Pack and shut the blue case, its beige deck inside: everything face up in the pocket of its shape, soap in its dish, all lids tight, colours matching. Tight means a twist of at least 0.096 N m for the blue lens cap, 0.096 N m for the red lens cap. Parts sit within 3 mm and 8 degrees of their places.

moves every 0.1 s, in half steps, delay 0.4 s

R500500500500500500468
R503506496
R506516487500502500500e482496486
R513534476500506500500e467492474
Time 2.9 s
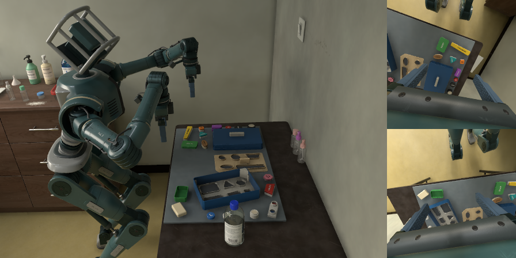C530 R464668541499600500494500600110e441646479 L492662624500600500494500600110e456639682

R520550467500508498500e458496469
R527568456500510500500e456510469
R534582446500514500500
R537592439500514500500
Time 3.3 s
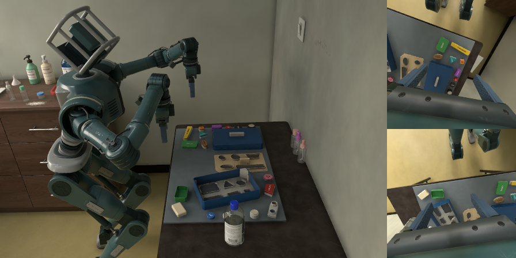C530 R465670540499600500495500600085e440645477 L492662624500600500494500600110e456639682

R535596441500514498500
R532600448500514498500
R529604454500512498500
R520596465500508498500
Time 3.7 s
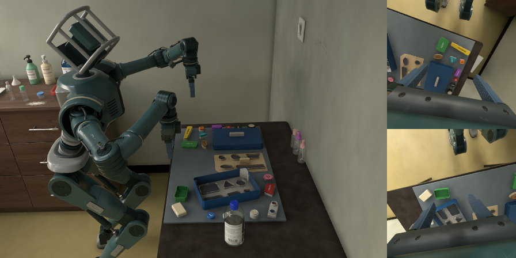C530 R471685530499600500503500600078e431647472 L492662624500600500494500600110e456639682

R512580480
R505560491
R502540498
R500522500
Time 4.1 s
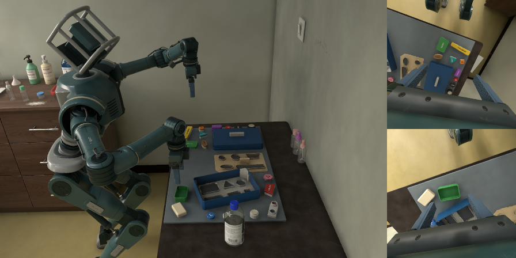C530 R478707519499600500512500599078e424653468 L492662624500600500494500600110e456639682

hold
hold
hold
hold
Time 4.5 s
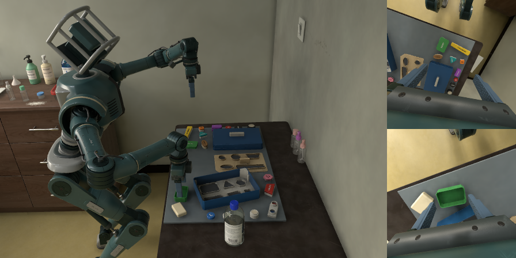C530 R478718517500600500513500599078e423656468 L492662624500600500494500600110e456639682

R500514502
R498528502
R498530500
R500520500
R500510500
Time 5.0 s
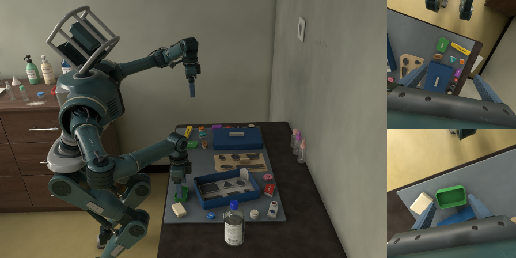C530 R478719518500600500513500599078e423656468 L492662624500600500494500600110e456639682

hold
R500500500
hold
R500500500500500500460
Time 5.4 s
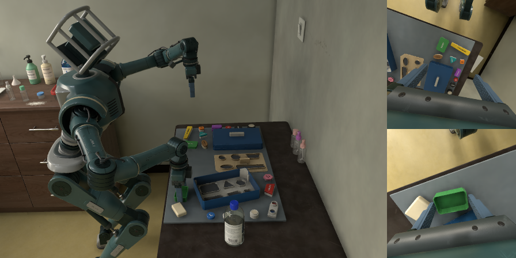C530 R478724518500600500513500599078e423658468 L492662624500600500494500600110e456639682

R500500500500500500460
R500500500500500500460
R500500500500500500490
R500500500500500500490
R500500500500500500490
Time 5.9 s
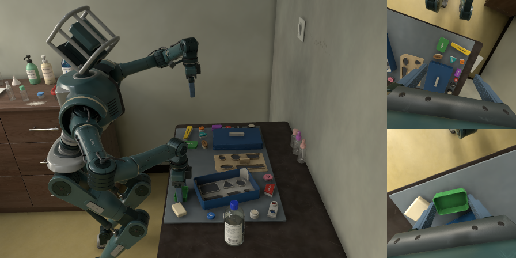C530 R478724518500600500513500599072e423658468 L492662624500600500494500600110e456639682

R500498500
R500492500
R500480500
R500462500
R502448502500504502500
R515442504500518502500
R529444509500534500500
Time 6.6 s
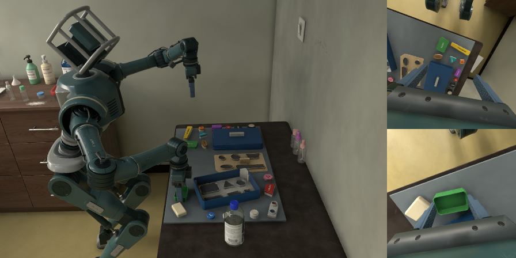C530 R478723518500600500513500599071e423658468 L492662624500600500494500600110e456639682

R542464511500552500500
R552488512500564500500
R556500515500570500500
R556500515500570500500
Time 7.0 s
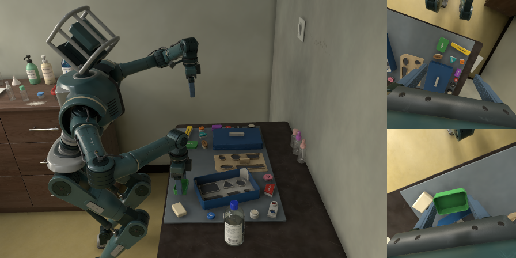C530 R479714518500600500518500598071e424656468 L492662624500600500494500600110e456639682

R556500515500570498500
R556500515500570498500
R554504516500570500500
R550512514500566500500e534504530
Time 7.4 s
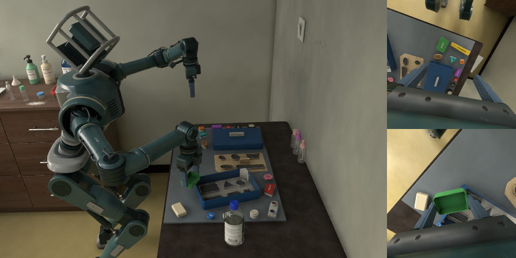C530 R489709521499600500558501581071e432657473 L492662624500600500494500600110e456639682

R535534508500544498500e523506521
R517548504500518498500
R504546500
R500532500
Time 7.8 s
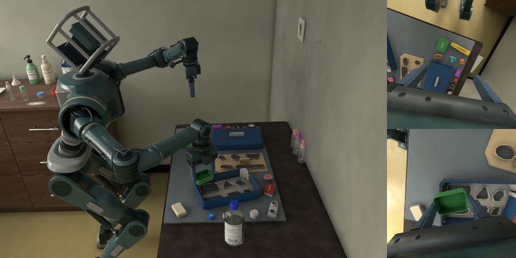C530 R501710524499600500590501543071e441659480 L492662624500600500494500600110e456639682

R500516500
hold
hold
hold
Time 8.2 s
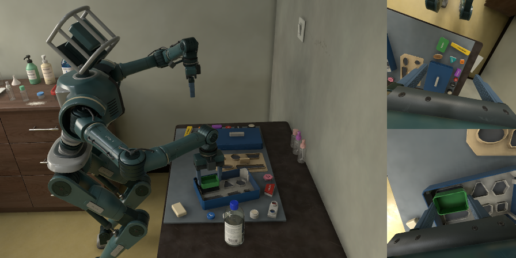C530 R506718525499600500597501523071e445661483 L492662624500600500494500600110e456639682

hold
R498502498
R498506498
R498510498
R500512500
R500514500
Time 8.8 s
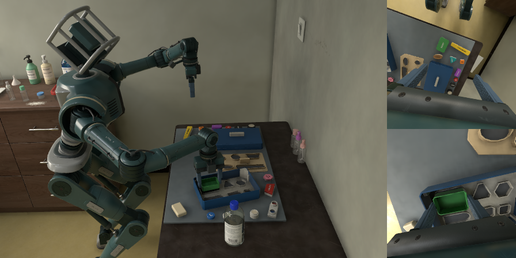C530 R506720525500600500597501524071e444661483 L492662624500600500494500600110e456639682

R500514500
hold
hold
hold
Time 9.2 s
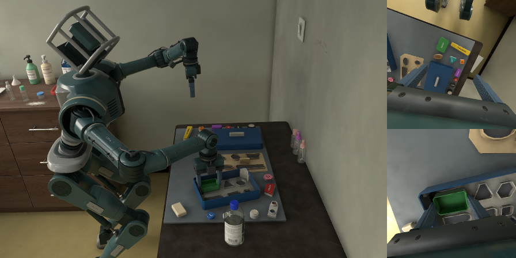C530 R506722525500600500597500524071e444662483 L492662624500600500494500600110e456639682

R500502500500500500514
R500500500500500500505
hold
hold
R500496500
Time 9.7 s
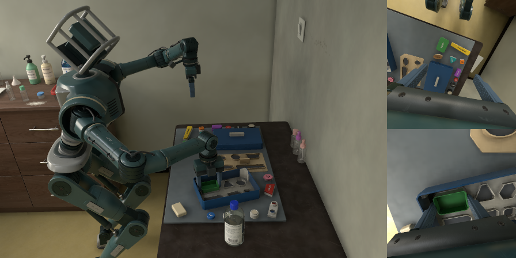C530 R506723525499600500597501524071e444663483 L492662624500600500494500600110e456639682

R500490500
R500476500
R500458500
R491440493500498502500
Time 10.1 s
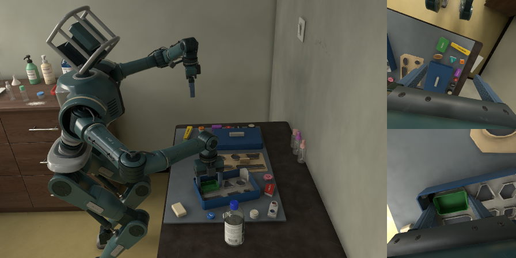C530 R506723525499600500597501524076e444663483 L492662624500600500494500600110e456639682

R477426479500494500500
R457438457500490500500
R436470435500488500500
R422494423500486502500
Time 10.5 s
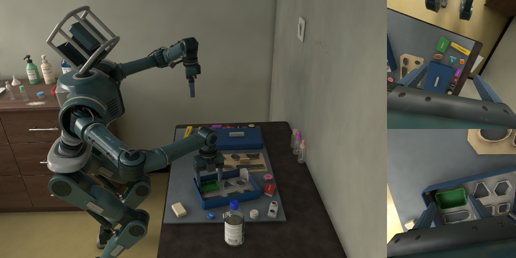C530 R506717525499600500597501524076e444661483 L492662624500600500494500600110e456639682

R418500419500484502500
R420508423500482500500
R425522427500484500500
R441542443500488502500
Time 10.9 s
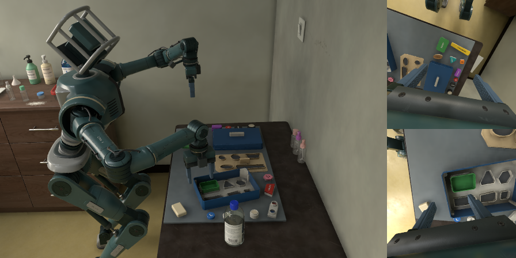C530 R495707515500600500595500531076e436656475 L492662624500600500494500600110e456639682

R466556468500494502500
R486556488
R498540496
R500522500
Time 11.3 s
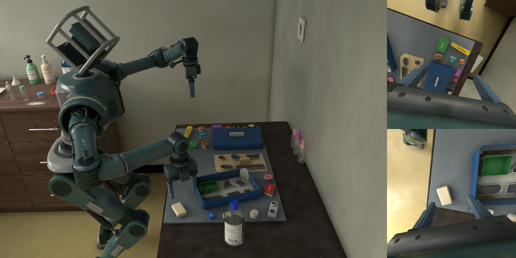C530 R479710499500600500591500542076e415652465 L492662624500600500494500600110e456639682

R500510500
hold
hold
hold
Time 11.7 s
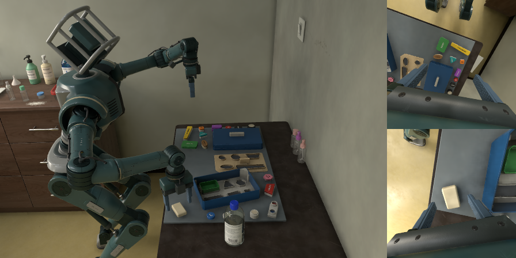C530 R476719496499600500590501543076e410652463 L492662624500600500494500600110e456639682

hold
R502510500500500500470
R502518500
R500520500
R498514500
R498508500
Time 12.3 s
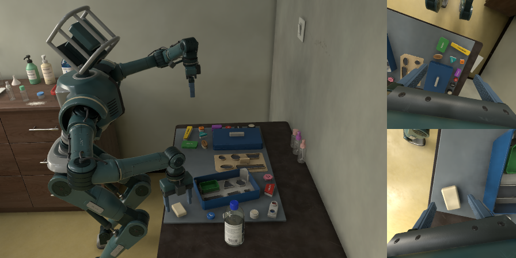C530 R476720496499600500590501543076e410653463 L492662624500600500494500600110e456639682

R500504500
hold
hold
R500500500500500500460
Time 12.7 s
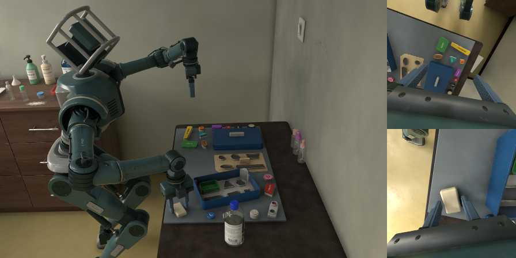C530 R476724496499600500590501543046e411654464 L492662624500600500494500600110e456639682

R500498500500500500460
R500498500500500500460
hold
R500500500
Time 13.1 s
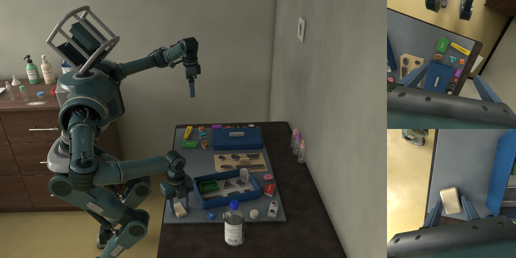C530 R476724496499600500590501543045e411654464 L492662624500600500494500600110e456639682

hold
R500498500
R500492500
R500482500
R504464503
R511448511500494500500
R523446523500472500500
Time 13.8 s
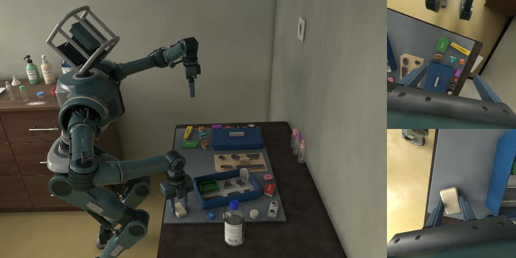C530 R476724496499600500590501543037e411654464 L492662624500600500494500600110e456639682

R537452536500448500500
R546466545500434500500
R550480550500430500500e566508526
R553492552500430500500e566508530
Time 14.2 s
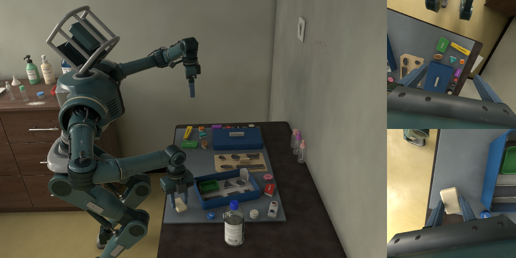C530 R477717497499600500589501545037e411653464 L492662624500600500494500600110e456639682

R553496552500430500500e567508534
R553500552500430500500
R553500552500430498500
R553500552500430498500
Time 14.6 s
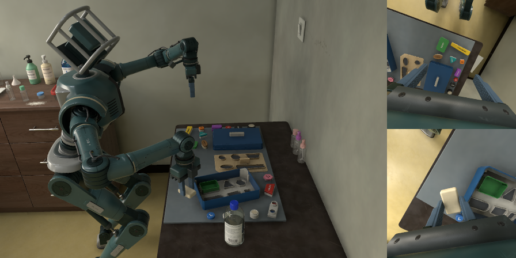C530 R486710506499600500562501578037e422655467 L492662624500600500494500600110e456639682

R550504550500432498500
R539518538500448500500
R525532525500468500500
R511534511500486500500
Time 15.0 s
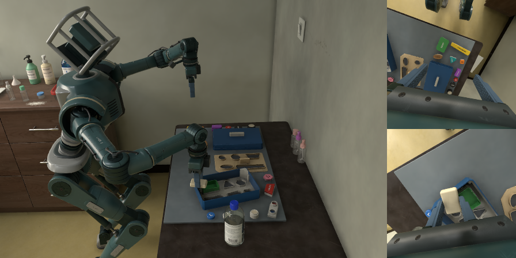C530 R497709517499600500516500599037e435657475 L492662624500600500494500600110e456639682

R502526504
R500514500
R500506500500500498500
hold
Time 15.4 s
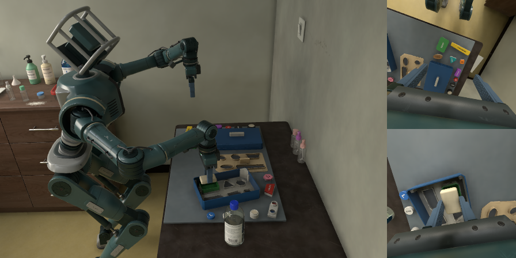C530 R505713525499600500479500598037e444659482 L492662624500600500494500600110e456639682

R498500500500500500500
hold
hold
hold
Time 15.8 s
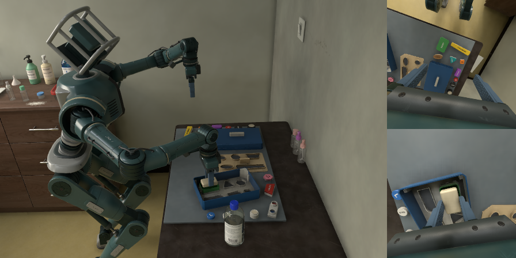C530 R506716525499600500477500597037e445660483 L492662624500600500494500600110e456639682

R502500500
R502502500
R502508502
R500514500
R500514500
R500510500
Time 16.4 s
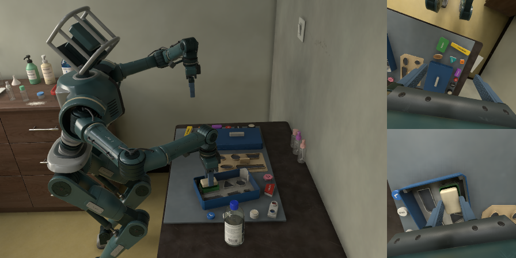C530 R506717525499600500477500597037e444660483 L492662624500600500494500600110e456639682

R500508500
R500508500
R500506500
hold
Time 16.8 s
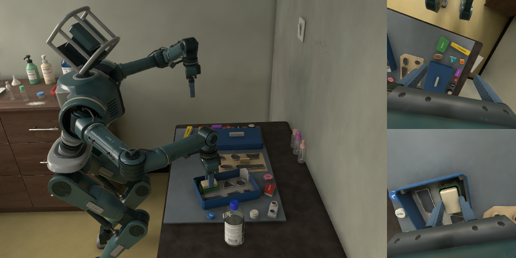C530 R506719525499600500477500597037e445661483 L492662624500600500494500600110e456639682

hold
R500502500500500500517
hold
hold
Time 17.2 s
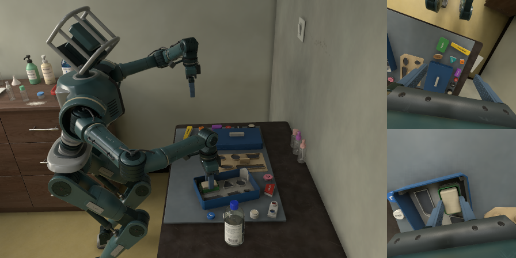C530 R506720525499600500477500597037e445661483 L492662624500600500494500600110e456639682

hold
R500498500
R500494500
R500482500
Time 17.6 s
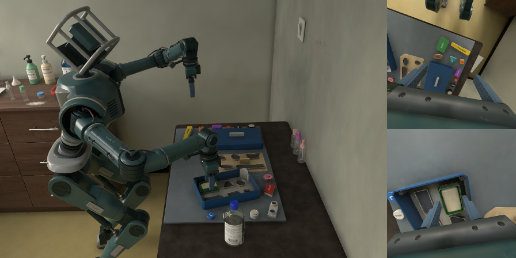C530 R506720525499600500477500597054e444661483 L492662624500600500494500600110e456639682

R500468500
R500468500
hold
R500496500
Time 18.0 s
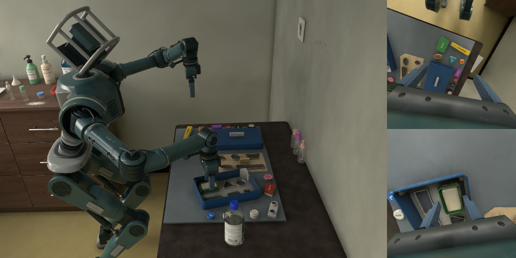C530 R506720525499600500476500597054e444661483 L492662624500600500494500600110e456639682

hold
R500500500
R500500500
R500496500
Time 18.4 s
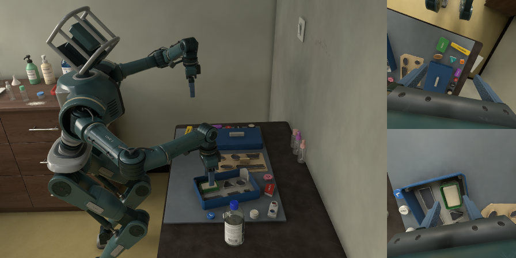C530 R506715525500600500477500597054e445660483 L492662624500600500494500600110e456639682

R500486500
R500474500
R502462502500504500500
R507448505500510500500
R509452509500512500500
R512474513500510500500
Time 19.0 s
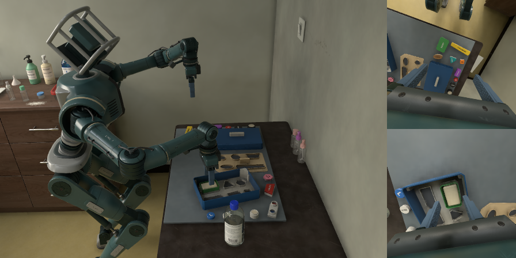C530 R506713525499600500477500597054e445659483 L492662624500600500494500600110e456639682

R511494511500506500500
hold
hold
hold
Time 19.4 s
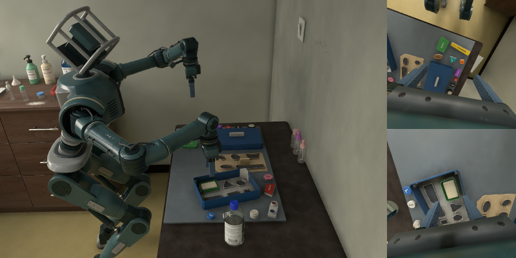C530 R507704527500600500483500599054e446656484 L492662624500600500494500600110e456639682

B504500503
B515500512
B531500525
B546500536
B554500542
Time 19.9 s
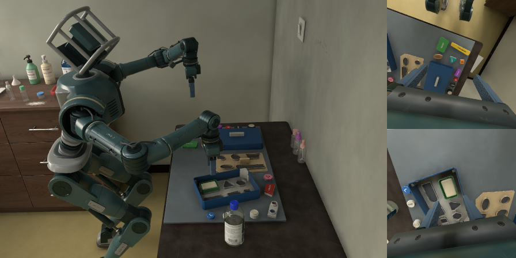C530 R509703528500600500485500599054e448656485 L492662624500600500494500600110e456639682

B555500543
B549500539
B538500530
B522500518
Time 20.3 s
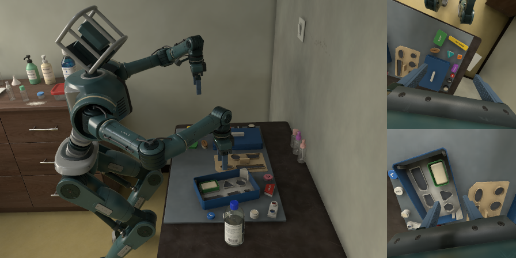C530 R524703537500600500478500598054e466656491 L501662632500600500488500599110e462639687

hold
hold
hold
hold
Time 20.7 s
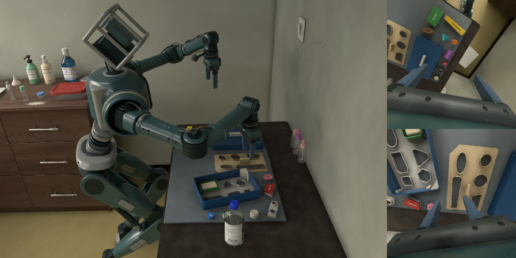C530 R550704556499600500468500595054e497656503 L517662648500600500477500597110e471639698

hold
hold
R489500507500496500531
R476502519500490500500
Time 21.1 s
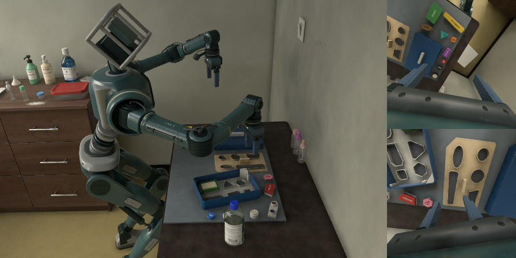C530 R552703558500600500466500594054e500656505 L518662649500600500476500597110e472639699

R459504531500482500500
R447504543500476500500
R430506555500468500500
R417506564500462500500
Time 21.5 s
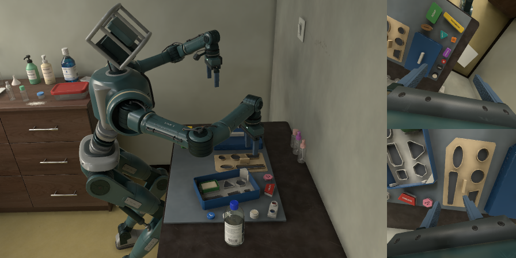C530 R551703558500600500465500594056e500656505 L518662649500600500476500597110e472639699

R410508569500460502500
R412506569500460502500
R410508569500460500500
R410506569500460500500
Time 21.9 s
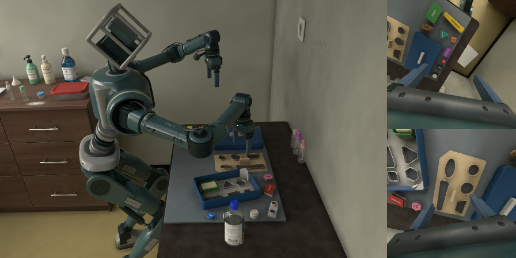C530 R541704567500600500450500587085e500657505 L518662649500600500476500597110e472639699

R410508571500460502500
R412508569500460502500
R410508569500460502500
R412508569500460500500
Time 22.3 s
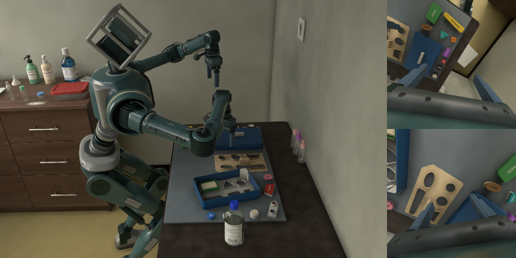C530 R522706581500600500427501569085e503659510 L518662649500600500476500597110e472639699

R413522567500460500500
R423536560500462502500
R445550543502474502500
R469554526502488500500
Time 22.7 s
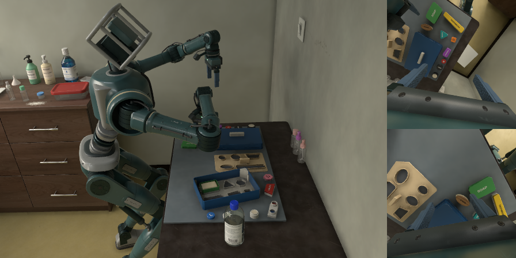C530 R503707596500600500410500545085e508661522 L518662649500600500476500597110e472639699

R487546510
R496530502
R500516500
hold
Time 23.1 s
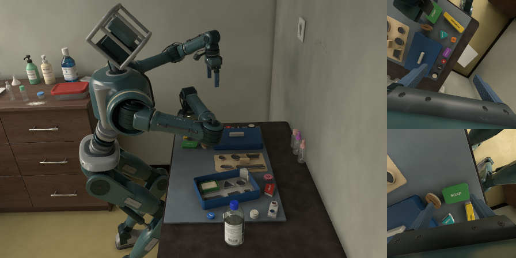C530 R488714608500600500402500520085e510666537 L518662649500600500476500597110e472639699

hold
hold
hold
R500512500500498502500
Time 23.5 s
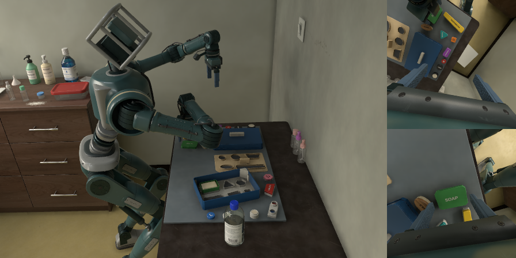C530 R486721609500600500402500519085e509670538 L518662649500600500476500597110e472639699

R500524498
R500526498
R500518498
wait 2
R500500500
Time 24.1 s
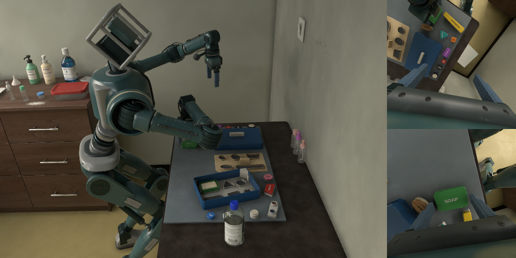C530 R486724609499600500402499518085e509671538 L518662649500600500476500597110e472639699

hold
R500500500500500500460
R500500500500500500460
R500500500500500500460
R500500500500500500490
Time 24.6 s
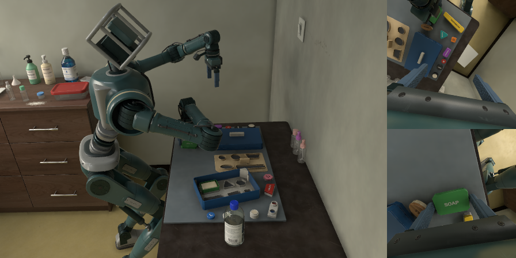C530 R486726609499600500402499518085e509672537 L518662649500600500476500597110e472639699

R500500500500500500490
R500500500500500500490
hold
R500492500
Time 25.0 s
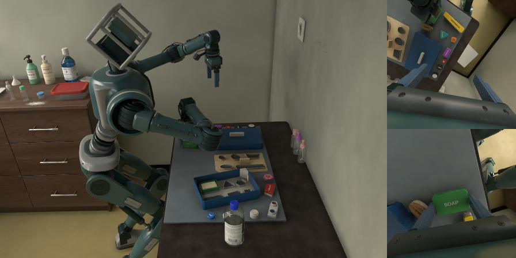C530 R486726609499600500402499518076e509672537 L518662649500600500476500597110e472639699

R500480500
R500460500
R502444496500504500500
R507434477500522500500
R513436454500542500500
R516458434500560500500
R519480423498570500500
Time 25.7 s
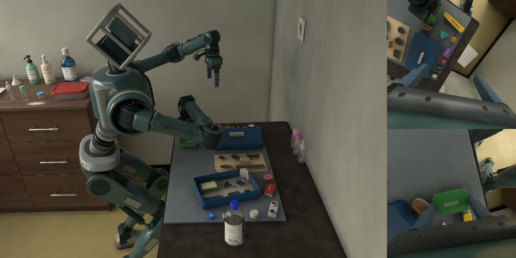C530 R486722609499600500402499518076e509670538 L518662649500600500476500597110e472639699

R521494421498574502500
R521498421498576502500
R520500419500576500500
R520502419500574500500
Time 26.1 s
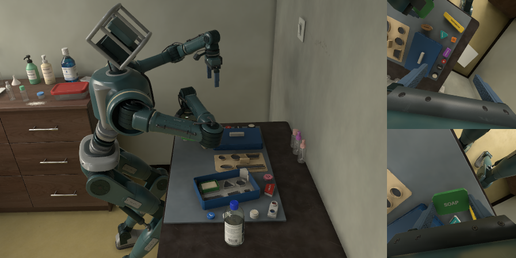C530 R488710601500600501410500544076e509664529 L518662649500600500476500597110e472639699

R518502419498574500500
R520500419498574500500
R520500419500574500500
R520500419500574500500
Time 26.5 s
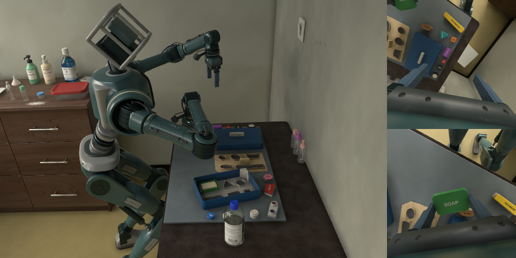C530 R492709584499600500447499585076e502663510 L518662649500600500476500597110e472639699

R518500419500574500500
R518500419500574500500
R520500419498574500500
R520500419498574500500
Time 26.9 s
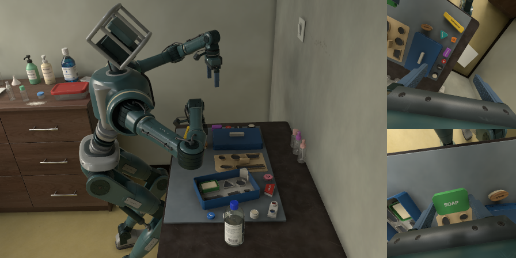C530 R496709567500600500498500600076e489660492 L518662649500600500476500597110e472639699

R520500419500574500500
R519500421500574500500
R519502421500574500500
R517508423500570500500
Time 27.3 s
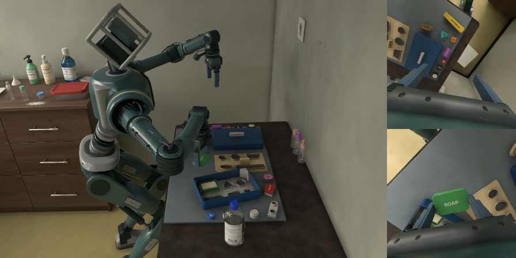C530 R500709550499600500550500587076e474655480 L518662649500600500476500597110e472639699

R511528444500550500500
R506544469498526500500
R503542490498510500500
R502530498
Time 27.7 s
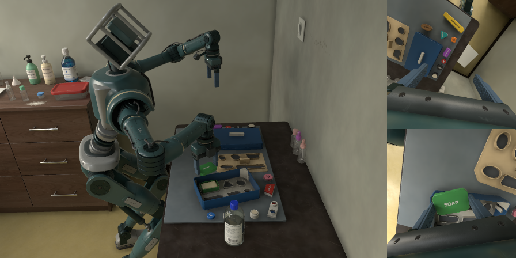C530 R504709533499600500588501548076e460649473 L518662649500600500476500597110e472639699

R500516500
hold
hold
hold
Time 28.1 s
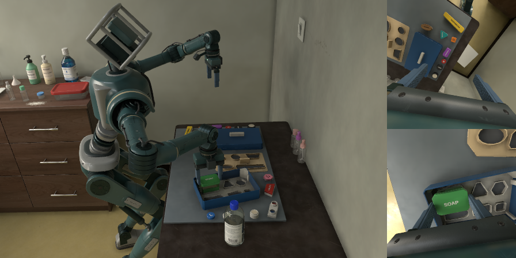C530 R506716525499600500597501524076e456647472 L518662649500600500476500597110e472639699

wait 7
R498502500500500498500
R498506498500498498500
R498508498
R500510500
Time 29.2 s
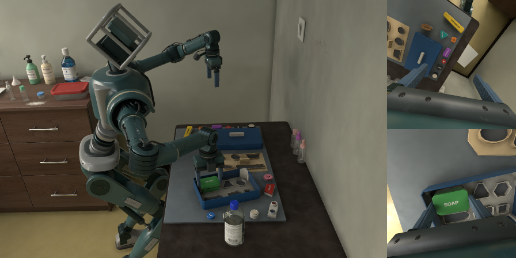C530 R506718525499600500597501525076e456648472 L518662649500600500476500597110e472639699

R500512500
R500514500
R498518498
R500520500
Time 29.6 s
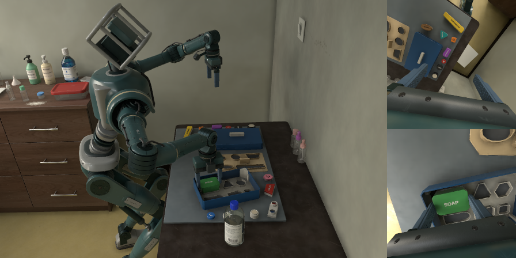C530 R505719525500600499597500525076e456647472 L518662649500600500476500597110e472639699

R500516500
R500518500
hold
hold
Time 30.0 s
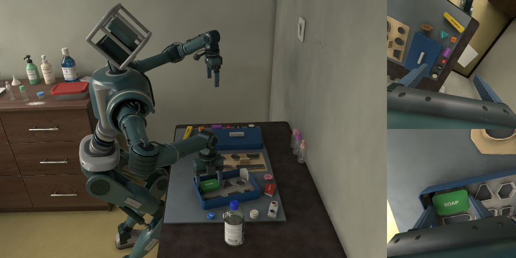C530 R505722525500600500597500525076e456648472 L518662649500600500476500597110e472639699

R500512500
R500506500
hold
R500506500
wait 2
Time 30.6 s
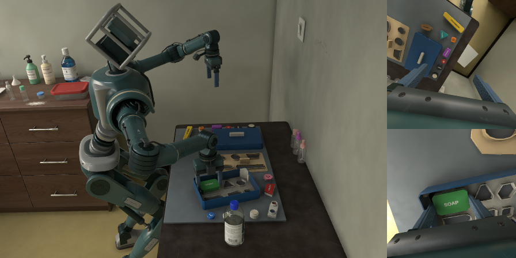C530 R505722525500600499597500525076e456648472 L518662649500600500476500597110e472639699

R500506500500500498514 L499502506
R500504500500500498505 L494506515e486490518
R500498500 L487514530e472484536
R500482500 L478520549e460480549
R500462500 L466530573e436474568
R499450508500504500500 L459540592e419480578
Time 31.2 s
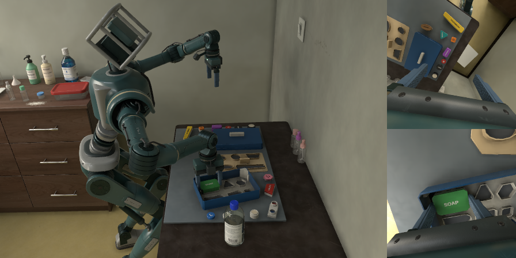C530 R505722525500600499597500525077e456648472 L518662650500600500476500597110e472639700

R498454547500518500500 L456542600e420504572
R497472589500534500500 L454544600e419524566
R495488611500542500500 L456546600e418530558
R494496618500546500500e607540553 L454546600
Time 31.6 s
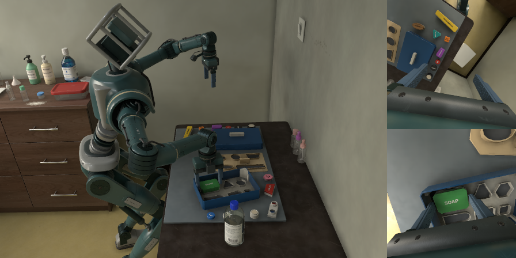C530 R505719525501600499597500525081e455647472 L514666659500600500476500597110e463635710

R495500622502546502500e611540571 L454546602
R496500619500546500500 L456546600
R494500620502548500500 L456546600
R493500622502548500500 L455552598502500500500
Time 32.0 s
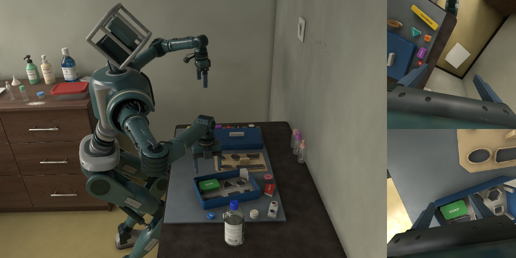C530 R505712540501600499600499505081e467653476 L504676680500600500476500597110e445638725

R493500622502548500500 L460568585
R494500620502546500500 L470578568
R494500620502546502500 L483568540
R494500620502546502500 L492548517
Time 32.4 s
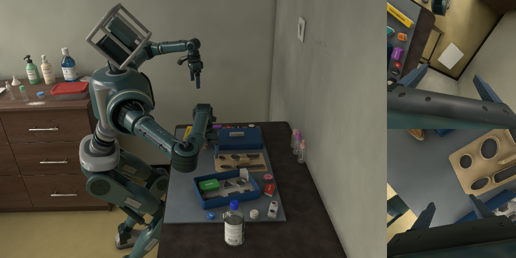C530 R504712565500600499596499472081e489661492 L495685702500600500476500597110e427644733

R494500620502546500500e535508623 L498524504
R492500620500546500500e531482619
R492502620502546500500e520478616
R496506615502546500500
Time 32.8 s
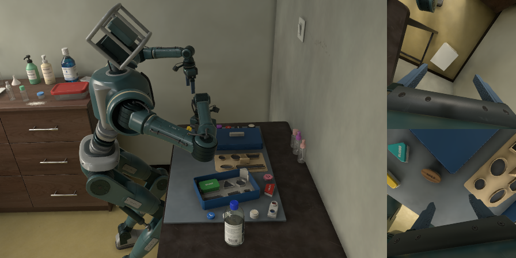C530 R503712590500600499581500442081e504668517 L488700716500600500476500597110e415648735

R497524589502536500500
R497538561502524500500
R499540528
R501530508
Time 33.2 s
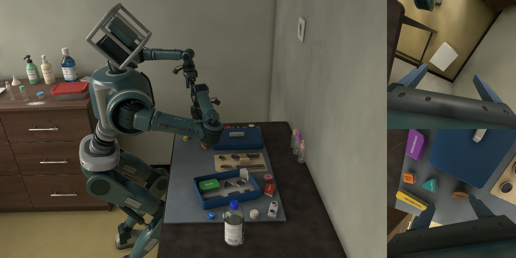C530 R501712616499600499557500418081e511666543 L488703717500600500476500597110e415649735

R500516500
hold
hold
hold
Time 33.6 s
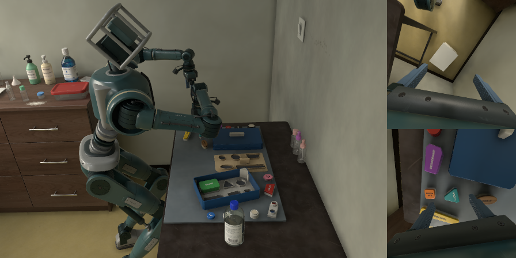C530 R501718630499600500541500409081e509669556 L488703717500600500476500597110e415649735

hold
R500500500500500500465
hold
hold
hold
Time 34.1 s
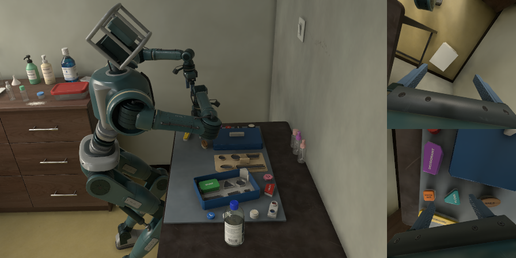C530 R501720630500600500541500409081e509670555 L488703717500600500476500597110e415649735

hold
hold
hold
hold
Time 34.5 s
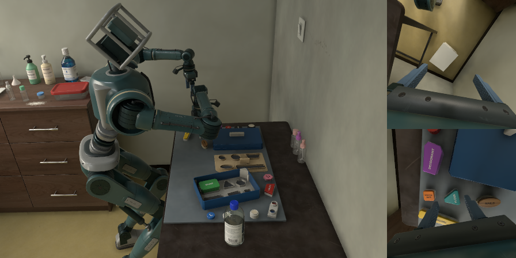C530 R501720630500600500541500409056e509670555 L488703717500600500476500597110e415649735

R500506500
R502518500
R502524500
R500520500
R500510500500502500500
R500504500
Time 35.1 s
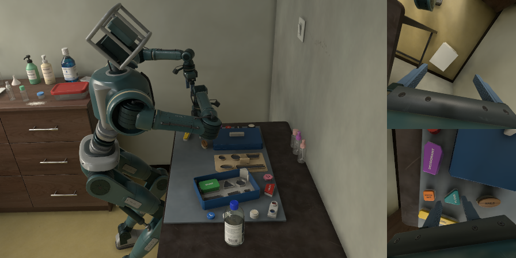C530 R501720630500600500541500409046e509671555 L488703717500600500476500597110e415649735

hold
hold
R500500500500500500460
R500500500500500500460
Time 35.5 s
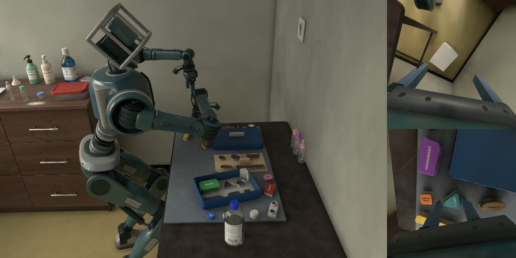C530 R501724630499600500541500409046e509672555 L488703717500600500476500597110e415649735

R500500500500500500460
R500500500500500500462
hold
hold
R500498500
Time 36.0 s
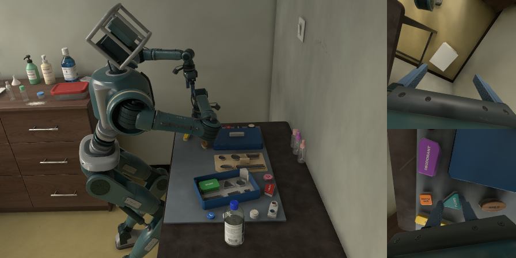C530 R501724630499600500540500409038e509672555 L488703717500600500476500597110e415649735

R500490500
R500480500
R502460496
R503444488
R511440454
R520448419500504500500
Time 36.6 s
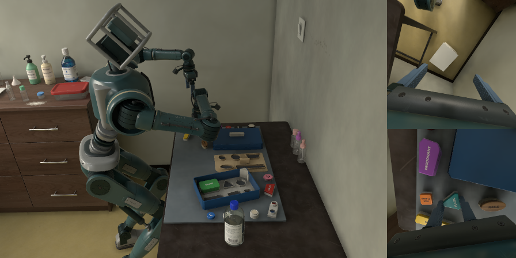C530 R501724630499600500540500408037e509672555 L488703717500600500476500597110e415649735

R525470394500506502500
R526488384498506502500
R528500382498506500500
R528502382498506500500
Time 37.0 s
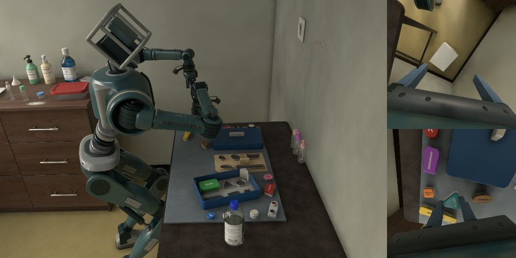C530 R502713626500600500540500409037e510667552 L488703717500600500476500597110e415649735

R528502380498506500500
R528500382500506500500
R528500382500506500500
R528500382498506500500
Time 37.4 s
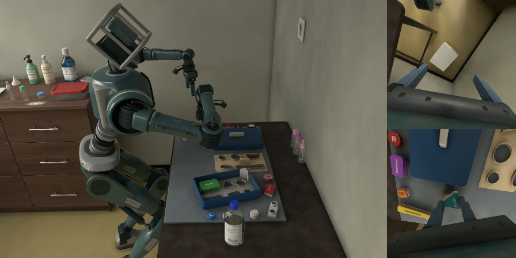C530 R507709602499600500536501407037e509665528 L488703717500600500476500597110e415649735

R528502382498506500500
R528500384500506500500
R528500382500506500500
R528500382500508500500
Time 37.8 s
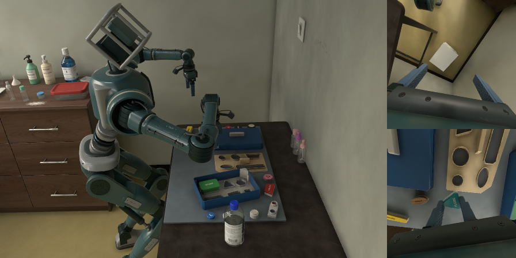C530 R513709578500600501532501405037e499663504 L488703717500600500476500597110e415649735

R528502382498508500500
R527510390498506500500
R519532423
R510550465
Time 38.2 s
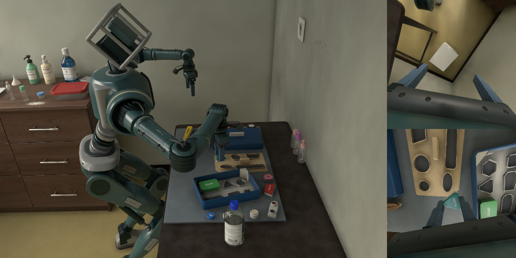C530 R519710553499600501528501404037e484658487 L488703717500600500476500597110e415649735

R503550490
R500534500
R500518502
hold
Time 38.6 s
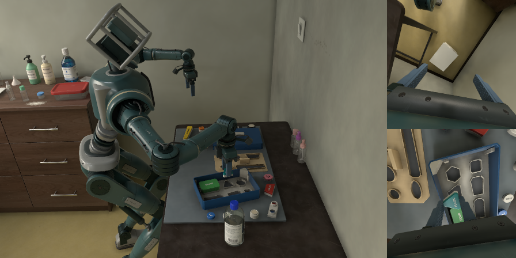C530 R524712531499600500524501403037e472654478 L488703717500600500476500597110e415649735

hold
hold
hold
R500502500
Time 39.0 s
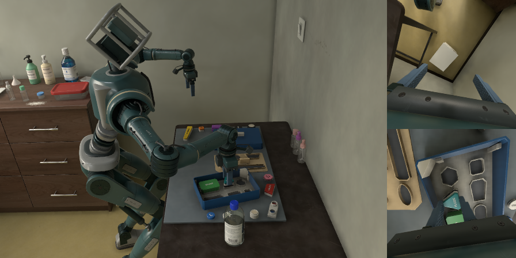C530 R524720530499600500524500403037e471656478 L488703717500600500476500597110e415649735

R500504500
R498508500
R500512500500498500500
R500514500
R500512500
R498508500
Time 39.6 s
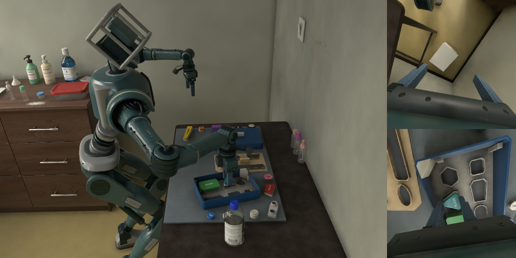C530 R524721530499600500524500403037e471656478 L488703717500600500476500597110e415649735

hold
hold
R500502500500500500515
R500500500500500500505
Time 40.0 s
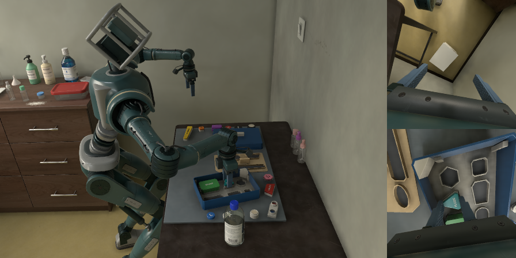C530 R524723530499600500525500403037e472656479 L488703717500600500476500597110e415649735

hold
hold
R500496500
R500490500
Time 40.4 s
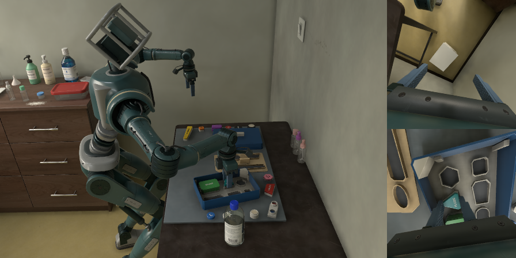C530 R524723530499600500525500403041e472656479 L488703717500600500476500597110e415649735

R500474500
R500454500
R525448503500490500500
R566456510500470500500e546504527
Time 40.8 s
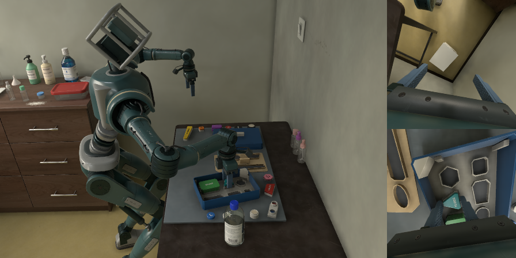C530 R524723530499600500525500403042e472656478 L488703717500600500476500597110e415649735

R601474516500452500500e572514548
R617488518500444500500e582514561
R621498520500440500500
R623504521500440500500
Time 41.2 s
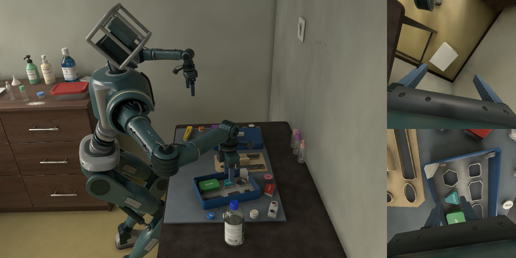C530 R527714531499600500530500405042e472655479 L488703717500600500476500597110e415649735

R605516518500448498500
R578532513500462498500
R545540507498476498500
R520538502
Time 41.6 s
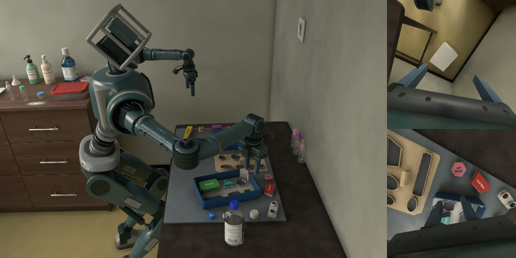C530 R552712534498600500566501424042e488658491 L488703717500600501476500597110e415649735

R506528499
hold
hold
hold
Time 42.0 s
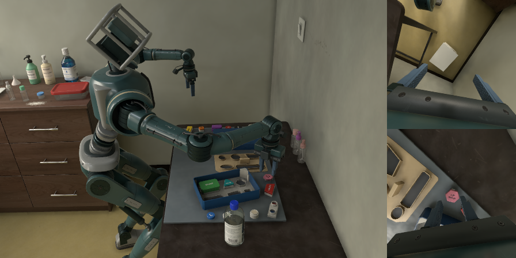C530 R566718537498600500582502443042e499660504 L488703717500600500476500597110e415649735

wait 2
R500512500
R500522500500500498500
R500522500
R500514500
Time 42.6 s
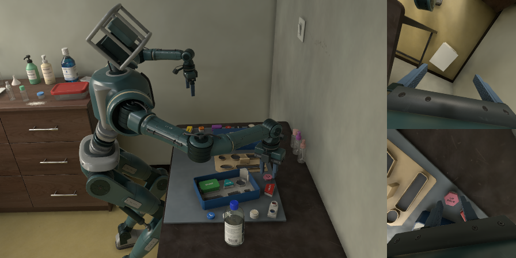C530 R566720537499600500582501443042e499662505 L488703717500600500476500597110e415649735

R500508500
hold
hold
hold
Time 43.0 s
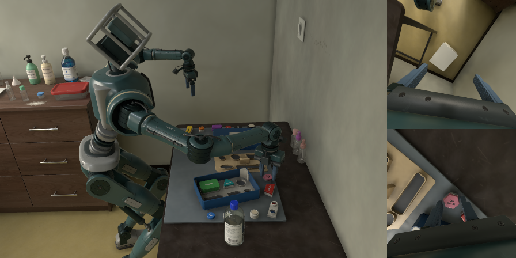C530 R566724537500600499582500443042e499663505 L488703717500600500476500597110e415649735

R500500500500500500460
R500500500500500500460
R500500500500500500460
hold
hold
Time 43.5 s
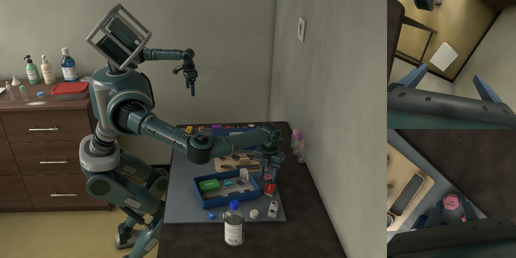C530 R566725537500600499582500443042e499663505 L488703717500600500476500597110e415649735

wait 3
R500494500
R500484500
R496468498
R490450497500496500500
R463440492500488500500
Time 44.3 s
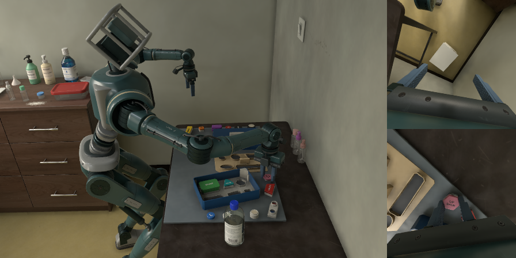C530 R566725537500600499582500443034e499663505 L488703717500600500476500597110e415649735

R426442485500474502500
R397460478500464502500
R380484476500460502500
R397514480500468502500
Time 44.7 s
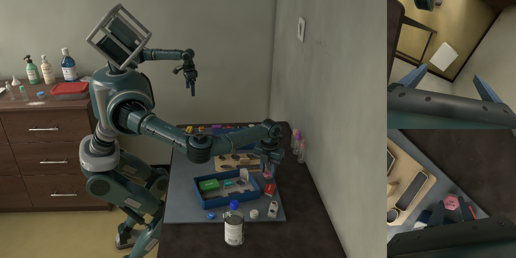C530 R565718536500600499583500444034e498661503 L488703717500600500476500597110e415649735

R438544487500482502500
R473556495500492502500
R492548499
R498526498
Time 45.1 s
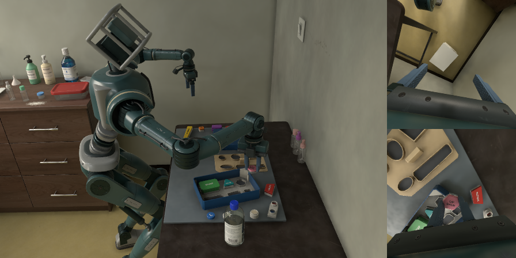C530 R546710533500600499593499464034e486657488 L488703717500600500476500597110e415649735

R500512500
hold
hold
hold
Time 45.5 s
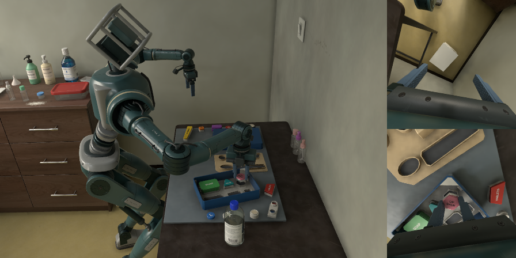C530 R538719531499600499596500472034e480658484 L488703717500600500476500597110e415649735

hold
R500502500
R500504500
R500508498
R502512500
R500514500
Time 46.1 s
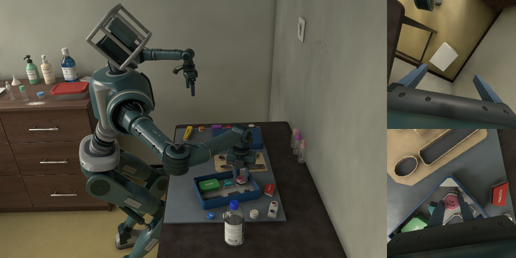C530 R538720531499600499596500472034e480659484 L488703717500600500476500597110e415649735

R500512500
R500508500
hold
hold
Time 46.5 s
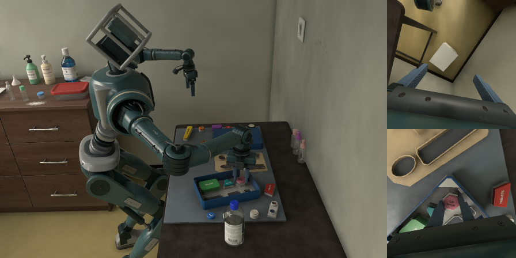C530 R538722531499600499596500472034e480659484 L488703717500600500476500597110e415649735

R500500500500500500514
R500500500500500500509
hold
hold
R500498500
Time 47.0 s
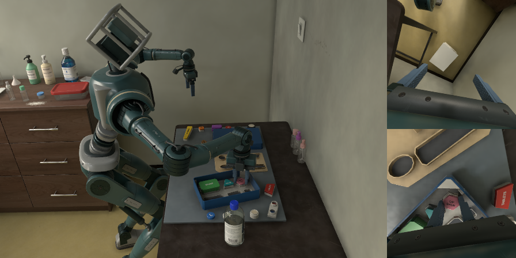C530 R538723531500600499596500472034e480659484 L488703717500600500476500597110e415649735

R500492500
R500484500
R500466500
R499450506
R494444537500498500500
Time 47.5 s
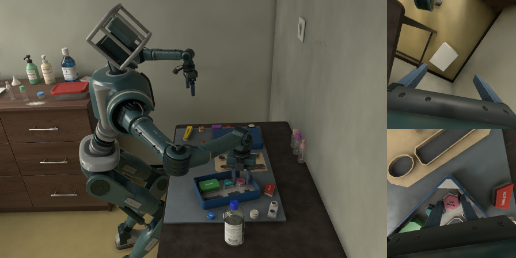C530 R538723531500600499596500472043e480659484 L488703717500600500476500597110e415649735

R489452572500496500500
R484472599500496500500e545500537
R481490613500496502500
R482500617500494502500
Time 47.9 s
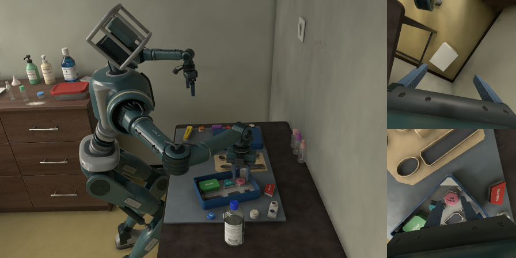C530 R538717531500600499596500472043e480658484 L488703717500600500476500597110e415649735

R482502615500494500500
R482500615500496500500
R482500617502496500500
R482500617502494500500
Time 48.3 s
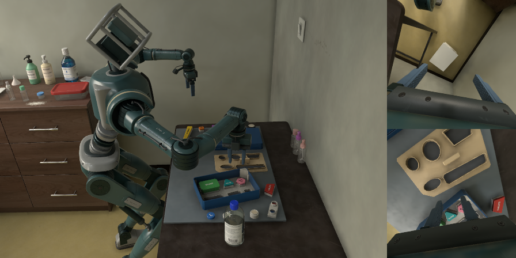C530 R535710550500600500597500474043e489658491 L488703717500600501476500597110e415649735

R482500617500494500500
R482500617500494500500
R482500615
R482500615502496500500
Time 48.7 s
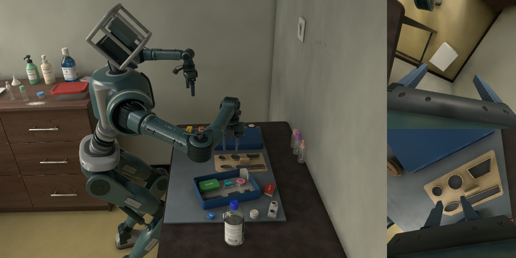C530 R531710574499600499598501478043e501662507 L488703717500600501476500597110e415649735

R480500617502494500500
R482500617500494500500
R482500617500494500500
R482502617
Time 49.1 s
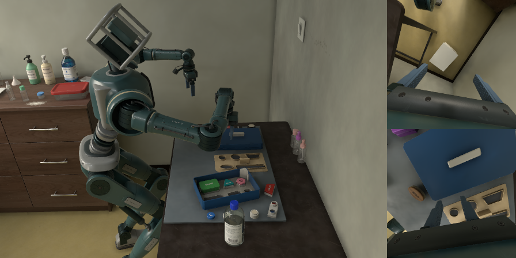C530 R528710599499600499598501482043e509664527 L488703717500600501476500597110e415649735

R481506611502496498500
R486520586502496498500
R493534557502496500500
R497538529
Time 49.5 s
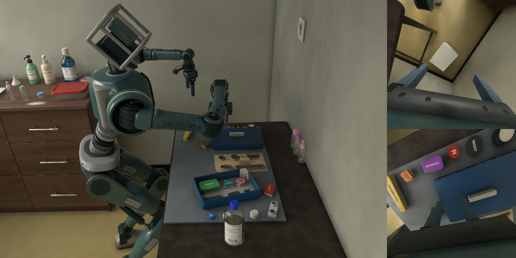C530 R524710623499600499599501486043e511663550 L488703717500600501476500597110e415649735

R499530510
R500518500
hold
hold
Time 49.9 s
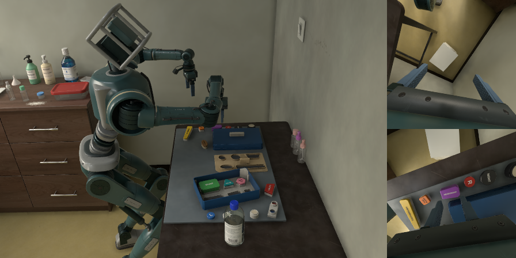C530 R521714642499600499599501488043e508664568 L488703717500600501476500597110e415649735

hold
hold
R500498500500500500518
hold
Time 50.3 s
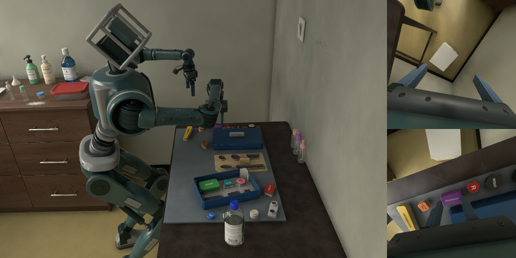C530 R521719643499600500599501489043e508666569 L488703717500600500476500597110e415649735

hold
hold
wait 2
R500508500
R500524500500500498500
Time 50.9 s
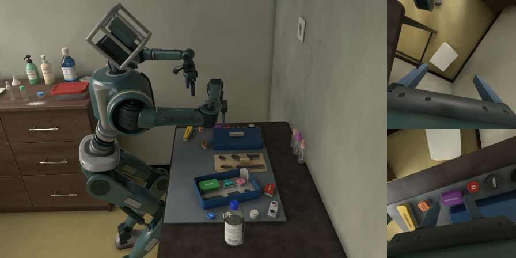C530 R521718643499600500599501488061e508665569 L488703717500600500476500597110e415649735

R500530500
R500526500
R500516500
hold
hold
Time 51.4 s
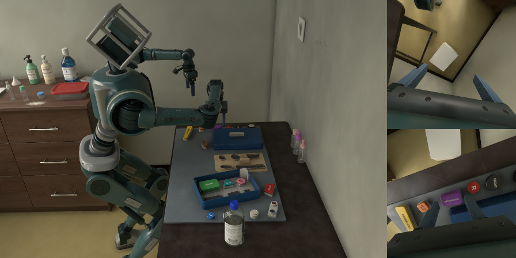C530 R521720643500600500599500489061e507666569 L488703717500600500476500597110e415649735

hold
R500500500500500500460
R500500500500500500460
R500500500500500500460
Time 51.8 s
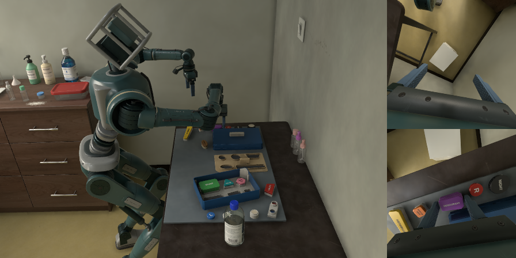C530 R521724643500600500599500489061e507668569 L488703717500600500476500597110e415649735

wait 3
R500500500500500500460
R500500500500500500490
R500500500500500500490
R500500500500500500490
R500494500
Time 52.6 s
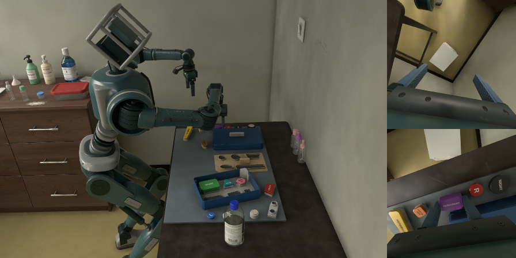C530 R521724643500600500599500489051e507668569 L488703717500600500476500597110e415649735

R500486500
R500468500
R500448500
R501436478498498500500
R507436441498496500500
R509452404500494502500
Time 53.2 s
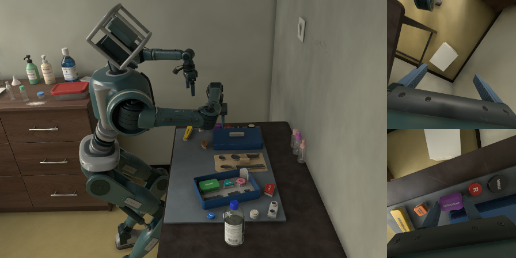C530 R521722643500600500599500489051e507667569 L488703717500600500476500597110e415649735

R508476386500492502500
R509494374500490502500
R509502374498490502500
R509502374498490500500
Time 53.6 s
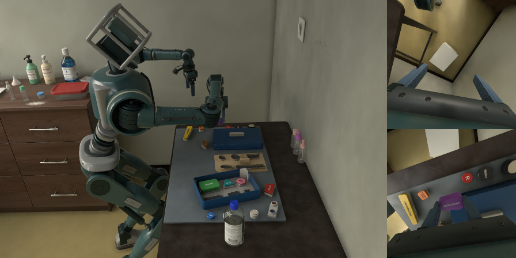C530 R522709635501600499600499490051e510662564 L488703717500600500476500597110e415649735

R509502374498490500500
R509502374500490502500
R511502372500490502500
R511502372498490500500
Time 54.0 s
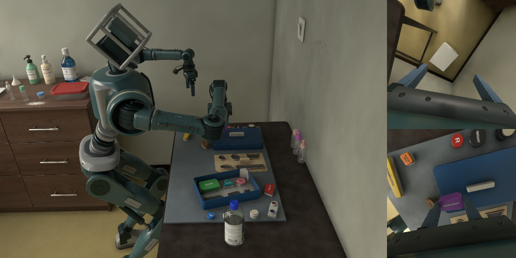C530 R523708609500600500600500497051e511662539 L488703717500600500476500597110e415649735

R509500372498490500500
R509500374498490500500
R509500374500490500500
R509500376500490500500
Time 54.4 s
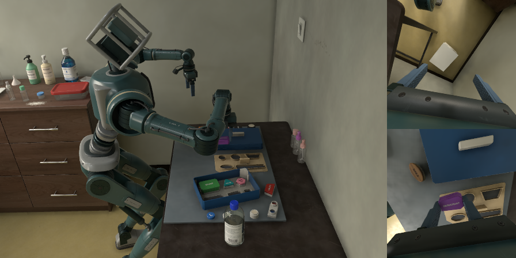C530 R525708583500600500600500505051e505661515 L488703717500600500476500597110e415649735

R511500374500490502500
R511502374498490502500
R509500376498490500500
R509504374500490498500
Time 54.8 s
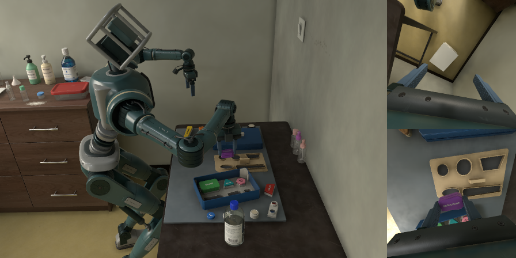C530 R527708556500600500599500512051e491658494 L488703717500600500476500597110e415649735

R509508376500490500500
R508526400500492500500
R503550445
R502556482
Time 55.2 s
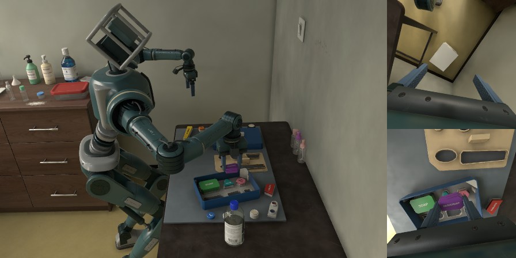C530 R529708530499600500598501519051e476654481 L488703717500600500476500597110e415649735

R500544496
R500526500
hold
hold
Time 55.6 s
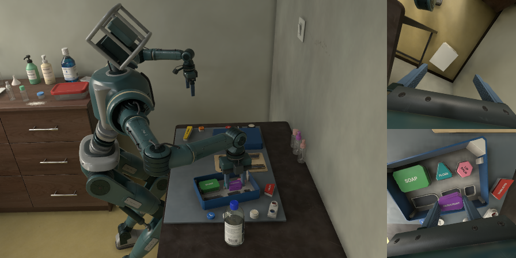C530 R530715513499600500597501524051e466652475 L488703717500600500476500597110e415649735

hold
hold
R500500500
hold
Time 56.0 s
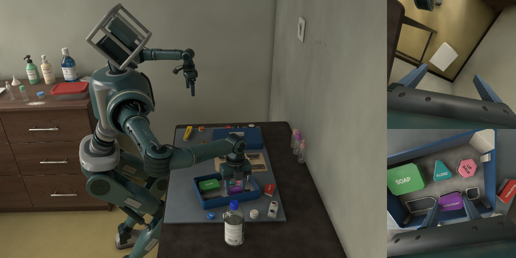C530 R530720513499600500597501524051e466653476 L488703717500600500476500597110e415649735

hold
R500502500
R500504500
R500510500
R500512500
R500512502498498500500
R500510502
R500508500500500500500
hold
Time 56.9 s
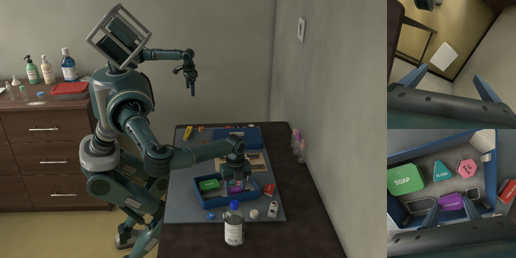C530 R530721513499600500597501524051e466653476 L488703717500600500476500597110e415649735

hold
hold
R500502500500500500515
R500500500500500500509
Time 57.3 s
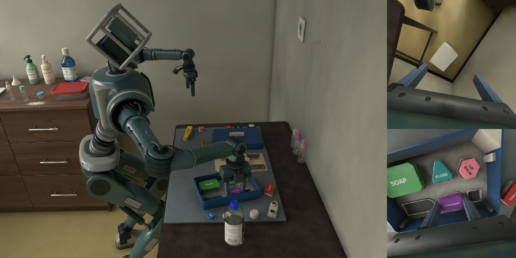C530 R530723513499600500597501524051e467653476 L488703717500600500476500597110e415649735

R500500500
hold
hold
hold
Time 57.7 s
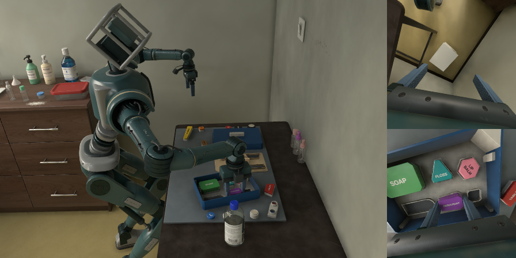C530 R530723513499600500597501524055e467653476 L488703717500600500476500597110e415649735

hold
hold
R500496500
R500488500
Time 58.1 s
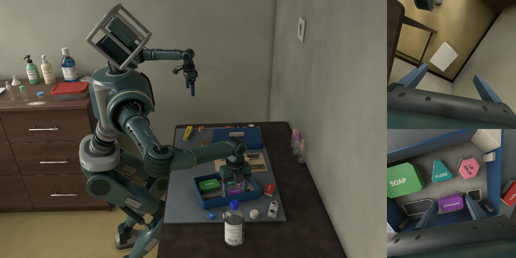C530 R530723513499600500597501524062e467653476 L488703717500600500476500597110e415649735

R500472500
R500452500
R519448488500484502500
R554460465500456500500
R581478450500432500500
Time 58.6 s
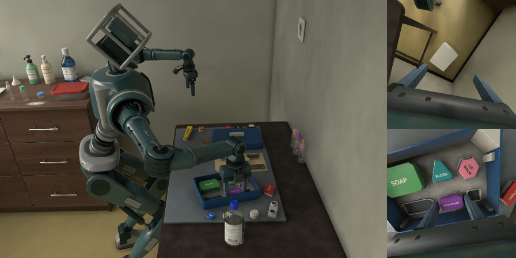C530 R530722513499600500597501524060e467653476 L488703717500600500476500597110e415649735

R590492443498422500500e558510531
R594500442498420500500e563508539
R595502440498420498500
R582514448500430498500
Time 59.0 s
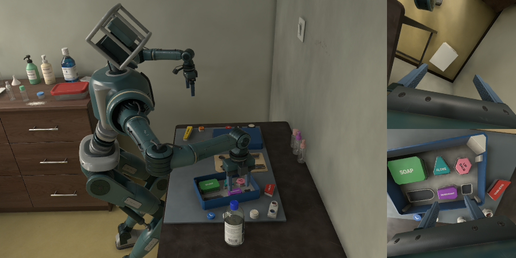C530 R535713510499600500593501538060e468653477 L488703717500600500476500597110e415649735

R560530461500446498500
R537538475498466498500
R517536488
R506526497
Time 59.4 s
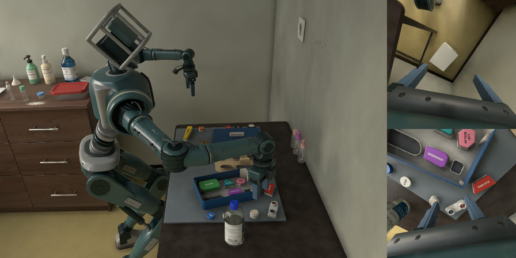C530 R554712498499600500558501582060e481655484 L488703717500600500476500597110e415649735

hold
R500504500
R500500500500500500500
hold
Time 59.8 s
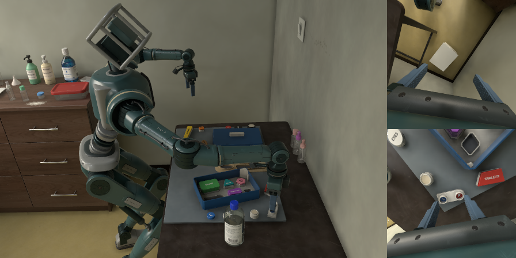C530 R563718492499600500534500594060e489658491 L488703717500600500476500597110e415649735

hold
R500500500
hold
hold
R500500500500500500514
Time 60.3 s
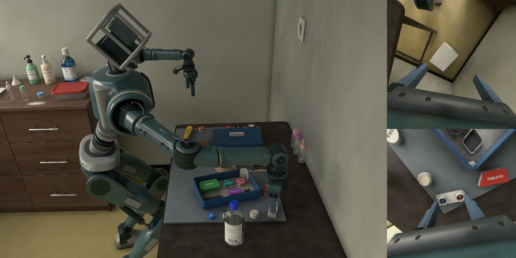C530 R563720492500600500534500594060e489658491 L488703717500600500476500597110e415649735

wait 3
R500506500
R500516500
R500522500
R500520500
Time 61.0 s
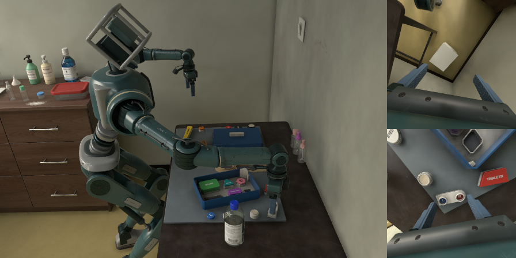C530 R563720492500600500534500594074e489658491 L488703717500600500476500597110e415649735

R500512500
hold
hold
hold
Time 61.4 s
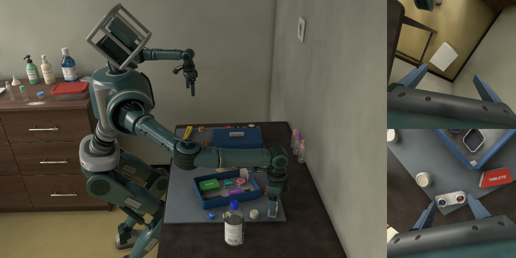C530 R563722492500600500534500594074e489659492 L488703717500600500476500597110e415649735

R500500500500500500460
R500500500500500500460
R500500500500500500460
R500500500500500500490
R500500500500500500490
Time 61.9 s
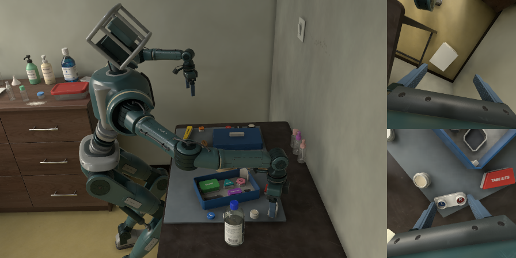C530 R563724492500600500534500594074e489660492 L488703717500600500476500597110e415649735

R500500500500500500490
R500494500
R500486500
R496470500
R486452504500502500500
R463442511500516500500
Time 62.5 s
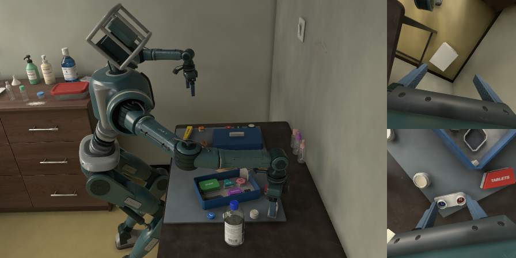C530 R563724492500600500534501594066e489660492 L488703717500600500476500597110e415649735

R428442521500540500500
R399458530500558502500
R383480534502564502500
R380496537502566502500
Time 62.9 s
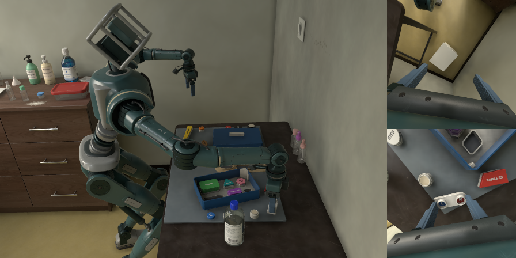C530 R562718492500600500534501594066e488658490 L488703717500600500476500597110e415649735

R376500537502566502500
R378502539502566502500
R380504539502566502500
R401520530502552502500
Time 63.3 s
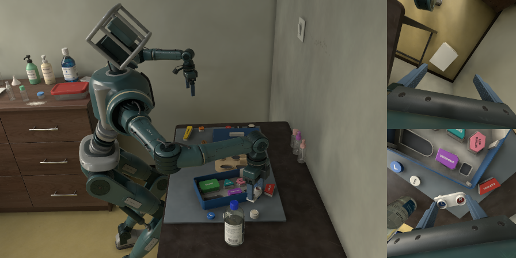C530 R544709498500600499565501576066e472653478 L488703717500600500476500597110e415649735

R442544517502530502500
R475556507502514502500
R492546503
R498526502
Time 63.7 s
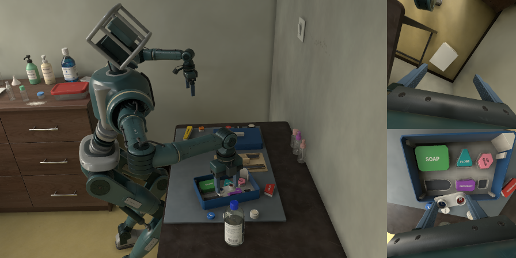C530 R518709506500600499593500537066e453646471 L488703717500600500476500597110e415649735

hold
hold
hold
hold
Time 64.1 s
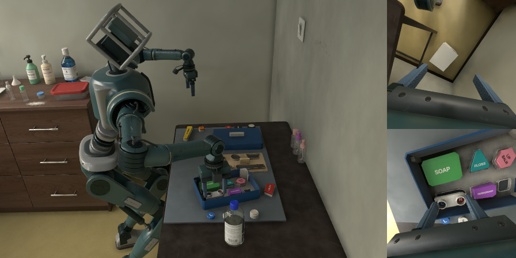C530 R510718508499600500597501523066e449644470 L488703717500600500476500597110e415649735

hold
R500502500
R502506500500500502500
R500510500
R500512500
R500512500
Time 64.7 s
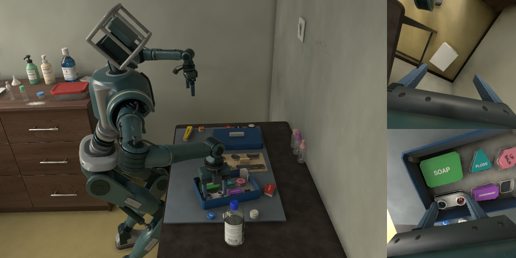C530 R510720508499600500597501524066e449644470 L488703717500600500476500597110e415649735

R500510500
R500506498
hold
R500500500
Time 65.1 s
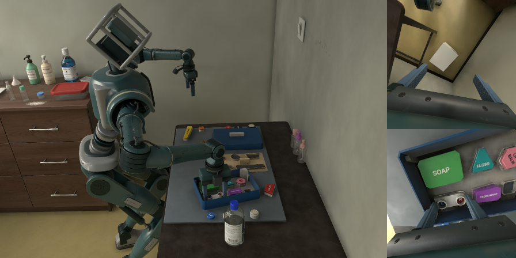C530 R510722508498600500597502524066e450645471 L488703717500600500476500597110e415649735

hold
R500500500500500500514
R500500500500500500505
hold
R500492500
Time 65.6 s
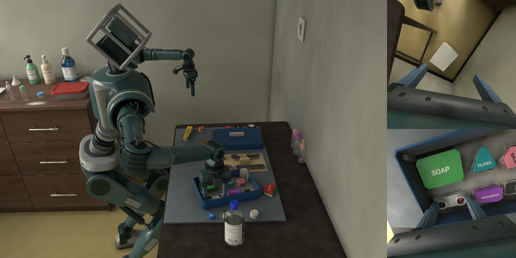C530 R510723508498600500597502524066e450645471 L488703717500600500476500597110e415649735

R500482500
R500462500
R499448494500496500500
R492444465500474500500e463490494
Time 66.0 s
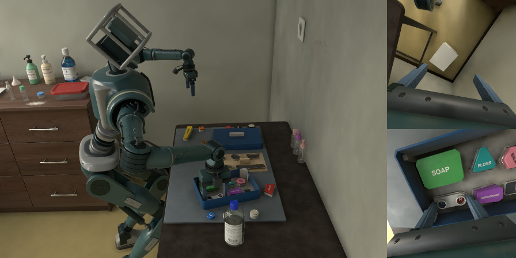C530 R510723508498600500597502523071e450645471 L488703717500600500476500597110e415649735

R484454431500450500500e447488494
R479480408500434500500
R478508402500430498500
R484538433500452500500
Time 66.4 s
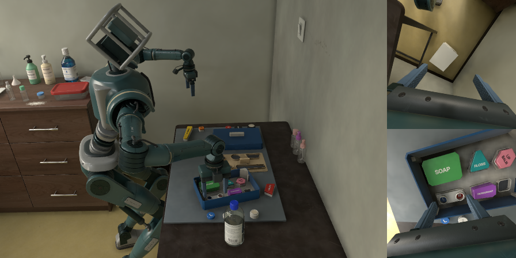C530 R510716508499600500597501525071e448644470 L488703717500600500476500597110e415649735

R492558471498480500500
R499554494
R500536500
R500516500
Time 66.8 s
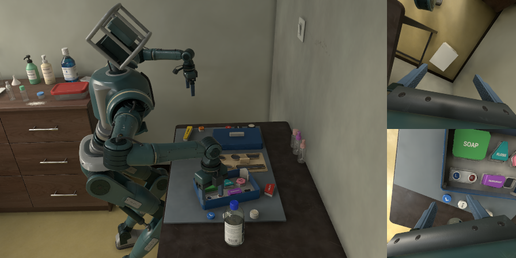C530 R506711491499600500578500562071e437640469 L488703717500600500476500597110e415649735

hold
R500500500
hold
hold
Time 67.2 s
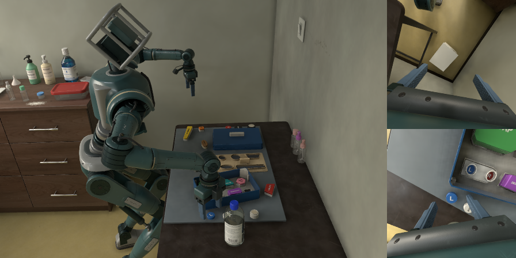C530 R505721487499600500572501569071e438640469 L488703717500600500476500597110e415649735

R500512500500500500467
R500522500
R500524500
R500516500
R500508500
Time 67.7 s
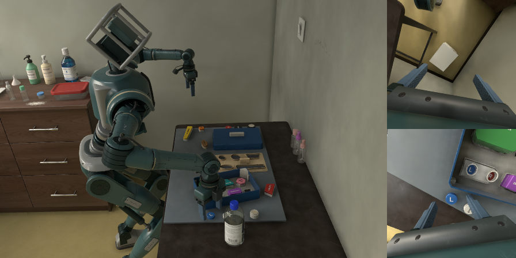C530 R505722487499600500573501569069e438640469 L488703717500600500476500597110e415649735

hold
hold
R500500500500500500463
hold
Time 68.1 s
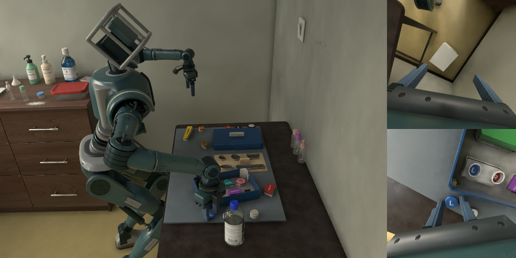C530 R505726487499600500573501569038e440640470 L488703717500600500476500597110e415649735

hold
hold
hold
hold
R500498500
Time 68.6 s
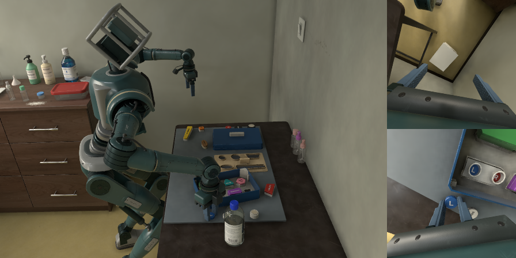C530 R505726487499600500573501569028e440641470 L488703717500600500476500597110e415649735

R500492500
R500480502
R500462502
R500444504500498500500e484500500
R501432522500492500500e486502500
R500430548500482500500e498504500
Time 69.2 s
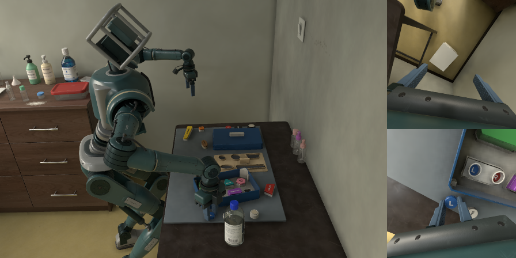C530 R505725487499600500573501569028e439640470 L488703717500600500476500597110e415649735

R499458579500470500500e516508500
R499494595500462500500
R499532575500470502500
R499550538502486502500
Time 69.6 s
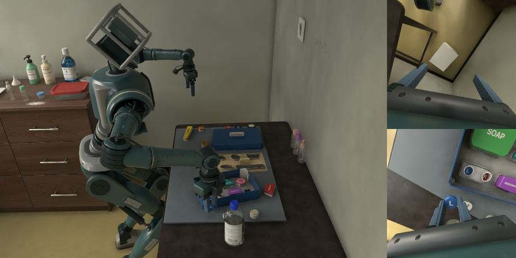C530 R505715489500600500571501570028e436640469 L488703717500600500476500597110e415649735

R499548512502496500500
R500532504
R500516502
hold
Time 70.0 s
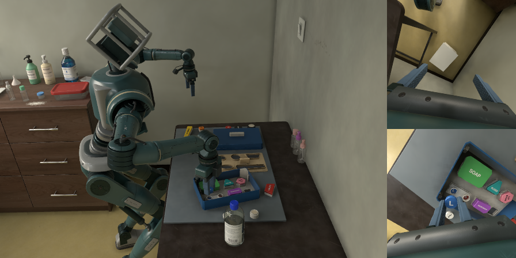C530 R505712505499600499553501585028e442642470 L488703717500600500476500597110e415649735

hold
R500500498
hold
hold
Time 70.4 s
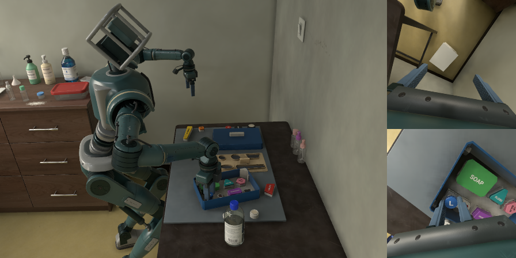C530 R505719507499600500552501585028e444643470 L488703717500600500476500597110e415649735

hold
R500502502500500500506
R500504502
R500508502
R500510500
R500512500
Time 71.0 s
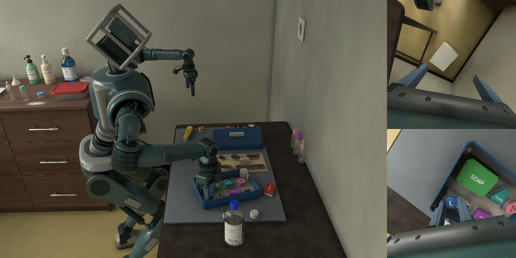C530 R505719507499600500552501585028e444643470 L488703717500600500476500597110e415649735

R500510500500506500500
R500506500500526500500
R500504498500554500500
R500504498500582502500
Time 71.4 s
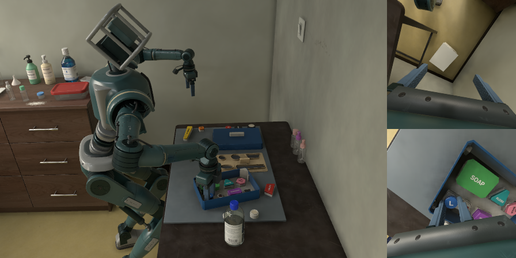C530 R505721507499600500552501585028e445643470 L488703717500600500476500597110e415649735

R500504498500600502500
R498504498500608502500
R498504498498610500500
R498504498498610500500e498504498
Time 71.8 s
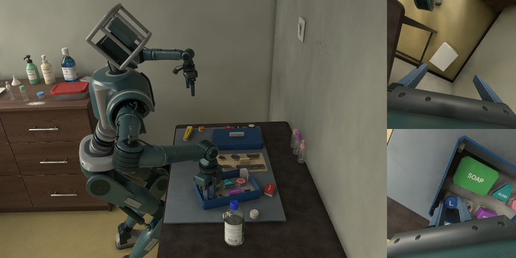C530 R505722507500600500567500574028e445643470 L488703717500600500476500597110e415649735

R498502498500612502500
R498502500500612502500
R498504500500612502500
R498504500500610500500
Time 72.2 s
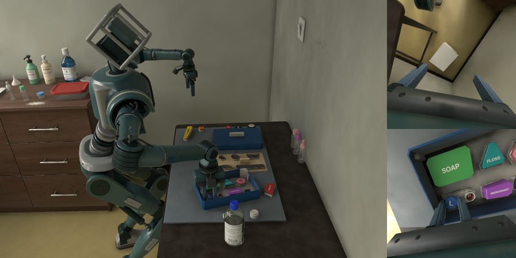C530 R505722507499600500600501509028e445642470 L488703717500600500476500597110e415649735

R498502500500610500500e500508500
R498502500500610500500
R500504502500610500500
R500502502500610500500
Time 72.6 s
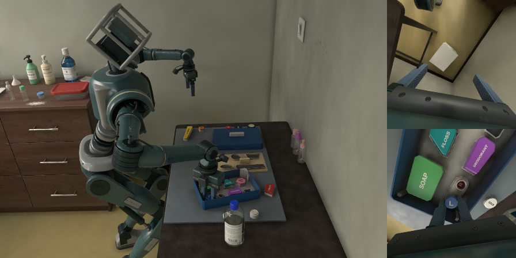C530 R505722507499600500576501435028e445643470 L488703717500600500476500597110e415649735

R500502502500610500500
R500504502502610500500
R500504502502610500500
R500502502500610500500
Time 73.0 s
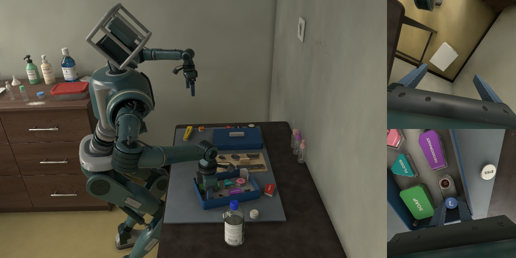C530 R504722507499600500507500400028e445643470 L488703717500600500476500597110e415649735

R502504502500610500500
R502504500500610500500e502506500
R502502500502610500500
R502502500500610500500
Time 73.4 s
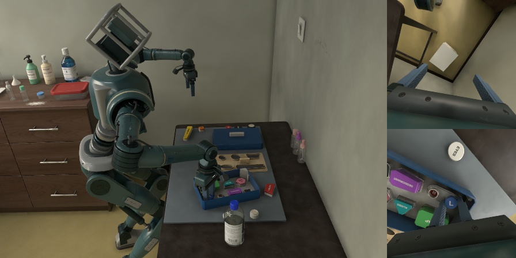C530 R504722508499600501433500426028e445643470 L488703717500600500476500597110e415649735

R502502500500608500500
R502504500500596500500
R502502500500578500500
R500502500500546500500
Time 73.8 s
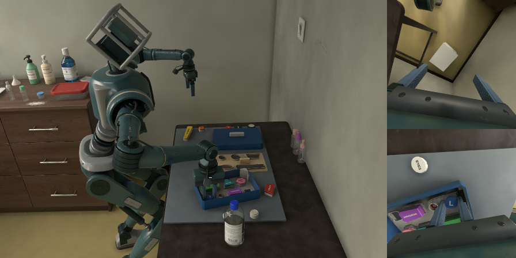C530 R505722508499600500400500495028e445644470 L488703717500600500476500597110e415649735

hold
hold
R500502500500500500500
hold
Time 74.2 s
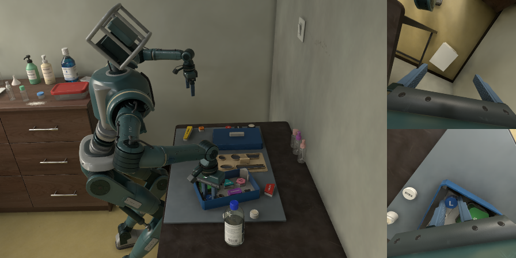C530 R505722508499600500420500560028e446643470 L488703717500600500476500597110e415649735

R500502500500500500514
R500502500500498500506
hold
hold
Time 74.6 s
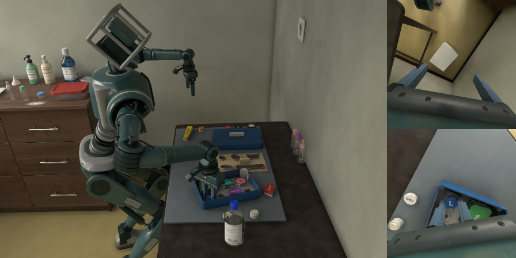C530 R505722508499600500425500566028e446643470 L488703717500600500476500597110e415649735

R500500500500496500500
R500498500500476500500
R500498500500454500500e494506497
R498498500500430500500
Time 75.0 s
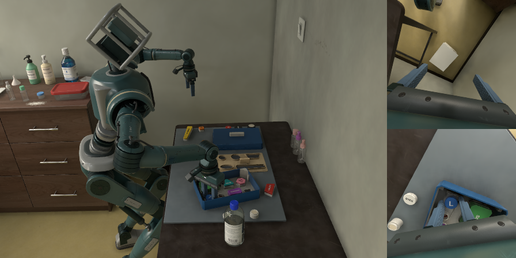C530 R505723508499600500424500565034e446643470 L488703717500600500476500597110e415649735

R500500500500412500500
R498500500500406500500
R500500500500404500500
R498500500500404500500
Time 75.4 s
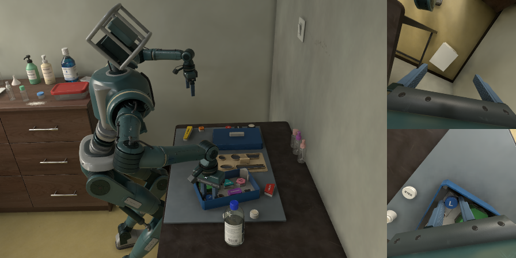C530 R505722508499600500412499547034e445644470 L488703717500600500476500597110e415649735

R498500500500402500500
R498500498500402500500
R498500498500404500500
R500500498500404500500e494504497
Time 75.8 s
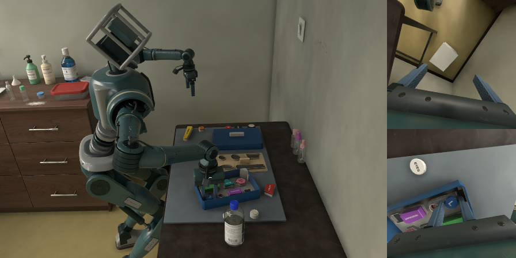C530 R505722508499600500402499481034e445644470 L488703717500600500476500597110e415649735

R500500498500406500500
R500500498500416500500
R500500500500432500500
R500500500500460500500
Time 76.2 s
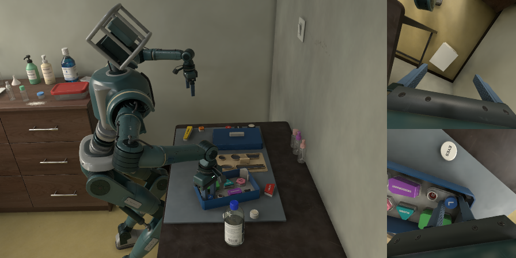C530 R504722508499600500437500422034e445643470 L488703717500600500476500597110e415649735

hold
R500500500500498500500
hold
R500500500500500500490
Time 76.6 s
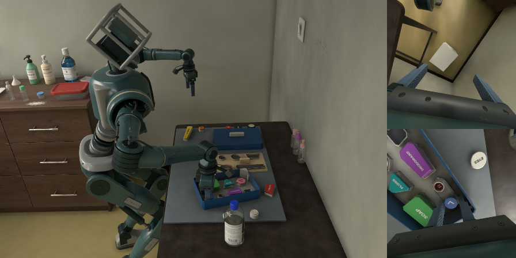C530 R504722507499600500488500401034e445643470 L488703717500600500476500597110e415649735

hold
hold
hold
R500500500500504500500
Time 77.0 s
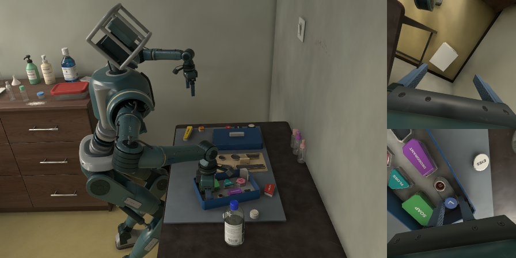C530 R504722507499600500491500400033e445643470 L488703717500600500476500597110e415649735

R500500500500524500500
R500500500500546500500
R500500502500570500500
R500500502500588500500
R502500502500596500500
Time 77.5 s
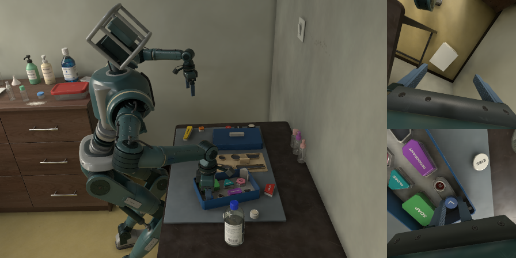C530 R504722507499600500488500401028e445643470 L488703717500600500476500597110e415649735

R502500500500596500500
R502500500500596500500
R502500500500596500500e498504498
R502500500500596500500
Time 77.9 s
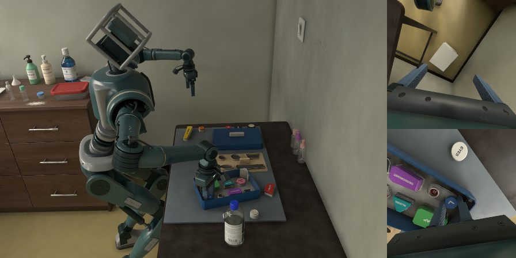C530 R504722508499600500439500421028e445643470 L488703717500600500476500597110e415649735

R502502500500598500500
R502502500500598500500
R502500500500596500500
R502500500500586500500
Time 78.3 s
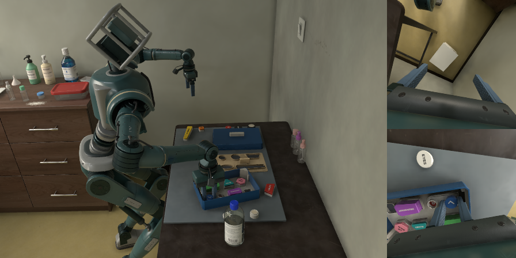C530 R505722508499600501402499478028e445643470 L488703717500600500476500597110e415649735

R502500500500570500500
R500500500500542500500
hold
hold
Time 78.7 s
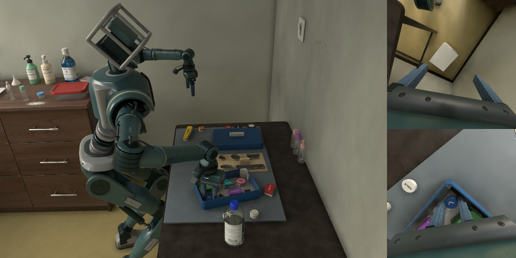C530 R505722508499600500410499544029e445643470 L488703717500600500476500597110e415649735

R500500500500502500500
hold
hold
R500500500500502500514
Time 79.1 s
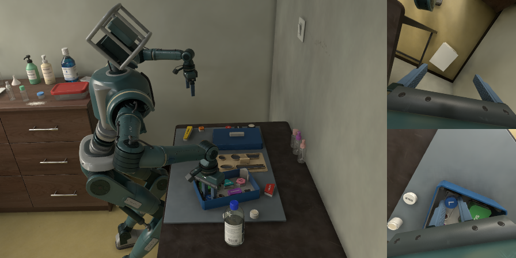C530 R505722508500600500424499565029e445643470 L488703717500600500476500597110e415649735

R500500500500502500506
hold
hold
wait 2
R500496500e494508497
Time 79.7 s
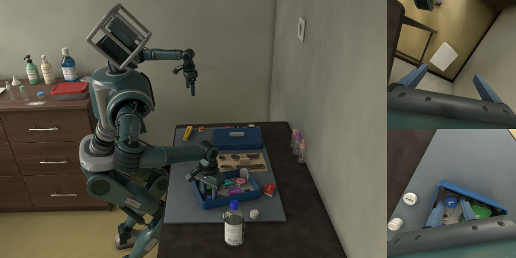C530 R505722508500600500425499566039e445643470 L488703717500600500476500597110e415649735

R500490500e494506499
R502474500
R500456500
R505448524500486500500
R512454563500464500500
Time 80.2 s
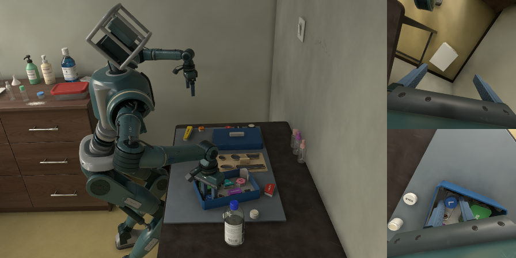C530 R505722508499600500425499566034e445644470 L488703717500600500476500597110e415649735

R522470596500444500500
R526486612500434500500
R526496618500432500500
R525500620500432500500
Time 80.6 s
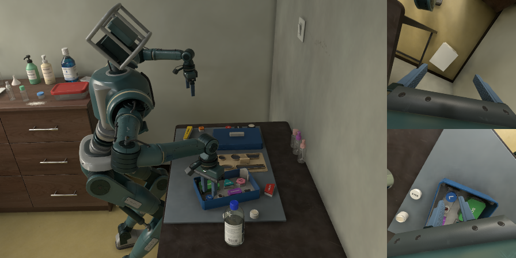C530 R505714509500600500423500563034e444644470 L488703717500600500476500597110e415649735

R524500618500432500500
R524500618500432500500e607526566
R524500618500432500500
R524500616500432500500
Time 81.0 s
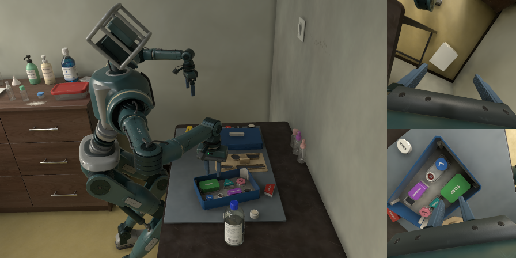C530 R510710531500600500403500523034e463650474 L488703717500600501476500597110e415649735

R524500618502432500500
R526500618502434498500
R527500620502432498500
R524500616500432500500
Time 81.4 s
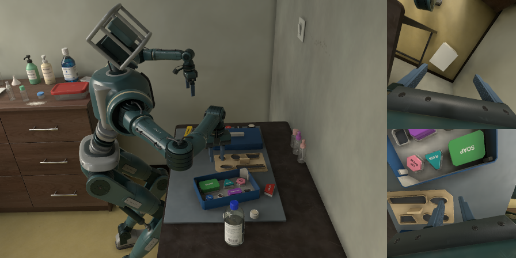C530 R516710556499600500403499474034e485656488 L488703717500600501476500597110e415649735

R524500616500432500500
R526500616502432498500
R527500620502432498500
R526500618500432500500
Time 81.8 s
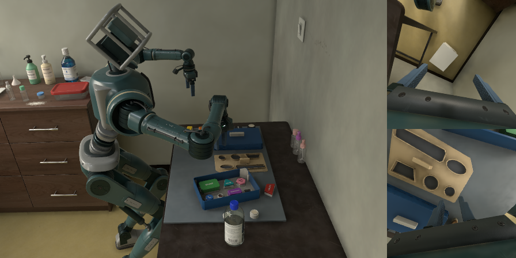C530 R521710581499600500428500431034e502659509 L488703717500600501476500597110e415649735

R526500616500432500500
R526500618502432498500
R526506618502432498500
R528512613502432498500
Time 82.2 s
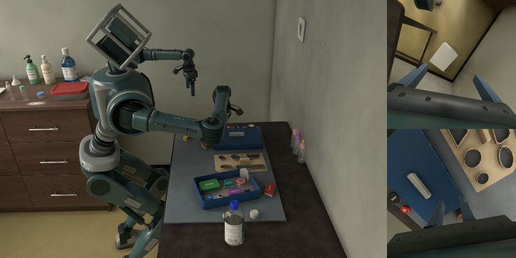C530 R527710605499600500470499405034e511660533 L488703717500600501476500597110e415649735

R524528596502442500500
R518546562502462500500
R510552533502482498500
R507542511502494498500
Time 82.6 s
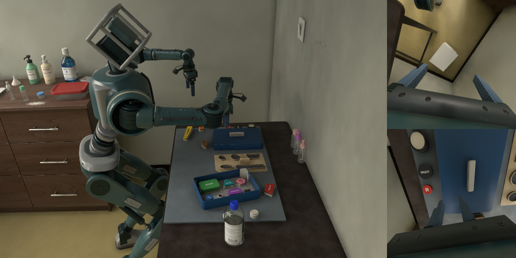C530 R532711630499600499519499402034e511658559 L488703717500600501476500597110e415649735

R504526502
hold
hold
R500500500
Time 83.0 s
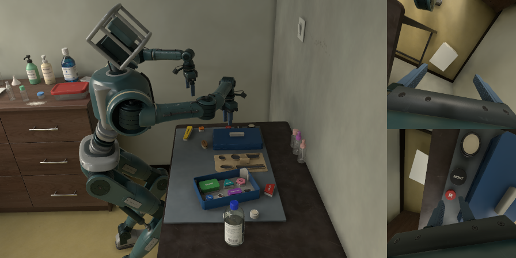C530 R535719645499600499548500412034e506660576 L488703717500600501476500597110e415649735

hold
hold
R500500500500500500503
hold
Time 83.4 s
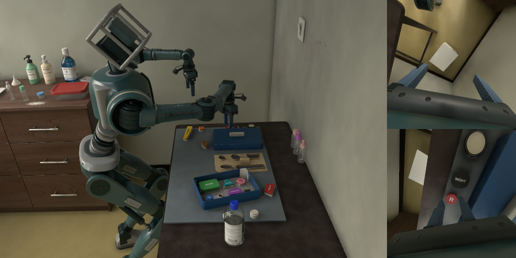C530 R536722645499600500548500412034e506661577 L488703717500600500476500597110e415649735

R500506500
R500516500
R500522500
R500520500
R500514500
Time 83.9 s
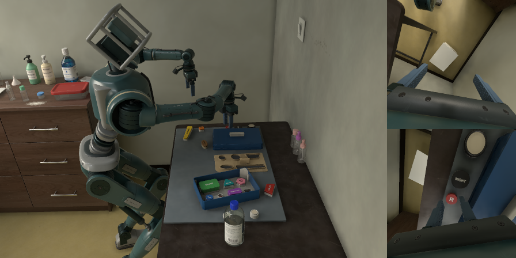C530 R536722645499600500548500412037e506661577 L488703717500600500476500597110e415649735

hold
hold
hold
R500500500500500500463
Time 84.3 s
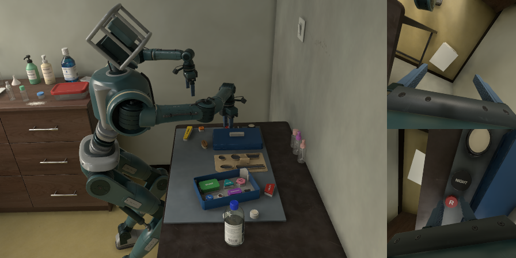C530 R536726645499600500548500412037e505663577 L488703717500600500476500597110e415649735

hold
hold
hold
hold
R500498500
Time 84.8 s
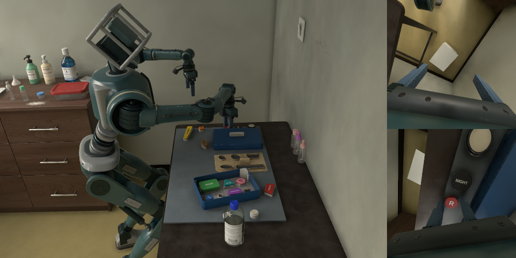C530 R536726645499600500548500412033e505663577 L488703717500600500476500597110e415649735

R500494500
R500484500
R500468498
R499450492
R496440464500484500500
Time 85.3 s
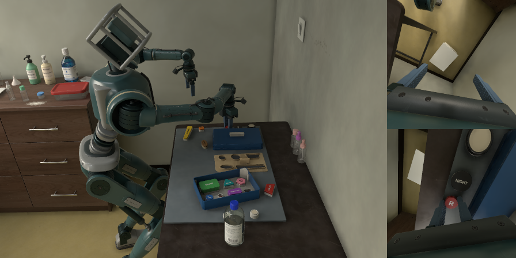C530 R536726645499600500548500412028e505663577 L488703717500600500476500597110e415649735

R491438427500456500500
R487452395498434500500
R483474379498424502500
R481494373498422502500
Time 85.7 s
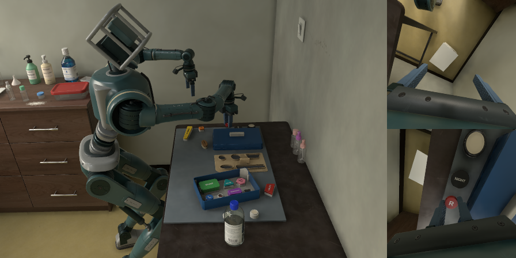C530 R535720644500600500548500412028e506660576 L488703717500600500476500597110e415649735

R482500371498420502500
R483502373498422502500
R482502371498422502500
R480502371498422500500
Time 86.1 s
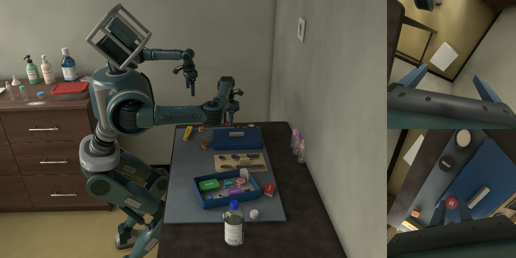C530 R533710625500600500579500439028e512656554 L488703717500600500476500597110e415649735

R480502371498422500500
R482502371498422502500
R483502373498422502500
R483502373498422502500
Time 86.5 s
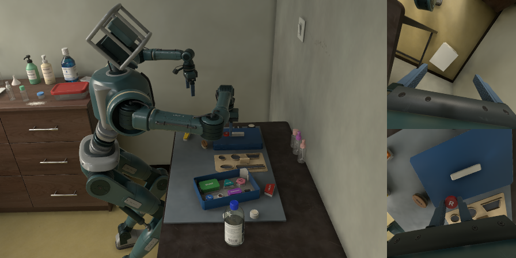C530 R529710599500600500600500490028e510656527 L488703717500600500476500597110e415649735

R483502373498422500500
R482502371500422500500
R483500373500422500500
R483500375498422502500
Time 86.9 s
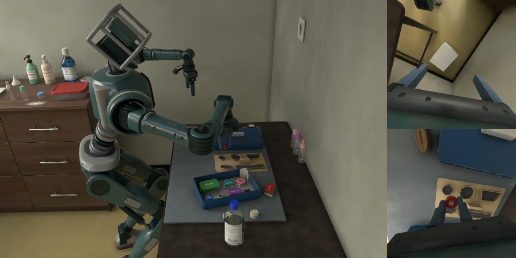C530 R525710572500600500589500545028e499654502 L488703717500600500476500597110e415649735

R483500375498422500500
R481502375498422500500
R481502373498422500500
R485514395498434500500
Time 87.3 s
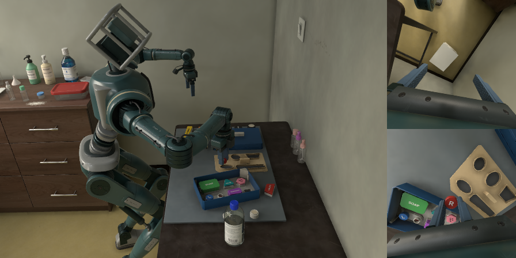C530 R521710546500600501551499586028e480652483 L488703717500600500476500597110e415649735

R492536431498456500500
R496548464498476500500
R498540486
R498524498500498500500
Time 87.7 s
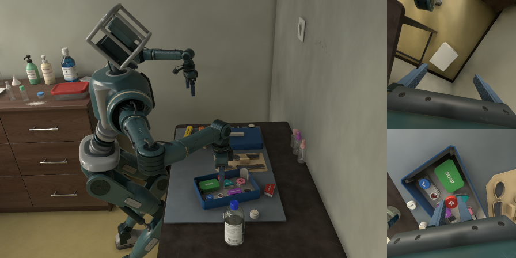C530 R517710520500600500498500600028e459649473 L488703717500600500476500597110e415649735

R500510502
hold
hold
R500500500
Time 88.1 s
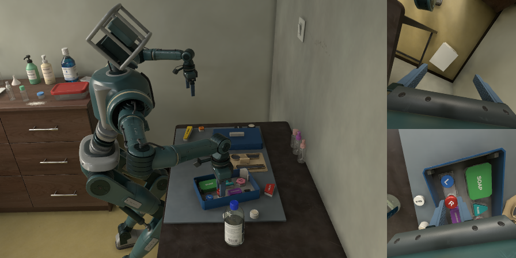C530 R516718510499600500477500597028e454648471 L488703717500600500476500597110e415649735

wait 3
R500502500500500500506
R500504500
R498508500
R500510500
R500512500
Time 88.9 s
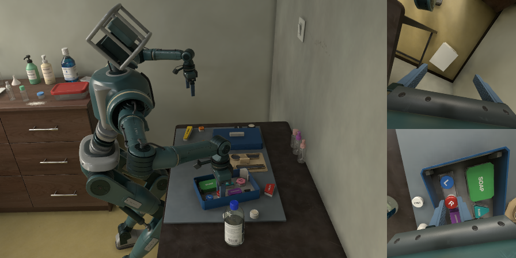C530 R516719510500600500477500597028e454648471 L488703717500600500476500597110e415649735

R500510500500504500500
R500506500500526500500
R500504500500552500500
R500504500500580500500
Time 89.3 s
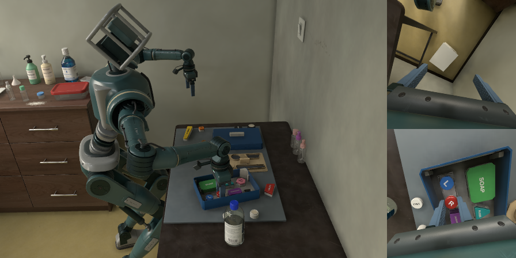C530 R516721510500600500477500597029e454648471 L488703717500600500476500597110e415649735

R500504500500600500500
R500504500500608500500
R500504500502610500500
R500504500502610500500
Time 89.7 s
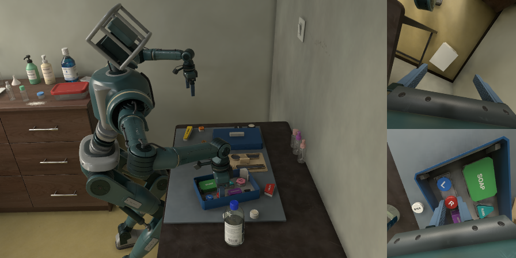C530 R516722510499600500495500600029e455648472 L488703717500600500476500597110e415649735

R498504500500610500500
R498504500500610500500
R498504500500612500500
R498504500500610500500
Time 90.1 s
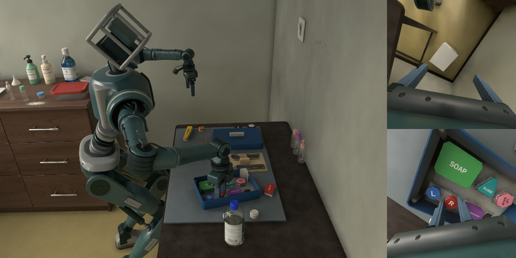C530 R516722510499600500564501577029e455648471 L488703717500600500476500597110e415649735

R498504500500610500500
R498504500502610500500
R498504500502612500500
R498504502500612502500
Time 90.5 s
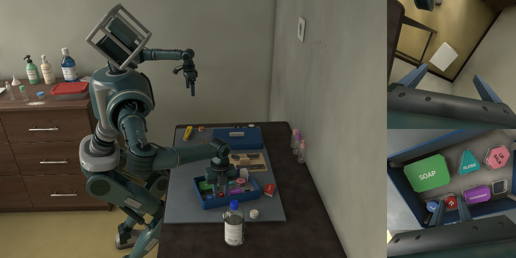C530 R516722510499600500600501509029e455648471 L488703717500600500476500597110e415649735

R498504502500610502500
R498504502500610500500
R498504502500610500500
R498504502500612502500
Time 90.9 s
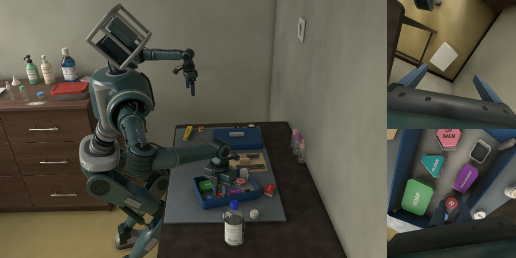C530 R515722510499600500576501435029e454648471 L488703717500600500476500597110e415649735

R500504502502612502500
R500504502500610500500
R500504502500610500500
R500504502500608500500
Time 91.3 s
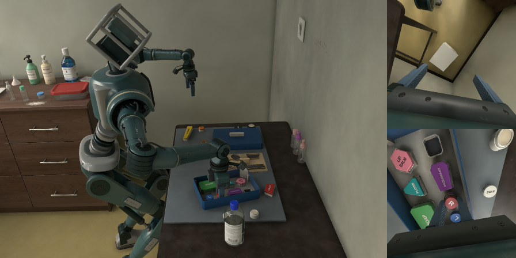C530 R515722510499600500508500400029e455647471 L488703717500600500476500597110e415649735

R500504502502610500500
R500504502502610500500
R500504500502610500500
R500502500500612500500
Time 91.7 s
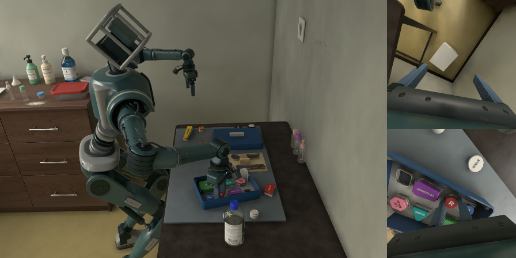C530 R515722510499600500435499424029e455647472 L488703717500600500476500597110e415649735

R500502500500610502500
R502502500500596500500
R500502500500578500500
R500502500500546500500
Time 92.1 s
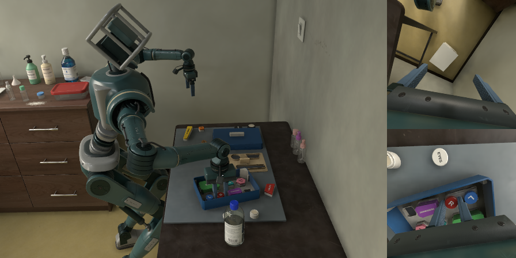C530 R516722510500600500400500493029e455647472 L488703717500600500476500597110e415649735

hold
Re500504498
hold
hold
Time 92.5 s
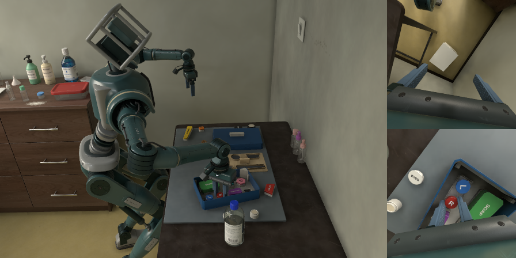C530 R516722510500600500419500558029e455647472 L488703717500600500476500597110e415649735

R500502500502500500515
R500502500500500500506
R500502500500500500500
hold
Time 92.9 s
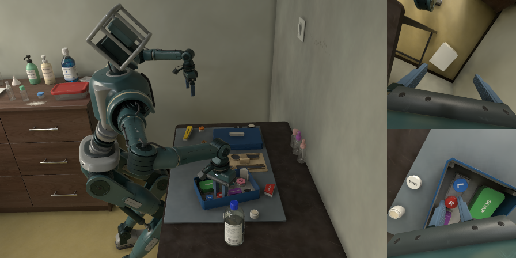C530 R516722510500600500423500564029e455648472 L488703717500600500476500597110e415650735

R500500500500496500500
R500498500500478500500
R500498500500456500500
R500498500500432500500
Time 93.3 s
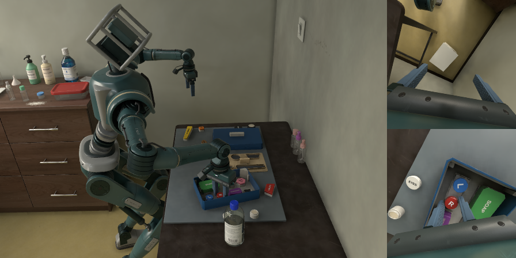C530 R516723510500600500424500564035e455648472 L488703717500600500476500597110e415650735

R500498500500416500500
R500500500500412500500
R498500500500410500500
R498500500500408500500
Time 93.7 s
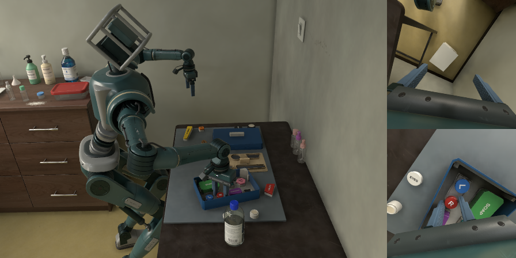C530 R516723510500600500414499552035e455648472 L488703717500600500476500597110e415650735

R498500500500410500500
R500500500500420500500
R500500498500436500500
R500500498500462500500
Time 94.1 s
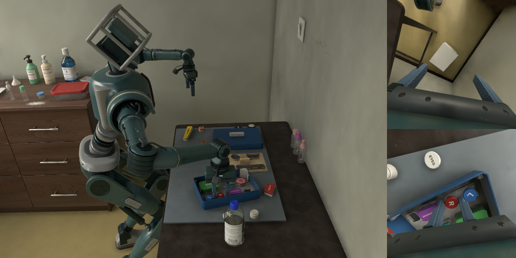C530 R515722510499600501400499492035e455648472 L488703717500600500476500597110e415650735

R500500500
hold
hold
R500500500500500498490
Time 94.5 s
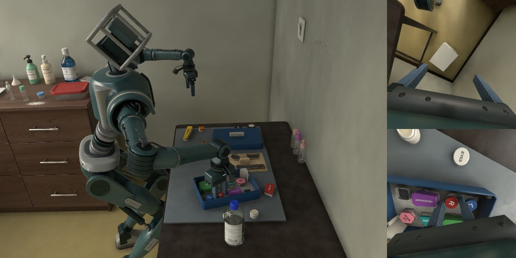C530 R515722510499600500421499439035e455647472 L488703717500600500476500597110e415650735

hold
R500500500500500500500
R500500500
R500500500500512500500
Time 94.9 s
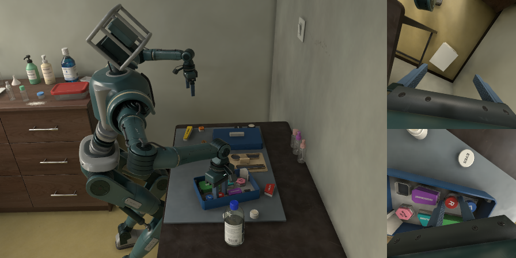C530 R515722510499600500425499434035e455647472 L488703717500600500476500597110e415650735

R500500500500532500496
R500500500500556500500
R500502500500576500500
R500502502500588500500
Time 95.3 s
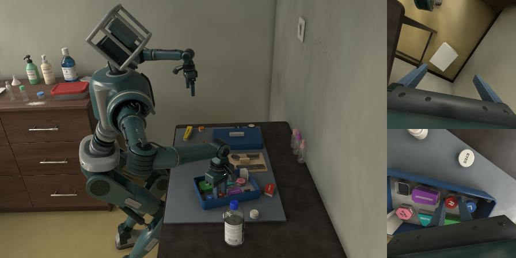C530 R515722510499600500425500434028e455647472 L488703717500600500476500597110e415650735

R502502502500590500500
R502502502502592500500
R502502500502592500500
R502500498500586500504
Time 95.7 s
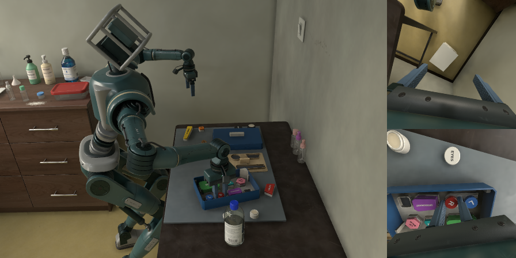C530 R515722510500600500406500466028e455647471 L488703717500600500476500597110e415650735

R500500498500576502500
R500500500500556500500
R500500500500528500500
hold
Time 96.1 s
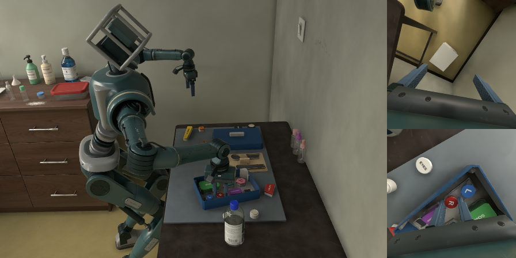C530 R516723510500600500405500530029e455647472 L488703717500600500476500597110e415650735

hold
R500500500500500500514
R500500500500500500506
hold
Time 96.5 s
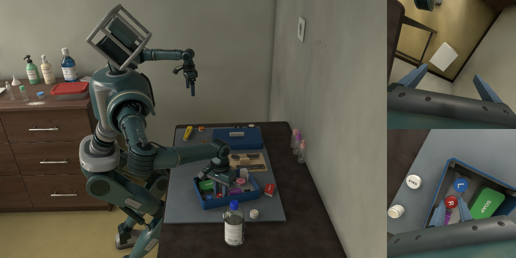C530 R516723510500600500423500564029e455647472 L488703717500600500476500597110e415650735

hold
hold
hold
R500496500
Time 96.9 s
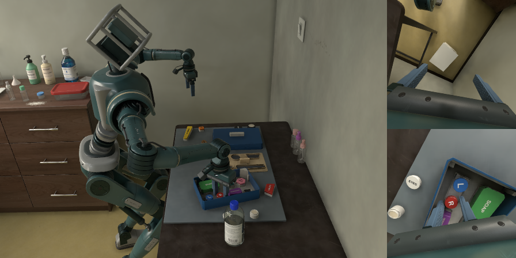C530 R516723510500600500423500564041e455647472 L488703717500600500476500597110e415650735

R500490500
R500474500
R500454500
R497448527500488500500
R493460571500464500500
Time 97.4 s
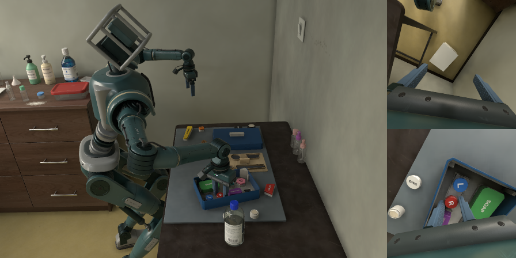C530 R516722510500600500423500564035e455647472 L488703717500600500476500597110e415650735

R487478606500446500500
R486492619500438500500
R485498623500436500500e580538533
R485502625500434500500
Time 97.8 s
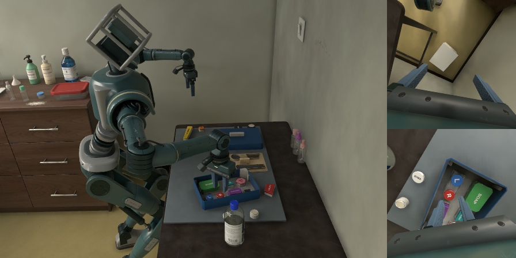C530 R515713514500600500419500559035e454646471 L488703717500600500476500597110e415650735

R485500625500434500500
R485502623500436502500
R487500622500436500500
R485500625500436500500e590530592
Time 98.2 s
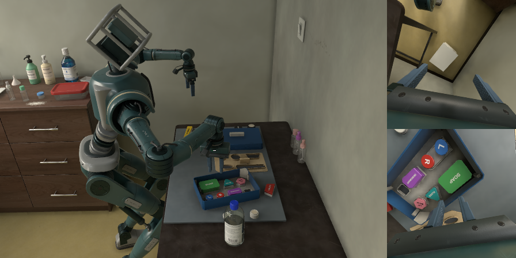C530 R512711539500600500402500518035e467654476 L488703717500600501476500597110e415650735

R485500625500436500500
R485498623502436500500
R485500623502436500500
R485500623500436500500
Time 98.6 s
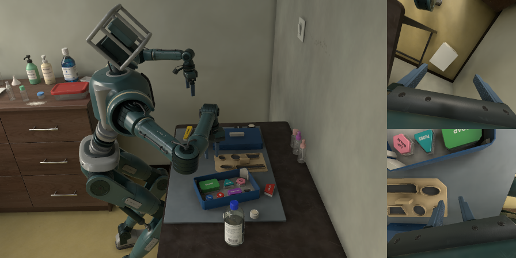C530 R510712565500600500404500470035e487663491 L488703717500600501476500597110e415650735

R485500625500436500500
R485500623502436500500
R485500623502436500500
R487500622502436500500
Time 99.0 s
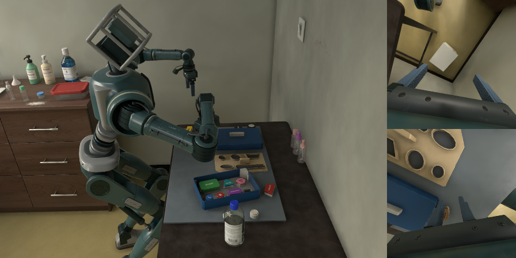C530 R506712590499600500428499430035e503667513 L488703717500600501476500597110e415650735

R487500622502436500500
R487502622502436498500
R487512608502442498500
R491530578502458500500
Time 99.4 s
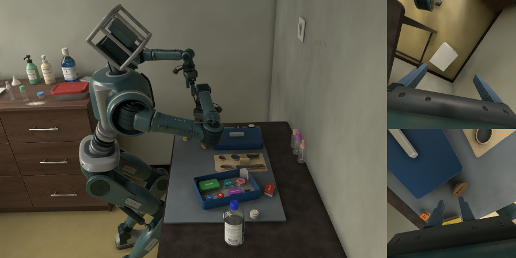C530 R503712616499600499468499405035e510668540 L488703717500600501476500597110e415650735

R495538545502476500500
R500536518
R503524506502498500500
R502512500
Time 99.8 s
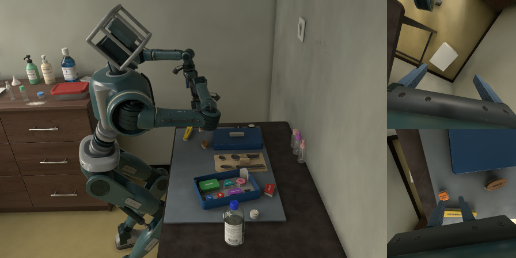C530 R501713640500600499511499401035e509665564 L488703717500600500476500597110e415650735

hold
hold
hold
hold
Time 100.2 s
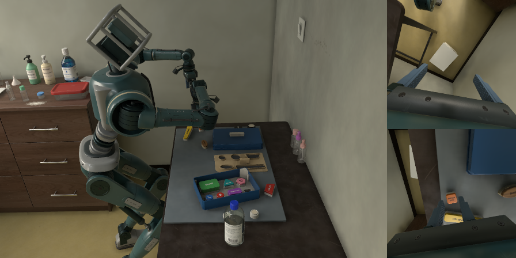C530 R500720644500600500518500402035e507668569 L488703717500600500476500597110e415650735

R500512500
R500522500498502500500
R500524500
R500516500
R500508500
hold
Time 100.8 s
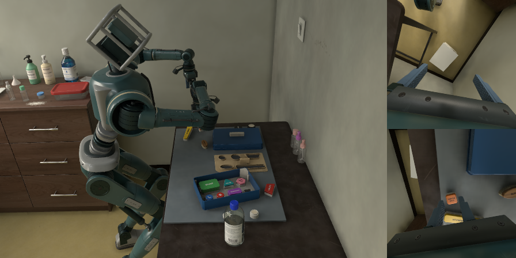C530 R501721644500600500518500402035e507668569 L488703717500600500476500597110e415650735

hold
R500500500500500500466
hold
hold
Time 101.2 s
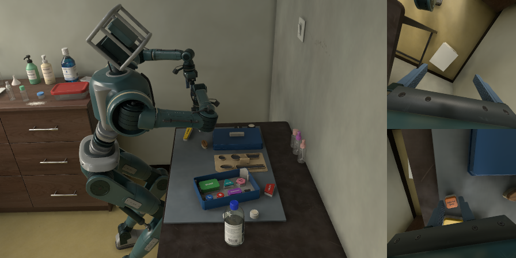C530 R501724644499600499517499401035e507670569 L488703717500600500476500597110e415650735

hold
hold
hold
hold
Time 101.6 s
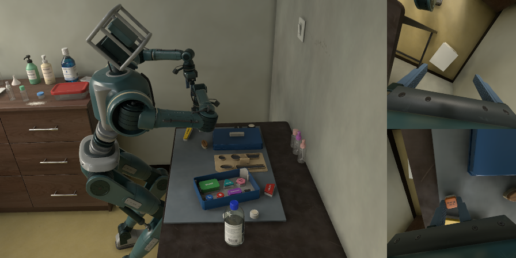C530 R501724644499600499517499401025e507670569 L488703717500600500476500597110e415650735

R500490500
R500478498
R503460492
R508446479
R520442445
R530448414500498500500
R537468391
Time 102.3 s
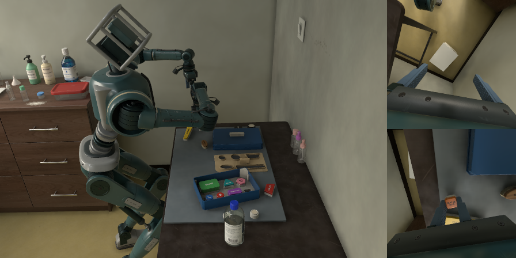C530 R500721643499600499517500401025e507669569 L488703717500600500476500597110e415650735

R540488382
R540500380498498502500
R540500380
R540500380500498500500
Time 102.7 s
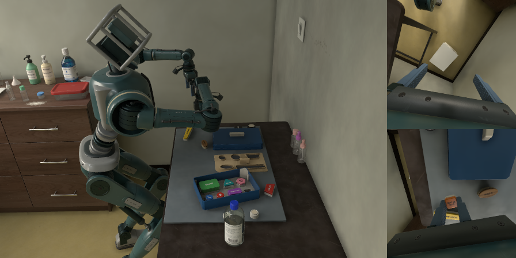C530 R505710630500600500518500402025e511664559 L488703717500600500476500597110e415650735

R540502380500498500500
R540502382
R540500380498498500500
R540500382
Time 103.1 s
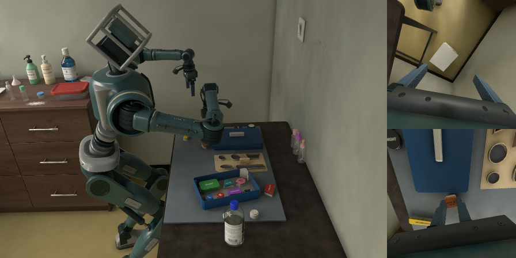C530 R513709605499600500519500402025e511663534 L488703717500600500476500597110e415650735

R540500382
R540500382500498500500
R540500380
R542500380498498500500
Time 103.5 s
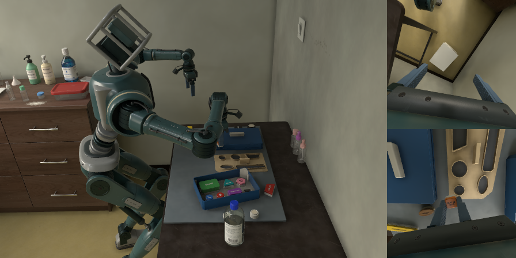C530 R522709580499600500520500402025e503662511 L488703717500600500476500597110e415650735

R542500382
R540500382500498500500
R540500380e457478463
R540502380500498498500
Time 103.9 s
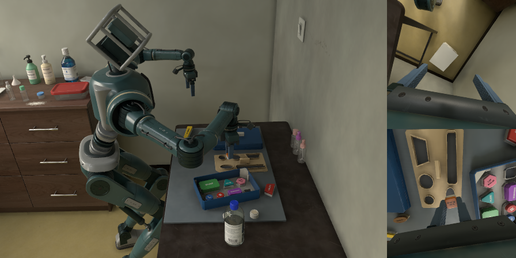C530 R530709555499600500521501402025e491659494 L488703717500600500476500597110e415650735

R537508391498498498500
R525532424
R514552462
R505550489
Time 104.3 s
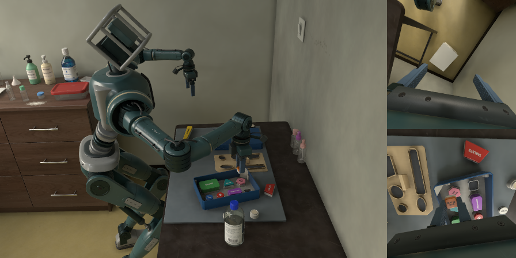C530 R539709530499600501523501403025e481656484 L488703717500600500476500597110e415650735

R500536498
hold
R500506502
hold
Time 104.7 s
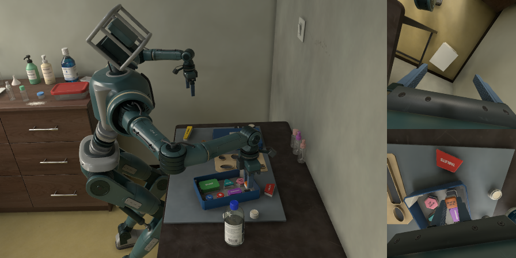C530 R543717517499600500523500403025e478655482 L488703717500600500476500597110e415650735

hold
hold
R498502500
R498504500
R500508500
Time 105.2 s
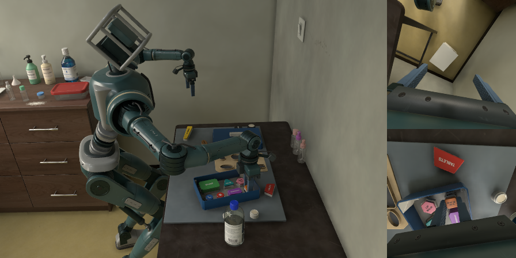C530 R543720517499600500523500403025e478657482 L488703717500600500476500597110e415650735

R500512500
R500514500
R500514500
hold
hold
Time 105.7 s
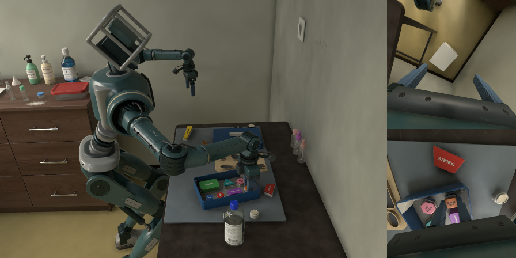C530 R543721517499600500523500403025e478657482 L488703717500600500476500597110e415650735

hold
R500500500502500500514
R500500500502500500505
hold
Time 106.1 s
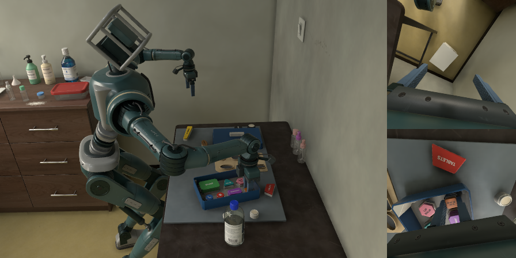C530 R543723517499600500523500403025e478657482 L488703717500600500476500597110e415650735

hold
R500496500
R500490500
R500476500
R500458500
R500450520500502500500
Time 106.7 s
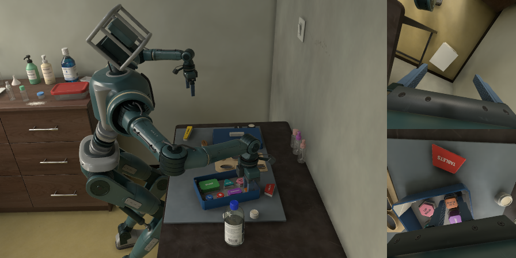C530 R543723517499600500523501403030e478657482 L488703717500600500476500597110e415650735

R501454554498508500500
R500470587498512502500
R501488605500514500500
R501498611500514500500
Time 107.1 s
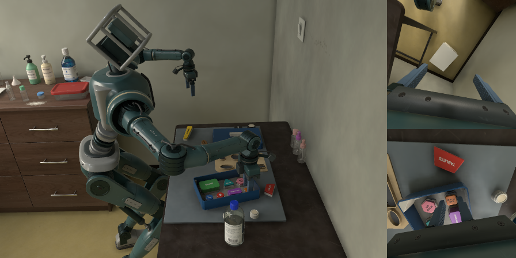C530 R543718517499600500523501403030e477656482 L488703717500600500476500597110e415650735

R502500613500514500500
R502500615500514500500e553508556
R500500613502514500500
R500506599502512500500
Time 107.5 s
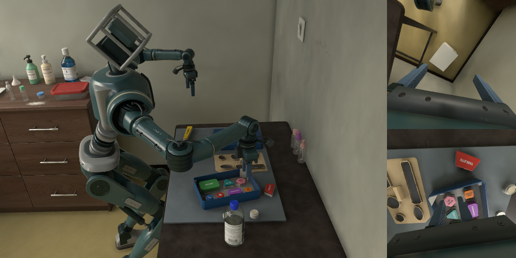C530 R543712532499600500516500401030e484657487 L488703717500600500476500597110e415650735

R501520574500510500500
R500528546500506500500
R500528520
R500520504
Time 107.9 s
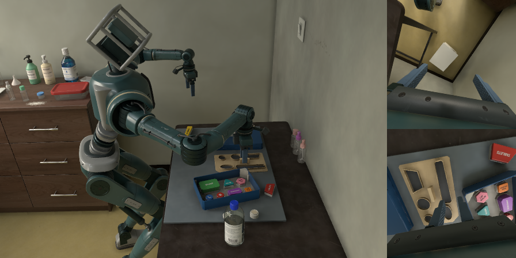C530 R543712556499600500506500400030e496659499 L488703717500600501476500597110e415650735

R500510500500500500500
hold
hold
hold
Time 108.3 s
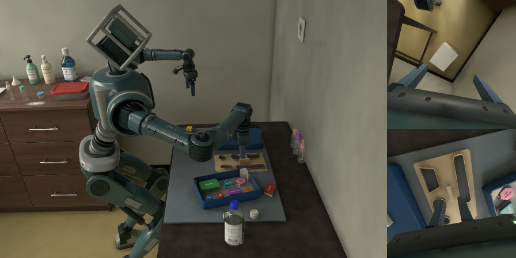C530 R543716567499600500501500400030e500662506 L488703717500600500476500597110e415650735

hold
R500508500500500500488
R500518500
R500524500
R500524500
R500518500
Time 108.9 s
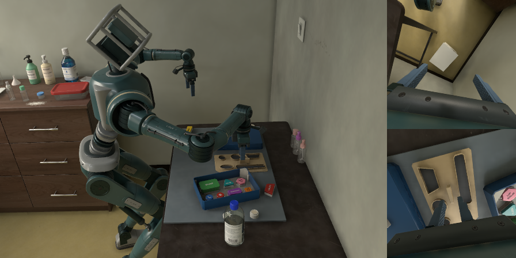C530 R543718567499600500501500400030e500663506 L488703717500600500476500597110e415650735

R500512500
R500506500
hold
hold
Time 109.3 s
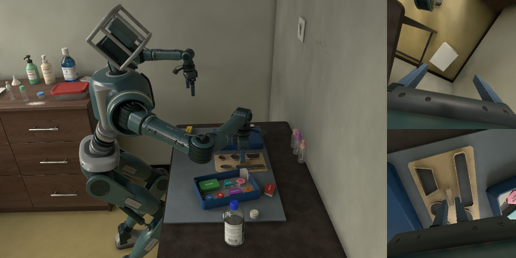C530 R543722567499600500501500400018e500664507 L488703717500600500476500597110e415650735

R500500500500500500482
hold
hold
hold
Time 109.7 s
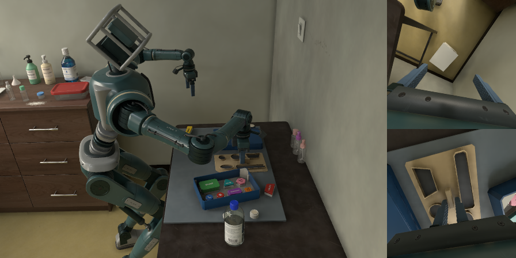C530 R543724567499600500501500400018e500665507 L488703717500600500476500597110e415650735

hold
hold
R500498500
R500490500
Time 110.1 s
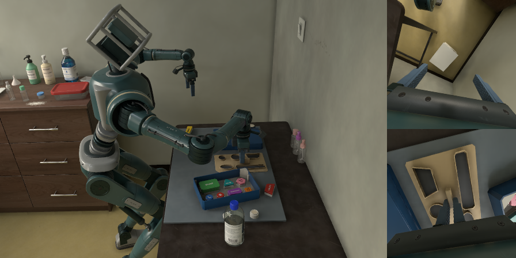C530 R543724567499600500501500400010e500665507 L488703717500600500476500597110e415650735

R500478500
R500456500
R500438498500496500500
R495438489500476500500
R487452477500452500500
R482472466500434500500
R481488462500424500500
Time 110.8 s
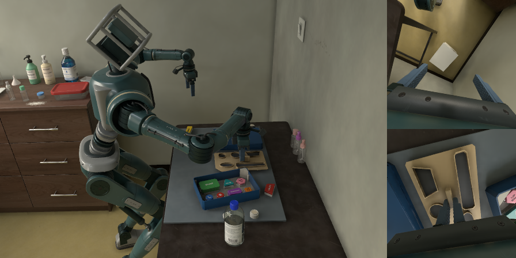C530 R543719567499600500501500400010e500663506 L488703717500600500476500597110e415650735

R481498460500420502500
R481500462500420502500
R481500462500418500500
R479500460500418500500
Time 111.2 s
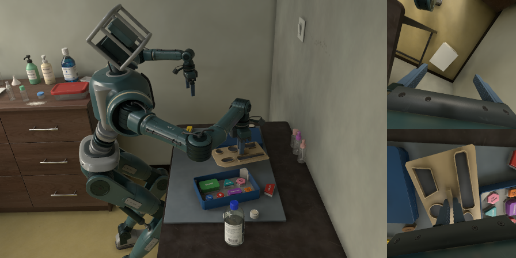C530 R541709563500600500530500405010e498659502 L488703717500600500476500597110e415650735

R479500460500420500500e472486469
R481500460500420500500
R481498460500418500500
R481500462498418500500
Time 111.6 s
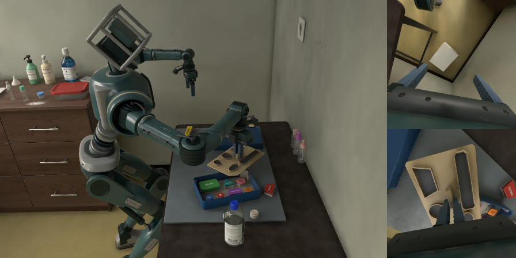C530 R537709555499600500578501438010e493658495 L488703717500600500476500597110e415650735

R481500462498418500500
R481500462500418500500
R481498460500420500500
R479498460500420500500
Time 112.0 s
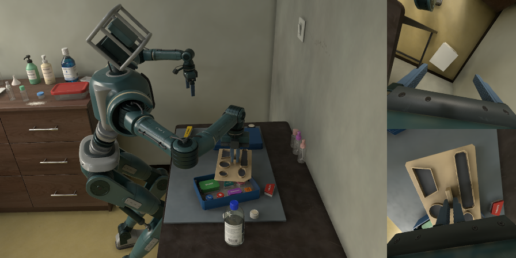C530 R533709546499600500600501491010e486656488 L488703717500600500476500597110e415650735

R479500462500418502500
R479500462500418502500
R481500462498418500500
R481500462498418500500
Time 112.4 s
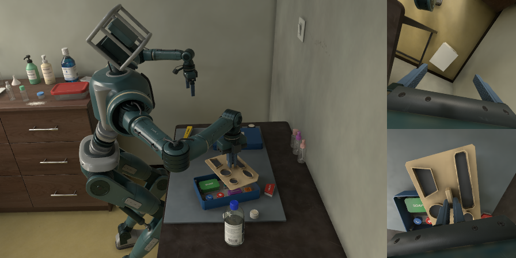C530 R529709538500600500587501549010e479655483 L488703717500600500476500597110e415650735

R482500464500418500500
R482500464500422500500
R484500468500432500500
R487502475500448500500
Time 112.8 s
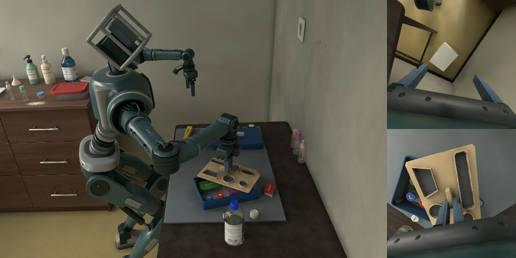C530 R525709530499600500545501589010e472653478 L488703717500600500476500597110e415650735

R492508485500468500500
R495516493500486500500
R498512498500496500500
R500504500
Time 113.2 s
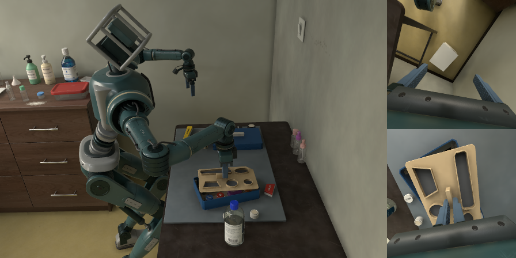C530 R521709523499600500492500600010e464651475 L488703717500600500476500597110e415650735

hold
hold
hold
R500502500498498500500
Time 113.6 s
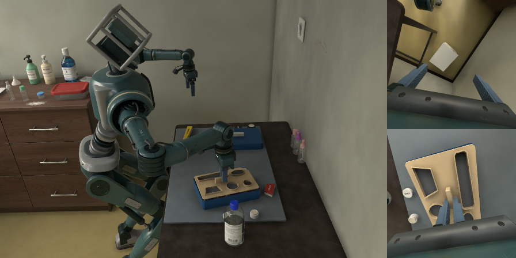C530 R520711521499600500477500597010e462650474 L488703717500600500476500597110e415650735

R500506498
R500510498
R500512500
R500514500
R500516500
R500516500
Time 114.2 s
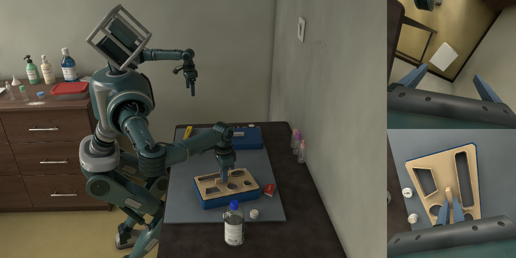C530 R520712521499600499476501597010e462651474 L488703717500600500476500597110e415650735

hold
hold
R500504500
R500498500
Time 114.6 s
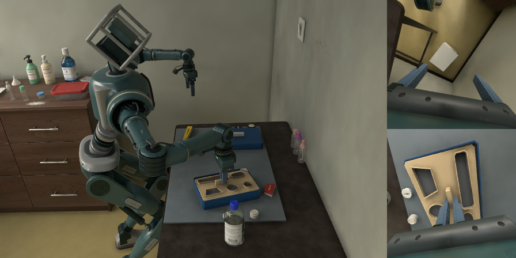C530 R520714521500600497476503597010e463651474 L488703717500600500476500597110e415650735

R500488500
R500480500
R500482500
hold
R500498500
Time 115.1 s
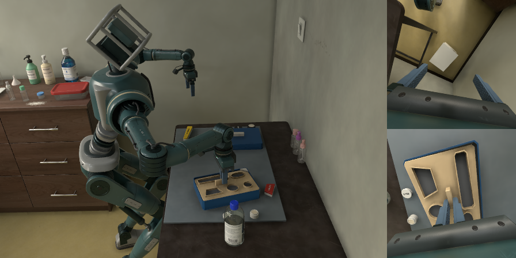C530 R520714521499600498476502597010e463651474 L488703717500600500476500597110e415650735

hold
hold
hold
hold
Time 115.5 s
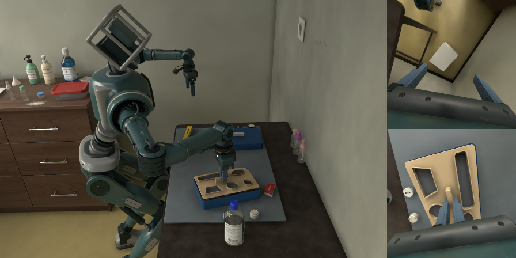C530 R520711521499600499476501597010e462651474 L488703717500600500476500597110e415650735

R500500500502500502500
R500502500504500502500
R500504500
R500506500
R500510500
R500514500
R500516500
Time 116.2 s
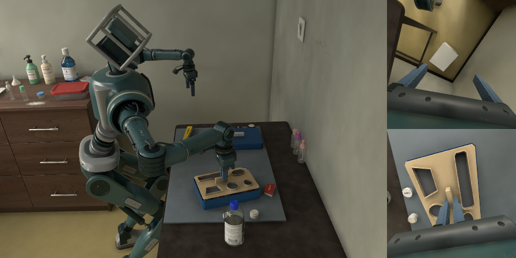C530 R520711521499600501476499597010e462651474 L488703717500600500476500597110e415650735

R500518502
hold
R500512500
hold
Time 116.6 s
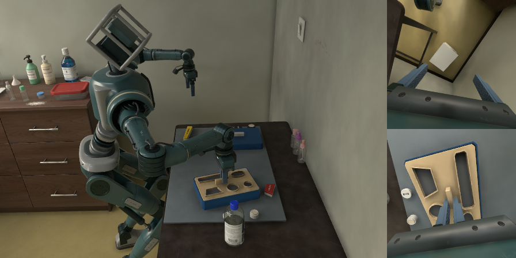C530 R520713521499600500476500597010e462651474 L488703717500600500476500597110e415650735

hold
R500504500
R500496500
R498486500
R498482500
R500484500
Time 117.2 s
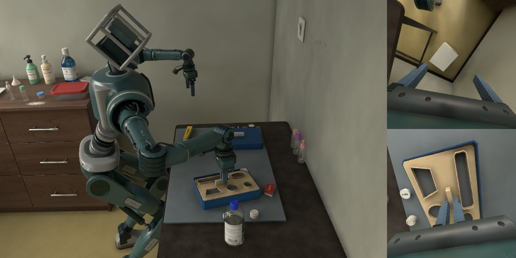C530 R520714521499600499476500597010e463651474 L488703717500600500476500597110e415650735

R500492500
hold
hold
hold
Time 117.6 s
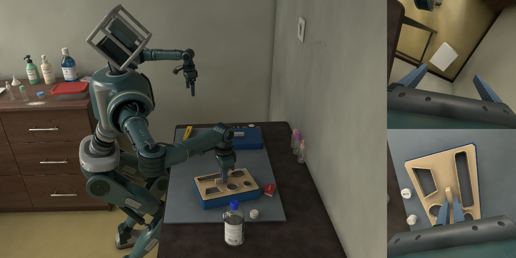C530 R520712521499600501476499597010e462651474 L488703717500600500476500597110e415650735

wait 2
R500502500
R502504500
R502508500
R500510502
R500512500
R500512500
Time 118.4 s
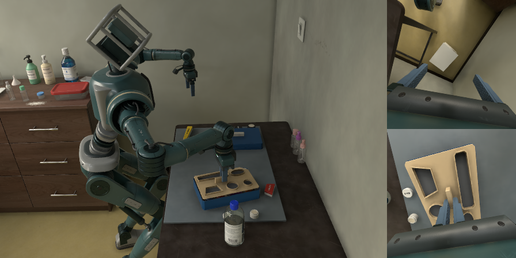C530 R520711521499600501476499597010e462650474 L488703717500600500476500597110e415650735

R500512500
R500510500
R500506500
hold
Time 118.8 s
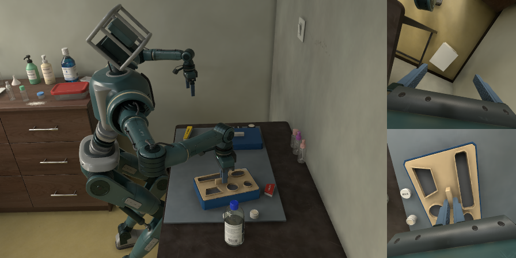C530 R520713521499600501476499597010e462651474 L488703717500600500476500597110e415650735

hold
R500502500500500500526
hold
hold
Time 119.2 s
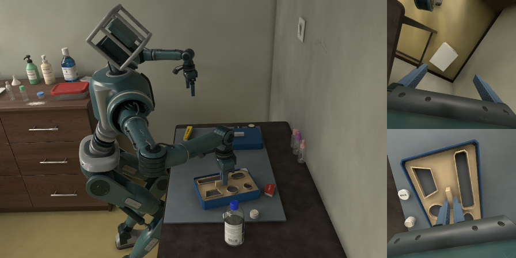C530 R520715521499600501476499597010e463651474 L488703717500600500476500597110e415650735

hold
hold
hold
R502496496
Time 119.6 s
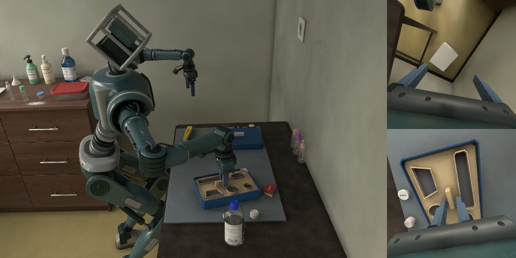C530 R520715521499600501476499597028e463651474 L488703717500600500476500597110e415650735

R502490496
R500476500
R499458506498504500500
R494460533498518500500
R487476572500538500500e540506515
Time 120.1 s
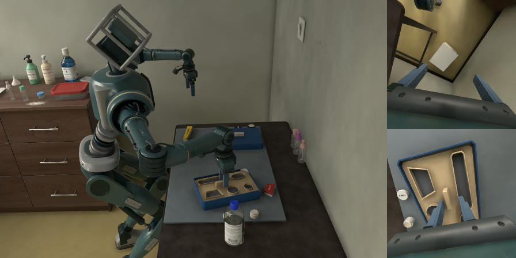C530 R520715521498600501476498597035e463651474 L488703717500600500476500597110e415650735

R480492601500552500500e557508525
R479498611500558500500
R477500612500560500500
R477500612500560500500
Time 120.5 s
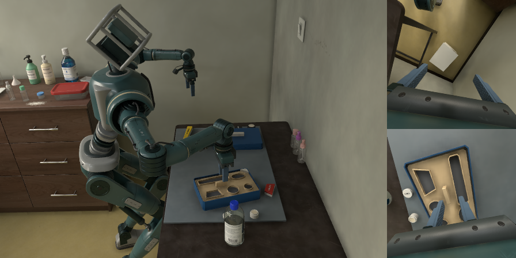C530 R519708524499600500481499598036e464651474 L488703717500600500476500597110e415650735

R479500609500560500500
R479500611500560502500
R479500611500560502500
R479500611502560500500
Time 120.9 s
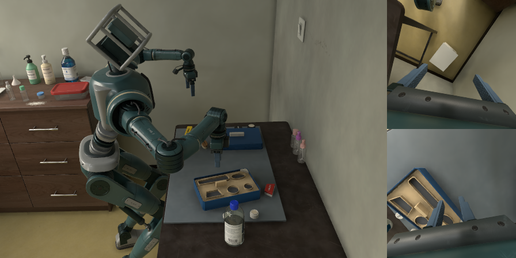C530 R515707546499600500521500598036e477654482 L488703717500600501476500597110e415650735

R477500610500558498500e563512591
R477500612500560500500e559506602
R479506611500560500500
R479518607500560500500
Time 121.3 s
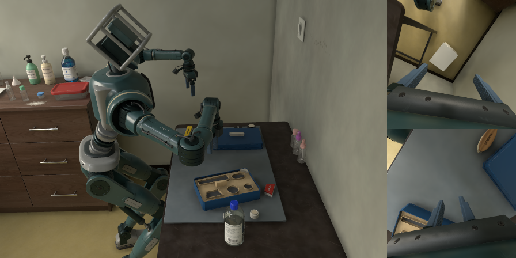C530 R511707569499600499560501580036e494658497 L488703717500600501476500597110e415650735

R482534587502548500500
R489548556502530500500
R495550527502514500500
R499538510
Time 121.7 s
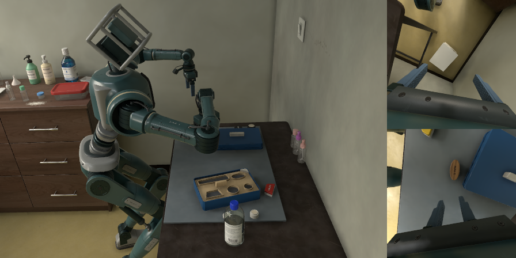C530 R506708592499600499588501548036e507660518 L488703717500600501476500597110e415650735

R500522502
R500510500500500500500
hold
hold
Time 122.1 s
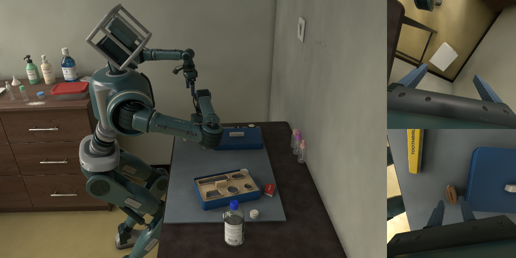C530 R504716606499600499597501525036e509666532 L488703717500600500476500597110e415650735

hold
hold
R500512500500502500500
R500524500
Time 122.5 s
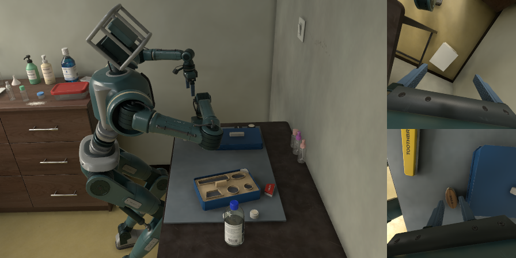C530 R503719606499600499597501525036e509667532 L488703717500600500476500597110e415650735

R500526500
R500518500
R500510500
hold
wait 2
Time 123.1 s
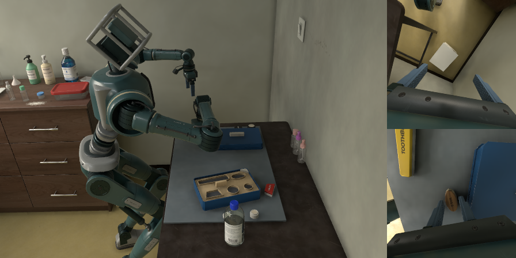C530 R504723606499600499597501524036e509669532 L488703717500600500476500597110e415650735

R498500500500500500465
hold
R500500500
hold
hold
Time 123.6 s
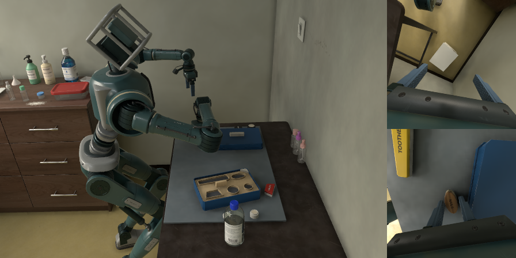C530 R504724606499600499597501524036e508670531 L488703717500600500476500597110e415650735

hold
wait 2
R500494500
R500486500
R502472496
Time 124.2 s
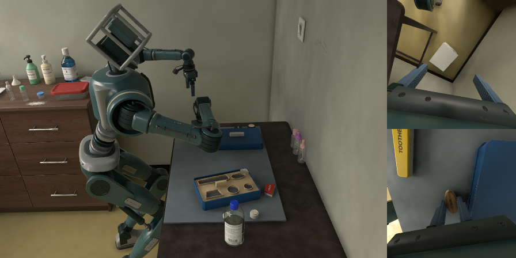C530 R503724606499600499597501524026e508670531 L488703717500600500476500597110e415650735

R505454489
R513442470500514500500
R525442441500540500500
R538456413500558500500
R542476400500564500500
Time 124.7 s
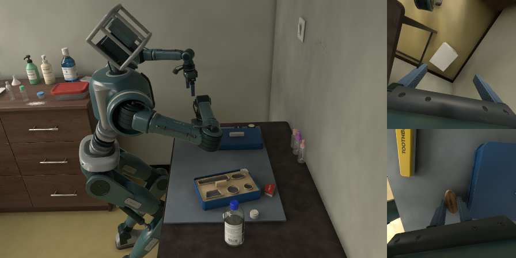C530 R503721606499600499597501524026e509669531 L488703717500600500476500597110e415650735

R544492394498564500500
R546500394498564500500
R546500394500564500500
R546500394500564500500
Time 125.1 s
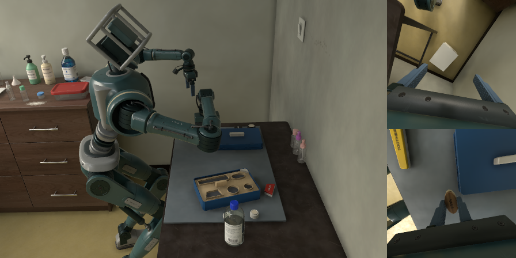C530 R508710594499600500600501500026e507663520 L488703717500600500476500597110e415650735

R545500392500566500500
R546500394498566500500
R546500394498564500500
R547500392500564500500
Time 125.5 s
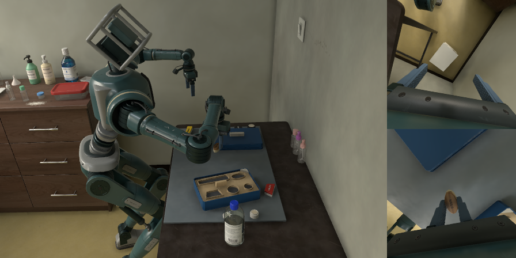C530 R518709572499600500589501455026e497661501 L488703717500600500476500597110e415650735

R543502402500558500500
R535502421500548500500
R524506447498534498500
R511514473
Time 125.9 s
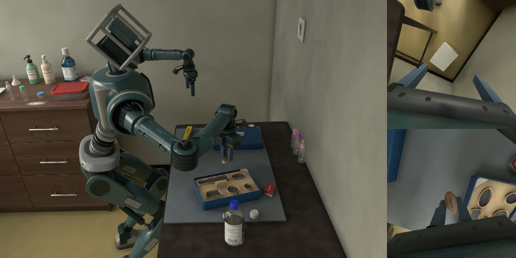C530 R527709550499600500558501419026e486658488 L488703717500600500476500597110e415650735

R503516490500504500500
R500510498500500500500
R500502500
hold
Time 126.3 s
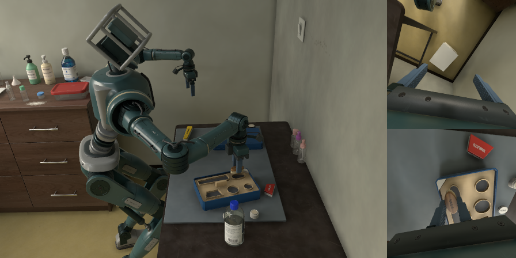C530 R534710533499600500526501403026e479656483 L488703717500600500476500597110e415650735

hold
hold
R502502502
R502504502498500500500
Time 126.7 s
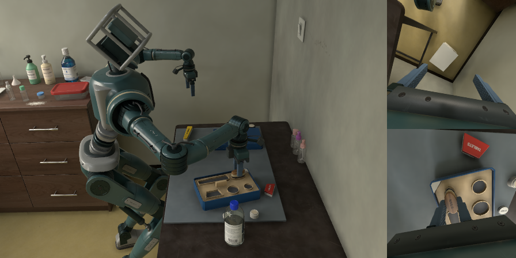C530 R535712531499600500524500403026e479657483 L488703717500600500476500597110e415650735

R500508500
R500512500
R500514500
R500512500
R500508500
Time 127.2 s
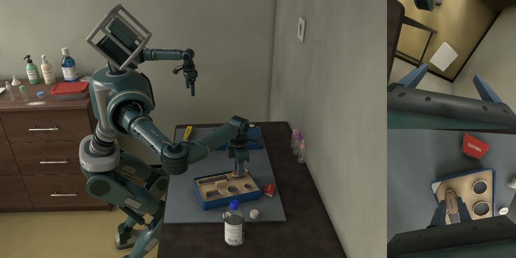C530 R535712532499600499524499403026e479657483 L488703717500600500476500597110e415650735

hold
hold
hold
R500500500500500502514
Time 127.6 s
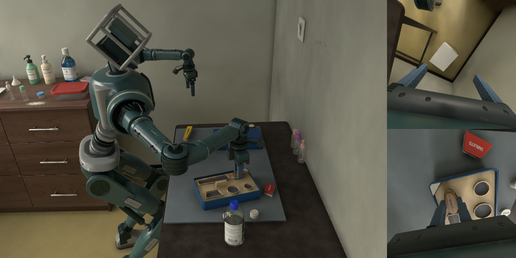C530 R535715532499600499524499403026e479658483 L488703717500600500476500597110e415650735

R500500500500500502507
R500500500500500500500
hold
R500496500
R500490500
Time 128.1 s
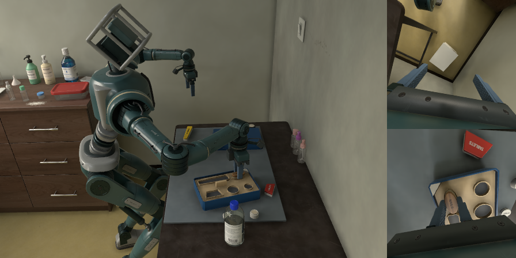C530 R535715532499600499524499403032e479658483 L488703717500600500476500597110e415650735

R498474502e500488498
R497458506500498500500e502484500
R484456530500490500500e511488507
R464470569500478500500
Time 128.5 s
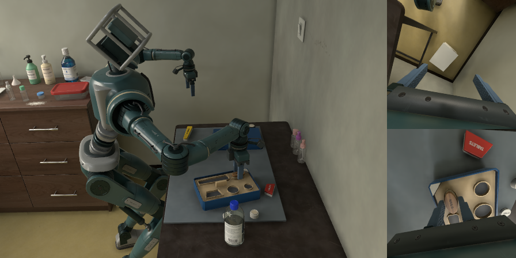C530 R535715532499600499524499403033e479658483 L488703717500600500476500597110e415650735

R451488597500470500500
R447496607500468500500
R445500607500466502500
R445500607502466502500
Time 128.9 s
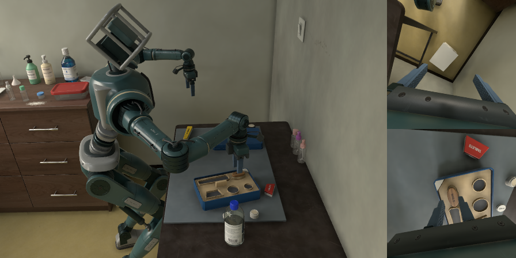C530 R534708534499600499527500404033e480655483 L488703717500600500476500597110e415649735

R447500607502466500500
R445500607500466500500e557510570
R445500607500466500500e558506584
R445500607502466502500
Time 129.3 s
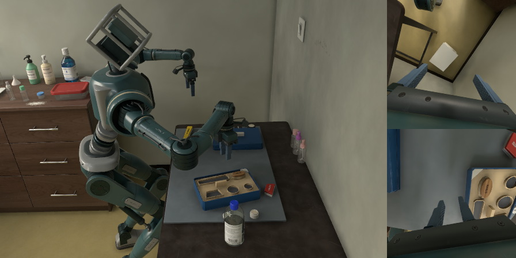C530 R523706555499600499548499412033e488658490 L488703717500600500476500597110e415650735

R447500607502468502500
R447500607500468500500
R446500605500468500500
R444500605502466500500
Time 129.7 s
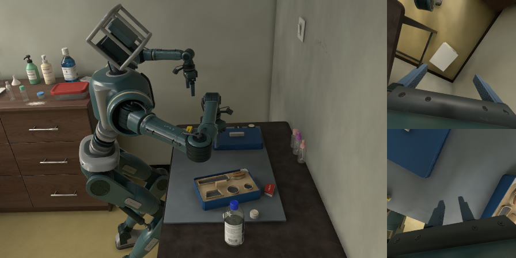C530 R512706578499600499568499427033e500660505 L488703717500600501476500597110e415650735

R446500605502466500500
R447500607502466500500
R448508605502468500500
R448524601502466500500
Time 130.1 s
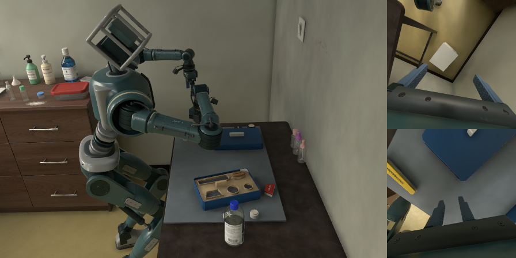C530 R500706600499600499584500445033e509662528 L488703717500600501476500597110e415650735

R459542579500474500500
R476556547500486500500
R489556522
R497544504
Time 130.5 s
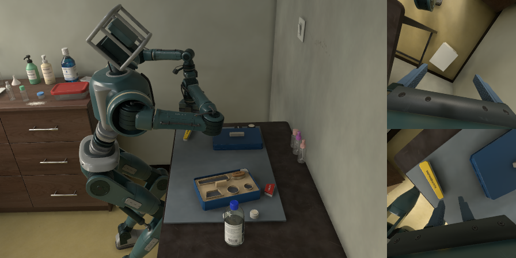C530 R489707623500600499595500468033e512663553 L488703717500600501476500597110e415650735

R500526500502500502500
hold
R502502500
hold
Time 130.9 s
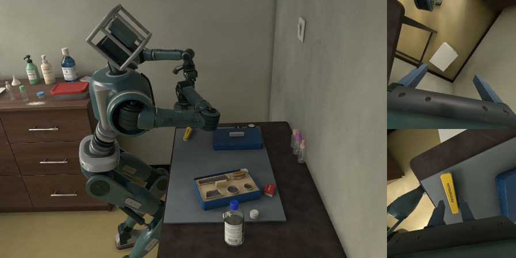C530 R483717634500600499598500480033e509667565 L488703717500600500476500597110e415650735

hold
R500500500
hold
hold
R500510500
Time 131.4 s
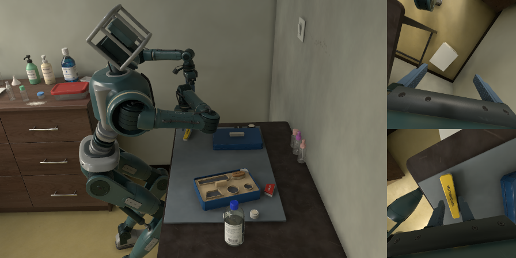C530 R483720634499600500598501480033e508669564 L488703717500600500476500597110e415650735

R500520500
R500522500
R500516500
R500510500
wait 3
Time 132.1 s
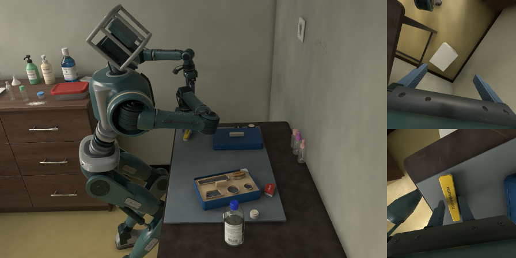C530 R483723635499600500598501480033e508670564 L488703717500600500476500597110e415650735

R500498500500500498467
hold
R500500500500500500500
hold
hold
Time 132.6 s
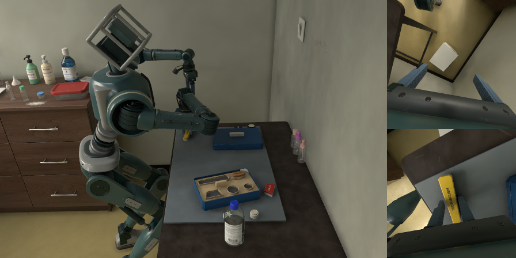C530 R483724634499600500598501480033e508671564 L488703717500600500476500597110e415650735

hold
R500496500
R500486500
R502468498
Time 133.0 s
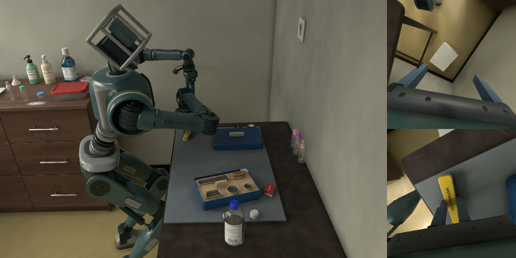C530 R483724635499600500598500480024e508671564 L488703717500600500476500597110e415650735

R503448494
R511430476500514500500
R520418451500540500500
R533428421500560500500e521446421
R542454400500568500500e517454389
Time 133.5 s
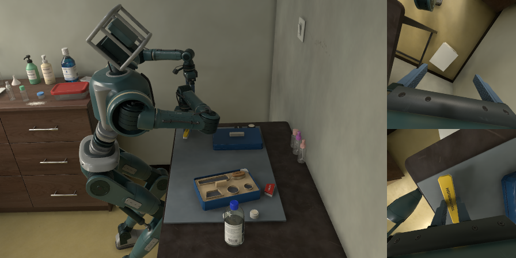C530 R483720634500600500598500480024e508669564 L488703717500600500476500597110e415650735

R547480390500570502500e503478377
R550494383498574502500
R544500398498564502500
R530502430498544500500
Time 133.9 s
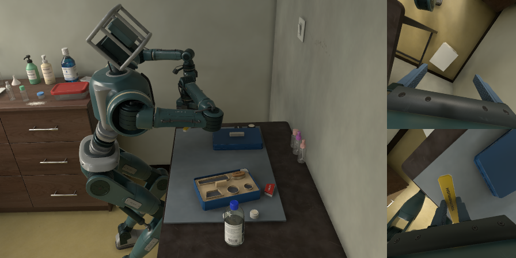C530 R488705622500600500587500451024e512661555 L488703717500600500476500597110e415650735

R516502462498524500500
hold
R502500496500502500500
hold
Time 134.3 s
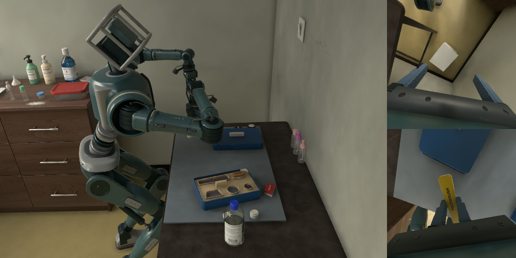C530 R497703600499600501555501417024e510658529 L488703717500600500476500597110e415650735

R500500500
B500499499
B500495496
B502489491
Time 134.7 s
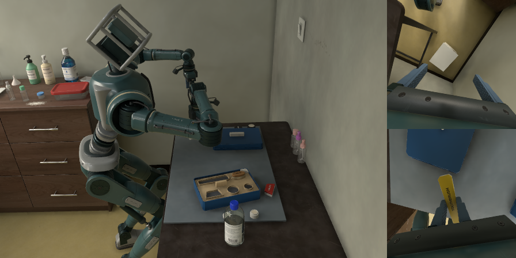C530 R499703597499600500549500413024e509658524 L488703717500600500476500597110e415650735

B503483486
B505477481
B505473478
B506469475
B506466472
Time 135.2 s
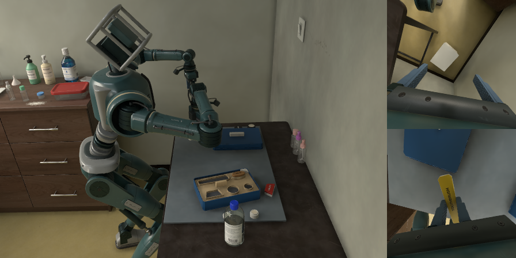C530 R499703594500600500548500413024e509658521 L490703714500600500477500597110e417650733

B506464470
B507463469
B507463469
B507463470
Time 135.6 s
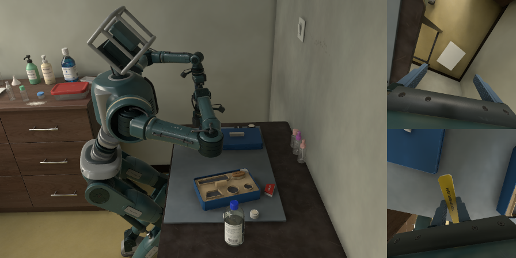C530 R503703579499600500543500410024e508658505 L502703698500600500483500599110e430650722

B506465472
B506468474
B505472477
B504477480
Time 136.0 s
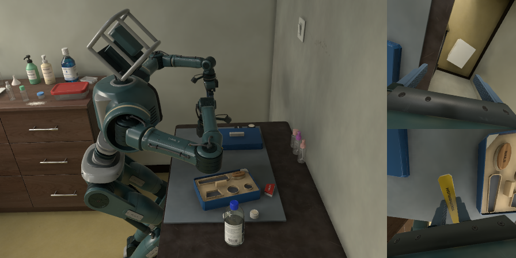C530 R508703556499600500535500406024e506658482 L517703675500600500492500600110e447650705

B503481484
B503487489
B502492494
hold
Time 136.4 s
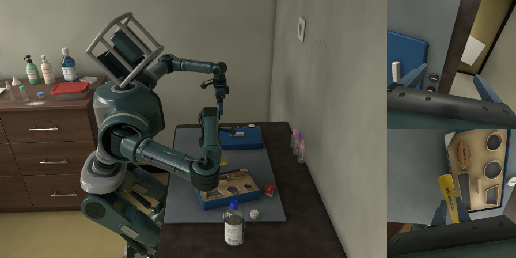C530 R510703536499600500527501404024e502658462 L528703654500600500500500600110e461650689

hold
hold
hold
hold
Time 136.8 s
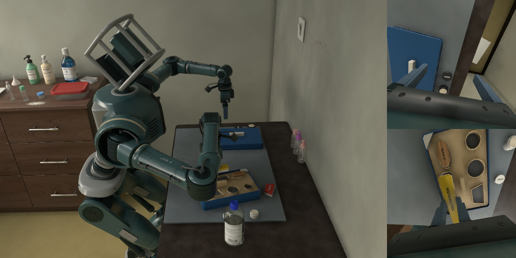C530 R510703526499600500524501403024e500658453 L532703644500600501504499600110e467650682

R500504502
R500512504
R500528504
R500538502
R500534500
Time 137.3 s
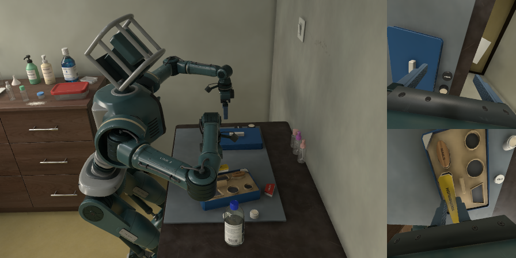C530 R510703526499600500524500403024e500658453 L532703644500600500504500600110e467650682

R500524500
hold
hold
R500500500
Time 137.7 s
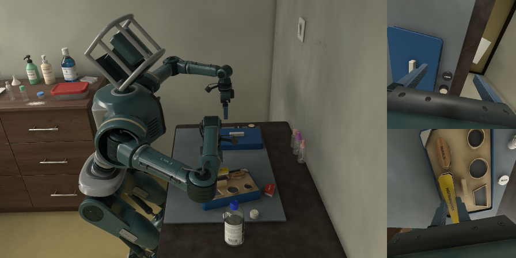C530 R510708527499600500524500403024e499661453 L532703644500600500504500600110e467650682

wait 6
R502500500
hold
hold
hold
R500502500
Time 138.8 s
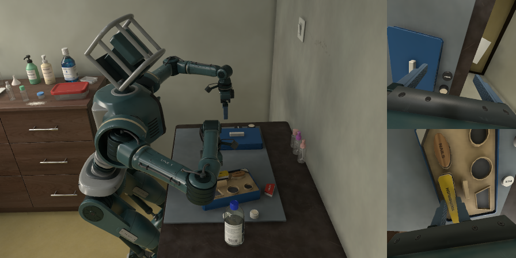C530 R510711527499600500524500403024e499663453 L532703644500600500504500600110e467650682

R498506500498500500500
R498510500
R500512500
R500514500
R500512500
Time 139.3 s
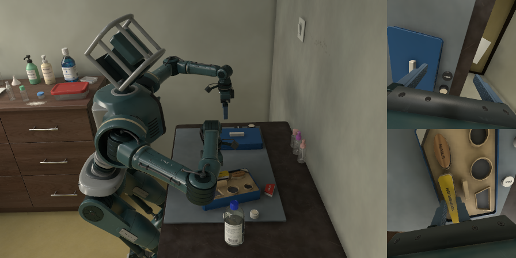C530 R510712527499600500524500403024e499663453 L532703644500600500504500600110e467650682

hold
R500502500
hold
hold
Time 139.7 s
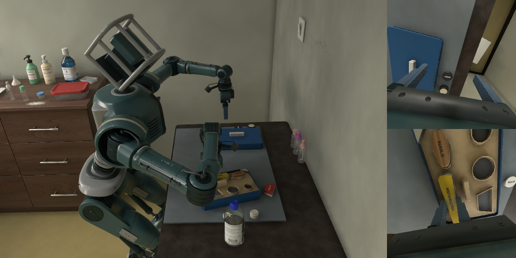C530 R510714527499600499524500403024e499664454 L532703644500600500504500600110e467650682

R500500500500500502516
hold
hold
hold
hold
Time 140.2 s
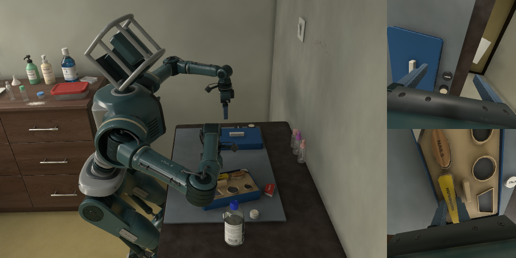C530 R510715527499600499524500403024e499664453 L532703644500600500504500600110e467650682

R500492502
R500482500
R502464498
R509452489
R535458459500494498500
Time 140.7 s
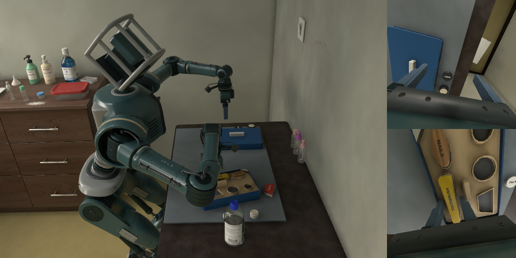C530 R510715527498600500524500403040e499664453 L532703644500600500504500600110e467650682

R564476426500486498500
R577490408500482500500
R579498406500482500500
R579500408500482500500
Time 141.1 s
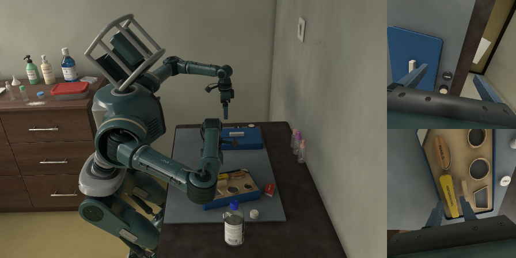C530 R511708526499600500524500403040e499661453 L532703644500600500504500600110e467650682

R579502406500482500500
R579516408500482498500
R571534417500484498500
R549552442498490500500
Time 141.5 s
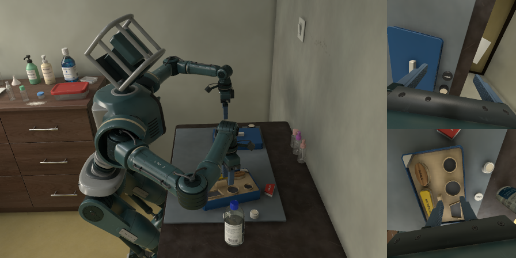C530 R525705509499600500535500406040e492658443 L532703644500600500504500600110e467650682

R524560469
R509552491498498498500
R502536500
R500518502
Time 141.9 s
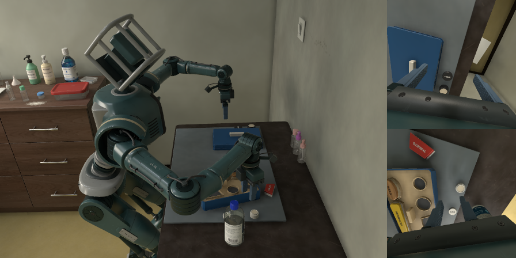C530 R541708490499600500546501411040e488658439 L532703644500600500504500600110e467650682

hold
hold
hold
hold
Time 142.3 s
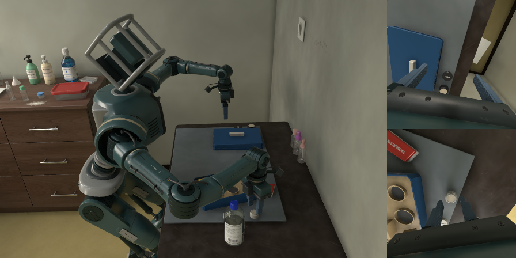C530 R544718486499600499548500412040e487662439 L532703644500600500504500600110e467650682

R500512500502500500500
R500524500
R500528500
R500520500
hold
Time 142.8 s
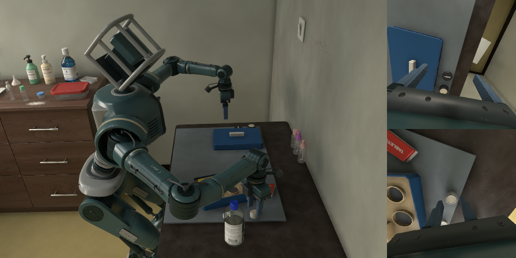C530 R544719486499600499548500412040e487662439 L532703644500600500504500600110e467650682

hold
R500500500
hold
R500500500500500500461
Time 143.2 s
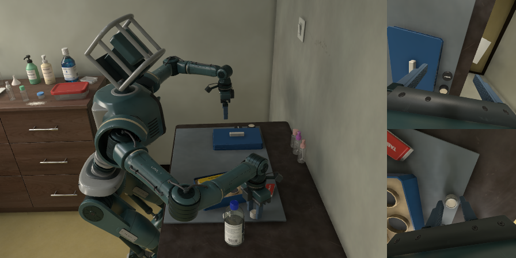C530 R544724486499600500548500412040e487664439 L532703644500600500504500600110e467650682

hold
hold
hold
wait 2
R500498500
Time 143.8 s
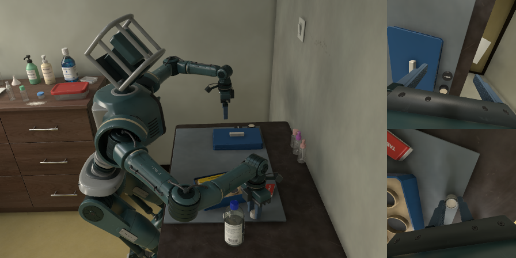C530 R544724486499600500548500412030e487664439 L532703644500600500504500600110e467650682

R500492500
R500482502
R499464506
R498448514500498500500
R499440540500488500500e522472515
R497442571500478500500
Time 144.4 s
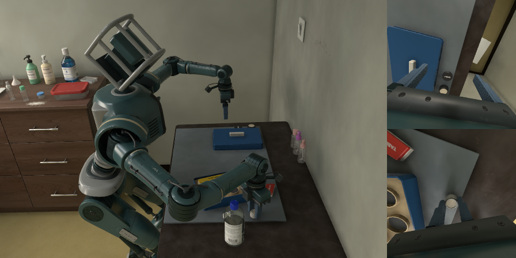C530 R544723486499600500548500412029e487664439 L532703644500600500504500600110e467650682

R495462593498474500500
R494484601500474500500
R495498589500476502500
R496502569500482500500
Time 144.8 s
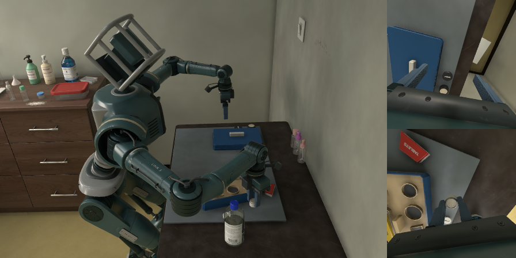C530 R544713492500600500553500415029e489660440 L532703644500600500504500600110e467650682

R497512541500490500500
R500518518
R500514504
hold
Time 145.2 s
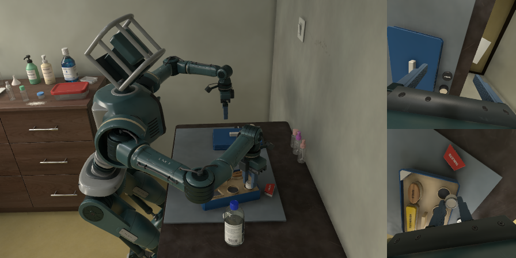C530 R543709511499600499567500426029e498658450 L532703644500600500504500600110e467650682

hold
hold
hold
R500502500
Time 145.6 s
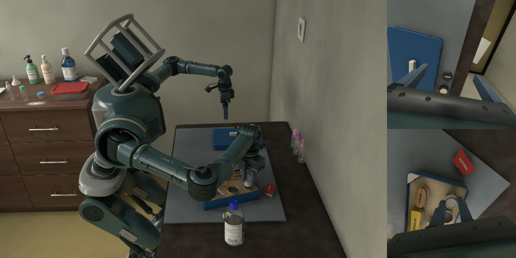C530 R543712515499600499569500428029e500660454 L532703644500600500504500600110e467650682

R500506500502500500500
R500510500
R500512498
R500514500
R500514500
hold
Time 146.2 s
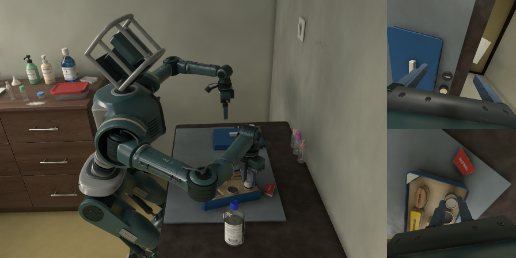C530 R543713515499600500569501427029e500660454 L532703644500600500504500600110e467650682

hold
hold
R500500500500500500515
R500500500500500500511
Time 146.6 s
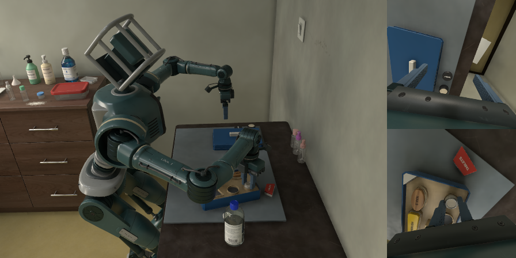C530 R543715515499600500569501428029e500661454 L532703644500600500504500600110e467650682

hold
hold
R500498500
R500492500
R502480502500498500500
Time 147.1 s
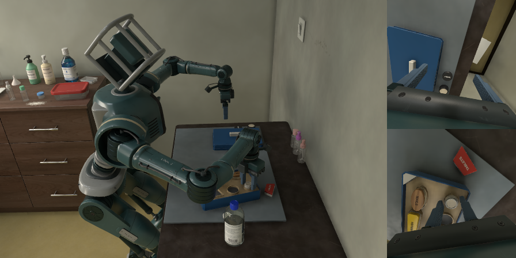C530 R543715515499600500569501428040e500661454 L532703644500600500504500600110e467650682

R508466503500496500500
R531466506500484500500
R562478511500466500500
R582500514498452500500
R587520516498448498500
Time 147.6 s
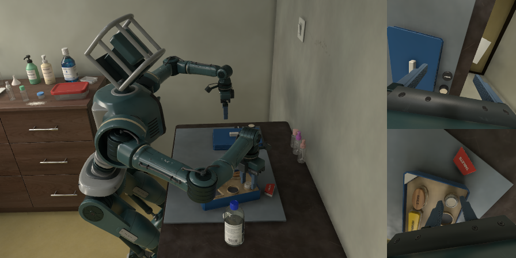C530 R543713515499600500569501428040e500661454 L532703644500600500504500600110e467650682

R570536512500456498500
R543546507500474498500
R519546504500488498500
R506536501
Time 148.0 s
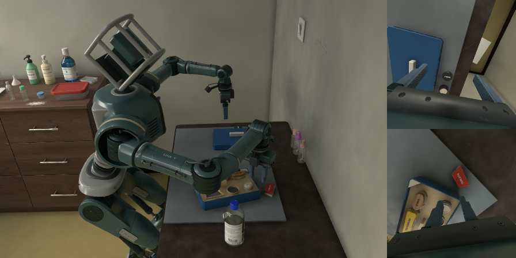C530 R554709517499600500583501444040e505658461 L532703644500600500504500600110e467650682

R502522500
hold
hold
hold
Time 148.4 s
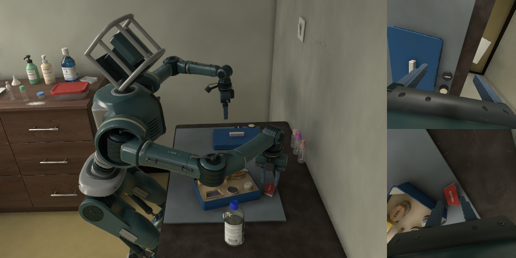C530 R564717519499600500593500464040e508660470 L532703644500600500504500600110e467650682

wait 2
R500512500
R500522500
R498524500
R500516500
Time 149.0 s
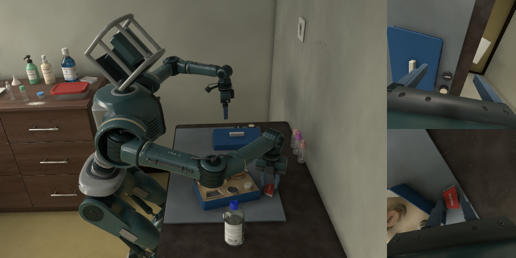C530 R565720519500600500593500464040e508661470 L532703644500600500504500600110e467650682

R500508500
hold
hold
hold
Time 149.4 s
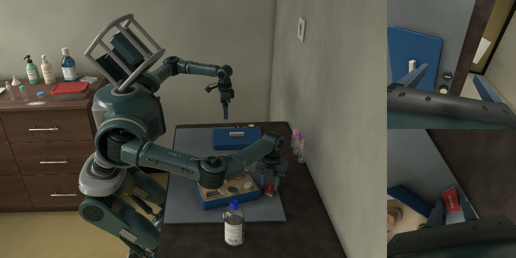C530 R564723519500600500593500464040e507663471 L532703644500600500504500600110e467650682

R500500500500500502460
hold
R500500500500500500500
hold
hold
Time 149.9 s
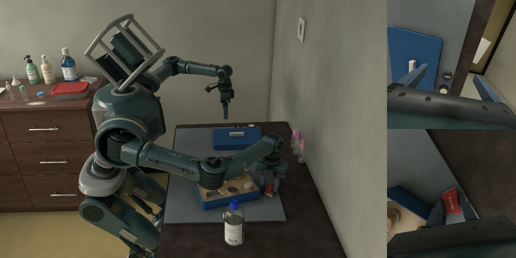C530 R564724519500600500593500464040e507663471 L532703644500600500504500600110e467650682

hold
hold
hold
R500496500
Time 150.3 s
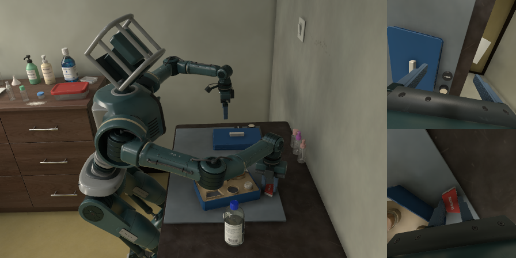C530 R564724519499600500593500464031e507663471 L532703644500600500504500600110e467650682

R500488500
R500472500
R498452498
R481434496500506500500
R459422491500520500500
R432428486500534500500
R411446479500546502500
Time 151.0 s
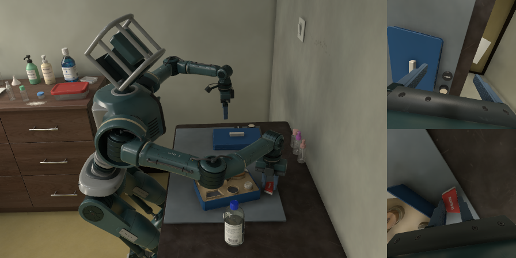C530 R564720519500600500593500464031e508662471 L532703644500600500504500600110e467650682

R394470477500554502500
R390488475500556502500
R388498475500556502500
R388502475500556504500
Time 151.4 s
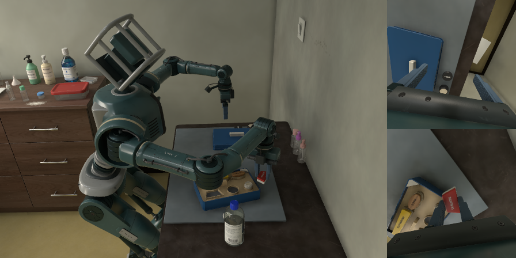C530 R554706516501600500586499448031e505656463 L532703644500600500504500600110e467650682

R386502476500556504500
R388504475500556502500e452498449
R407516481500546502500
R440536489500530502500
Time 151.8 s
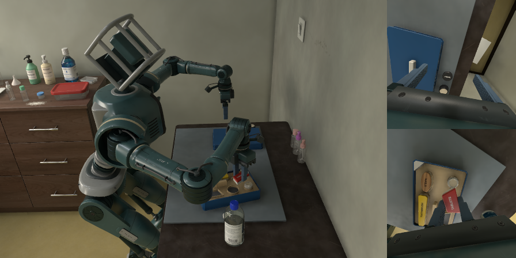C530 R531703511500600500559500419031e496656448 L532703644500600500504500600110e467650682

R471546493500514502500
R490540497
R498524500
hold
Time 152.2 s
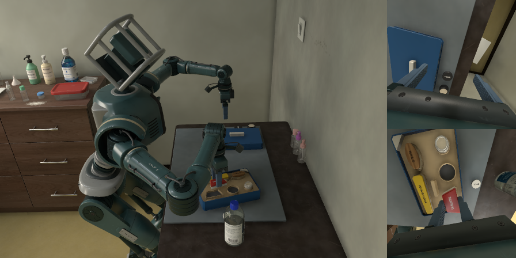C530 R511705507500600500528500404031e487657437 L532703644500600500504500600110e467650682

R500502500
hold
hold
hold
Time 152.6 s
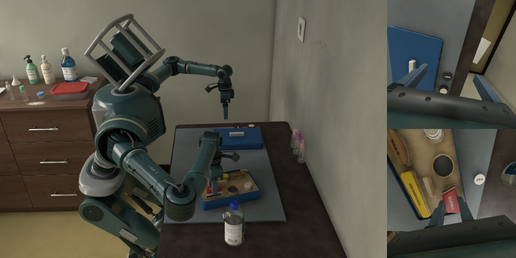C530 R509712507499600500524500403031e484660436 L532703644500600500504500600110e467650682

R500502500
R500504500498502502500
R500508500
R500512500500500500500
R500514500
R498512500
R500508500
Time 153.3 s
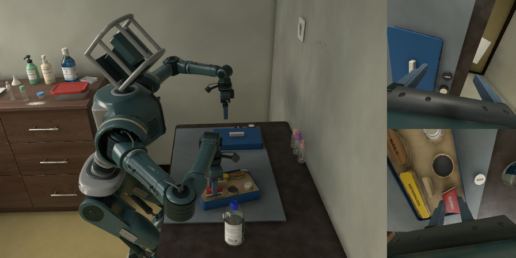C530 R509712506499600500524500403031e484661436 L532703644500600500504500600110e467650682

hold
hold
hold
R500500500500500500514
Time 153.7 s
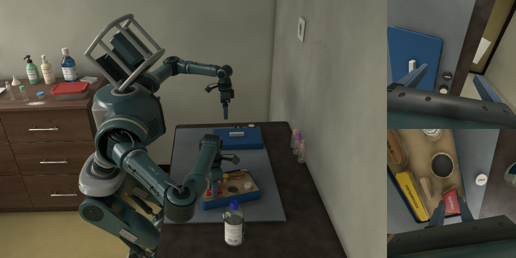C530 R508715506499600500524500403031e484662436 L532703644500600500504500600110e467650682

R500500500500500500505
hold
hold
R500496500
R500490500
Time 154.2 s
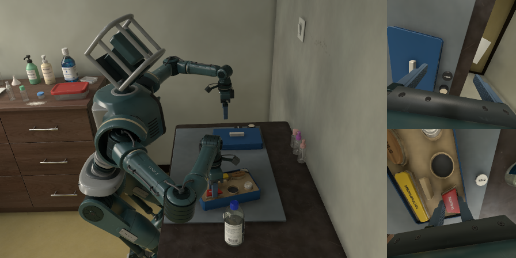C530 R509715506499600500524500403034e484662436 L532703644500600500504500600110e467650682

R500474500
R500454500
R505446489500486500500
R516452470500462500500
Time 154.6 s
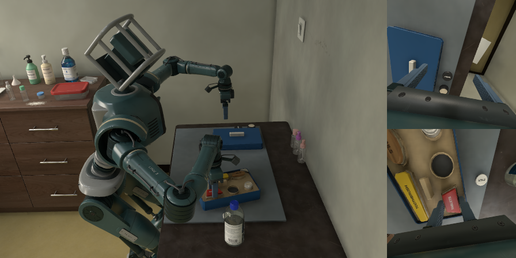C530 R509714506499600500524500403036e484662436 L532703644500600500504500600110e467650682

R526468452500442500500
R531484444500430500500
R531502444500424500500
R530516446500422500500
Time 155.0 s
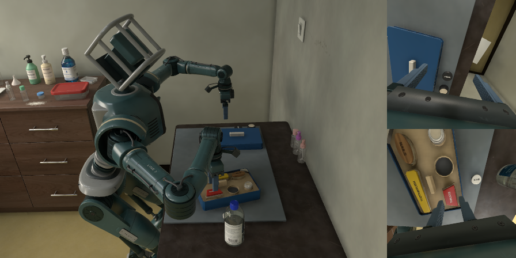C530 R509705505499600500531500405036e484658436 L532703644500600500504500600110e467650682

R526532452498424500500
R522550463500426500500e480504488
R515562476500444500500
R506568487500472498500
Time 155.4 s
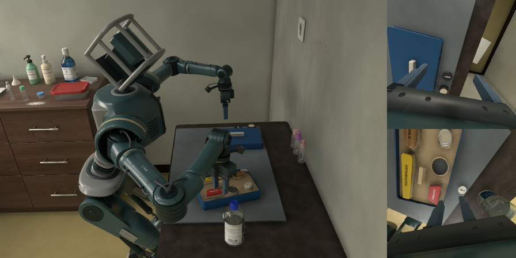C530 R516703494499600500573501432036e478656431 L532703644500600500504500600110e467650682

R502562496
R500544498
R500524500500500500500
hold
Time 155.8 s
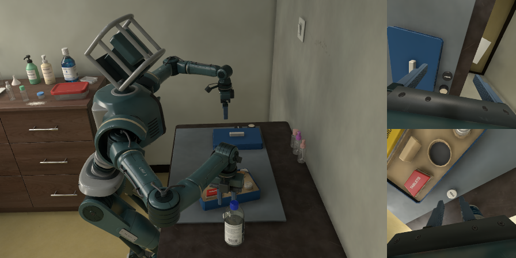C530 R520714487499600500596501470036e474657428 L532703644500600500504500600110e467650682

R500502500
hold
hold
hold
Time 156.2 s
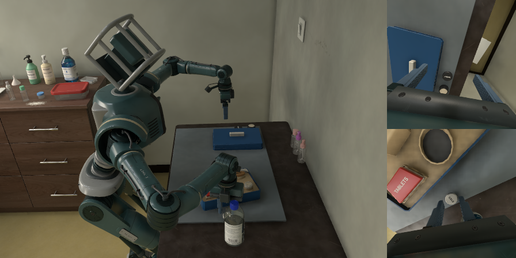C530 R520722486499600500596501472036e473661428 L532703644500600500504500600110e467650682

R500510500
R500520500
R500522500
R500516502
hold
R500502500
hold
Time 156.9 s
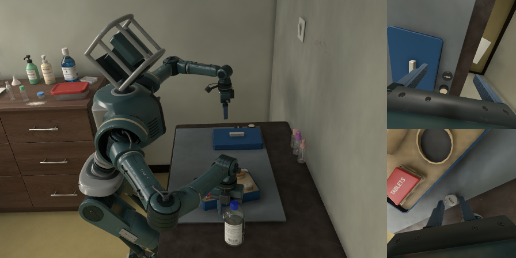C530 R520724486499600500596501472036e473662429 L532703644500600500504500600110e467650682

hold
R500500500500500500464
hold
hold
hold
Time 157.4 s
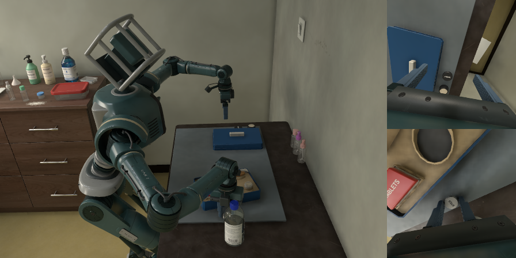C530 R520726487499600500596501472036e473662429 L532703644500600500504500600110e467650682

hold
hold
R500498500
R500492500
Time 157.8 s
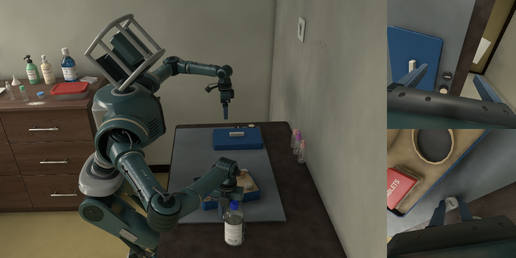C530 R520726487499600500596501472030e473662429 L532703644500600500504500600110e467650682

R500482500
R502466502
R507448509
R521436526
R536430544
R550448560
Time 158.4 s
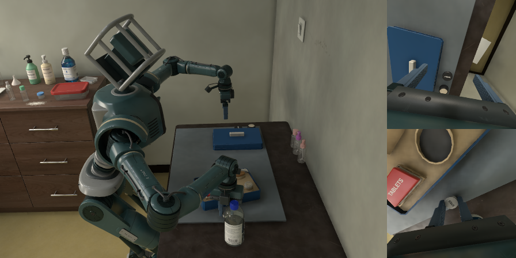C530 R520724487499600500596501472030e473662429 L532703644500600500504500600110e467650682

R559470573
R564488581
R564496579
R555502568
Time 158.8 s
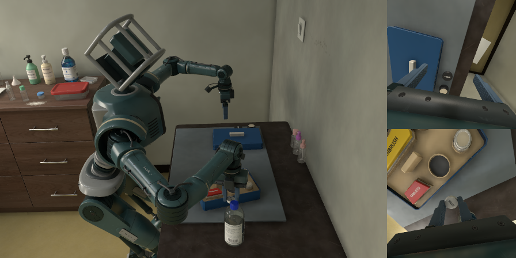C530 R525710493499600500596501472030e479659432 L532703644500600500504500600110e467650682

R543504553
R526510529
R511516511
R502514502
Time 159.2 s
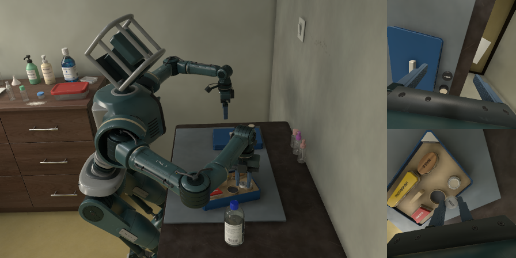C530 R538708509499600500596501472030e495659446 L532703644500600500504500600110e467650682

hold
hold
hold
hold
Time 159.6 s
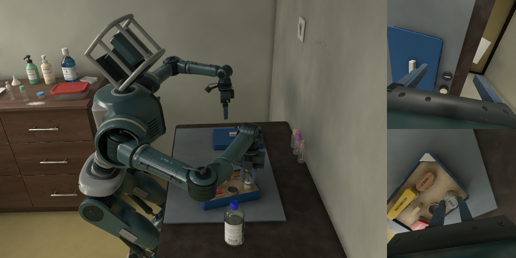C530 R543710515499600500596501472030e500660454 L532703644500600500504500600110e467650682

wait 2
R500502500
R500506500498500500500
R500510500
R500512502
R500514500
R500514500
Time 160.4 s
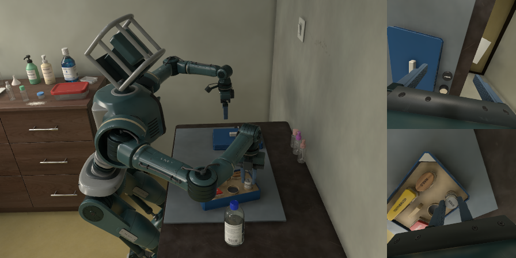C530 R543711515499600500596501472030e500660454 L532703644500600500504500600110e467650682

R500514500
R500518500
hold
hold
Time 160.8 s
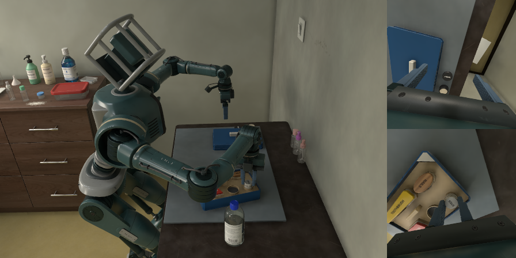C530 R543713515499600499596500472030e500661454 L532703644500600500504500600110e467650682

R500510498
R500506498
R500504498
hold
hold
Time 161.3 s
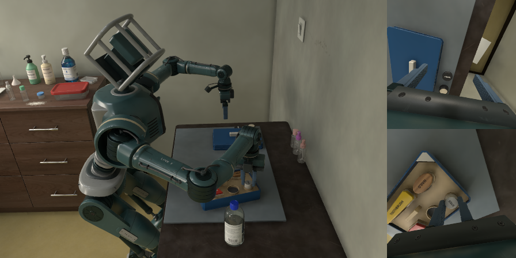C530 R543713515500600499596500472030e500661454 L532703644501600500504500600110e467650682

R500504500500500500515 L514500498500500500460
R500502500500500500506 L528502499500500500460
R500496500 L548504498500500500460
R500482500 L564506496500498500460
R500462500 L584508496500498500460
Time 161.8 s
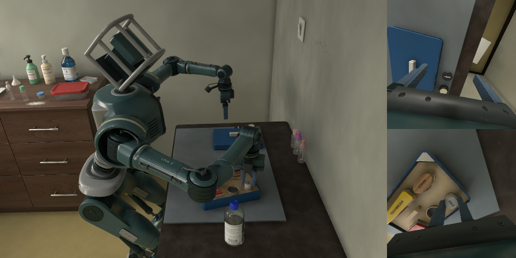C530 R543713515499600499596500472030e500661454 L532703644500600500503500600110e467650682

R500442498 L598512494
R495412491e501456494 L600526494
R487394479e496444486 L590540495
R475394457 L564552498502498500500
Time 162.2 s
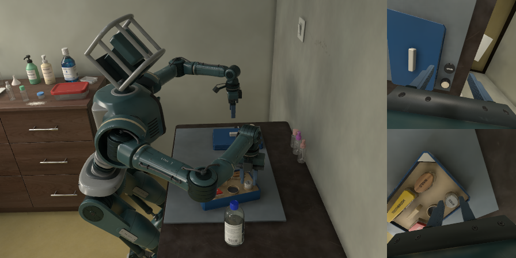C530 R543711515499600499596500472036e500661454 L544704643500600500503500600076e474651678

R460410434e459442445 L536556498
R447436414e439454427 L514546498
R440460403 L504530502500500498500
R437482395 L500514500
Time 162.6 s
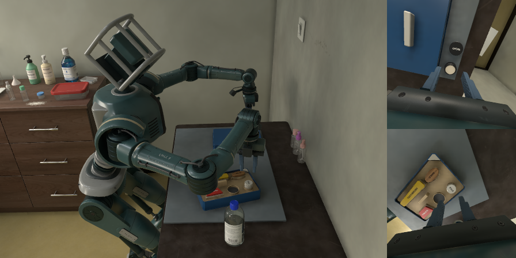C530 R541692512500600499596500472036e500652453 L563710642500600500502500600050e490653667

R434492391 L500504500
R432498391
R435504393
R435508393
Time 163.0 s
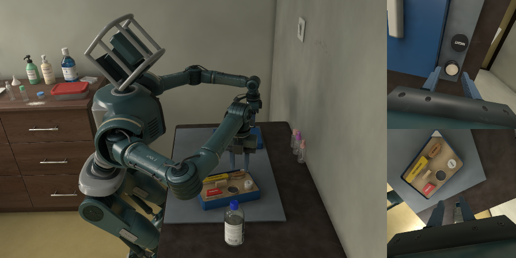C530 R530680494500600499596500472036e488644439 L566718642500600501502499600050e494656663

R435516395
R437534397
R444554406
R455580425
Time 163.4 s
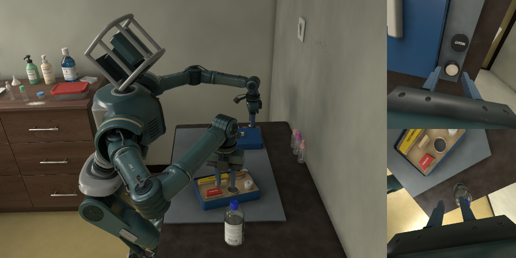C530 R516680471500600500596500472036e467646424 L566718642500600501502499600050e494657663

R467596448500500500500
R482582472
R493552489
R498526496
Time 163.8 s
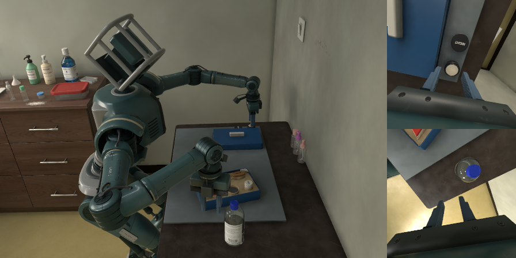C530 R504688451499600500596500472036e442648418 L566718642500600501502499600050e494657663

hold
hold
hold
L500516502
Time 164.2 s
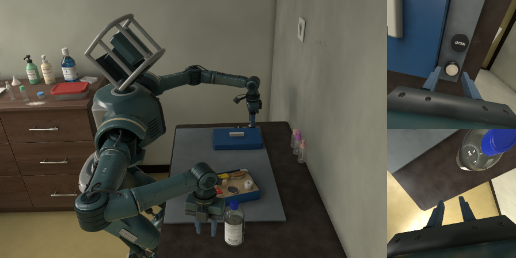C530 R500703446499600500596501472036e432648417 L566718642500600501502499600050e494657663

L500528502
L500530502
L502520500
L500510500
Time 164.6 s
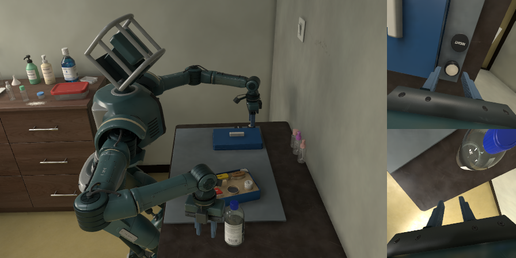C530 R500703446499600500596501472036e431648417 L566719642500600501502499600050e494657663

hold
L500500500
hold
L500500500500502498460
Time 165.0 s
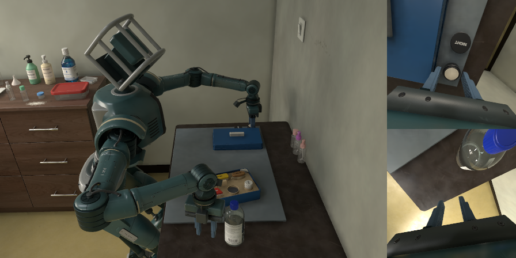C530 R500703446499600500596501472036e431648417 L566724642500600501502499600050e494659662

L500500500500502498460
L500500500500500500460
L500500500500500500490
L500500500500500500490
L500500500500500500490
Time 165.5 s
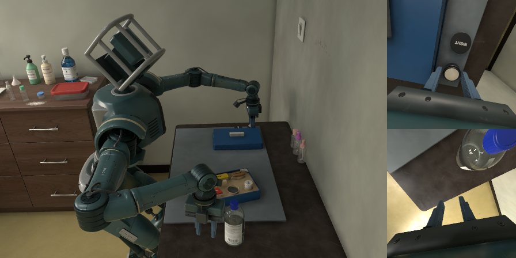C530 R500703446499600500596501472036e431648417 L566724643501600501503499600042e494659662

L500498500
L500490500
L500480500e502486502
L500460500e500476504
L500442496
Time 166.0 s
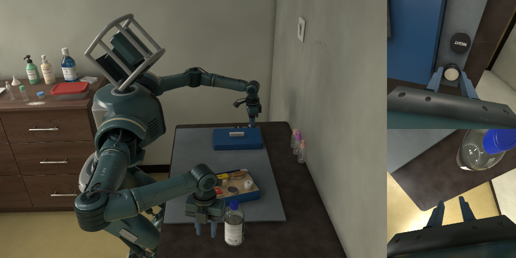C530 R500703446499600500596501472036e431648417 L566724643501600501502499600040e494659663

L493426473
L485422445
L476442416
L471472397
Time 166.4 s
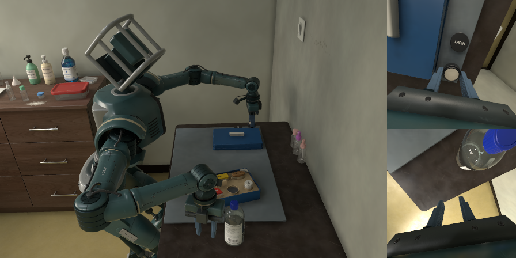C530 R500703446499600500596501472036e431648417 L566718643501600501502499600040e494656663

L468494387e521496477
L468500385e527494471
L468500385
L470500385
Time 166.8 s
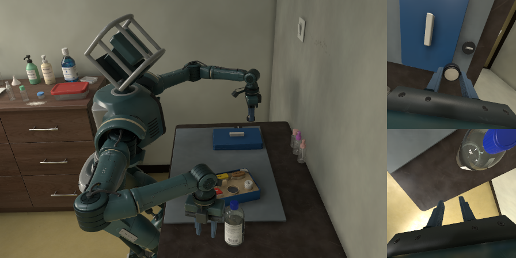C530 R500703446499600500596501472036e431648417 L563705629501600501502499600040e494651663

L470500387
L468500385
L468500385
L468500387e536498431
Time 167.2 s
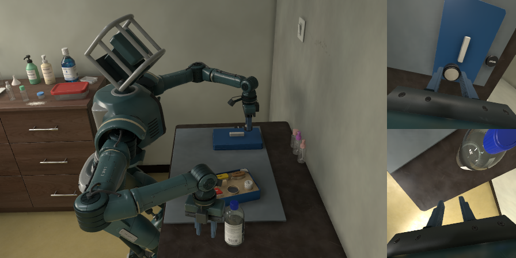C530 R500703446499600500596501472036e431648417 L556704605501600501502499600040e499651657

L468500387e532496430
L468500385e531494422
L468500385e526498418
L468500385
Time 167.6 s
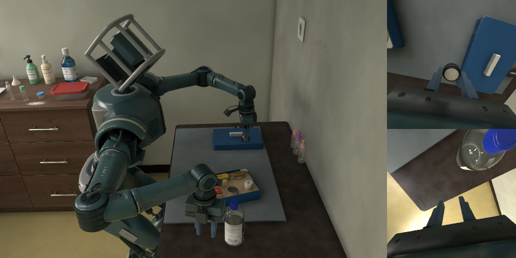C530 R500703446499600500596501472036e431648417 L549704581500600501502499600040e507652646

L468498385
L468500385
L468500385
L468500387
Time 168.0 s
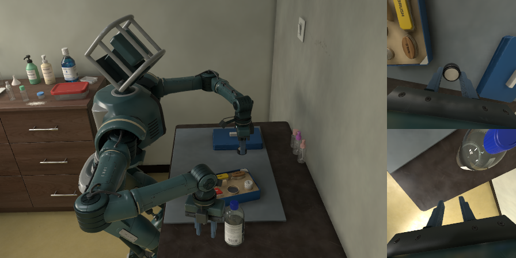C530 R500703446499600500596501472036e431649417 L542704557500600501502499600040e513651629

L468500387
L469502391e483492395
L476516414
L485530443
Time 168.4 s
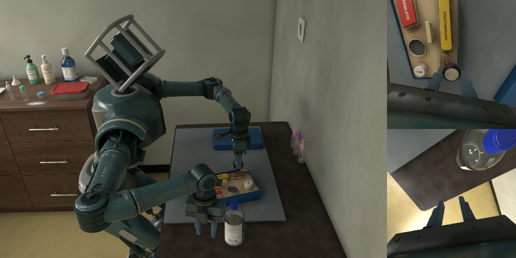C530 R500703446499600500596501472036e431649417 L535704533500600501502499600040e516652608

L493536473
L499528490
L500516500
hold
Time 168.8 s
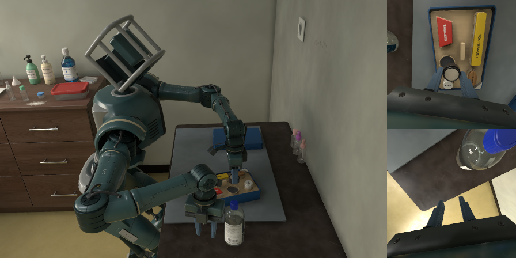C530 R500703446499600500596501472036e431649417 L529706513501600501502499600040e513652587

hold
hold
hold
hold
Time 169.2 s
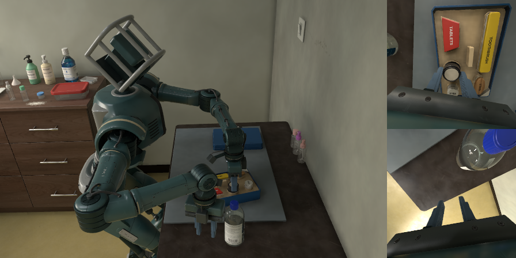C530 R500703446499600500596501472036e431649417 L529711511501600500502500600040e511655584

L500502500
L498504500
L498508500
L500512500
L500514502
L500512500
L500508500
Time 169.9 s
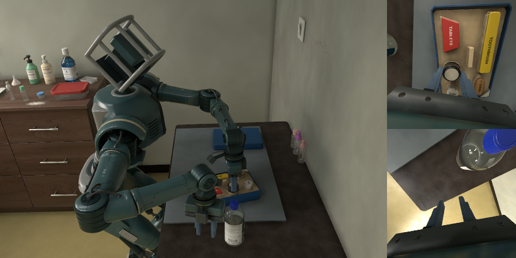C530 R500703446499600500596501472036e431649417 L529712511501600500502500600040e512655584

hold
hold
hold
L500500500500500500514
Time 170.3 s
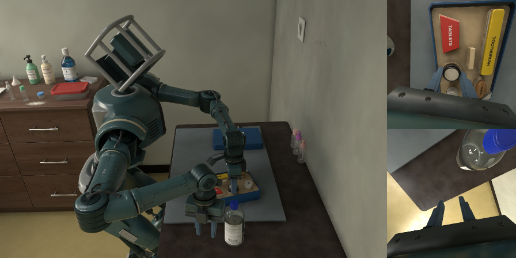C530 R500703446499600500596501472036e431649417 L529715511501600501502499600040e511656584

L500500500500500500510
hold
hold
L500496500
L500488500
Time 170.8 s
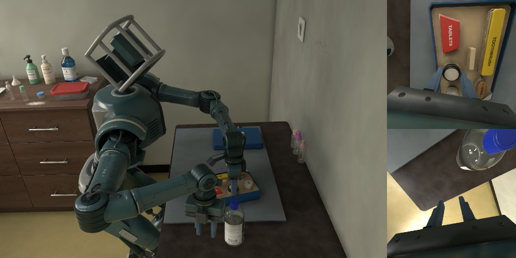C530 R500703446499600500596501472036e431649417 L529715511501600501502499600045e511657584

L500474504500498500500
L501460512
L507460541500494500500
L514474583500486500500
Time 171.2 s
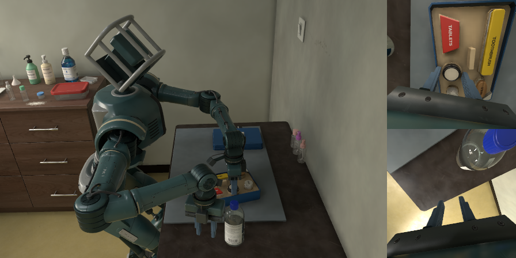C530 R500703446499600500596501472036e431649417 L529714511501600500503499600050e511657584

L518492615500480500500e520496616
L519500623500478502500e512496619
R500500500 L519502623500478502500e502498619
L519502625500480502500e494504614
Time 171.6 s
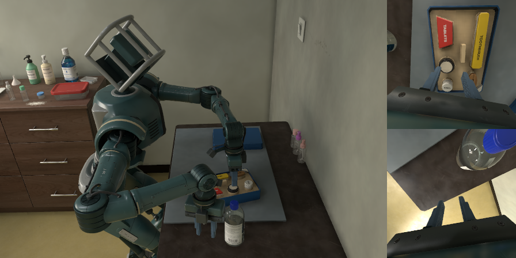C530 R500703446499600500596501472036e431649417 L530707517501600500499500600050e513653588

L519500627500480500500e484502617
L517502625500478500500e477502608
L519500623502478500500e468500605
L519500625502480502500e462498599
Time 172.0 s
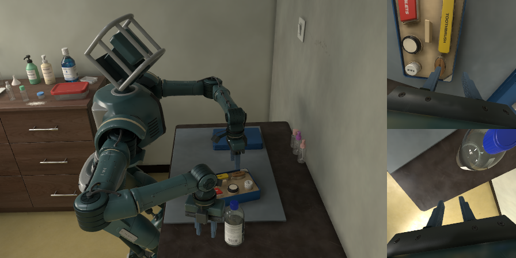C530 R500703446499600500596501472036e431648417 L534707542501600500484500599050e516653613

L519500625500480502500e457498592
L519502623500480500500e452496586
L519500625502478500500
L519500623502480500500
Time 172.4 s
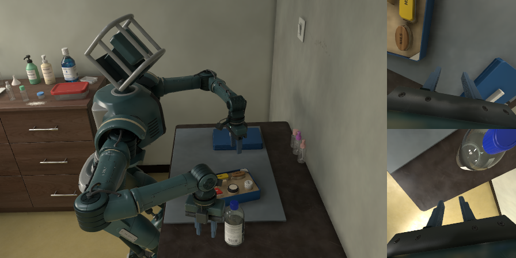C530 R500703446499600500596501472036e431648417 L538706569501600500469500595050e511653636

L519500625502478500500
L519500625500478500500
L519500625500478502500
L519500623500480502500e449492544
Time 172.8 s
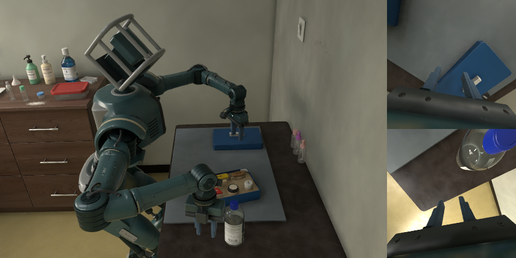C530 R500703446499600500596501472036e431648417 L542707595501600500455500589050e501653655

L517510621502480500500e456492536
L518526615502480500500
L513548593502484500500
L509562555
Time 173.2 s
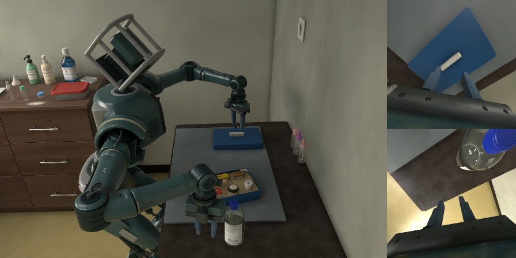C530 R500703446499600500596501472036e431648417 L546707621500600500441500581050e489653668

L503560524500496500500
L500544504
L500526500
hold
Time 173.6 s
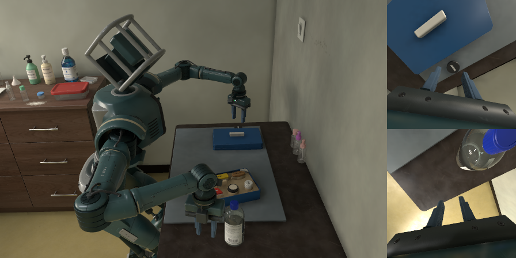C530 R500703446499600500596501472036e431648417 L549714642500600501432499573050e482653674

hold
hold
hold
hold
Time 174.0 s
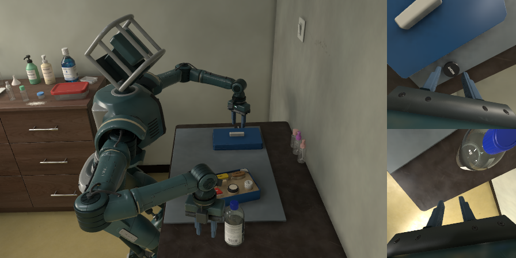C530 R500703446499600500596501472036e431648417 L549722644500600500431499572050e481656674

Re502488500 L502510500e502494498
L502520500502500498500
L500524500
L498518500500500500500
L500506500
hold
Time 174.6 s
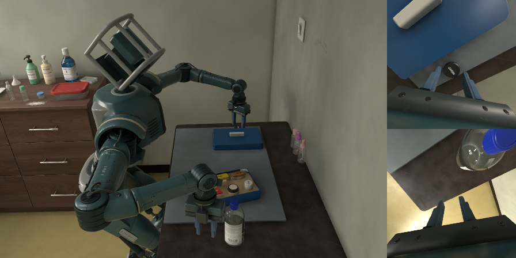C530 R500703446499600500596501472036e431648417 L550723644500600501431500572050e481656674

hold
L500500500500500500460
L500500500500500500460
L500500500500500500460
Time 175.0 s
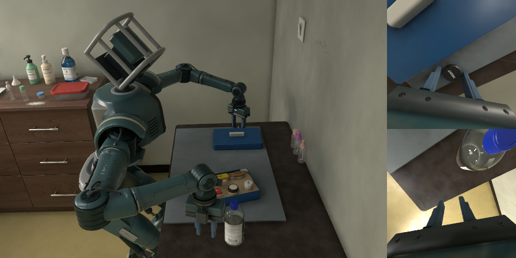C530 R500703446499600500596501472036e431647417 L549726644500600501431500573050e482657673

L500500500500500500490
L500500500500500500490
L500500500500500500490
hold
hold
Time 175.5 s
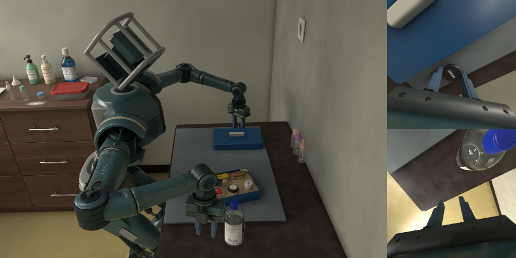C530 R500703446499600500596501472036e431647417 L550726644500600501431500573041e482657673

L500496500
L500486500
L500468500
L500448500
L498432482
L494422452
L488432419
L485460395e535486476
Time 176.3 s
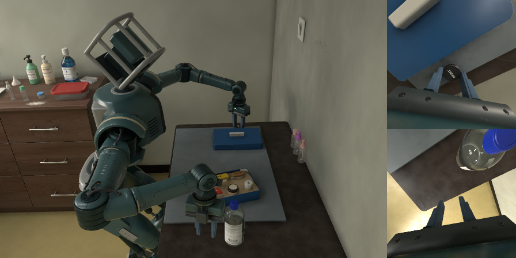C530 R500703446499600500596501472036e431647417 L549723644500600501431500573040e481656674

L482488381e544492466
L481498375
L481500377
L481500377
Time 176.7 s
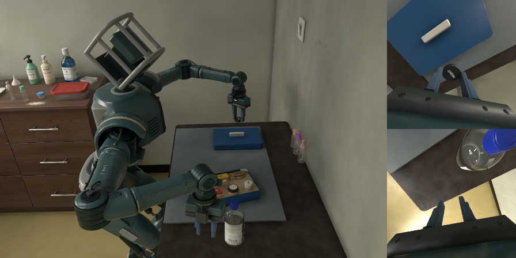C530 R500703446499600500596501472036e431647417 L548708635501600501431500572040e483652673

L481502375
L481500375
L481500375e555500419
L481500375e548496418
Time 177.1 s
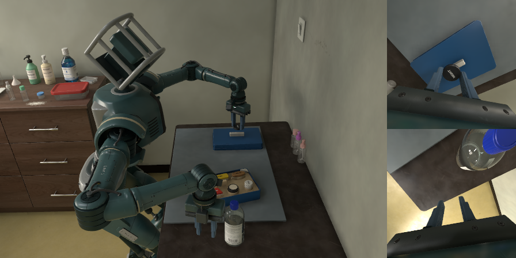C530 R500703446499600500596501472036e431647417 L544706609500600501431499572040e493652664

L481500377
L481500377
L483500379
L481500377
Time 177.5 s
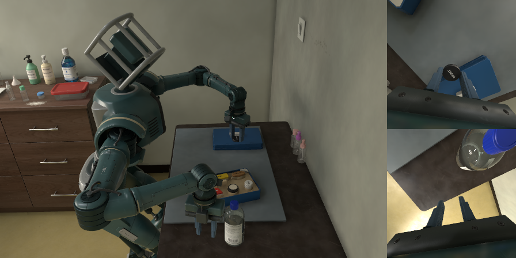C530 R500703446499600500596501472036e431647417 L540706583500600501431499573040e505653649

L481500375e519496389
L481500375
L481500377
L481500375498500498500
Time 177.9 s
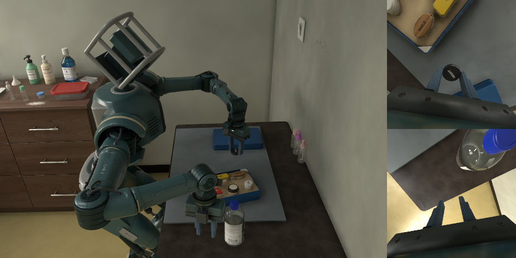C530 R500703446499600500596501472036e431646417 L536706557500600501431499572040e513653629

L483502389
L487504409
L491510441
L497520472
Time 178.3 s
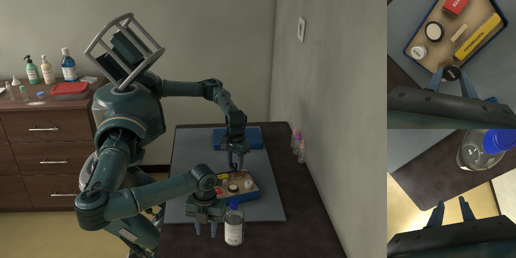C530 R500703446499600500596501472036e431647417 L532706531500600502431499572040e516653604

L501520492
L502512500
L500502500
Le500492504
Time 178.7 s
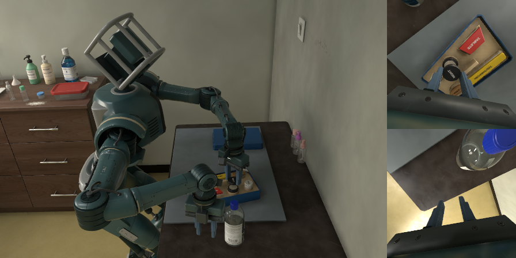C530 R500703446499600500596501472036e431647417 L529707512501600501431500572040e512654585

hold
hold
hold
hold
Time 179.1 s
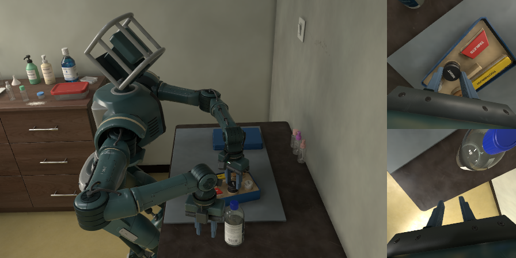C530 R500703446499600500596501472036e431647417 L529710511501600501431500572040e511655584

L500502500
L500506500500500502500
L500510500
L500510500
L500512500
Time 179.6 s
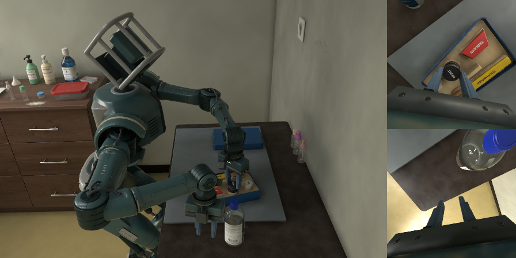C530 R500703446499600500596501472036e431647417 L529710511501600500431500573040e511654584

L500514500
L500514500
L500518500
hold
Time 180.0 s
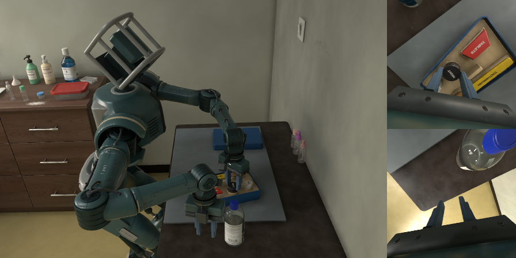C530 R500703446499600500596501472036e431647417 L529712511500600501431500573040e511655584

hold
L500510500
L500504500
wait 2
L500504500500500500514
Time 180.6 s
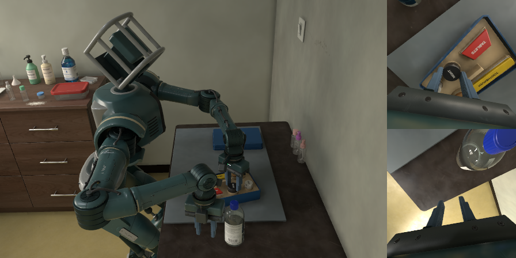C530 R500703446499600500596500472036e431646417 L529713511500600501431500573040e511656584

L500504500500500500505
hold
hold
L500498500
L500492500
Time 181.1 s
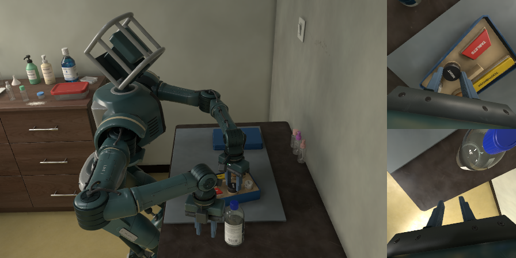C530 R500703446499600500596501472036e431647417 L529713511500600501431499573044e511656584

L500482500
L500464502
L501450510500502500500
L506452548500510500500
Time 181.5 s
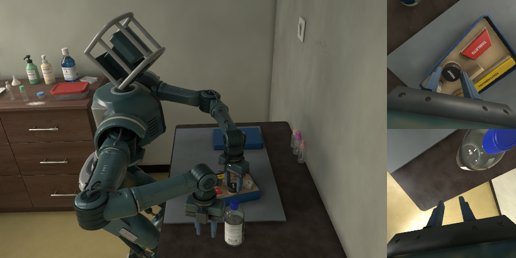C530 R500703446499600500596501472036e431647417 L529713511500600501431500573045e511656584

L513466587500520500500e523480590
L518484613500526500500
L518494619500528500500
L519500623500528502500
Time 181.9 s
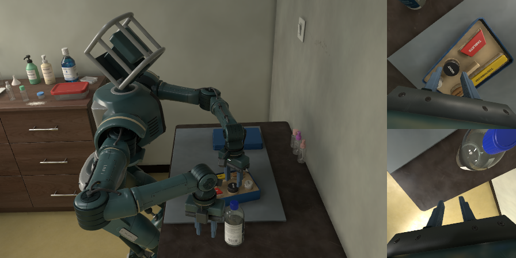C530 R500703446499600500596501472036e431647417 L529706512500600501432500573045e512653585

L519502621500526502500
L517502621502526502500e485500611
L517502621502528500500e479492605
L519500621502528500500
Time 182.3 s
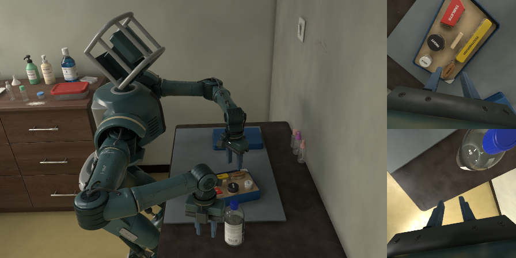C530 R500703446499600500596501472036e431646417 L532701533501600500445500583045e516651607

L519500621500526500500
L519500621500526502500
L519500621502526502500
L516500619502528500500
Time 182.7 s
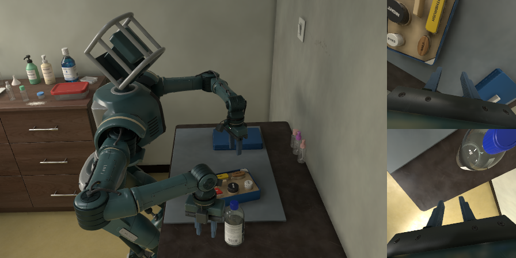C530 R500703446499600500596501472036e431647417 L536702558501600500462500593045e513651630

L516502619500528500500e447490575
Re502496500 L517504621500526500500
L518508613502524500500
L512528581502518500500
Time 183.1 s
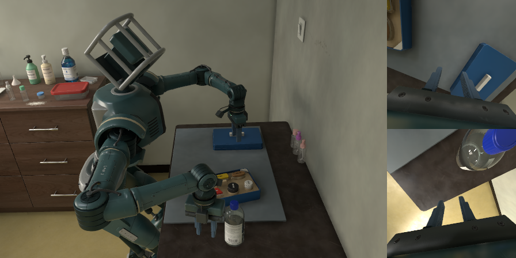C530 R500703446499600500596501472036e431647417 L540701584500600500481500598045e504651650

L508550545500512502500
L504548516
L500532504
L498516500
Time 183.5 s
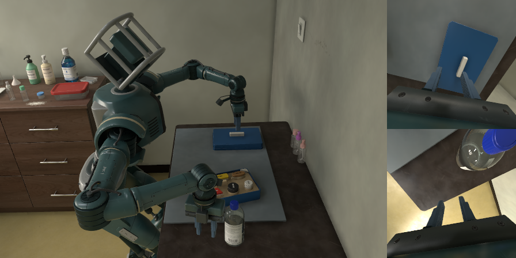C530 R500703446499600500596501472036e431647417 L544702608501600500500500600045e493649665

hold
hold
hold
hold
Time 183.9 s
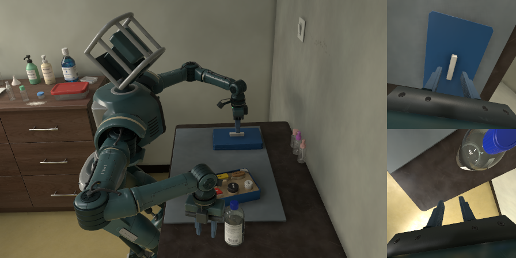C530 R500703446499600500596501472036e431647417 L544711614500600500505500600045e490653667

L502510498500500498477
L502522498
L500528500502498500500
L500526500
L500520500500500500500
L500516500
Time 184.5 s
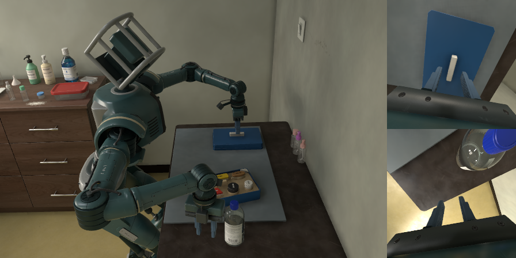C530 R500703446499600500596501472036e431647417 L545712614501600500505500600043e490654667

hold
hold
hold
L500500500500500500478
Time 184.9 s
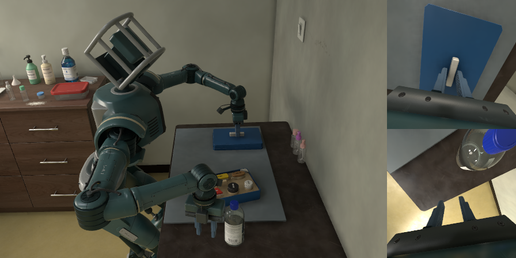C530 R500703446499600500596501472036e431647417 L544717614501600501504499600022e490656666

hold
hold
hold
hold
hold
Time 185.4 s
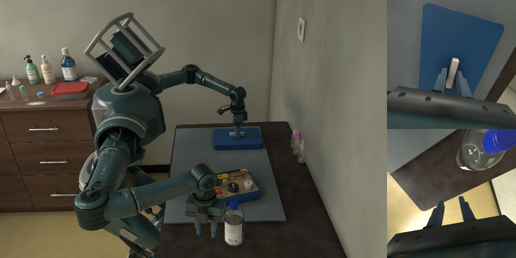C530 R500703446499600500596501472036e431647417 L544718614501600500504500600022e490656666

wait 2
L500494500
L500486500
L500470496
L499450492
L495434472500498500500
L487424445500496500500
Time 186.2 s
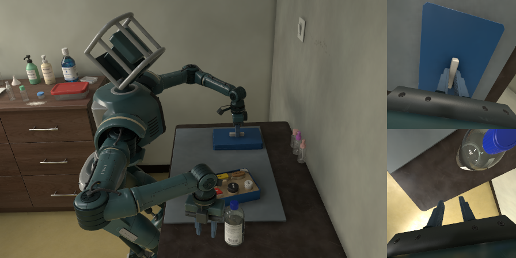C530 R500703446499600500596501472036e431647417 L544718614501600501504499600013e490656666

L482434418500492500500
L478456398500490500500
L476478388500490500500e549488442
L474490382500492500500
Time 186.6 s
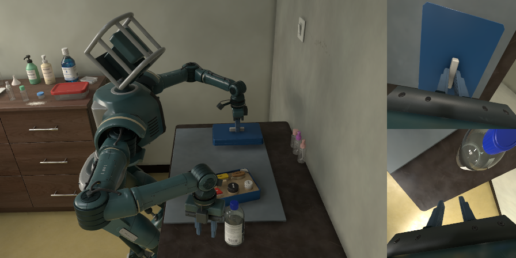C530 R500703446499600500596501472036e431647417 L544709612501600500504500600013e491653666

L474496384500492500500
L474500384498490500500
L474500382498490500500
L474500384498490500500e537498405
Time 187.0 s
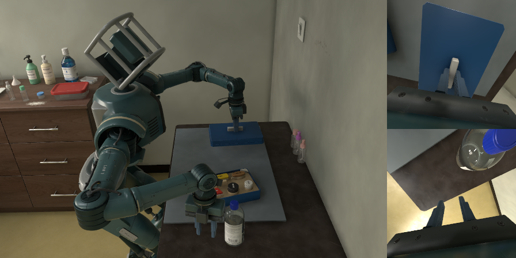C530 R500703446499600500596501472036e431647417 L540699592501600501497499600013e501650656

L474500384500490500500e531492404
L474498384500490498500
L474498382498492498500
L474498382498492500500
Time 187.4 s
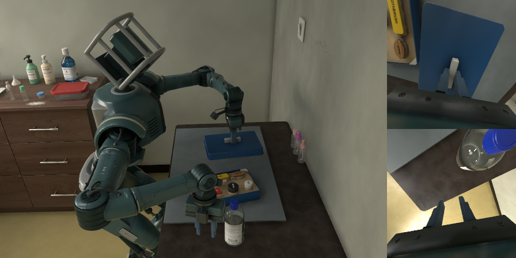C530 R500703446499600500596501472036e431647417 L534699567501600501490499600013e510650638

L475500392498492500500
L479498406500492500500
L483504427500494500500
L490516453498496500500
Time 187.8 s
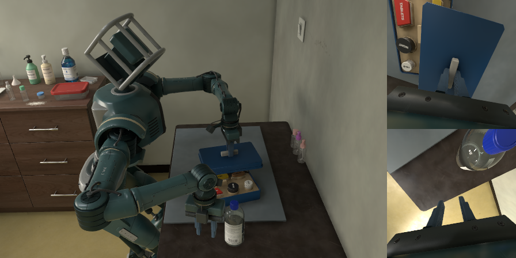C530 R500703446499600500596501472036e431647417 L528699543501600501483499599013e516649617

L495526476498498498500
L499528492
L500524498500500500500
L500518502e500500502
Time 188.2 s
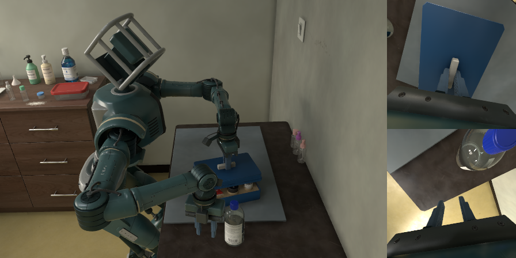C530 R500703446499600500596501472036e431647417 L524699523500600501478499597013e515649597

L500510502e500498502
hold
hold
hold
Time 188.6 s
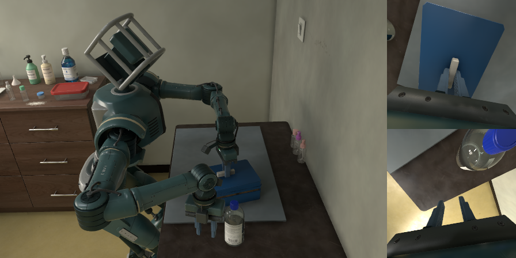C530 R500703446499600500596501472036e431647417 L523705520501600500477500597013e514652594

hold
hold
hold
hold
L502500500
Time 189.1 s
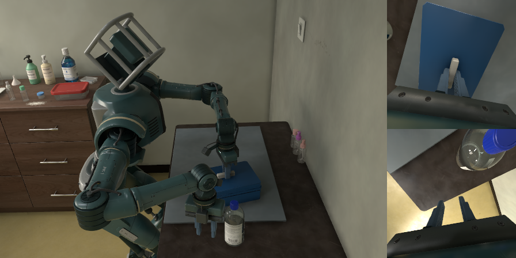C530 R500703446499600500596501472036e431647417 L523706520501600500476500597013e514652595

L504502500500500498500
L502504500
L500504500
L500506500
L500510500
L500512500
L500514500
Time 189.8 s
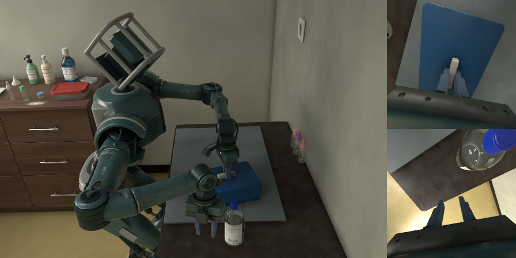C530 R500703446499600500596501472036e431647417 L523707520502600500477500597013e514652595

hold
hold
L500510500
L500504500
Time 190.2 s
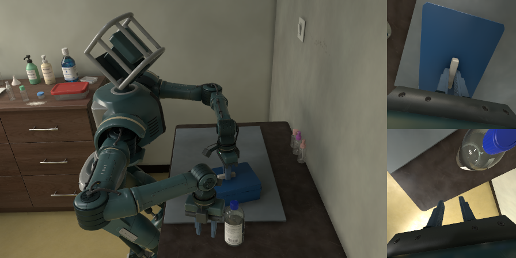C530 R500703446499600500596500472036e431647417 L523707520501600500477500597013e514653594

L500496500
L500488500
L500486500
hold
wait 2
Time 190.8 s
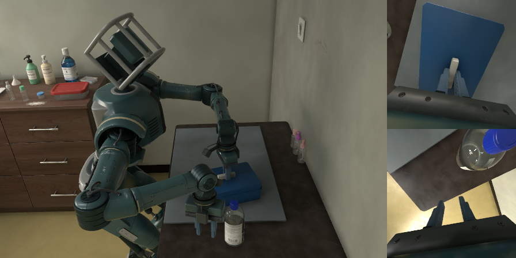C530 R500703446499600500596501472036e431647417 L523707520501600500476500597013e514653595

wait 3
L498502500
L498504500
L500508500
L500512500
L500514500
L500514500500502500500
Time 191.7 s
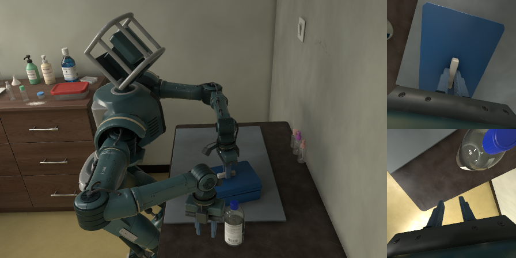C530 R500703446499600500596501472036e431647417 L523706520502600500477500597013e514652595

hold
hold
hold
L500510500
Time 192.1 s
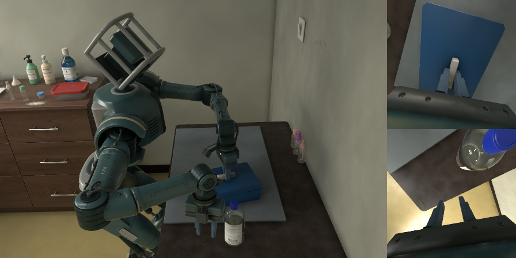C530 R500703446499600500596501472036e431647417 L523708520501600500477500597013e514654594

L500518500
L500524500
L500530500
L500534500
L502534500500500500500
L502536500
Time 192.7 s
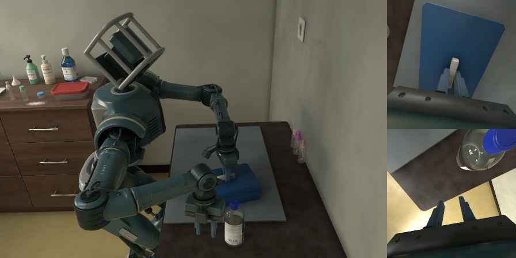C530 R500703446499600500596500472036e431647417 L523709520502600500477500597013e514654595

L502534500
L502526500
L500514500
L500506500
L500498500
L502496500
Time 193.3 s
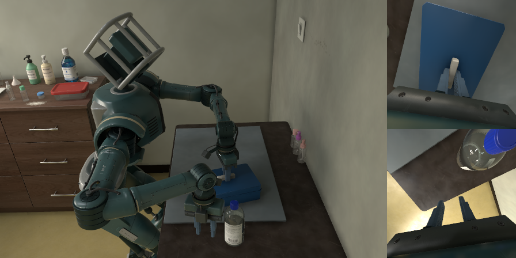C530 R500703446500600500596500472036e431647417 L523709520502600500477500597013e514655595

hold
hold
hold
L502496500500500500540
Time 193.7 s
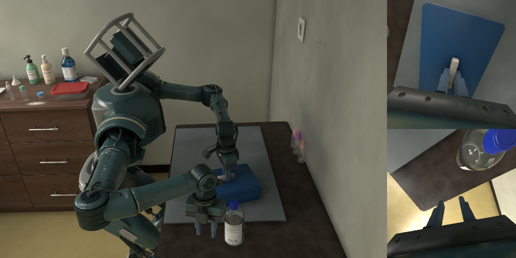C530 R500703446499600500596501472036e431647417 L523709520502600500477500597013e514655595

L502496500500500500540
L500496500500500500540
L498500500500500500535
hold
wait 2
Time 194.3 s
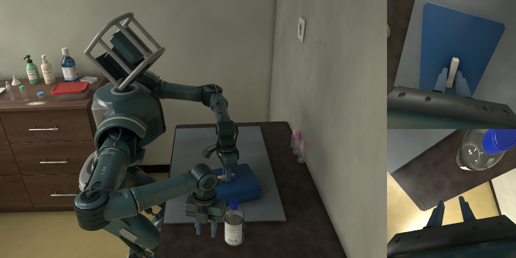C530 R500703446499600500596501472036e431647417 L523709520502600500477501597025e514654595

hold
hold
L500494500
L500486500
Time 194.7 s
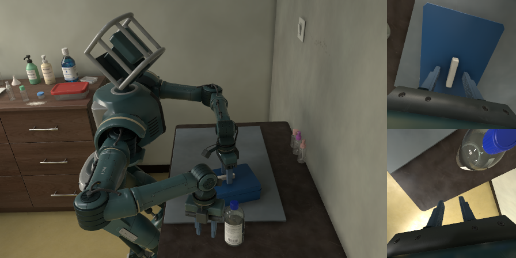C530 R500703446499600500596501472036e431647417 L523709520502600500477501597055e514654595

L500470500e502478496
L500454500e502468498
L498430504
L498414514
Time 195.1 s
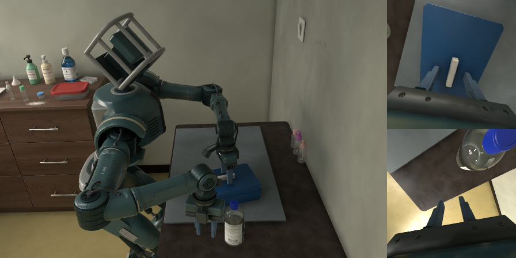C530 R500703446499600500596501472036e431647417 L523708520502600500477501597060e514654595

L494414535
L489430558502500502500
L487458578
L486484586
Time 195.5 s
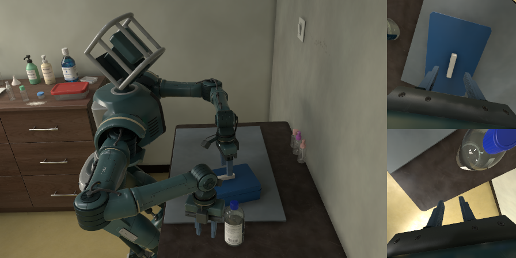C530 R500703446499600500596501472036e431647417 L523696520502600500477501597060e515648595

L487498572
L492502547e498496549
L496502521500500502500e499496522
L499500506
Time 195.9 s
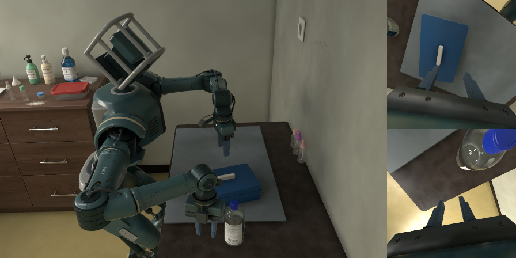C530 R500703446499600500596501472036e431647417 L521684533502600500477500597060e516642605

hold
hold
hold
hold
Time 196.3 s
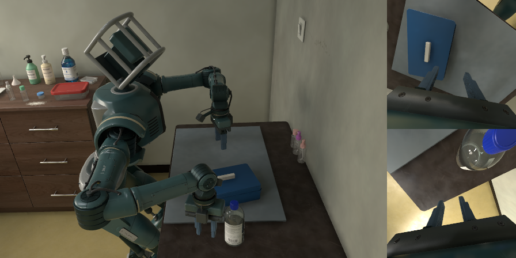C530 R500703446499600500596501472036e431646417 L519684542501600500477500597060e515642616

hold
hold
hold
hold
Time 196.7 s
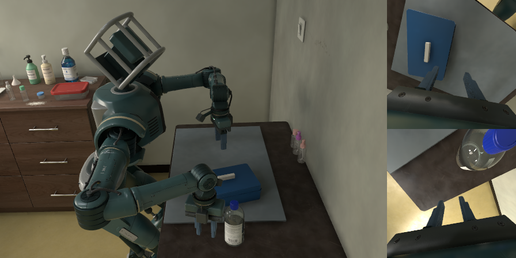C530 R500703446499600500596501472036e431646417 L519684542501600500477500597060e515642616

hold
hold
hold
hold
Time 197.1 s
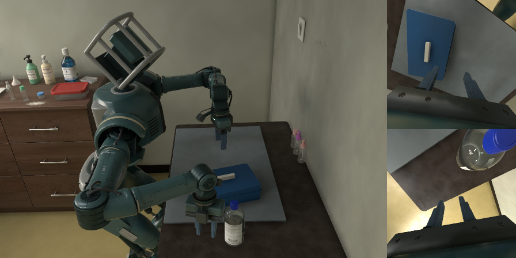C530 R500703446499600500596501472036e431646417 L519684542501600500477500597060e515642616

done
